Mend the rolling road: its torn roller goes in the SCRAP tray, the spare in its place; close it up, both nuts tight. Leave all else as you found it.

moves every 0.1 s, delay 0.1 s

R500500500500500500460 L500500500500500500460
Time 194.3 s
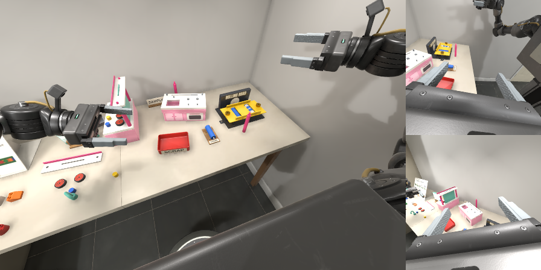C549 R563541368420513558555480581110e639580296 L446576324595525517517501402110e355582258

R494503500495501502460 L498503500502500504460
R484509500487502504460 L496508499506501511460
R474515499478504506500 L495510499508501515460
R466519499471506508500 L495511499508501516465
R465520499470507508460 L495509499507501514500
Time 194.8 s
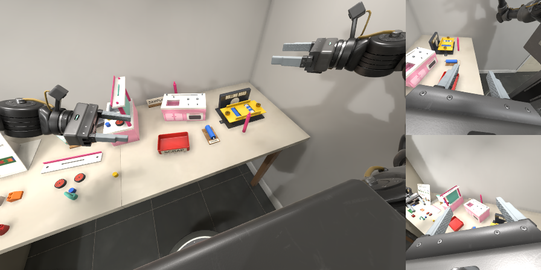C549 R555545368421521558559503580093e640576297 L445580324590538519515512402058e354577259

R470518499474508507460e502464509 L495507499505502511500
R476515499478508506472e491486520 L496506499504502509500
R477514500480507506500 L497506500504501509500
R471518500475509507500 L497507501505501511500
R461523500468514508500e460502552 L495509500506503514500
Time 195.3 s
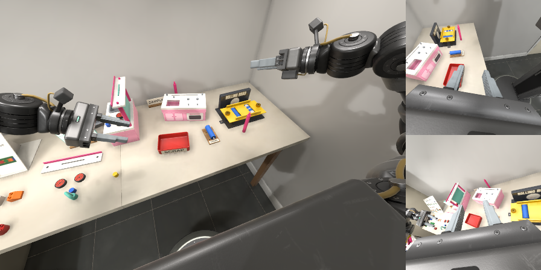C549 R540555368425537555566544560043e637564306 L442584324582554521509524403044e354571261

R454526499464518509500e454488553 L493510499507504516500
R452526499463521509500e458476545 L492511499507504516500
R454526498464523509500e457468539 L493511499507504517500e502476509
R455527497465525508500e454465535 L494511498506504517500e501472507
R455528498465527508500e450463531 L494510498506504517500e501469507
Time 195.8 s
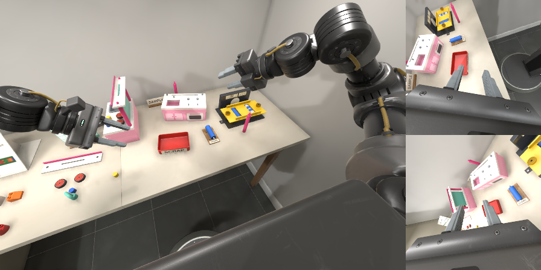C549 R516569368436559550565576494043e616557331 L439589323564572524493537407044e355562265

R455528498467529507500e448461526 L493510499505505517500e504471510
R455527498468530506500e445460521 L493509499505505517500e507472510
R455527498469532505500e441460516 L493509499505506517500e508473512
R456528498471533505500e438461511 L492509499504506517500e511473511
R456527498473535504500e434469507 L492509499504506517500e512471512
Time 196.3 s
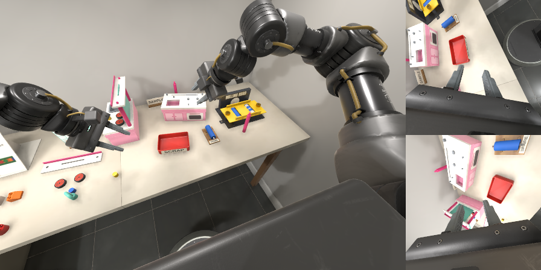C549 R489585368454580539526554420043e580532345 L435595323539588527470540414044e358544271

R456527498475536503500e431478504 L493509499504506518500e514471512
R455527498476537502500e428489501 L493509499503506518500e517471514
R457525497479536501500e431495497 L492509499502506517500e519472514
R462522497482534500500e437496493 L493508499502506517500e521472514
R469518498487528499500e448496490 L493507498502506517500e523473514
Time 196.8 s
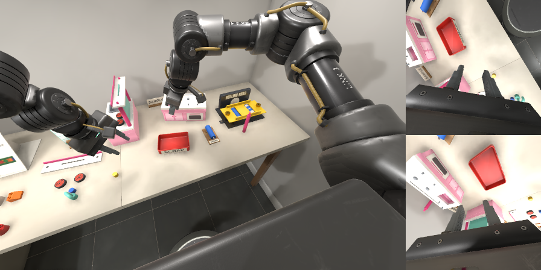C549 R468597367472592528470519406043e551526346 L431600322516594529451533420044e365532276

R477513499491521500500e461498490 L493506499502506517500e525474515
R487507499495513500500 L495505499501505512500e520480510
R495503499 L499502500500502506500e510490505
L500500500
R500500500500500500500
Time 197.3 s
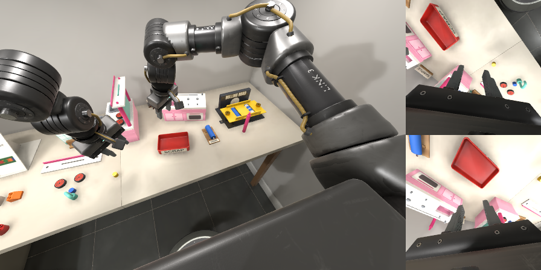C549 R459602367480595523446509416043e532525342 L429602322498595531438523425044e375521282

hold
hold
B500500498
R500500500 B498500490
B496500479
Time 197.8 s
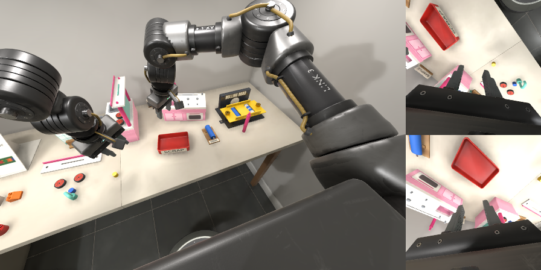C549 R459602367480595523446509416043e532525342 L429602322498595531439524425044e375521282

R502499500 L502499500 B495500467
R503499500 B494500457
L502500501500501500500 B492500448
B490501440
R501499499 B489501433
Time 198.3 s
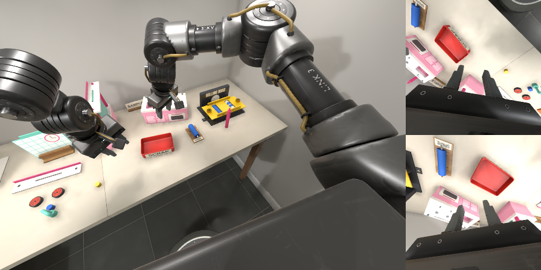C549 R459602367480595523446509416043e529525343 L429602322499595531438524425044e374521279

R502499499 L502499499 B488501428
B487501424
B487501421
B487501419
B487501421
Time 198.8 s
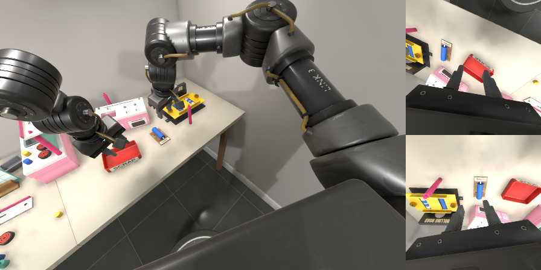C549 R460602367480595523446509416043e529525344 L429602322499595531438524425044e373521279

B487501423
B488501428
B489501432
B491501440
L499500500 B492501449
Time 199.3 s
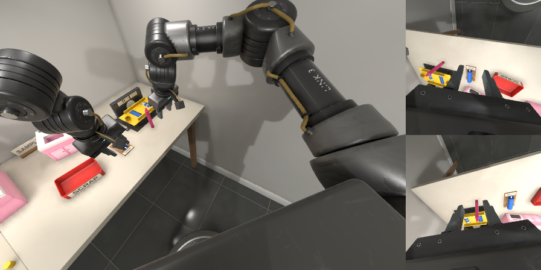C549 R460602367480595523446509416043e529525344 L429602322499595531438524425044e374521280

R498500500 B493501457
B494500467
L499499499 B496500477
R499500499 L499500499 B498500488
R498500499 L498500499 B504500499
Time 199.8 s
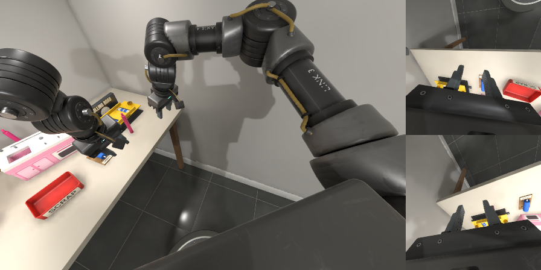C549 R459602367480595523446509416043e532526343 L429602322499595531438524425044e375521282

B513500509
B526501518
B538501526
R497503504 L498503503499499500500 B548502532
B555502537
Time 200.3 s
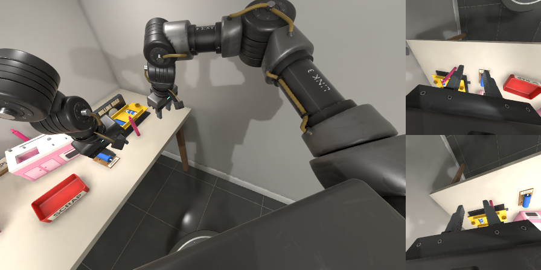C549 R459602367480595523446509416043e534526340 L429602322499595531438524425044e376521281

B561502541
B564503543
R499500500 B563503544
B561503542
B556502537
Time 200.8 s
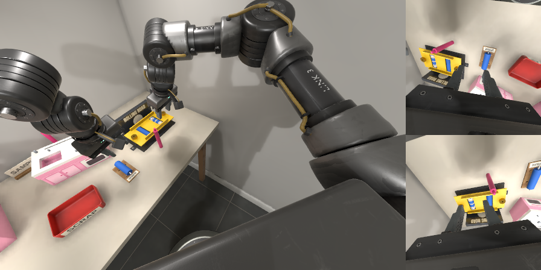C549 R459602367480595523446509416043e532525342 L429602322498595530439523424044e375521282

L500499499 B547502531
B536501524
B524501517
R503497497 L503498497 B512500508
L503498498
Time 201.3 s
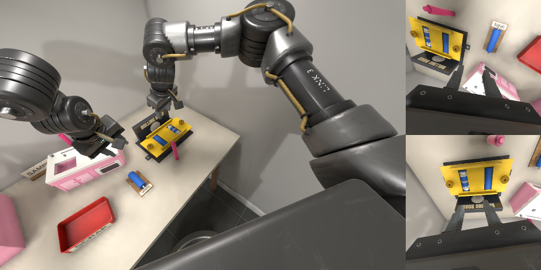C549 R459602366480595523446509416043e533525341 L429602322499595530439523424044e376521281

hold
hold
hold
hold
hold
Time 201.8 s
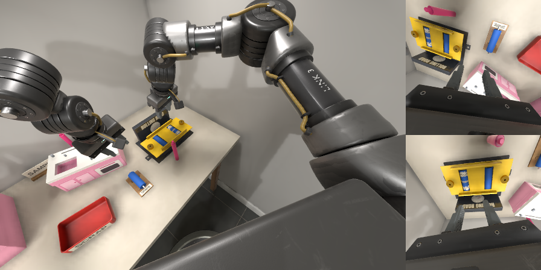C549 R459602367480595523446509416043e532525342 L429602322498595531439523425044e376521282

hold
hold
hold
hold
R505510508495512500500e497503500 L504509509497500500500e509497507
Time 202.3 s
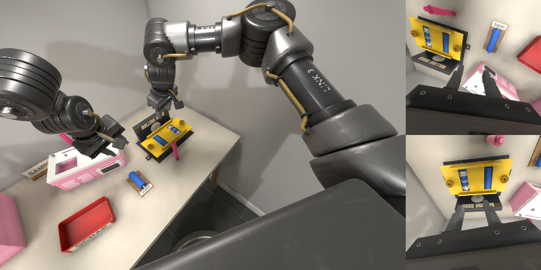C549 R459602367480595523446509416043e532525342 L429602322498595531439523425044e375521282

R512520516489526500500e493509500 L510519519493499499500e521495515
R517528523486536500500e489519501 L514528531489499499500e529501524
R519532527486541499500e483526501 L516533538487499499500
R519533528486543497500 L517535539487499499500
R518532525488542495500 L517533535488499499500
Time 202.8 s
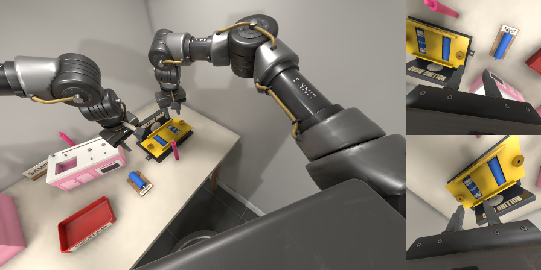C549 R466614377491599511409496458043e527532343 L435614336499599514440510421044e387522291

R516527521491537495500e461526485 L514526528490500499500
R512520516494528495500e459523482 L510519520493500499500
R506509510497516497500e472513487 L505510511
Re489505495 L502503503
hold
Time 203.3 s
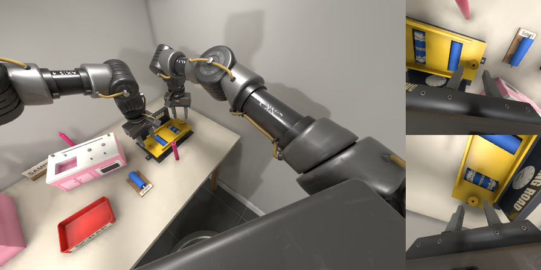C549 R473625385500600499400500508043e510545336 L441625347500600500441500420044e405533302

L501499499500500500500
hold
hold
R501509500501512500500 L500509500500514500500
R501518499501524500500 L500518499500526500500
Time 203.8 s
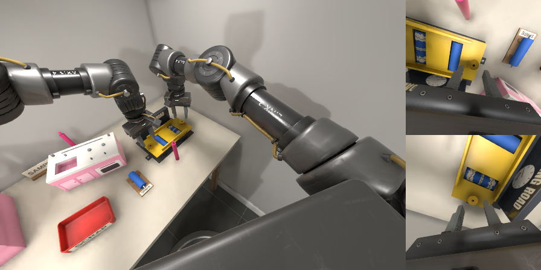C549 R473626385500600500401500514043e510546337 L441626347500600500435500424044e405533303

R501520500500521500500 L500520499500524500500e506503503
R501517501500512500500 L500517500500514500500e508496502
R500515500 L500514499500506500500e507498502
R500513500501502501460 L500513499500502500460
R500508500501500501460 L500508500500500500460
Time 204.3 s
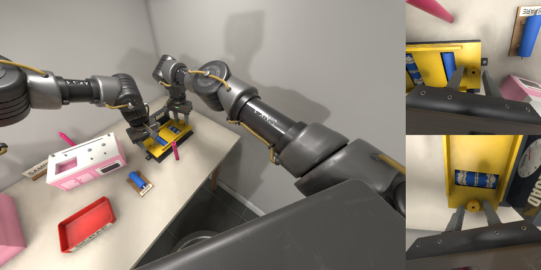C549 R473635385500600500406500535043e508553336 L441635347500600500418500443044e408534304

R501503500500500500460 L500503500500500500460
R500500500 L501500500500500500460
hold
hold
R500499500500500500460
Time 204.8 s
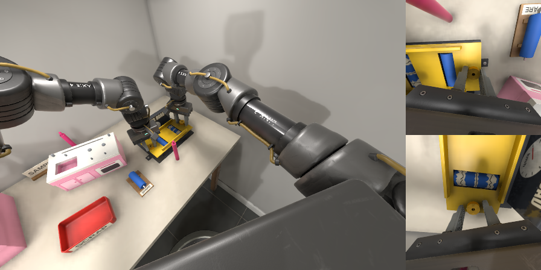C549 R473636385500600500406500535034e508555336 L441636347500600500418500443027e408535304

hold
R500499500500496500500 L500500499500496500500
R500499500500476500500 L500500499500476500500
R500499500500454500500 L500500499500453500500
R500499500500443500500 L501500500500442500500
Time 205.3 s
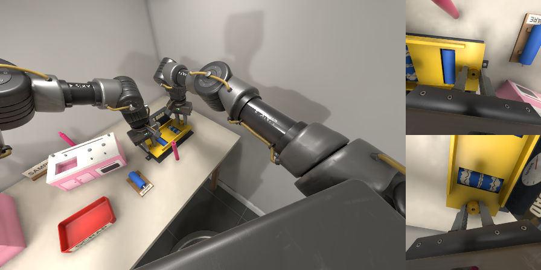C549 R473636385500600500401500512026e509554336 L441636347500600500434500425027e407536304

R500499500500441500500 L501500500500440500500
R500499499500441500500 L501500500500440500500
R501499499500441500500e504493502 L501500500500440500500
R501499499500441500500e501499501 L501500500501440500500e497505499
R501499499500441500500e500501500 L501500500501439500500e498501499
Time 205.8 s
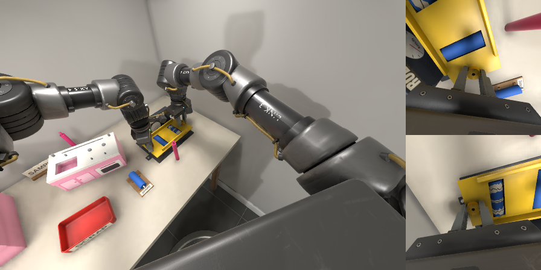C549 R473636385500600500453500412026e513548338 L441636346500600500546500411027e404544304

R501499500500442500500e499500499 L500500501500440500500e500500500
R501499500500441500500e499499499 L500500501500440500500e499500499
R501499500500441500500e499499500 L500500501501440500500e499500499
R501499500500441500500e499499500 L500500501500440500500e499499499
R501499500500441500500e499499499 L500500501500440500500e501499500
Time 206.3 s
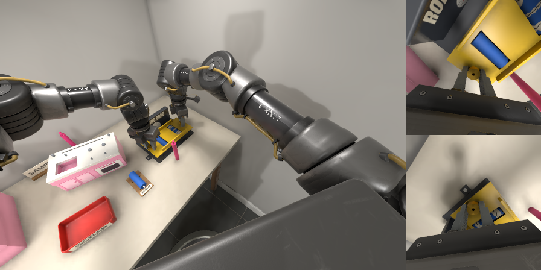C549 R473636385499600499547500412026e512548338 L441636346500600500600500491027e404544304

R501499500500441500500e499499499 L500500501500440501500e501500500
R501499501501440500500e499501501 L499500501500439501500e502500499
R501499501501442500500 L499500501500441501500e499502500
R501499501500441500500e499499500 L499500501500441501500e502500501
R501499501500440500500e499501499 L499500501500440501500e501500500
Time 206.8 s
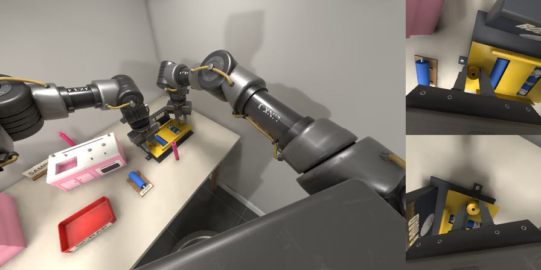C549 R473636385500600499600500500026e512548338 L441636347500600500554500584027e404544304

R501499501500441500500e500501500 L499500501500440501500e500500501
R500499501500441500500e500499500 L499500500500440500500e500497501
R500499501500442500500e500499500 L499500500500441500500e499499501
R500499501500441500500e500499501 L499500500500441500500e499500501
R500499501500440500500e501499501 L499500500500440500500e500500501
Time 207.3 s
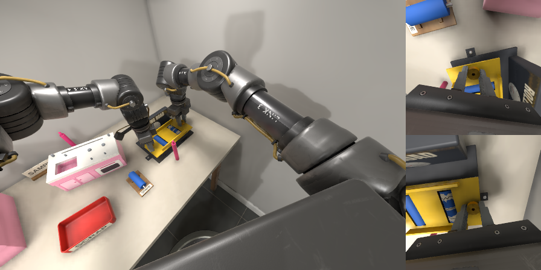C549 R473636385501600500535500594026e511548338 L441636347500600500439500580027e404544304

R500499501500441500500e501499501 L499500500500441500500e499500501
R500499500500441500500e502500501 L499500500500440500500e499500501
R500499500500442500500 L499500499500440500500e500501500
R500499500500441500500 L500500499500441500500
R500499500500445500500 L500500499500445500500
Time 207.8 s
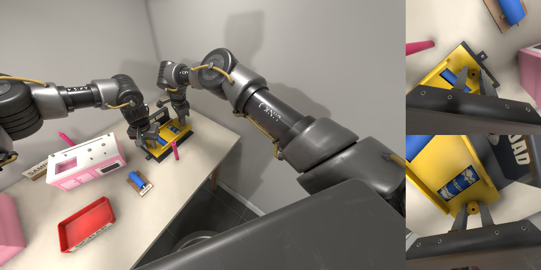C549 R473636385501600500442500582026e512547338 L441636347500600500400500493027e404544304

R500499500500466500500 L500500499500465500500
R500500500500487500500
L500500499500498500500
hold
R500500500500504500510 L500500499500503500510
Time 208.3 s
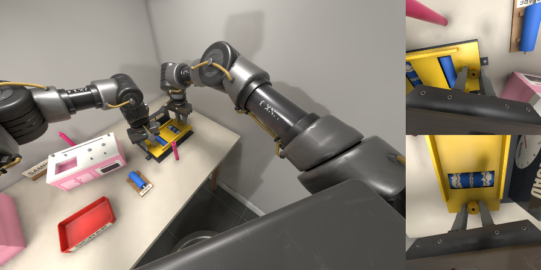C549 R473636385500600500414500550026e513543338 L441636347500600500412500452027e403547304

R500500500500520500509 L500500499500518500509
R500499500500538500500 L500500499500535500500e502489500
R500500499500551500500 L500500500500549500500
R500500500500557500500e495516499 L500499500500557500500
R500500500500559500500 L500499500500560500500
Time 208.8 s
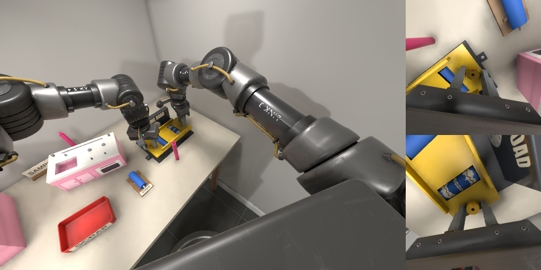C549 R473636386500600500467500595035e512548338 L441636347500600500402500518036e404543304

R500500500500560500500 L500499500500560500500
R500500499500561500500e494510496 L500500500500561500500e507484500
R500500499500560500500e496505498 L499500500500560500500
R500499500500561500500e497502499 L500499500500561500500
R500500499500560500500e500500500 L500500499500560500500e507491500
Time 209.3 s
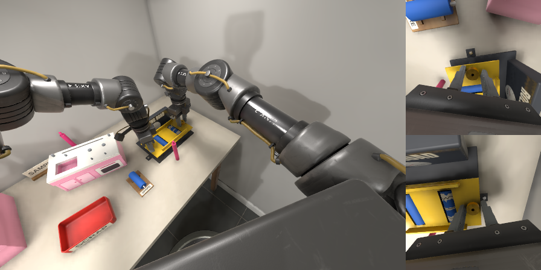C549 R473636385500600499571500570035e509553336 L440636347500600500473500596036e408535304

R500500499500560499500e501498501 L500500500500560500500e503495501
R500500500500561499500e500498501 L500500500500561500500e501499501
R500500500500560500500e500500500 L500499500500561500500e501502500
R500499500500561500500e501501501 L500499500500561500500e499500501
R500500500500561500500e501501501 L500500500501561500500e500499501
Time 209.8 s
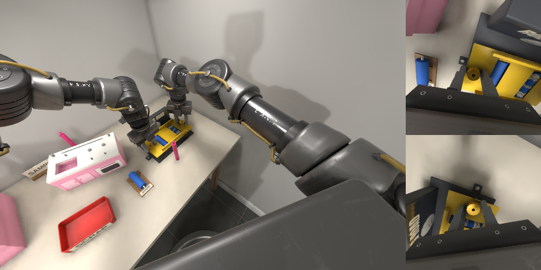C549 R473636385500600499597500478035e509553336 L440636347500600499567500574036e409534304

R500500500500560500500e501500501 L500500500501560500500e500500500
R500500500500561500500e501500501 L500499500500561500500e500500500
R500500500500560500500e501500501 L500500500500560500500e501499500
R500500500500561500500e501500501 L501500500500561500500e500500500
R500500499500561500500e501500501 L500500500500561500500e500501500
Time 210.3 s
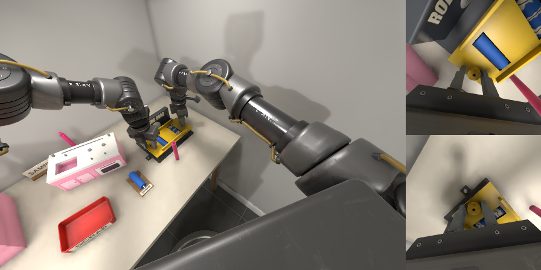C549 R473636386499600500523500403035e510553337 L441636347500600500596500472036e409533304

R500499499500561500500e501500501 L500500500500561500500e500499500
R501500500500561500500e501500501 L500500500500561500500e501499500
R501500500500561500500e501499500 L500500500500561500500e499501499
R500500500500556500465e500499500 L500500500500556500465
R500499500500536500500 L500499500500536500500
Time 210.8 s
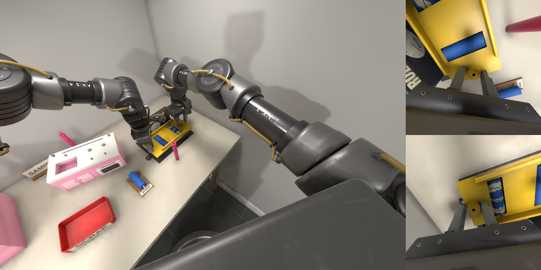C549 R473636385500600500416500445035e510553337 L441636347500600500507500400036e409533304

L500499500500513500500
R501500500500502500500
R500500500500496500500 L499500500500495500500
R500499500500475500500 L499500501500474500500
R500499500500452500500 L500500501500452500500
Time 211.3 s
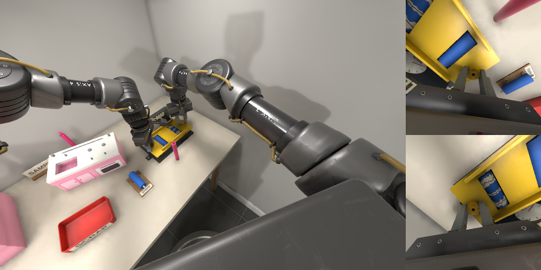C549 R473636385500600500414500450026e510553337 L441636347500600500501500400027e410532304

R500499500500441500500 L500500501500441500500
R501499500500439500500 L500500501500439500500
R501500500500440500500e502496501 L500500501501439500500
R501499500500440500500e500501500 L499500501501438500500
R501499500500440500500e499502499 L499500501500438500500
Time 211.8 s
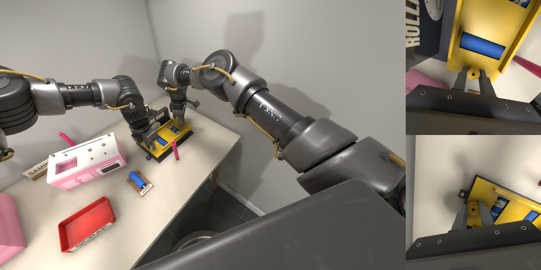C549 R473636385499600500514500401026e513548338 L441636347500600500593500463027e405541304

R501499500500439500500 L499500501500437500500e497510500
R501499500500440500500e499498499 L499500501500438500500e500505499
R501499500500439500500e497503499 L499500501500438501500e501501499
R501499500500439500500e498501499 L499500501500438501500e501500499
R501499501501439500500e500499500 L498500501500438501500e501501499
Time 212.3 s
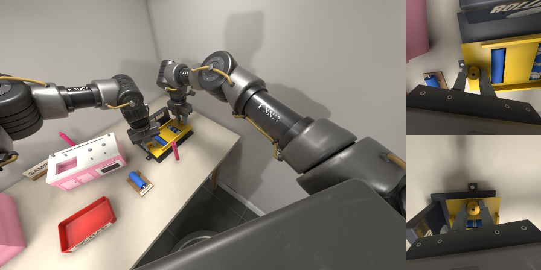C549 R473636385500600499591500460026e512548338 L441636347500600500581500559027e404544304

R501499501501439500500e500499500 L498500501500438501500e502499499
R501499501500440500500e500498500 L498500501500438501500e499498500
R501499501500440500500e500498500 L498500501500438501500e500500500
R501499501500440500500e500499500 L498500501500438501500e500500500
R501499501500440500500e501499500 L498500501500439500500e500501501
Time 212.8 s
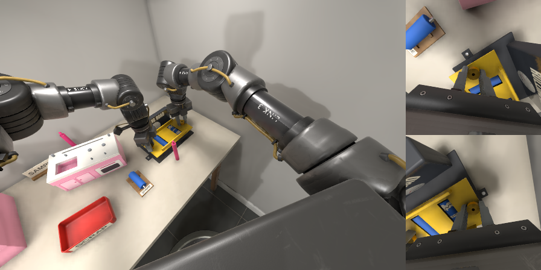C549 R473636385500600499568500573026e512548338 L441636347500600500471500596027e404544304

R500500501501439500500e501499501 L498500500500438500500e500500499
R500500501501439500500e501500501 L498500500500438500500e501499499
R500499501500440500500e501500501 L498500500500439500500e499500501
R500499501500439500500e501497501 L499500500500438500500
R500499501500443500500 L499500500500442500500e499506500
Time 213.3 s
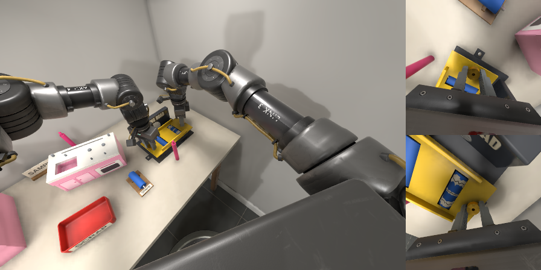C549 R473636385500600500474500597026e512548338 L441636347500600500403500526027e404543304

R500500500500464500500 L499500500500464500500
L499500500500486500500
hold
hold
R500500500500500500510 L499500500500501500510
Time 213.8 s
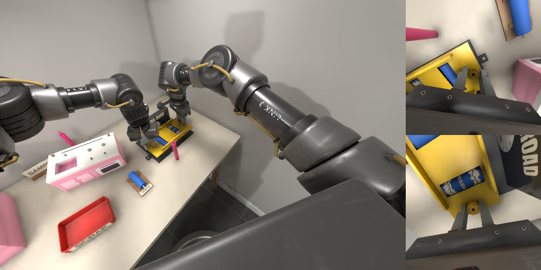C549 R473636385500600500436500577026e512545338 L441636347500600500402500482027e403545304

R500500500500500500509 L499500500500501500509
hold
R500499500
R500499500501504500500 L501500500500504500500
R500500500501524500500 L501500500500524500500
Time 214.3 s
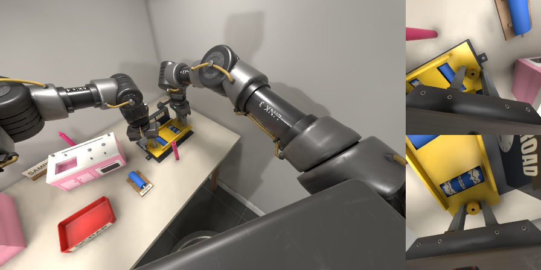C549 R473636385500600500437500577035e513545338 L440636347500600500401500483036e403545304

R500500500500546500500 L500499500500546500500
R500500500500556500500e493518497 L500499499500557500500e506485502
R500500500500557500500 L500500500500558500500
R501500499500558500500e492513495 L500500500500558500500
R500500499500558500500e497504497 L500500500500559500500
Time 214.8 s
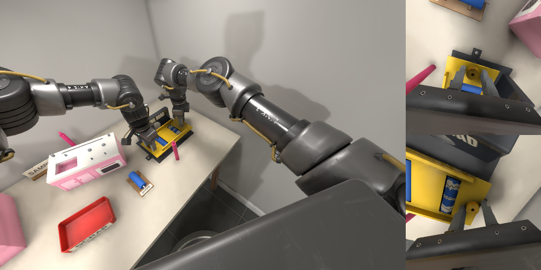C549 R473636386500600500530500595035e509553336 L441636347500600500432500573036e406539304

R500500499500558500500e500499500 L500499499500559500500
R500500499500558500500e501499500 L500499499500559500500
R500499500500558500500e500500500 L500499500500558500500e506492501
R500499500500558500500e500500500 L500500500500558500500e502499501
R500500500500558500500e500501500 L500500501500559500500e501499500
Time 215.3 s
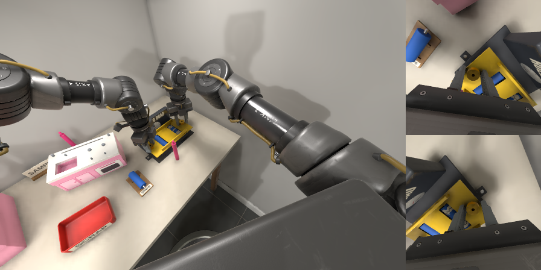C549 R473636385500600500598500519035e509552336 L440636347500600500533500594036e409534304

R500501500500558500500e500502500 L500500500500559500500e500500500
R500500500500558500500e500501500 L501499500501558500500e499501500
R500499500500559500500e501499501 L500500500500559500500e499500500
R500500500500558500500e502499501 L500500500500559500500e500499500
R500500500500558500500e502499501 L500500500500559500500e499500500
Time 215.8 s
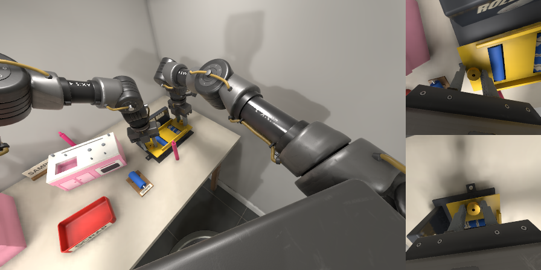C549 R473636385500600499571500429035e509553337 L440636347500600500597500525036e409534304

R500500500500558500500e501500501 L500500500500558500500e499502501
R500499499500559500500e501499502 L500500500500559500500
R500500499500558500500e501500501 L500499500500559500500e501498500
R501500500500558500500e500501500 L500499499500559500500e498499499
R501500500500558500500e500501500 L500500499500558500500e499502500
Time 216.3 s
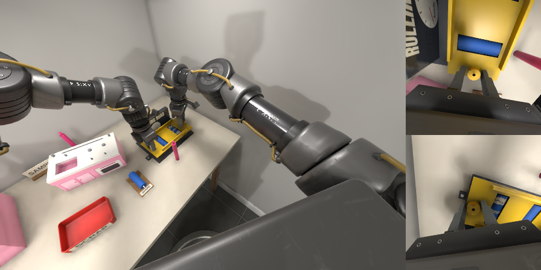C549 R473636385500600500461500408035e510553337 L441636347500600500558500419036e409533304

R500500500500554500465e500500500 L500500500500554500465e498502500
R500500500500535500500 L500500500500535500500
L500500500500514500500
R500499501500502500500
R500499501500496500500 L500500501500495500500
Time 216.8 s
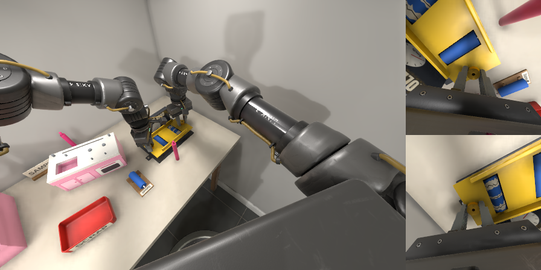C549 R473636385500600500421500439026e510553337 L441636347500600500509500400027e409534304

R500499501500475500500 L500500501500474500500
R500499501500452500500 L500500501500452500500
R500499501500441501500 L500500501500441500500
R500499500500439500500 L500500501500439500500
R500499500500439500500e502493501 L500500501500439500500
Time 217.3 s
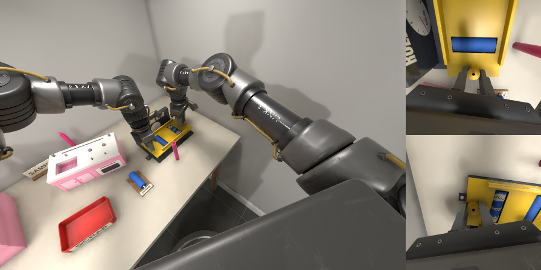C549 R473636385499600500477500403026e512550338 L441636347500600500570500429027e406538304

R500499500500439500500e500498500 L500500501500438500500
R500499500500439500500e499501500 L499500501501438500500e496509500
R500499500500439500500e499500499 L499500502501438500500e498505500
R500499500500440500500e499500499 L499500502501438500500e501501501
R500499500500440500500e500499500 L499500502500438500500e499501501
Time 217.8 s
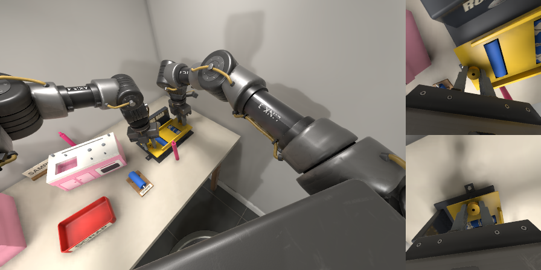C549 R473636385500600499578500438026e512548338 L441636347500600500594500533027e404543304

R500499500500439500500e500499500 L499500501500439500500e500500501
R500499500500439500500e500500500 L498500501500438501500e500498501
R501499500500439500500e501499500 L498500501500438501500e500500500
R501499500500439500500e501498501 L498500501500437501500e500500500
R501499500500440500500e501499501 L498500501500438501500e500500500
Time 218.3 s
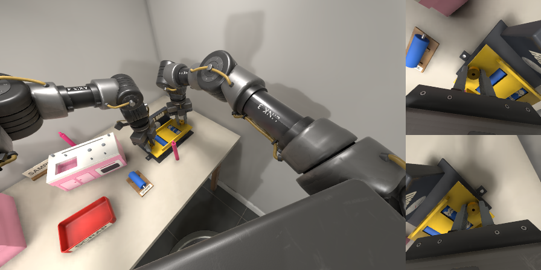C549 R473636385500600500585500553026e511548338 L441636347501600500501500600027e404544304

R501499500500439500500e501500501 L498500501500438501500e500500500
R501499500500439500500e501500501 L498500500500439501500e501499500
R501499500500440500500e501499501 L498500500500439501500e500499499
R501499500500440500500e502499501 L498500500500438501500e502499501
R501499500500439500500e502498501 L498500500500438500500
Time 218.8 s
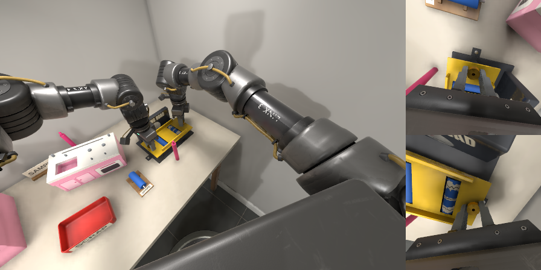C549 R473636385500600500490500599026e512548338 L441636347500600500410500545027e404544304

R501499501500439500500 L499500500500437500500e499504500
R501499501500444500500 L499500500500442500500
R501499501500464500500 L499500500500464500500e500503500
L499500500499487500500
hold
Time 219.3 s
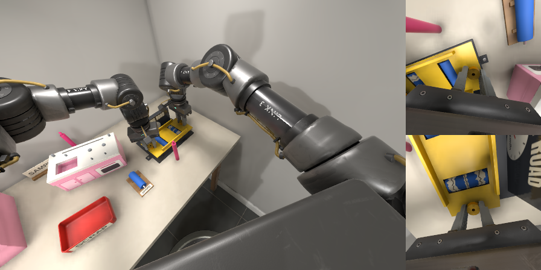C549 R473636385500600500423500564026e513544338 L441636347500600500405500468027e403545304

hold
R501499501501500500510 L499500500500500500510
R501499501501500500509 L499500500500500500509
hold
hold
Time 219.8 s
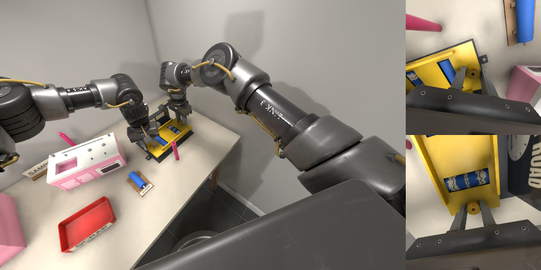C549 R473636386500600501423499564036e513544338 L440636347500600500405500468037e403545304

R500500499500504500500 L501500499500504500500
R499500499500524500500 L501500499500524500500
R499500500500547500500 L500500500500546500500
R500500500500557500500 L500499500500556500500e507485501
R501501499500559500500 L500499500500558500500
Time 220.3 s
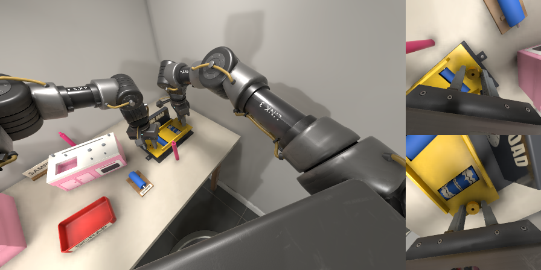C549 R473636385500600501470500595035e512548338 L441636347500600500403500523036e405542304

R501500500500558500500 L500499500500558500500
R500500499500559500500 L500500499500559500500
R500500499500558500500e494507496 L500500499500558500500e509485499
R500500500500558500500e498501500 L500500500500557500500
R500500500500559500500e500498500 L500499500500557500500e505492500
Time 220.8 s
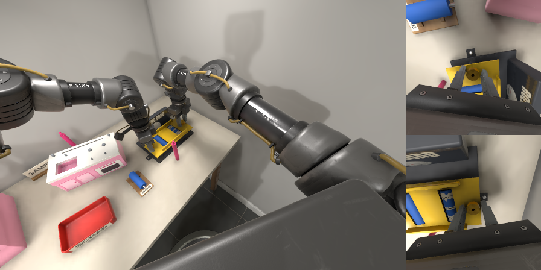C549 R473636385501600500562500579035e510553336 L441636347500600500464500593036e408536304

R500500500500560500500e501498500 L501499500500559500500e500499500
R500499500500559500500e501499500 L500500500500559500500
R499499500500558500500e501500501 L499500500500557500500e500498501
R500500500500560500500e501500501 L500499500500558500500e498502501
R500500500500560500500e500501499 L500500500500559500500
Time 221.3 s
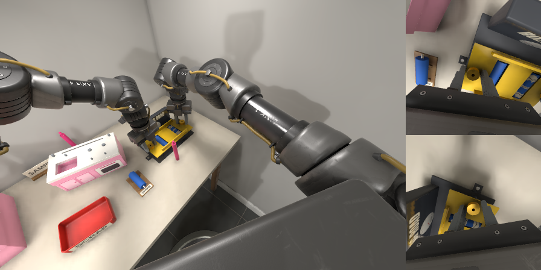C549 R473636385500600499598500482035e509552336 L440636347500600500564500577036e409533304

R500499500500560500500e500502500 L501500500500559500500e499500500
R500500499500559500500e501501501 L500500500500558500500e497503500
R501500500500559500500e502500501 L499500500500558500500e497501499
R500500500500559500500e501499501 L500499501500559500500e499499499
R500500500500559500500e501499501 L501500500500558500500e500499500
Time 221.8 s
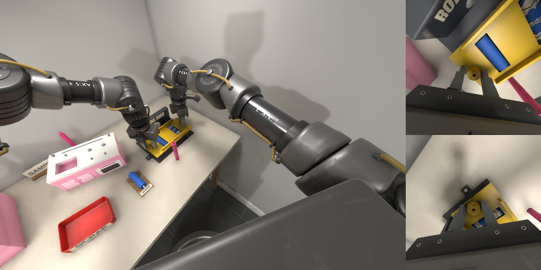C549 R473636385500600500518500402035e510553337 L440636347500600500595500469036e409533304

R500500499500559500500e502499501 L501500500500558500500e501498500
R500499500500559500500e502499501 L500500500500558500500e500499501
R500499500500555500465e501499501 L500500499500554500465e499500500
R500500500500535500500 L499500499500534500500
R500500500500513500500 L499499500500513500500
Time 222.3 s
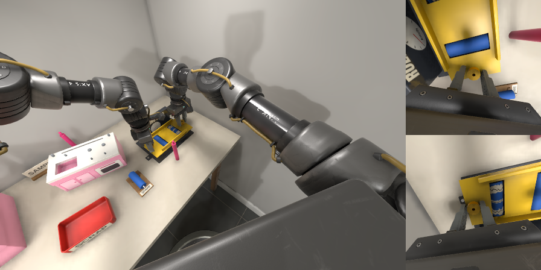C549 R473635385500600500432500426027e510552337 L441636347500600501534500406033e409533304

hold
R501500500500496500500 L500500501500496500500
R500500500500475500500 L500499501500474500500
R500500500500453500500 L500499501500452500500
R500500500500442500500 L500499501500441500500
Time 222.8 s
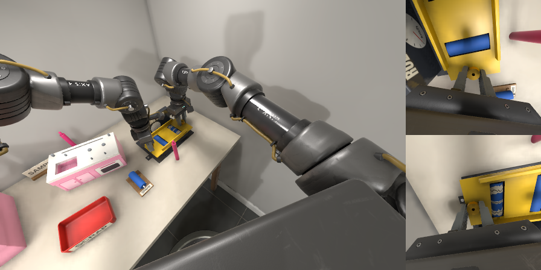C549 R473635385500600500448500414026e511551337 L441636347500600500552500415027e408534304

R501500500500440500500 L499499501500439500500
R501500500500439500500e502495500 L499499501500439500500
R501500500500439500500e499502499 L499499501500438500500
R501500500500439500500e499502498 L499499501500438500500
R501500500500440500500e498501499 L499499501500439500500e498506499
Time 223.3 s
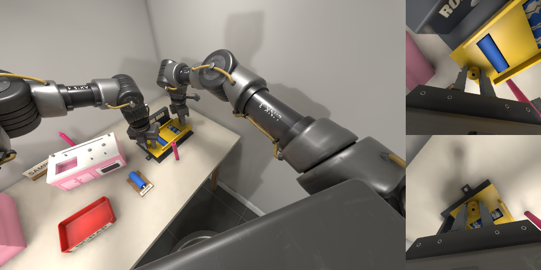C549 R473636385499600499554500416026e512548338 L441636347500600500600500508027e405542304

R501500500500439500500e498501499 L499499501500438500500e500500499
R501500500500439500500e499500499 L499499501500438500500e500499500
R501500500501440500500e501500500 L499499501500439500500e501498499
R501500501501440500500 L499499501500439500500e500500500
R501500501500440500500e499499500 L499499501500439501500e501500499
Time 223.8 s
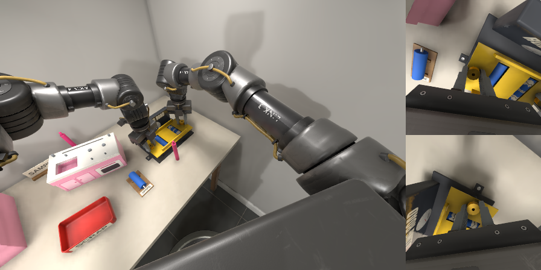C549 R473636385500600500599500512026e512548338 L441636347500600500536500593027e404543304

R501500501500439500500e499502499 L499499501500439501500e500498499
R501500501500440500500e500501500 L499499501500439500500e499499500
R500500501500439500500e500499500 L499499501500438500500e500499501
R500500501500439500500e500499500 L499499500500438501500e499498500
R500500500500440500500e501500501 L499499500500439501500e501500501
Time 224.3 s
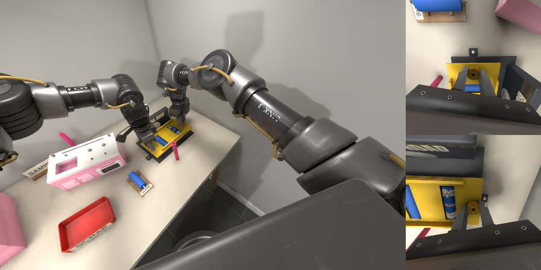C549 R473636385500600500531500595026e512547338 L441636347500600500432500573027e404543304

R500500500500440500500e501501501 L499499500500439500500e501499501
R500500501500439500500e501499501 L499499500500439500500e499501501
R500500501500439500500 L499499500500440500500
R500500500501444500500 L499499500500444500500
R500500500501464500500 L499499500500464500500
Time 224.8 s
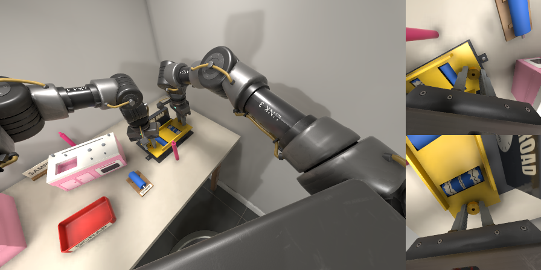C549 R473635385500600500423500563026e513544338 L441636347500600500407500462027e403547304

R501500500500486500500 L499499500500486500500
hold
hold
R500500500500501500510 L499500500500501500510
R500500500500501500509 L499500500500501500509
hold
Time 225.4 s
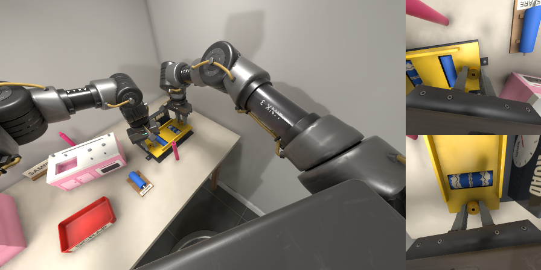C549 R473635385500600500415500553026e513543338 L441636347500600500413500451027e402548304

hold
R500500500500504500500 L500500500500504500500
R500500500500524500500 L501500500500524500500e505489501
R500500500500546500500 L501499500500546500500
R500500500500557500500 L501499500500557500500e507484501
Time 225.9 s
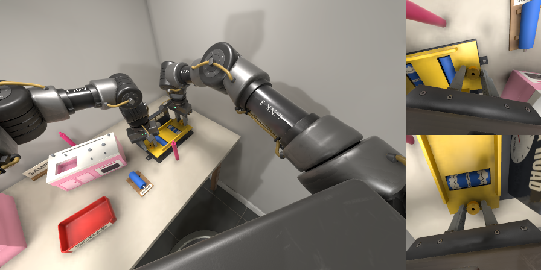C549 R473636386500600500424500565035e513544338 L441636347500600500407500463036e403546304

R500499500500557500500 L500500499500558500500
R500499499500557500500e492517496 L499500500500558500500
R500500499500558500500e493513496 L500499500500557500500
R501501499500559500500e496507497 L500500500500558500500
R501500500500558500500e499502499 L500500500500558500500
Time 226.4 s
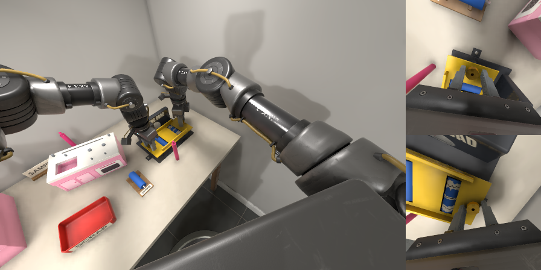C549 R473636385500600500521500598035e510552337 L441636347500600500423500564036e406538304

R500500500500558500500e500500499 L501500499500558500500
R499500500500559500500e499499500 L500499500500559500500e505492499
R499499500500558500500e499499500 L500499500500558500500e500499500
R500499499500558500500e501500501 L500500500500558500500
R500500499500559500500e501500500 L500500500500559500500e500499499
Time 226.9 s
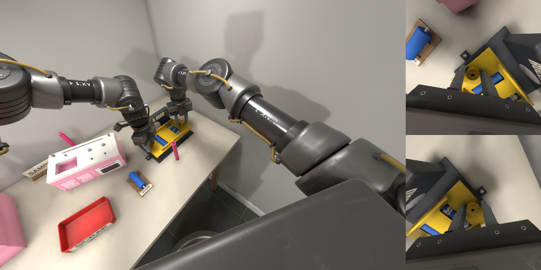C549 R473636385500600500596500528035e509552336 L440636347500600500519500598036e409533304

R501500500500559500500e501499500 L500499500500558500500e498502499
R500500500500559500500e499500500 L500500500500558500500e497503499
R500500500500558500500e500501500 L500500500500558500500
R500500500500558500500e500500500 L500500500500558500500e499500499
R500499500500559500500e501499501 L500499500500558500500e495503500
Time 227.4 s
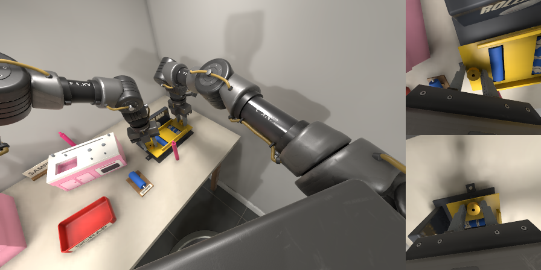C549 R473636385500600500570500428035e510553337 L441636347500600500596500529036e410533304

R500499500500559500500e501499501 L500500499500559500500e497502500
R500499500500558500500e502499501 L500500500500559500500e500499500
R500500499500558500500e502500501 L500500500500558500500e501499501
R500500500500555500465e501500501 L500499500500554500465e500497501
R501500500500534500500 L500499500500534500500
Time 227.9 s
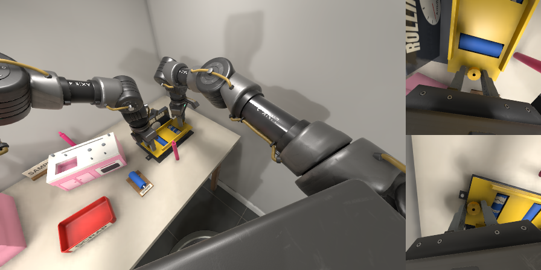C549 R473635385500600500469500405035e510552337 L441636347500600500570500429036e409533304

R500500500500513500500
L500500500500502500500
hold
hold
R500500501500496500500 L499500501500495500500
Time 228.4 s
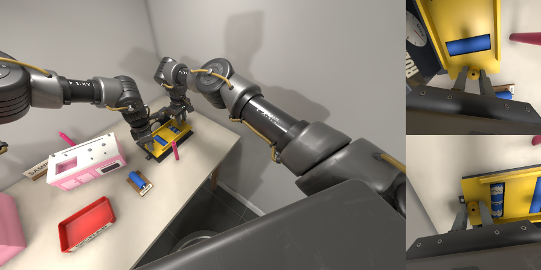C549 R473635385500600500442500419026e510552337 L441635347500600500546500411027e409533304

R500500501500476500500 L499500501500475500500
R500500501500454500500 L499500501500454500500
R500500500500443500500 L499500501500444500500
R500500500500440500500e505489501 L499500501501441500500
R500500500500440500500e502494501 L499500501500441500500
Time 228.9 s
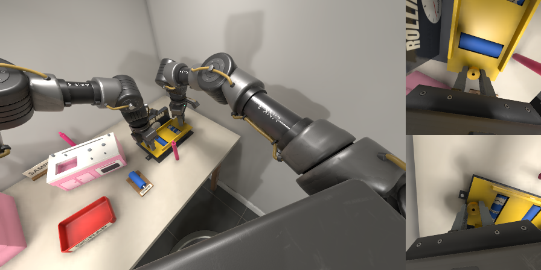C549 R473635385500600500494500400026e512549338 L441635347500600500586500448027e407537304

R500500500500441500500e500499500 L499500501500441500500
R500500500500441500500e499502499 L499500501501440500500
R500500500500440500500e499501499 L499500501501440500500e498506500
R500500500500440500500e499500499 L499500501500441500500e500502500
R500500500500441500500e499500499 L499500501500441500500e501500500
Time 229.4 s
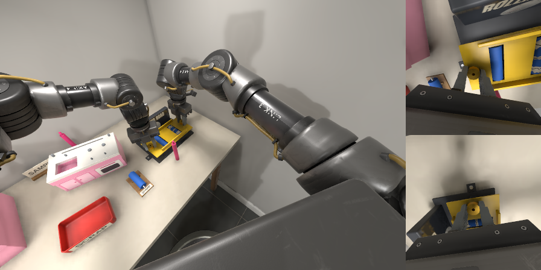C549 R473636385500600500591500459026e512548338 L441636347500600500580500560027e404543304

R501500500500441500500e500499500 L499500501500441501500e501500499
R501500500500441500500e500500500 L499500501500441501500e499501499
R501500500500441500500e499501501 L499500501500441500500e501500499
R501500500500440500500e500500500 L498500501500440500500e499500499
R501500500500441500500e500499500 L498500501500441500500e500499499
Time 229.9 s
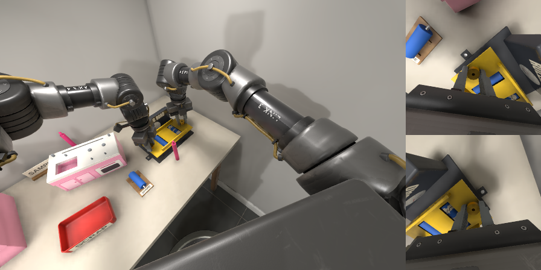C549 R473635385500600500584500554026e512548338 L441635347500600500495500600027e404543304

R501500500500441500500e501499500 L498500501500440500500e501500500
R501499500500441500500e501499501 L498500500500441501500e500500500
R501499500500440500500e502498501 L499499500500441500500e500499500
R501499500500441500500e502498501 L499499500500441500500e500500500
R501498501501441500500e503497501 L499498500500441500500
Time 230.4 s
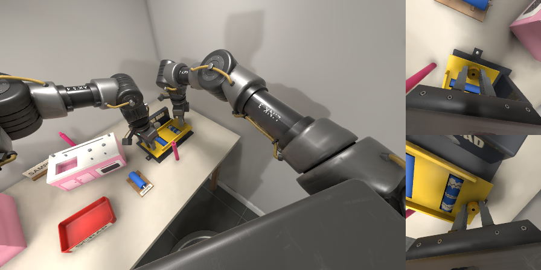C549 R473635385500600500481500598026e512547338 L441635347500600500406500534027e404543304

R501498501501440500500 L499498500500440500500
R501497501500445500500 L499497500500445500500
R501497500500465500500 L499498500500465500500
hold
hold
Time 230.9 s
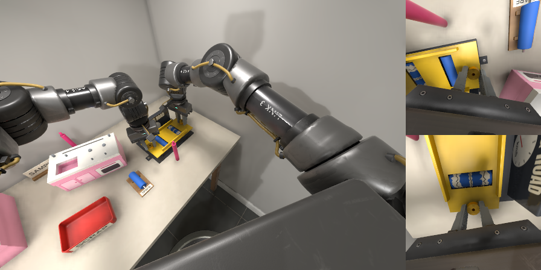C549 R473635385500600500414500551026e513544338 L440635347500600500412500453027e402548304

R500500500500500500500
R500498500 L501499499500501500500
R500491500 L503492495500508500500e500487499
R501483499 L505486489500517500500e497479497
R507482494 L510488476500523500500e492482495
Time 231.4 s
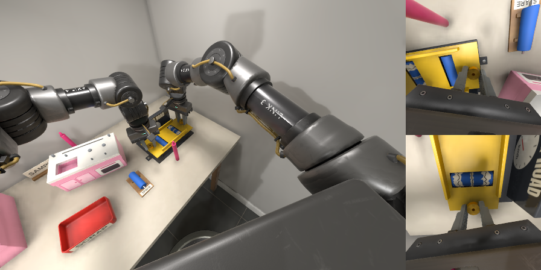C549 R473634385500600500413500549026e513542338 L441634346500600500411500455027e402546303

R513485489 L515494464500527500500
R522492482 L520499454500532500500
R529498477 L522500449499535500500e499484497
R535501472 L524500445499537500500e505481499
R537504470 L524500443499538500500e511489502
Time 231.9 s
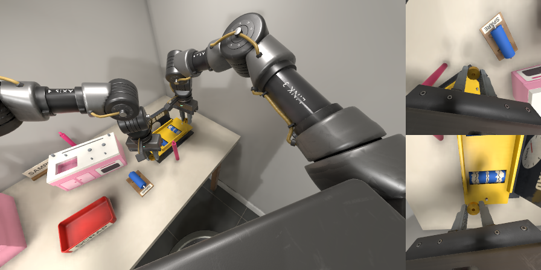C549 R482628378500600501413500549026e528531342 L449631327500600501400500507027e399538301

R530517474 L524504444499538500500e514498505
R519530483 L522510449499536500500e519505508
R509535492 L514522465499525500500e517517509
R503531498 L508531481500513500500e513528508
R500523500 L503531492500505500500e507528505
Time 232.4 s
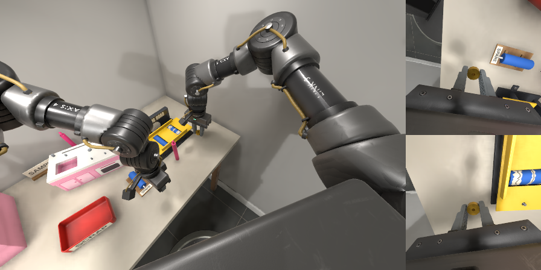C549 R494638367500600500413500549026e542534347 L460635300500600500424500565027e406538304

R499516500 L501524498e502520503
R500512500 L500517500
R500510500 L500513500
R500508499 L500509499
R500504500500500500512 L500504500500500500512
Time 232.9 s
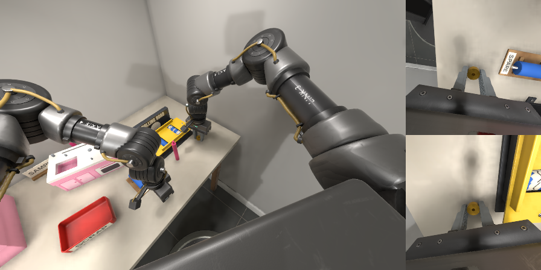C549 R495647368500600500413500549026e540541348 L460648298500600500427500568027e408549306

hold
hold
R500500500
R500497500 L501498500
R500486500 L501487500
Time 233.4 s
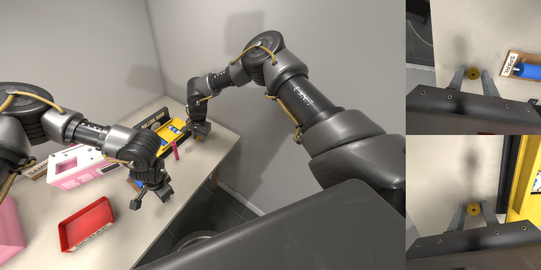C549 R495648367500600500413500549038e540541348 L460648298500600500427500568039e408549306

R500471500 L499473501500503500508
R497456499501501499500 L491465505502515503500
R490450498503502498492 L483461510504530506500
R472463496509506494500 L477462513504540509500e499457492
R456480495514510490500 L473464516503545511500e499456489
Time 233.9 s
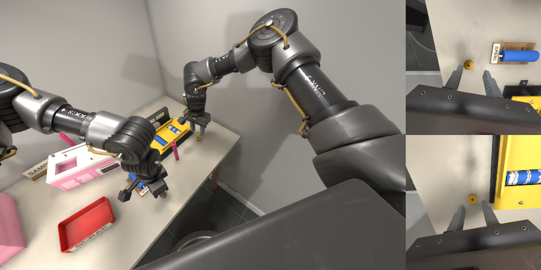C549 R493632367501600502414500551033e541529346 L457635300496600503443495582047e407537304

R453495494514511490500 L471467516501545512500e504451486
R461504495512509492500e443516479 L472466516500546513500e505452484
R479513497508505496500e466521488 L474464516499546515500e503459484
R495519499 L477466516497543516500e499470485
R501518501 L481472514497536514500e499476486
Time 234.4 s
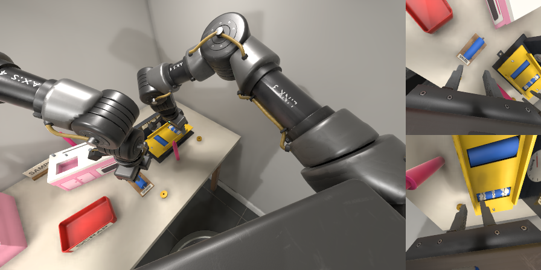C549 R474630365518596521423500564030e513532336 L443616309481597516526489596047e408513297

R500515501500500500470 L485479510497527511500e503477488
R499508500 L490488505498515506500e504484492
R500503499 L496496502500505502500
L500500500
hold
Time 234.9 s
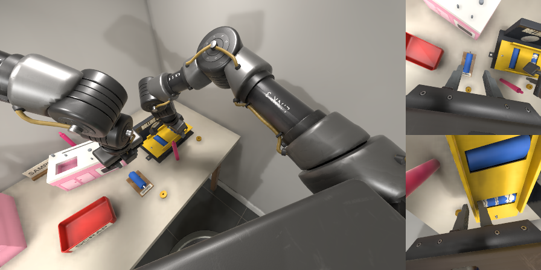C549 R474636365518596522423500564008e512537336 L436606314474594522563500577047e408503292

hold
hold
hold
R500497500
R500494500
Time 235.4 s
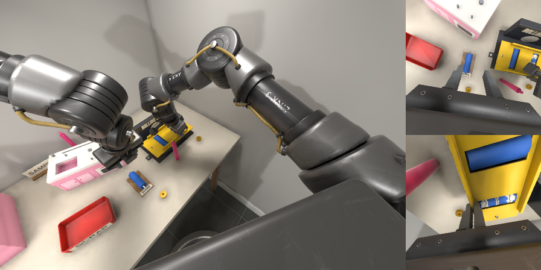C549 R474636365518596522423500564005e511537336 L436607313474594522563500577047e408503291

R500492500
R500492499
R500491500
R500488500
R500484500
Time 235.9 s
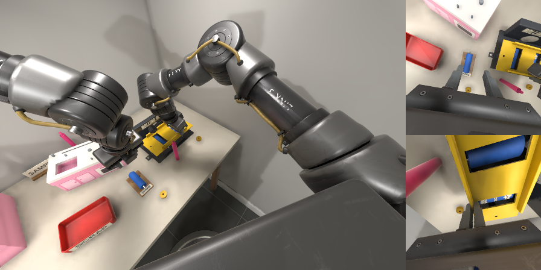C549 R474631365518596522423500564005e512533336 L436607313474594522563500578047e408503291

R500483500
R500488500
R500495499
hold
hold
R500486500
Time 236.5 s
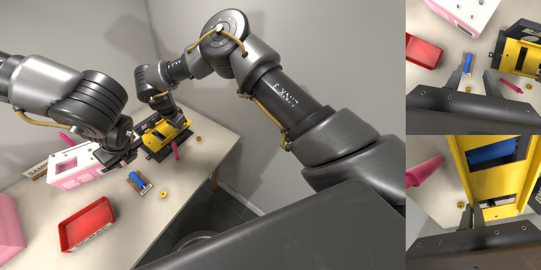C549 R474626365518596522423500564005e513530335 L436607313474594522563500578047e408503291

R501471499501500501500
R504456497501500502500
R510451492501500502500
R524458483501500502500e531461498
R538472473e540460498
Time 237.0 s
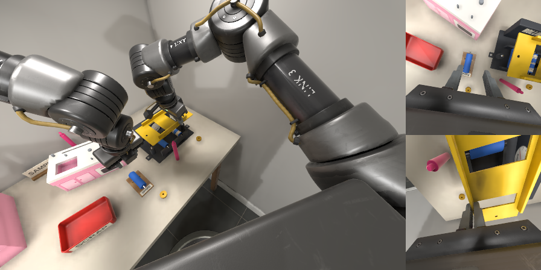C549 R476610364516596523423497563005e519518334 L436607313474594522563500578047e408503291

R547487467501500501500e544470501
R552496464501500501500e545481504 L501500501
R552501464500500502500e543488505 L504503510501500499500
R551505465500501502500 L508507521502500498500
R546517468501501501500 L513511531502500498500
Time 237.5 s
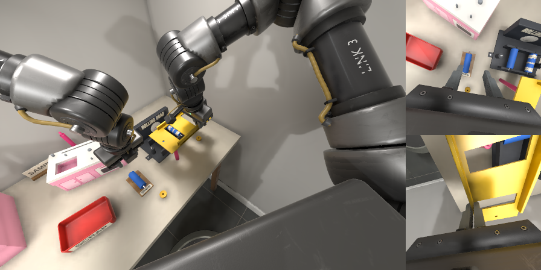C549 R499603347513596526422493563005e541503335 L437607315474594522563499578047e408504292

R540531473501500501500 L516514539503500497500
R527543483500500501500 L519516546504501496500
R515547493500500502500 L520518550505501495500
R507541497 L521518552506500495500e515523514
R504531498 L521518552506500495500e517523513
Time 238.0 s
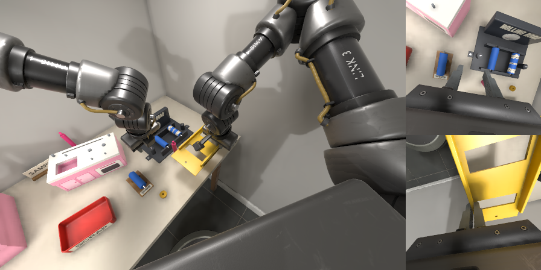C549 R517622335510596527423490563005e547518343 L447616339481594528563490577047e415517301

R502516498 L522517551505501495500e519525513
R501505499501500501500 L521516550505501495500e519526512
L519515546505500495500
R500499500 L517513539505500496500
L513510531504500497500
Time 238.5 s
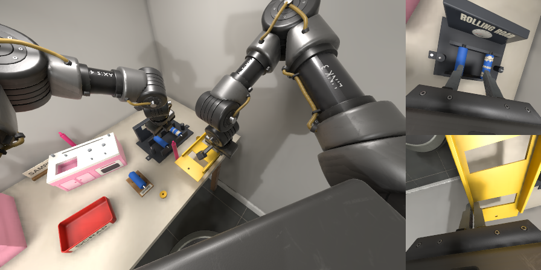C549 R518628335510595528423489563005e545523344 L457624363488593535562479576047e423528306

L510507522503500498500e507519504
R500499499 L505503511e500514502
hold
hold
hold
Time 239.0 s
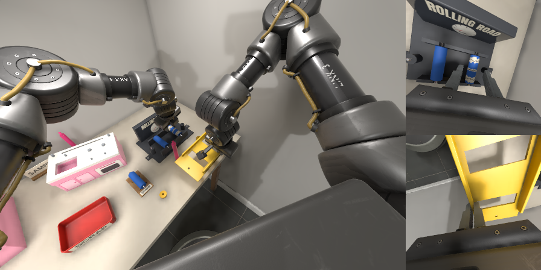C549 R518628335510595528423489563005e546522344 L461627372491592538561475575047e427536308

L503512503
L505525506
L505527506e505527503
L504522505e502526502
L502518503e502520501
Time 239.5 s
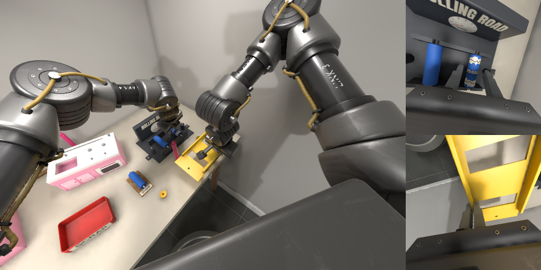C549 R518628335510595528423489563005e546522344 L463635374491592538561475575047e430543309

L503515502500500500460e505517501
L502509502500500500460e501510500
L501504501500501500460e500503500
hold
hold
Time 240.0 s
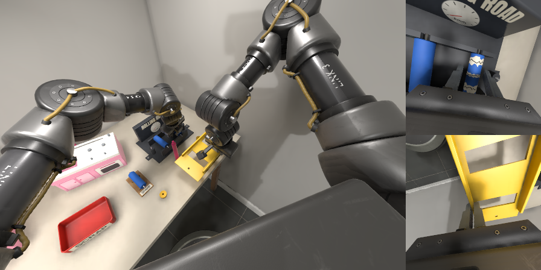C549 R518628335510595528423489563005e546522344 L463642376492592538562475575047e431551309

L500499499500500500460
hold
hold
L500498500
L500493500
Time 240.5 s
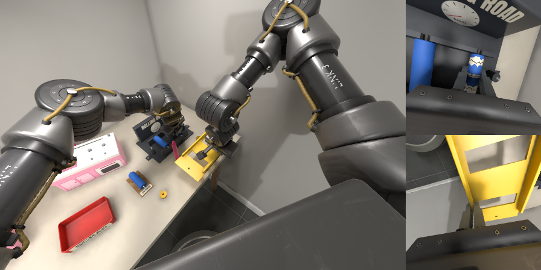C549 R518628335510595528423489563005e546523344 L464642376492592538562475575027e431551309

L500487500
L500481499
L499477497500498499500
L493475487498493497500
L485477474496488496500
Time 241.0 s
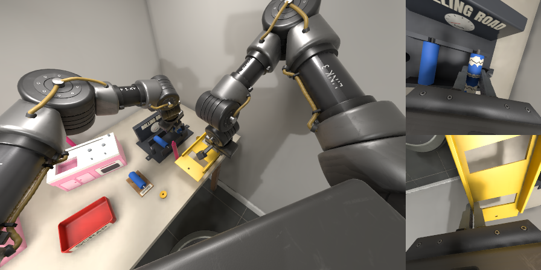C549 R518628335510595528423489563005e546523344 L463633375492592538560474576027e430546309

L476486460494481494500
L470496448492475492500
L467502444492472492500e456495489
L466502442491471493500e462486487
L467502442491471494500e465481485
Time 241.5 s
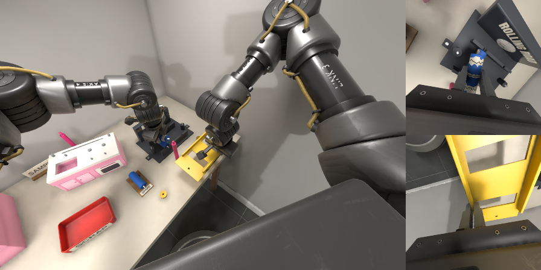C549 R518628335510595528423489563005e546522344 L449628351491597524521478595027e410540305

L467502442491470496500e468481484
L467502441491470497500e469485483
L466501441491470498500e465492481
L466501442491470499500e466494480
L467502442491470500500e470490479
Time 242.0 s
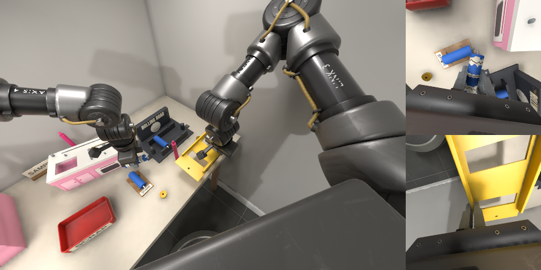C549 R518628335510595528423489563005e546522344 L431629321490599504467493594027e391532297

L467502441491470501500e469492477
L467501440491470503500
L467501442491471504500
L467501443491471505500
L469501446492472506500
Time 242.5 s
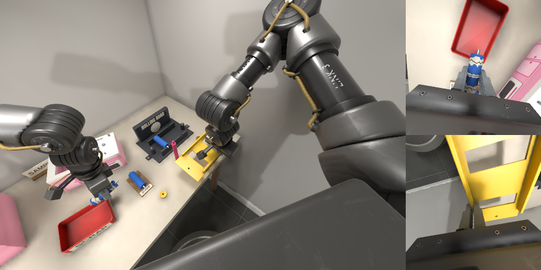C549 R518628335510595528423489563005e546522344 L413629290489598483423502564027e374530284

L473503452493476506500e476504476
L482511467495484504500e486509486
L490518482497491503500
L496514492
hold
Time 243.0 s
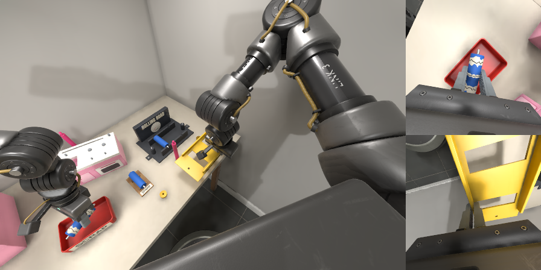C549 R518628335510595528423489563005e546522344 L403635272489595471407500536027e363535275

hold
hold
hold
L496508503
L492517506500501500500
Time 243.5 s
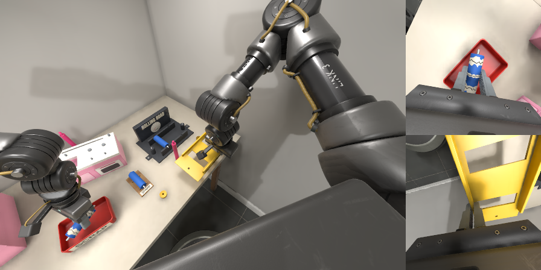C549 R518628335510595528423489563005e546522344 L402636273489595471407500536027e363536275

L494520504
L498519502
L500516500
L500512499
L500507500
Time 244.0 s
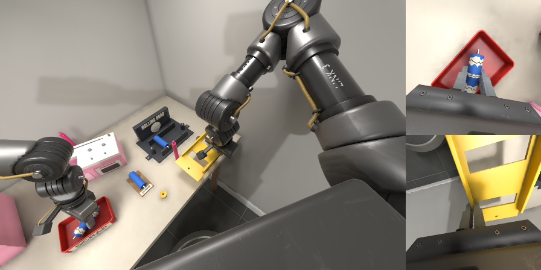C549 R518628335510595528423489563005e546522344 L400645274488595471407500537027e363543276

L500503500500500500517
hold
hold
hold
hold
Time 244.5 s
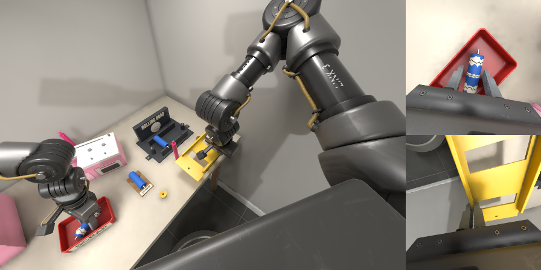C549 R518628335510595528423489563005e546522344 L400646274488595471407500537044e363545276

L500500500
L500498500
L500487500
L501473501500502500500
L506465505501509498500e504469498
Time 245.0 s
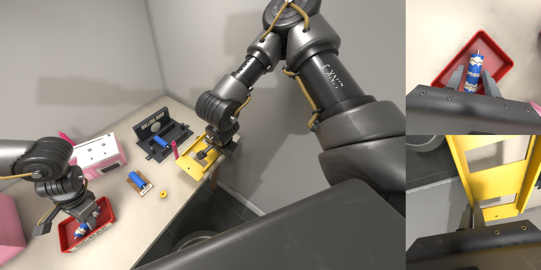C549 R518628335510595528423489563005e546522344 L400643274488595471407500537044e363543276

L512465512502518496504
L519477520503529495500
L524492527504538495500
L526500530505542496500
L526501530505543497500e530497526
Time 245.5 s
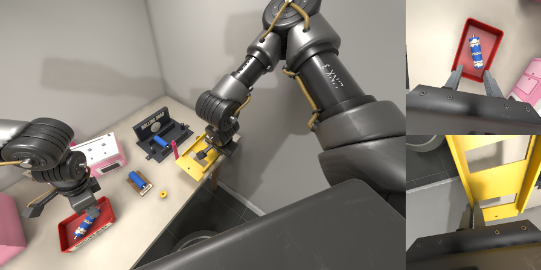C549 R518628335510595528423489563005e546522344 L411631285484598486442502582048e372531283

L526500529504542499500
L527499529503542500500e532495523
L527500528502542502500e539488523
L526500529503543504500e540487521
L526499530502543506500e538493519
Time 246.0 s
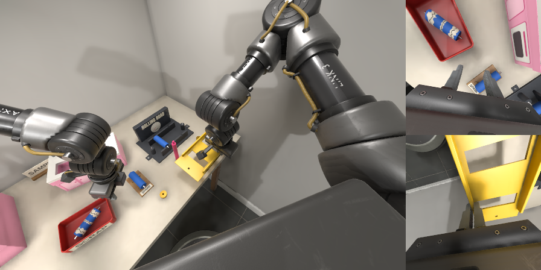C549 R518628335510595528423489563005e546522344 L425631301479598506518498598048e392527296

L525501528502540507500e535500517
L519507521501531506500
L512513514501521505500
L506510507501510502500
L502504502500503500500
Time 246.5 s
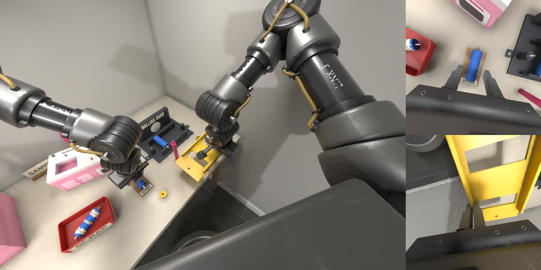C549 R518628334510595528423489563005e546522344 L434635311476595519563500578048e405530302

hold
hold
L498508500501500500500
L496516501501501500500
L496519501
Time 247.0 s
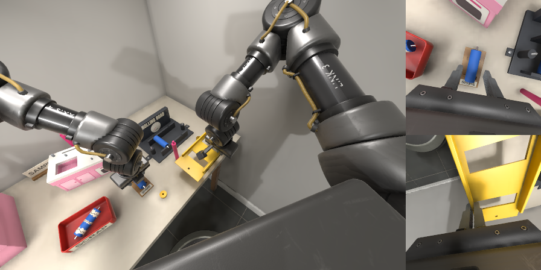C549 R518628335510595528423489563005e546522344 L433638311476595520563500577048e404532302

L497516501
L500515500
L501513499
L500509499
hold
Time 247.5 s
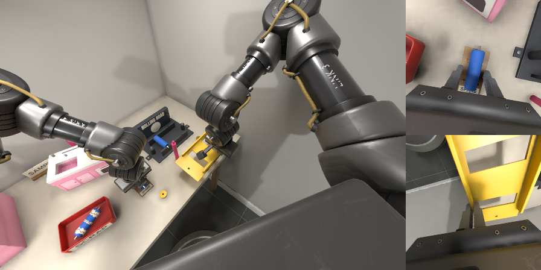C549 R518628335510595528423489563005e546522344 L433646311476595520564500577048e404541304

hold
hold
L501499500500500500460
L501500500500500500460
L500500500500500500460
L500500500500500500463
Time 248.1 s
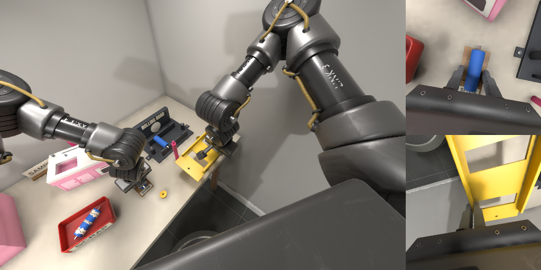C549 R518628335510595528423489563005e546522344 L433646311476595520564500577030e404541304

hold
hold
L500498499
L500493499
L500486500
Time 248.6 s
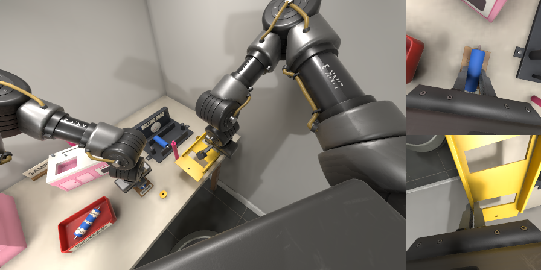C549 R518628335510595528423489563005e546522344 L433645311476595520564500577027e404540303

L500479500
L500473502
L503467511501500500500e500469493
L506465524502500499500e501468492
L511472541503500497500e502478494
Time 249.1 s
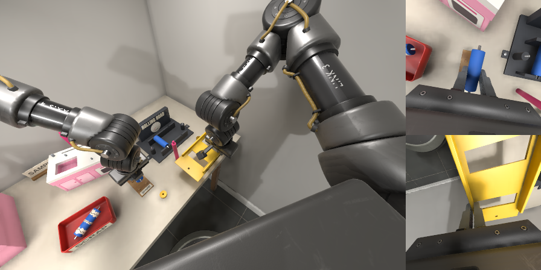C549 R518628335510595528423489563005e546522344 L434632314477595521564498577027e403530301

L515483555505500496500
L519490562506500496500
L522493562506500496500
L528497560506500496500
L532502557506500496500
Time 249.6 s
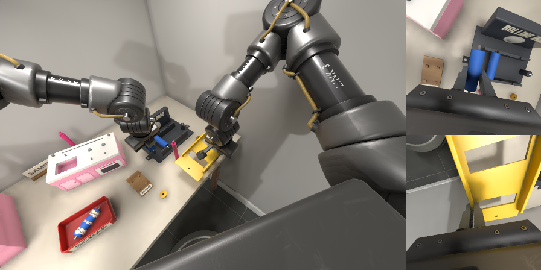C549 R518628335510595528423489563005e546522344 L443624344483594528563488577027e407526302

L536506554506500495500e536517513
L537509550506500495500
L533509542506500496500
L528510534505500497500
L519515522
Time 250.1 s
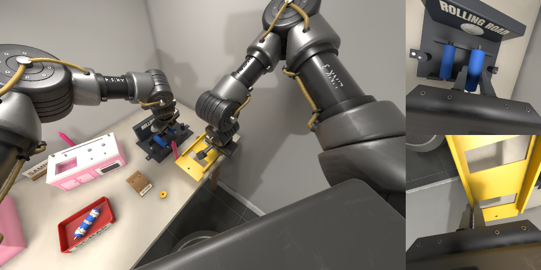C549 R518628334510595528423489563005e546522344 L461628370491593537561476575027e425535307

L510518511502500499500
L504513504
hold
hold
L500500499
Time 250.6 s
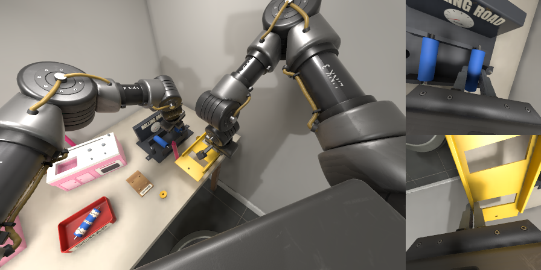C549 R518628335510595528423489563005e546522344 L465634374492592539561474575027e432542309

L500501500
L499507500
L499513499e496516501
L499514499e495519501
L499512500e499514501
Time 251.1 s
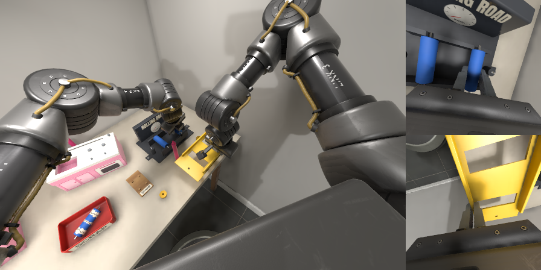C549 R518628335510595528423489563005e546522344 L465637374492592539561474575027e431545309

L499510500e499509500
L500508499
L500505499
L500503500500500500517
hold
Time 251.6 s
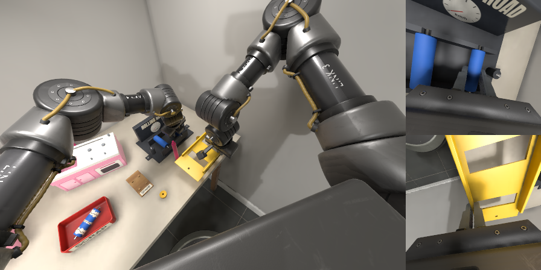C549 R518628335510595528423489563005e546522344 L465642374492592539561474575027e431551310

hold
hold
L500498499
L498487497
L496477495
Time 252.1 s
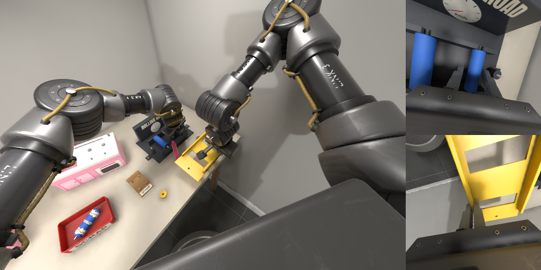C549 R518628334510595528423489563005e546522344 L465641374492592539561474575044e431551309

L495473494
L496476495
L498485497
hold
hold
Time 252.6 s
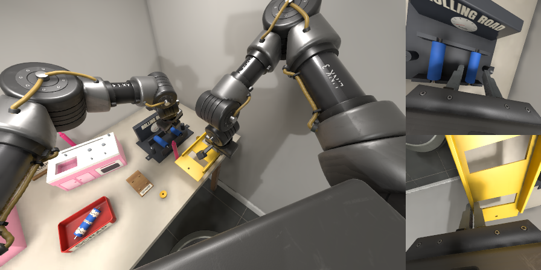C549 R518628335510595528423489563005e546522344 L463630372492592539561474575044e426542309

hold
L492496488499493497500
L484492476497486494500
L477489464496479491500
L476488455495473489500e459491490
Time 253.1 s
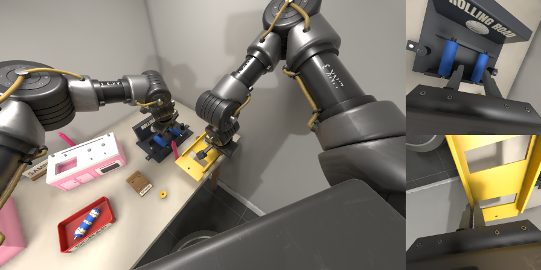C549 R518628335510595528423489563005e546522344 L459628365492593535549473583044e421541308

L480489447493469488500e463484488
L488491440492466488500e472478488
L498495436491464489500e482480490
R500497500 L506498434491465491500e492481493
R498486500500500500500 L511502435491466492500e497488496
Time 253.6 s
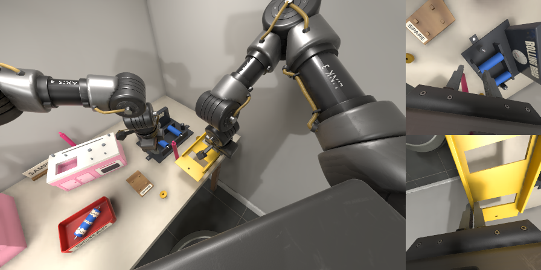C549 R518628335510595528423489563005e546522344 L452624336496598520488480597044e404533302

R496472501499500499500e504472490 L515503436491466493500e503491499
R493459502e508461485 L516506436491467495500e509494501
R488451505499500499500e509458481 L516509439491468496500e510502504
R477455513499500499500 L513522452492475497500e509519507
R464467523499500498500 L508534470495484498500e507531509
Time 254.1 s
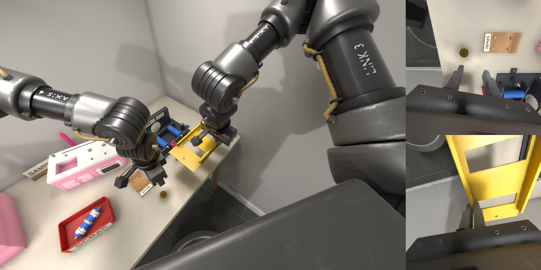C549 R513610337511596527423491563005e548508339 L459628304499600504434496575044e406529303

R454482532499500498500 L503537486497492499500
R449493536499500499500 L500530496
R449499536499500499500 L500518499
R450501535
R453510533500500499500
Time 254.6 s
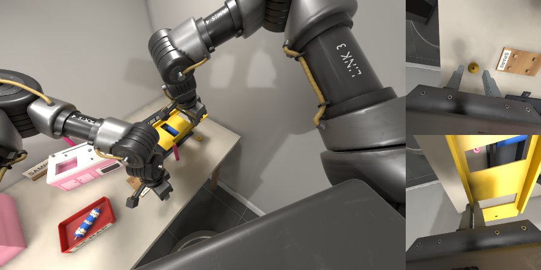C549 R489603353515596523423496564005e535506334 L461642298500600500427500568044e409543305

R458522530500500499500
R471537521500500499500
R486547511500500499500
R496545504
R500537501500499500500
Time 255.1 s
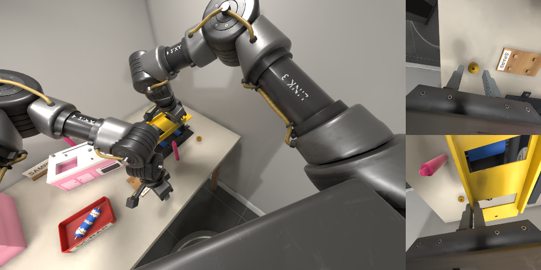C549 R474619365518596522423500564005e515522333 L461642298500600500427500568044e409543305

R500527500
R500520500500500500500e499520505
R500516500
R501513500
R500509500
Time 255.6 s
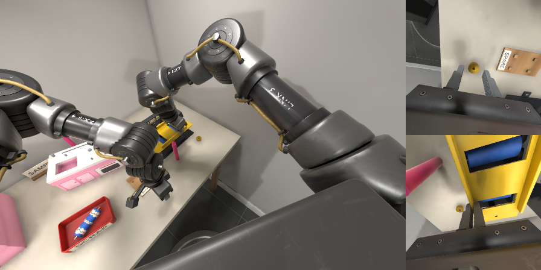C549 R474632365518596522423500564005e512534336 L461642298500600500427500568044e409543305

R500508499
R500507499
R500507500
hold
hold
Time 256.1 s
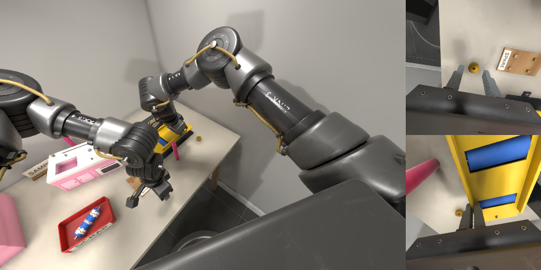C549 R474636365518596522423500564005e511537336 L461642298500600500427500568044e409543305

hold
R500500500500500500523
hold
hold
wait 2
R500500499
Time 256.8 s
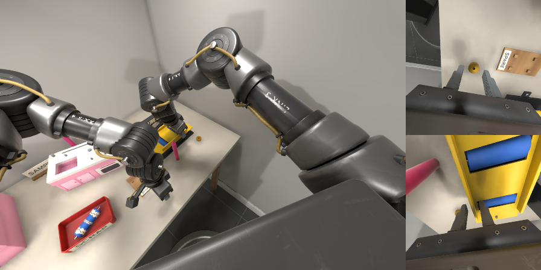C549 R474636365518596522423500563028e511537336 L461642298500600500427500568044e408543305

R500494499
R500484500
R506477501498499501500
R516476501495497503500
R530483503490493506514
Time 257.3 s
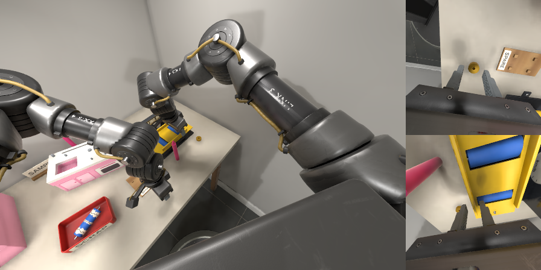C549 R475629366516597520422500563028e517530338 L461642298500600500427500568044e409543306

R545494506486490509500
R545511506486490510500
R533528504489492508500
R517536501494496504500
R505534500
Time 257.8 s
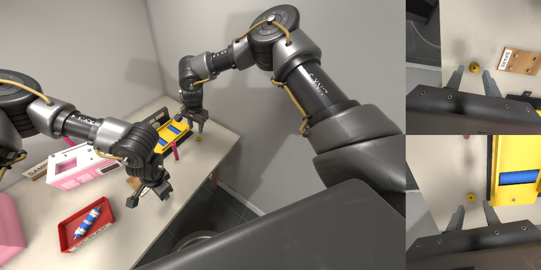C549 R493634367500600501413500550042e543534347 L460642298499600500427500568044e408543305

R500523500
R500510499500500500500
hold
hold
hold
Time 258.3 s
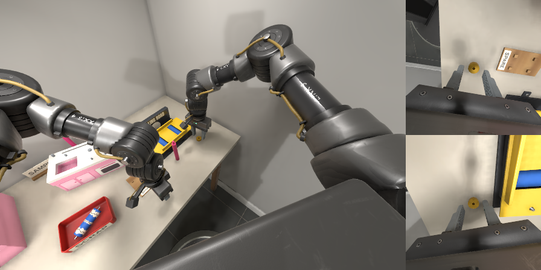C549 R495642367500600501413500550042e543538348 L461642298500600500427500568044e408543305

R499507500500499500500 L499507500
R500514501499499500500 L499514500500499500500
R501516501499499500500 L500516501
R501513501 L500514501
R500509499 L500509500
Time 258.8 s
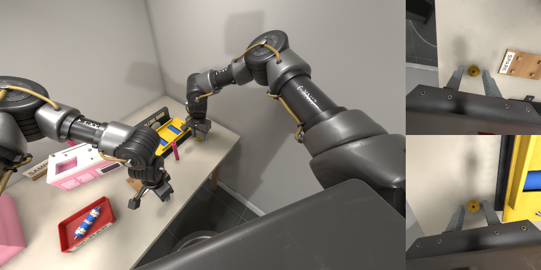C549 R495647367500600500413500548042e542543348 L461647298500600500426500567044e409549306

R500503499
hold
hold
R500500500500500500460 L500500500500500500460
R500500500500500500460 L500500500500500500460
R500500500500500500460 L500500500500500500460
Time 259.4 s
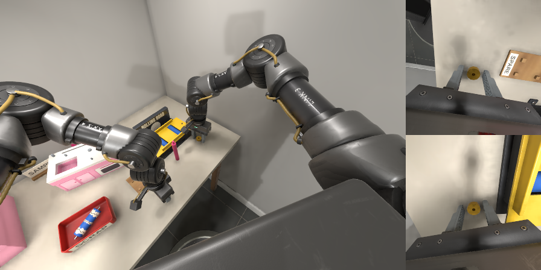C549 R495648367500600500413500548042e542543348 L461649298500600500426500568044e408550306

R500499500500500500460 L500500500500500500460
hold
hold
R500499500 L500498500
R500493500 L500491500
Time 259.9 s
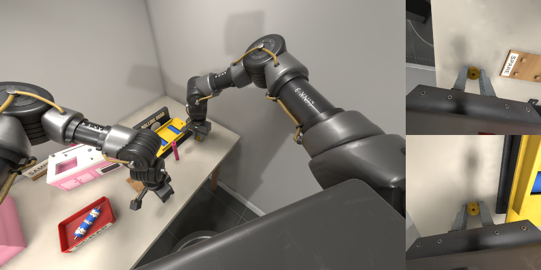C549 R495648367500600500413500548026e542543348 L461649298500600500426500568027e408550306

R500486500 L500482500
R500478500 L500472500500499500500
R500472500 L498464504500496499500e494467494
R496464502 L491466521500485500500
R491462506 L483473539500473500500
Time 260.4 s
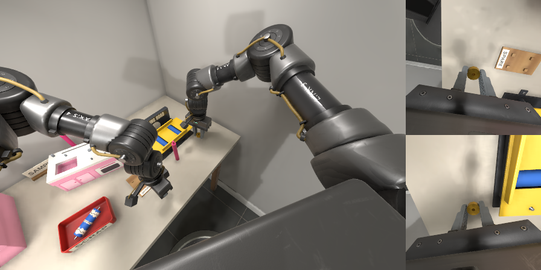C549 R495640368500600500413500548026e543537347 L460637299500600500425500566027e407539304

R478471517500498499500 L477484553500465500500
R466484528500497499500 L475494559500460500500
R462495531500497500500 L474501560500459500500e495505499
R465500528501497500500 L474501559501460500500e500506501
R473503522501498500500 L478500552501464500500e504507503
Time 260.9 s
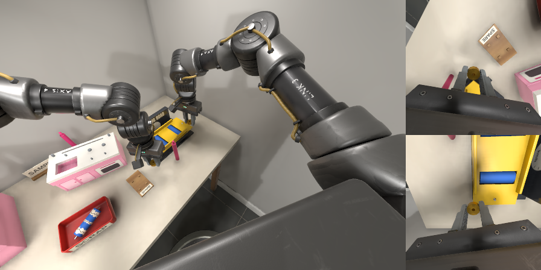C549 R483627378500600499411501546026e529533343 L450630325500600499400500508027e400535301

R480505516501498500500 L482501544501470501500
R488510509 L487506531501479501500
R495515504 L493510519501487501500
R500511502 L497508509501494500500
hold
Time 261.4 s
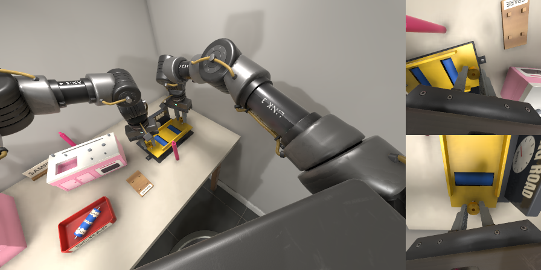C549 R473631385501600500410501543026e513543338 L441632346500600500408500461027e403540303

hold
hold
hold
R500500500
R500502499 L500501501
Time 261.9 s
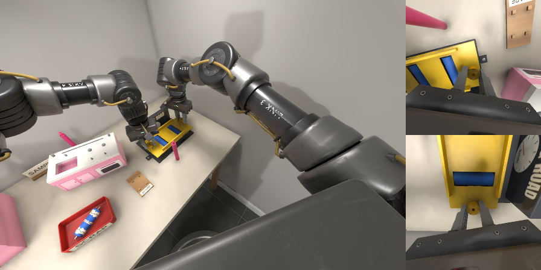C549 R473632386501600500410500543026e513543338 L441633347500600501409501460027e403541303

R500504498 L500504501
R500505499 L501506500
R500505500 L501505500
R500505500 L500504500
R500504499 L500504500
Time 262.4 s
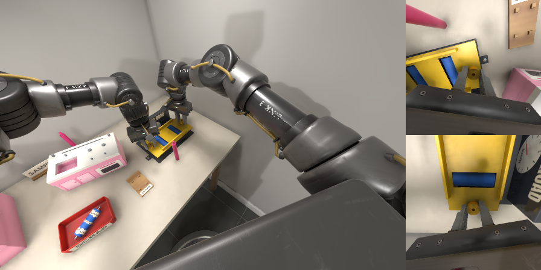C549 R473635385500600500410500543026e512545338 L441635347500600501408501460027e404542304

R500503500500513500500 L500504499500513500500
R500502500500536500500 L500504499500536500500e505493501
R500502500500553500500 L500505499500553500500e507488501
R500502500500559501500 L500503500500560500500e508487501
R500502500500560501500 L500501500500561500500
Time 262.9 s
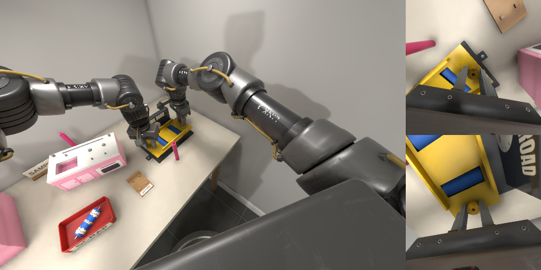C549 R473636385501600500446500584026e511549338 L441636347501600501401501514027e405540304

R500502500500560500500e494510496 L500501500500560500500
R500502500500560500500e496506498 L500501500500560500500
R500502500500559500500e499502499 L500501500500559501500e506494501
R500502500500559500500e500501500 L500501500500559501500e502500501
R500502500500560500500e501501500 L500501500500560500500e499501500
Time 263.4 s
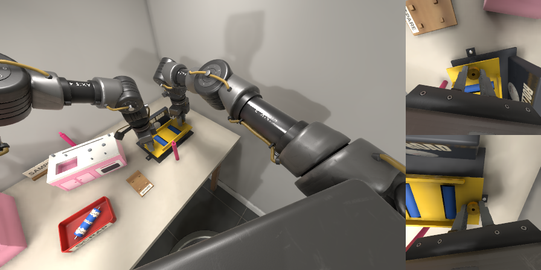C549 R473636385500600500549500587026e509553336 L441636347500600500468500595027e409534304

R500502500500560500500e501501500 L500501500500560500500e502500501
R500502500500560500500e501500501 L499501500500560500500e501501501
R501502500500560500500e502500501 L499501501500560500500e499502500
R501502500500559500500e502501501 L499501501500559500500e500501500
R501502500500559500500e502501501 L499501501500560500500e500499500
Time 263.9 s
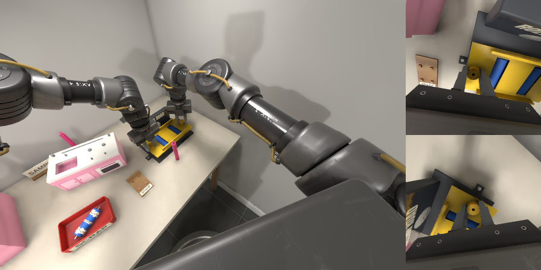C549 R473635385500600500600500496026e509552337 L441636347500600500570500571027e409534304

R501502500500560500500e502500501 L499501501500561500500e500501500
R501502500500560500500e502500502 L499501501500560500500e500502501
R500501500500559500500e502499502 L499501501500559500500e500500501
R500501500500559500500e502499502 L499501502500559500500e499501501
R501501500500559501500e503500502 L500501502500559500500e501502499
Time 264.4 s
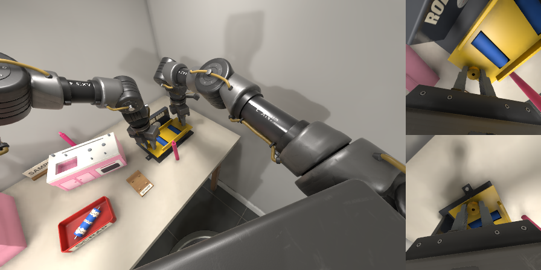C549 R473635385500600500533500406026e510552337 L441636347500600500591500459027e409533304

R501501500500560500500e502502501 L500501502500560500500e500500501
R501501500500559500500e501501501 L500501502500560500500e500500500
R501501500500559500500e501500501 L500500502500560500500e500500500
R500500500500559500500e501499501 L500500502500559500500e501498501
R500500500500559500500e501499501 L500499501500559500500e500498501
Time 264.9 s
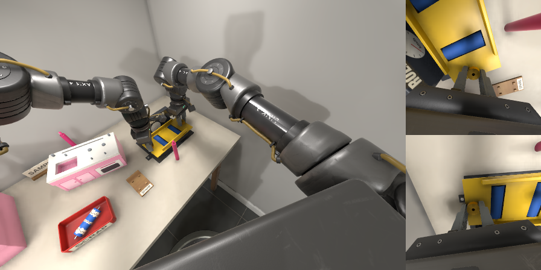C549 R473635385500600500439500420026e510553337 L441636347500600500514500401027e409533304

R500499500500559500500e498500499 L501498501500559500500
R500498500500559500500e497501499 L501498501500560500500
R500497500500559500500 L501497501500560500500
R500497500500546500500 L501497501500547500500
R500497500500523500500 L501496501500523500500
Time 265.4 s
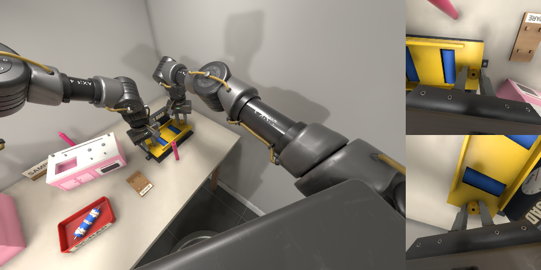C549 R473635385500600500401500515026e508554335 L441636347500600500420500440027e412529304

Re502497502
Re504495504
Re501497501
Re499498500
Re499498500
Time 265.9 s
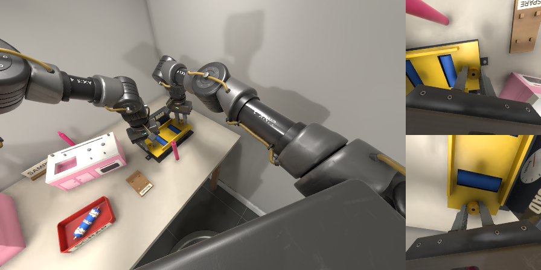C549 R473635385500600500404500526026e508554335 L441635347500600500413500450027e413527303

Re500498500
R500497500501491500510e503497501 L501497501500491500510
R500497500501475500509 L501497501500476500509
R500497500500459500500 L501497501501460500500
R501500499500448500500 L500500499500448500500
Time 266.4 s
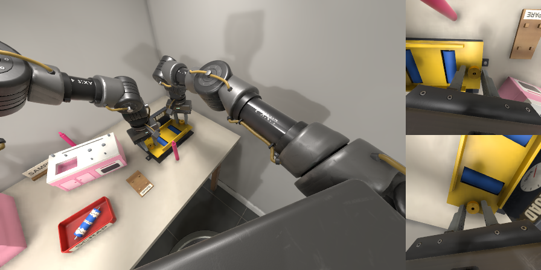C549 R473635385500600501400500503036e509553336 L441635347500600500427500432036e412529304

R500501500500441500500 L499500499500441500500
R500500500500439500500 L500500499500439500500
R500501499499439500500e502493501 L500500500500439500500
R501500500500440500500e502498500 L500500499500440500500
R500500500500439500500e500499499 L500501499500440500500
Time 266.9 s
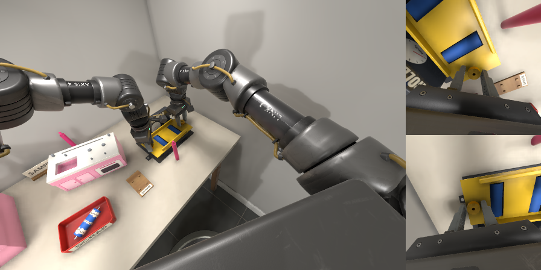C549 R473635385500600500451500413035e512548338 L441635347500600500526500404036e407536304

R500500500500440500500e500499500 L500501500500440500500
R500500499500439500500e501498500 L500501500500439500500
R500500500500439500500e500499500 L500500500500439500500e497509501
R500500500500440500500e499501499 L500500500500440500500e499503501
R500500500500440500500e499501500 L500500500500439500500e500499501
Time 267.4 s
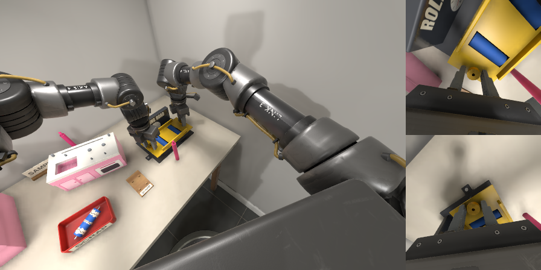C549 R473635385500600500558500418035e513547338 L441635347500600500598500482036e404543304

R500500500500440500500e499501500 L500500500500439500500e500499501
R500500500500440500500e500500500 L500500500500440500500e499501501
R500500500500439500500e500500500 L500500500500439500500e499501501
R500500500500439500500e500500500 L500500499500439500500e499502501
R500500500501439500500e500500500 L501499500500440500500e501500499
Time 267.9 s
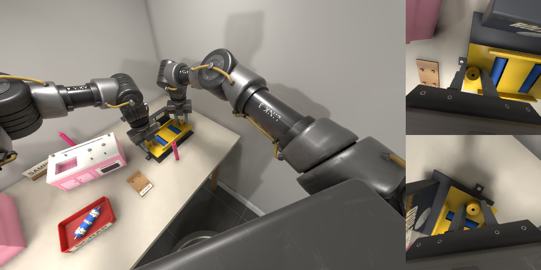C549 R473635385500600499599500516035e512547338 L441635347500600500559500581036e404543304

R500500500500439500500e500500500 L501500500500440500500e501498501
R500500500500440500500e500500500 L500500500500440500500e502501501
R500500500500439500500e500500500 L500500499500439500500e499500500
R501500500500439500500e501500501 L500500500500439500500e500501500
R500500499500439500500e501500500 L500500500500439500500e500501500
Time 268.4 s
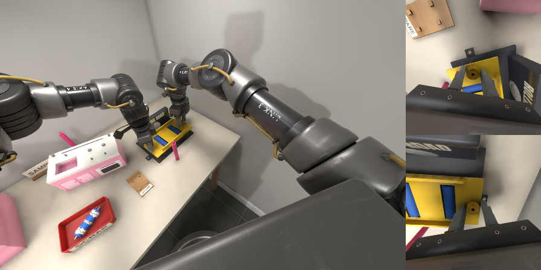C549 R473636385500600500528500596035e512547338 L441636347500600500454500589036e404543304

R500500500500452500465 L500500500500452500465
R500500500500477500500 L500500500500477500500
hold
hold
L500500500500500500500
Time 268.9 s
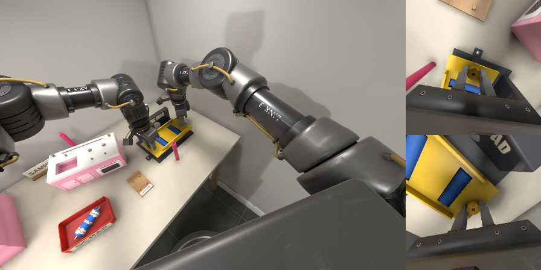C549 R473636385500600500474500597026e512547338 L441636347500600500414500551027e403545304

hold
R500500500500513500500 L500500500500514500500
R500500500500537500500e496513498 L500500500500537500500e504489501
R500500500500554500500 L500500500500554500500
R500500500500560500500 L499500500500560500500
R500500500500561500500e496506498 L499500500500561500500
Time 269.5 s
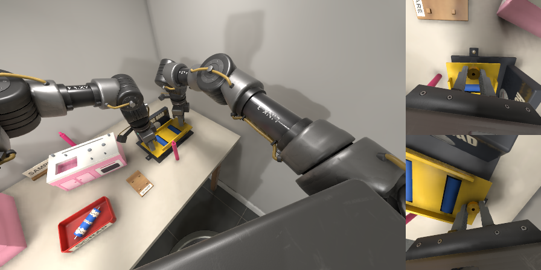C549 R473636385500600500531500595026e509552337 L441636347500600500456500590027e405540304

R500500500500561500500e500500500 L499500500500561500500
R500500500500560500500e501499500 L499500501500561501500
R500500500500561500500e501499501 L499500501500562501500
R500500500500561500500e502500501 L499500501500561500500e505492501
R500500500500562500500e502501501 L499500501500561500500e500499501
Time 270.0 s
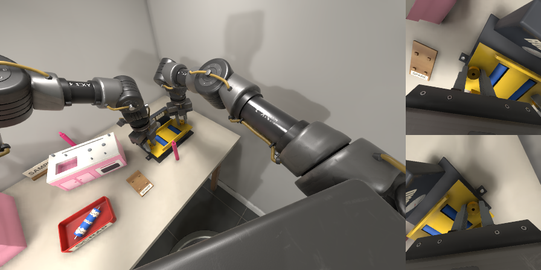C549 R473636385500600500597500525026e509552337 L441636347500600499552500585027e409534304

R500500500500561500500e501501501 L499500502500560500500e500502501
R500500500500560500500e502500501 L499500502501560500500e500500501
R500500500500560500500e502499501 L499500502501561500500e501499501
R501500500500561500500e502499501 L500500502501561500500e500500500
R501500500500561500500e502500501 L500500502501560500500e500501500
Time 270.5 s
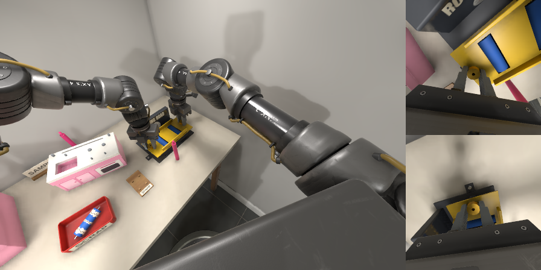C549 R473636385500600500554500416026e510553337 L441636346500600499597500478027e409533304

R501500500500560500500e502500501 L500500502501560500500e500499500
R501500500500561500500e501500501 L500500502500561500500e500500500
R501500500500561500500e501499501 L501500502500561500500e500502500
R501500500500560500500e501500500 L501500502500561499500e499500499
R501500500500560500500e500500500 L501500501500561499500e499500499
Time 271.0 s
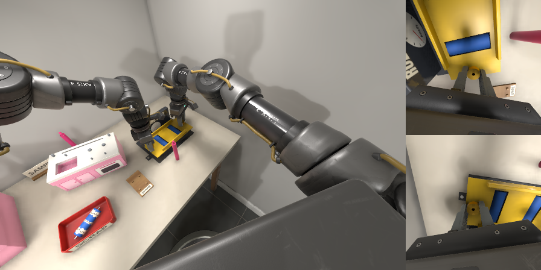C549 R473636385500600500458500409026e510553337 L441636347499600500534500406027e409533304

R501500500500561500500e500500501 L501500501500561500500
R501500500500561500500e498503498 L501500501500561500500
R501500500500548500500 L501500501500548500500
R501500500500523500500 L501500500500523500500
R500500500500506500500
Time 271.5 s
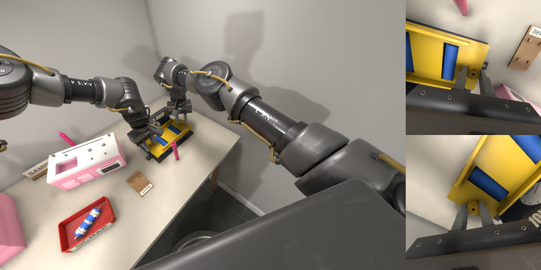C549 R473636385500600500400500495026e509555336 L441636347500600500432500427027e412530304

hold
R501500500500500500500
R501500500500500500510 L501500500500500500510
R501500500500500500509 L501500500500500500509
hold
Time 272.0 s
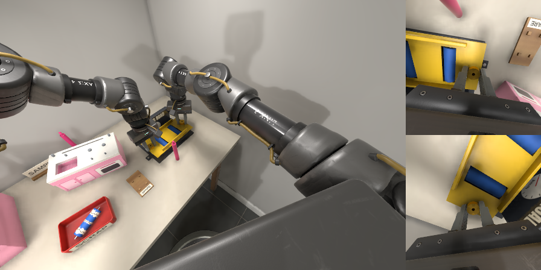C549 R473636385500600500400500497032e508555336 L441636347500600500431500428027e412530304

hold
R499500500500487500500 L500500500500487500500
R499499500500464500500 L500500500500464500500
R500499499500447500500 L499500500500448500500
R500500499500442500500e511482506 L500500500500442500500
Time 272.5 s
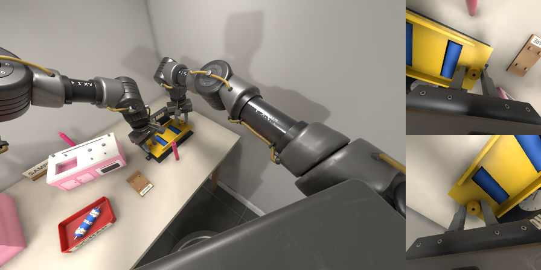C549 R473636385500600500412500453035e511552337 L441636347500600500469500405036e410533304

R500500500500442500500 L500500500500441500500
R501500499500442500500e504493502 L500500500501441500500
R500500499500442500500e500502501 L500500499501442500500
R500500500500442500500e499502500 L500500499500442500500
R500500500500442500500e500498500 L500500500500442500500
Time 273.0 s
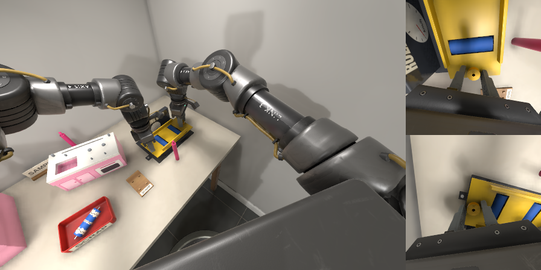C549 R473636385500600500489500401035e513548338 L441636347500600500561500421036e406539304

R500500500500441500500e499499500 L500500500500441500500
R500499500501442500500e499501501 L500499500500442500500e500504499
R499499499500443500500e499501500 L500500500500442500500e500500501
R501500500500442500500e499500500 L501499500500441500500e501500499
R500500500500441500500e499500500 L500500499500441500500e500500500
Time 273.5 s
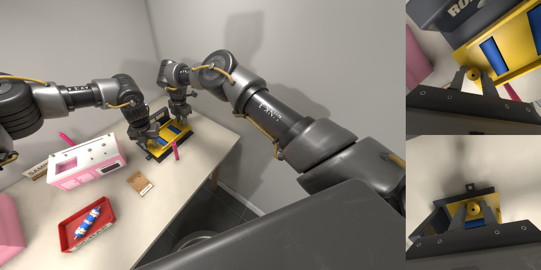C549 R473636385500600499588500452035e512548338 L441636347500600500596500528036e404543304

R500500500500441500500e500499500 L500500500500441500500e499501501
R500500500500442500500e500499500 L500500500500442500500e500500501
R500499500500441500500e500499500 L500500500500441500500e500500501
R500500500500442500500e500500500 L501500500500442500500e499500501
R500500500500442500500e500501500 L500500500500441500500e499500501
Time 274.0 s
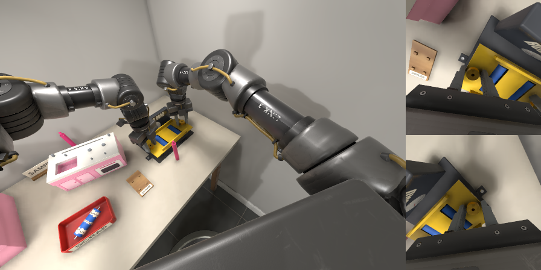C549 R473636385500600499589500546035e512548338 L441636347500600500531500595036e404544304

R500500500500441500500e500501500 L500499500500441500500e499502501
R500500500500442500500e500501500 L500499500500442500500e501499501
R500500500500442500500e501500500 L500500500500442500500e498500501
R500500500500454500465 L500500499500454500465e500501500
R500499500500477500500 L500500499500477500500
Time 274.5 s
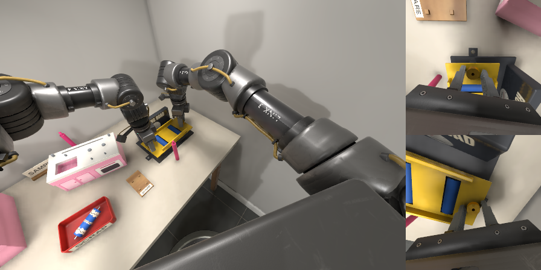C549 R473636385500600500497500600035e512547338 L441636347500600500427500569036e404544304

L500500500500494500500
hold
hold
hold
R500499500500513500500 L500500500500514500500
R500499500500537500500e496511499 L500500500500538500500
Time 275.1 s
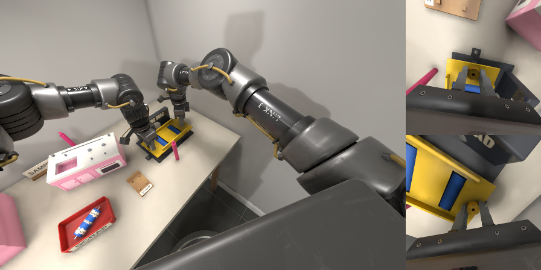C549 R473636385501600500494500600026e512547338 L441636347500600500425500566027e404544304

R500499500500555500500 L500500500500555500500e505485500
R500499500500561500500 L500500500500560500500
R500499500500560500500e496506498 L500500500500561500500
R500499500500561500500e500500501 L500500501500561500500
R500499500500561500500e501499501 L500500501500561500500
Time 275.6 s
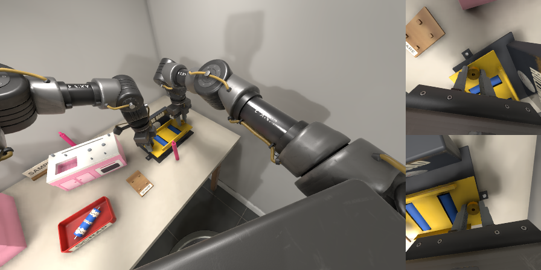C549 R473636385500600499574500567026e509553336 L441636347500600500504500600027e406538304

R500499500500560500500e501500501 L499500501500561500500e507489501
R500499500500561500500e501500501 L499500501500561500500e503496501
R500499500500561500500e502499501 L499500501500560500500e502500501
R500499500500560500500e502499501 L499500501500560500500e501500500
R500499500500560500500e501499501 L500500501500560500500e500501500
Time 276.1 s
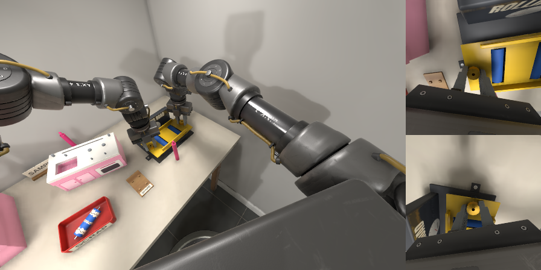C549 R473636385500600499592500462026e510553337 L441636347500600499592500539027e409534304

R501499500500561500500e501499501 L500500501501561500500e500500499
R501499500500561500500e501499501 L500500501501561500500e501498499
R501499500500561500500e501499500 L500500501500561500500e500501499
R501499500500560500500e500499500 L500500501500560500500e500501499
R501499500500560500500e500499500 L500500501500560500500e500500499
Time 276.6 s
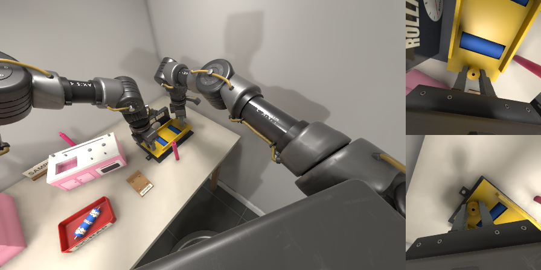C549 R473636385500600500495500400026e510553337 L441636347499600500567500426027e409533304

R501499500500560500500e500499500 L500500501500560500500e499500499
R501499500500561500500e500499500 L501500501500561500500e499500499
R501499500500562500500e499499500 L501500501500561500500e500499499
R501499500500562500500e498502498 L501500501500561500500
R501499500500561500500e495505496 L501500501500561500500
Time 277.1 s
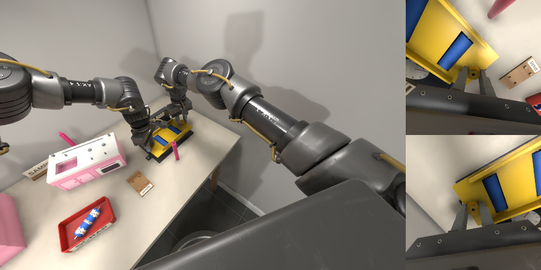C549 R473636385500600500413500451026e510553337 L441636347499600500473500404027e409533304

R501499500500547500500e495504497 L501500501500548500500
R500499500500524500500 L500500500500524500500
L500500500500507500500
hold
hold
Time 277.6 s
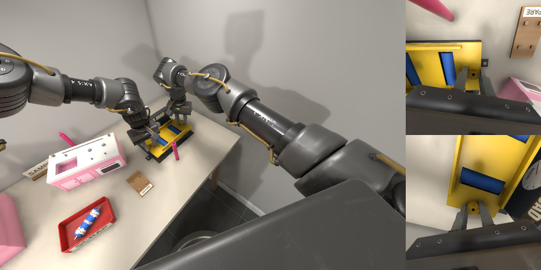C549 R473636385500600500401500515026e508555335 L441636347500600501420500440027e412529304

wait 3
R501498500
hold
hold
R500498500500500500510 L500500500500500500510
R500498500500500500509 L500500500500500500509
hold
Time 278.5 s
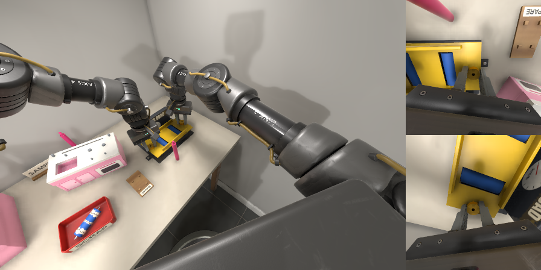C549 R473636385500600500401500514026e508555335 L441636347500600501420500440027e412529304

hold
R500500499500496500500 L501500500500496500500
R500500499500477500500 L501500500500476500500
R500500500500455500500 L500500500500454500500
R500500500500444500500 L500500500500444500500
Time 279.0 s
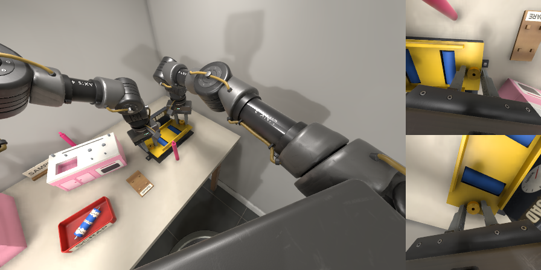C549 R473636385500600500400500492035e510552337 L441636347500600501436500423036e410532304

R500501499500442500500 L500500500500442500500
R501500500500443500500 L500500500500442500500
R500500500500442500500e503492501 L500500499500442500500
R500499500500442500500e500499500 L500500499500442500500
R500500499500443500500e500502499 L500500500500442500500
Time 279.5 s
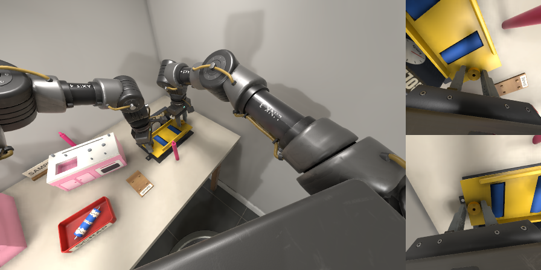C549 R473636386500600500450500413035e513548338 L441636347500600500527500404036e407538304

R500500499500442500500e500502499 L500499500500442500500
R500500500500442500500 L500500499500442500500
R500500500500442500500e499499499 L500500500500442500500e499505500
R500499500500442500500e499500499 L500500500500442501500e501500501
R500500499500442500500e499501499 L500500500500442501500e502499501
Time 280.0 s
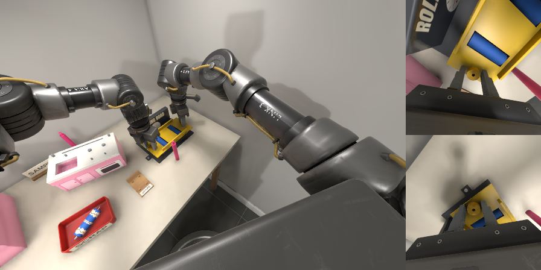C549 R473636385499600499561500421035e512548338 L441636347500600499599500488036e405544304

R500500500501443500500e499500500 L501500500500443500500e501499499
R500500500501442500500e500501500 L500499500500442500500e500500499
R500500500500442500500 L500499500500442500500e500501500
R500500500500442500500e499499500 L500500500500441500500e497501498
R500499500500443500500e499502500 L500500500500442500500e499499500
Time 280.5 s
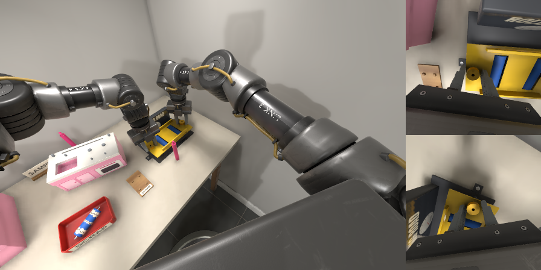C549 R473636385500600499599500515035e512547338 L441636347500600499558500581036e404544304

R501500500500443500500e500502500 L500500499500442500500e500499500
R500500500500442500500e500500500 L501499500500442500500e500500501
R500500499500442500500e500500500 L500500500500442500500e500500500
R500500499500446500465e500501500 L500500500500446500465
R500499500500466500500 L500500500500466500500
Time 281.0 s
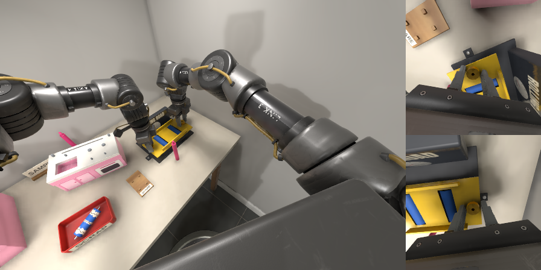C549 R473636385500600500545500589035e512548338 L441636347501600500466500594036e404544304

R500499500500487500500 L500500500500487500500
R500500500
R500500500500504500500 L499500500500504501500
R500500500500525500500 L499500500500525501500e505492501
R500500500500547500500 L499500500500547500500
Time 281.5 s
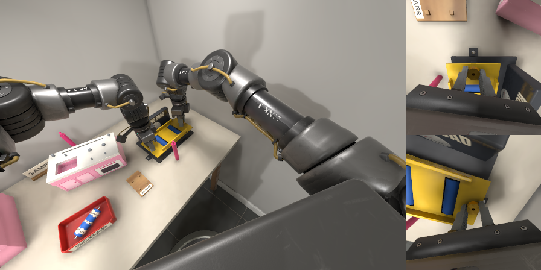C549 R473636385500600500518500598026e512548338 L441636347501600500441501581027e403545304

R500500500500557500500 L499500500500558500500
R500500500500559500500e495509497 L499500500500561500500e507484500
R500500500500560500500e498503500 L499500501500561500500
R500500500500560500500e500500501 L499500501500561500500
R500500501500559500500e501499500 L499500501501561500500
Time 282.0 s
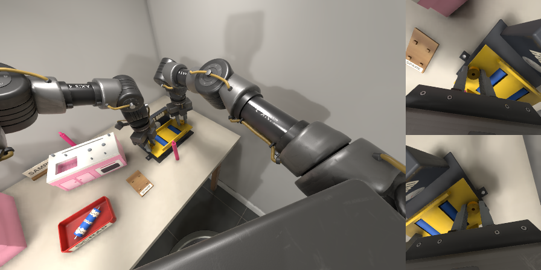C549 R473636385500600500592500539026e509553337 L441636347500600499535501594027e407538304

R500500501500559500500e501499501 L499500501501560500500e507491501
R500500501500560500500e502499501 L499500501501561500500e503496501
R500500501500559500500e502499501 L499500502501560500500e500498500
R501500501500559500500e501500501 L500500502500560500500e500500500
R501500501500559500500e501500501 L500500502500561500500e499501500
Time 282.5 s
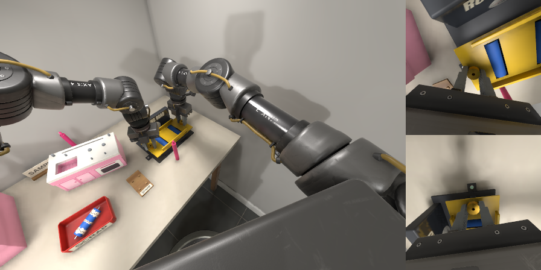C549 R473636385500600500569500428026e510552337 L441636347500600499600500500027e410534305

R501500500500559500500e500501500 L500500502501561500500e500499499
R501500500500559500500e500501500 L500500502501560500500e499499499
R501500500500560500500e500500500 L500500502500561500500e499501499
R501500500500559500500e501499500 L501500502500560500500e499500499
R501500500500560500500e501499501 L501500501500560499500e500499500
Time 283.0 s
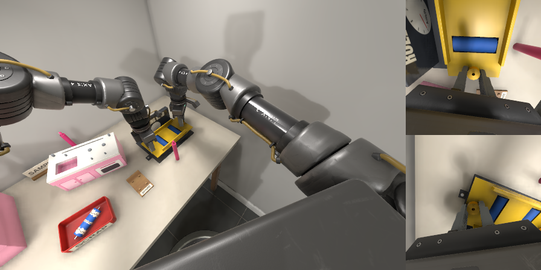C549 R473636385500600500478500402026e510553337 L441636347499600500555500416027e409534304

R501500500500560500500e501499500 L501500501500561499500e500500500
R501500500500560500500e500500500 L501500501500561500500
R501500500500559500500e498503498 L501500501500560500500
R501500500500559500500e494506497 L501500501500561500500
R500500500500555500500 L501500500500557500500
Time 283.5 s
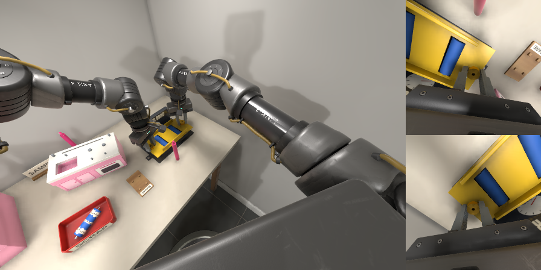C549 R473636385500600500401500486026e509554336 L441636347500600500441500419027e412530304

R500500500500535500500 L501500500500535500500
L501500500500514500500
R500500500500502500500
hold
R501500500500500500510 L501500500500499500510
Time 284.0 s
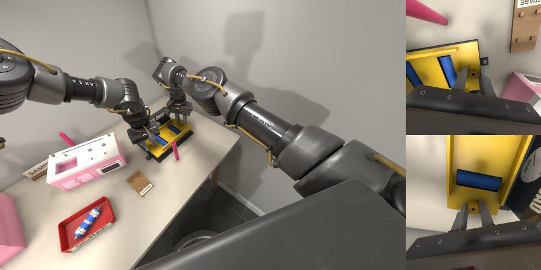C549 R473636385500600500404500528026e506556334 L441636347500600501412500452027e414528304

R501500500500500500509 L501500500500499500509
hold
hold
R500500499500496500500 L500500500500496500500
R499499499500476500500 L499500500500476500500
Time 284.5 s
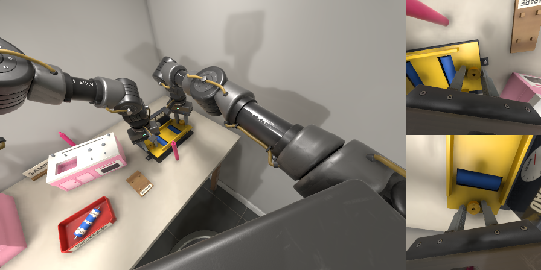C549 R473636385500600500404500527035e506556334 L441636347500600501413500451036e414528304

R499499500500454500500 L499500500500455500500
R500500500500443500500 L500500500500444500500
R500500500500442500500e512482508 L500500500500443500500
R500500500500442500500 L500500499500442500500
R501499500500443500500e505490502 L500500499500442500500
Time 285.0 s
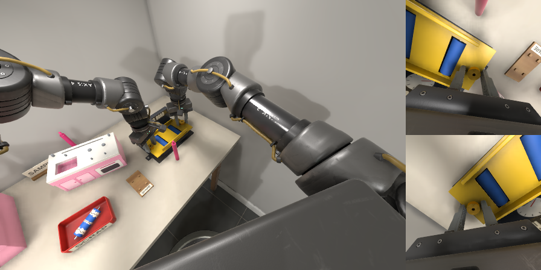C549 R473636385500600500412500452035e511550337 L441636347500600500471500404036e410533304

R500499500500442500500e501498501 L500499500500443500500
R500500500500441500500e500501500 L500500500500442500500
R500501500500441500500e500501500 L500500500500441500500
R500500500500442500500e500500500 L500500500500442500500
R500499499500443500500e500500500 L500500500500443500500
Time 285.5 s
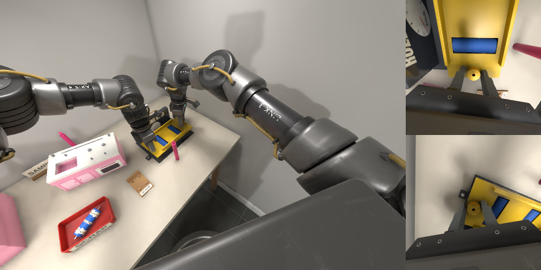C549 R473636385500600500501500400035e512548338 L441636347500600500571500429036e405540304

R500500499500441500500e500500500 L500500500500442501500e498507500
R500500500500442500500e499500500 L500500500500443501500e500502500
R500500500500442500500e499500499 L501500500500442500500e499499500
R500499500500442500500e499500500 L501500500500442500500e500499501
R500500500500442500500e499501500 L500500500500443500500e500501501
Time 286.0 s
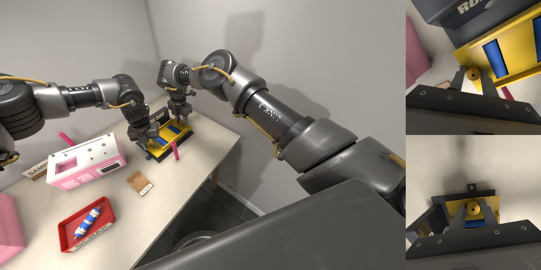C549 R473636385500600499593500463035e512548338 L441636347500600499593500537036e404544304

R500500500500441500500e500500500 L500499500500442500500e499500501
R500500500500441500500e500499500 L500500499500441500500e499500500
R500499500500441500500e500499500 L500500499500441500500e499500500
R500499500500441500500e500500500 L500500500500442500500e499499501
R500500500500442500500e500500501 L500499500500443500500e499501501
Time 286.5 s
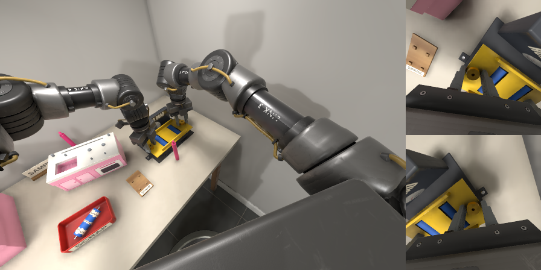C549 R473636385500600499583500556035e512548338 L441636347500600500521500598036e404544304

R500500500500445500465e500501501 L501499500500445500465e500499501
R500500500500466500500 L500500500500466500500
R500500500500487500500 L500500500500488500500
hold
R500500500500504500500 L500500501500504500500
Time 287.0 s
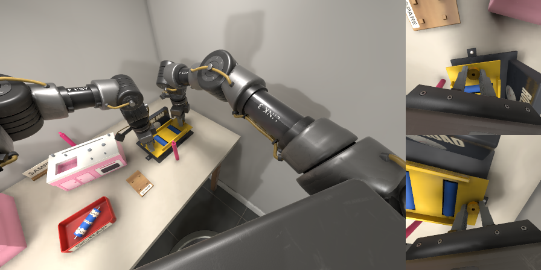C549 R473636385500600500523500597026e511548338 L441636347501600500451500587027e404544304

R500500500500525500500 L500500501500524500500e505492501
R500500500500546500500 L500500501500546500500
R500500500500557500500 L500500501500557500500
R500500500500559500500e495510496 L500500501500559500500
R500500500500558500500e499504499 L500500501500559500500e509484501
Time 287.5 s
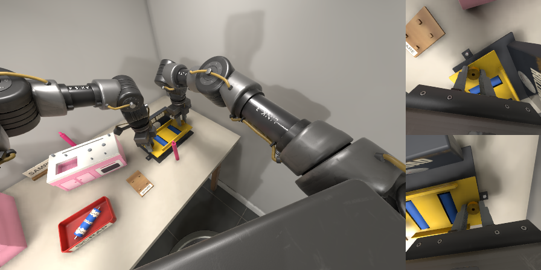C549 R473636385500600500571500570026e510552337 L441636347501600499503501600027e405540304

R500500500500558500500e501500500 L500500501500559500500
R500500500500558500500e502499501 L500500501500559500500e506490500
R500500500500558500500e502499501 L500500501501559500500
R500500500500559500500e502499501 L500500501501560500500e502497500
R500500500500558500500e501500501 L500500501500559500500e499502501
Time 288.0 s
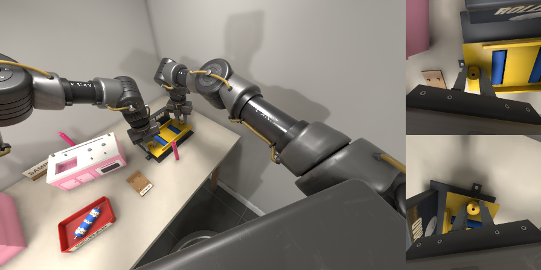C549 R473636385500600500595500470026e510553337 L441636347500600499589500545027e409533304

R500500500500558500500e501500501 L500500501500559500500e499501500
R500500500500558500500e500501500 L500500501500558500500e500500500
R501500500500559500500e500501500 L500500501500559500500e499501499
R501500500500558500500e501500500 L500500501500559500500e499500499
R501500500500558500500e501499501 L500500501500559500500e500498499
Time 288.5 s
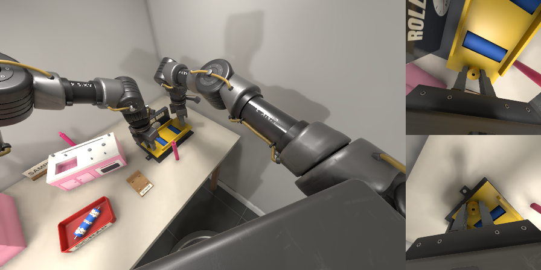C549 R473636385500600500518500402026e510553337 L441636347499600500582500443027e409534304

R501500500500558500500e501499500 L500500501500559499500e498501499
R500500500500559500500e501499499 L500500501500559499500
R500500500500558500500e500499500 L500500501500558500500e501499500
R500500500500559500500e499500500 L500500501500559500500
R501500500500559500500e499502500 L501500501500560500500
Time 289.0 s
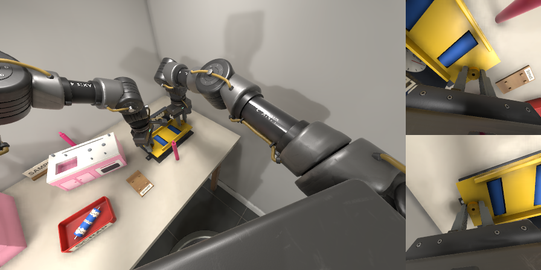C549 R473636385500600500423500437026e510553337 L441636347500600500490500401027e409533304

R500500500500558500500e494506496 L501500501500559500500
R500500500500554500500 L500500501500554500500
R500500500500536500500 L500500501500535500500
R500500500500514500500 L500500501500514500500
hold
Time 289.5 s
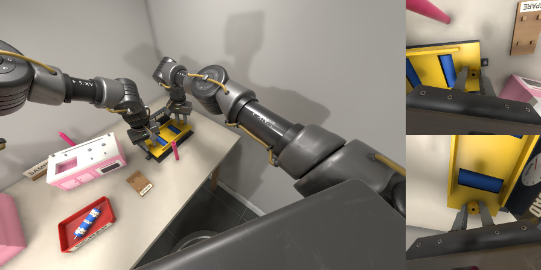C549 R473636385500600500403500525026e506556335 L441636347500600500414500449027e413528304

hold
R500500500500501500510 L500500501501500500510
R500500500500501500509 L500500501501500500509
hold
hold
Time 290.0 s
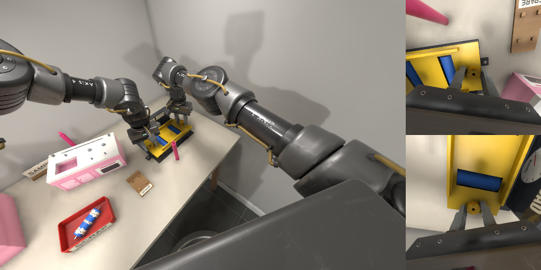C549 R473636385500600500404500527036e506556334 L441636347500600501413501451036e413528304

R500500500500498500500 L500500499500498500500
R500500500500484500500 L500500499500485500500
R500499500500470500500 L500500499500472500500
R500499500500464500500 L501500500500465500500
R501500500500465500465 L500500500500466500465
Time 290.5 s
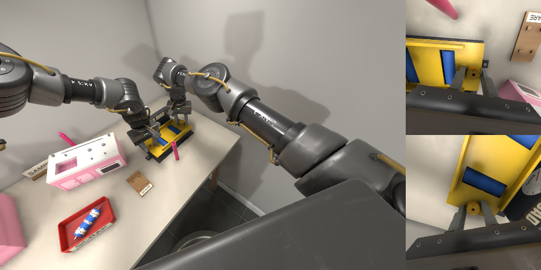C549 R473636385500600500400500492035e509554336 L441636347500600501434500425036e411530304

R500500500500477500500 L500500500500479500500
L500500500500493500500
L501500500500499500500
R500500500500503500500 L501500500500503500500
R500500500500521500500 L501500500500521500500
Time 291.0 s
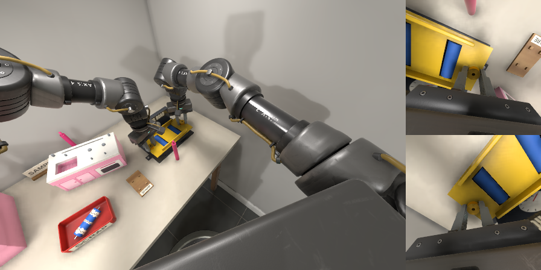C549 R473636385500600500404500472026e510552337 L441636347500600501450500414027e411531304

R500500500500538500500 L501500500500538500500
R500500500500531500500e495504498 L501500500500530500500
Re501499501 L500500500500512500500
hold
hold
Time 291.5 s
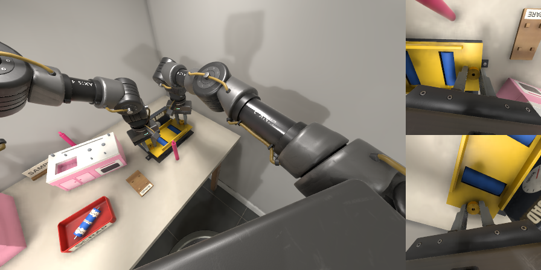C549 R473636385500600500400500509027e508554336 L441636347500600500422500438027e412529304

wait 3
R500501500
hold
hold
L500500501500505500500
L500500501500508500500
L501500500500510500500
L501500500500510500500
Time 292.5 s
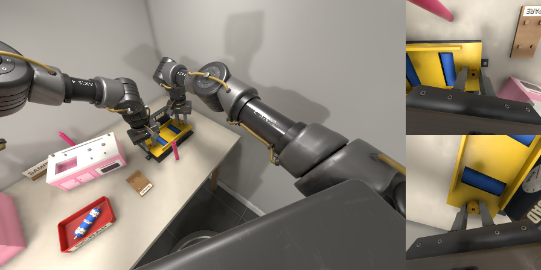C549 R473636386500600500400500509027e508554336 L441636347500600500419500442027e413529304

hold
hold
R500501500500500500517 L500500500500501500517
hold
hold
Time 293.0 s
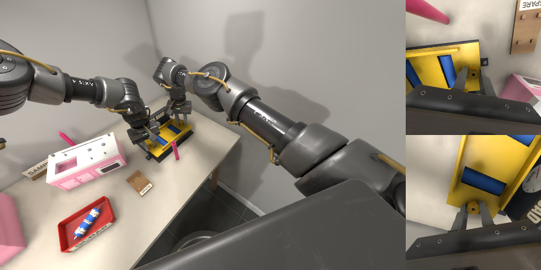C549 R473636385500600500400500509027e508554336 L441636347500600500414500448027e413528304

L500500500500501500500
hold
L500500500
R500498500 L500498500
R500489500 L500489500
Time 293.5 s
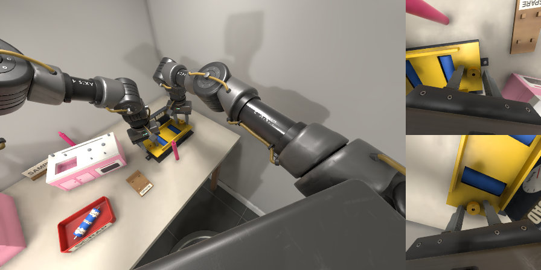C549 R473636385500600500400500509044e508554336 L441636347500600500414500449044e413528304

R500478499500500501500 L500477499500499500500
R499470496502497502500 L498468495502496500500
R496465492504493503500e533466516 L495464489505492500500
R493463486507487504500e540463516 L491464483508487499500
R489463481510482505500 L487465478511482498500
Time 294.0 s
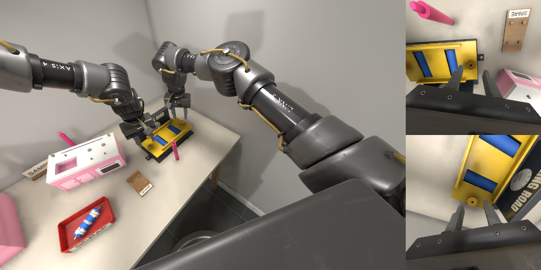C549 R472623383497600504400497502044e517544340 L439622344500600505418503442044e409519299

R487465479511481505500 L486466476512481497500
R488467480511482504500 L488468478511483496500
R491474484509485503500 L490474482509486496500
R493480488507488502500 L492481487507489497500
R496489493504493501500 L496489493504493498500
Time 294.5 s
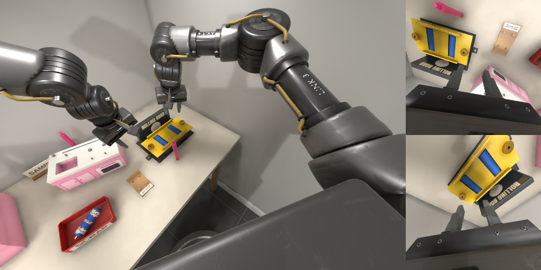C549 R466606374486597521405493470044e532530344 L433606333501597525440521423044e392505286

hold
hold
L500501500
hold
hold
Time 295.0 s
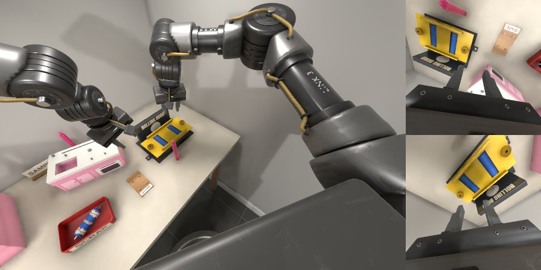C549 R465604373485596523406493466044e534528343 L432604332502596527443523421044e390503282

hold
hold
hold
hold
hold
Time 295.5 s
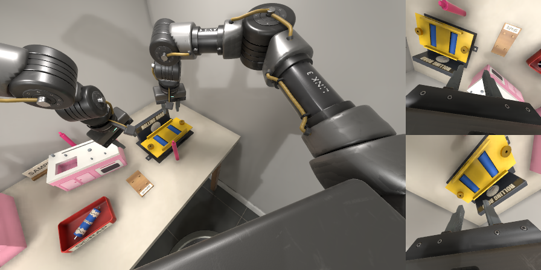C549 R465604373485596523406493466044e534528343 L432604332502596527443523421044e390503282

hold
hold
hold
hold
hold
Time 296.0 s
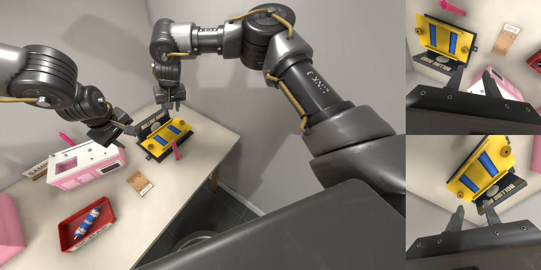C549 R465604373485596523406493466044e534528344 L432604332502596527443523421044e390503282

done
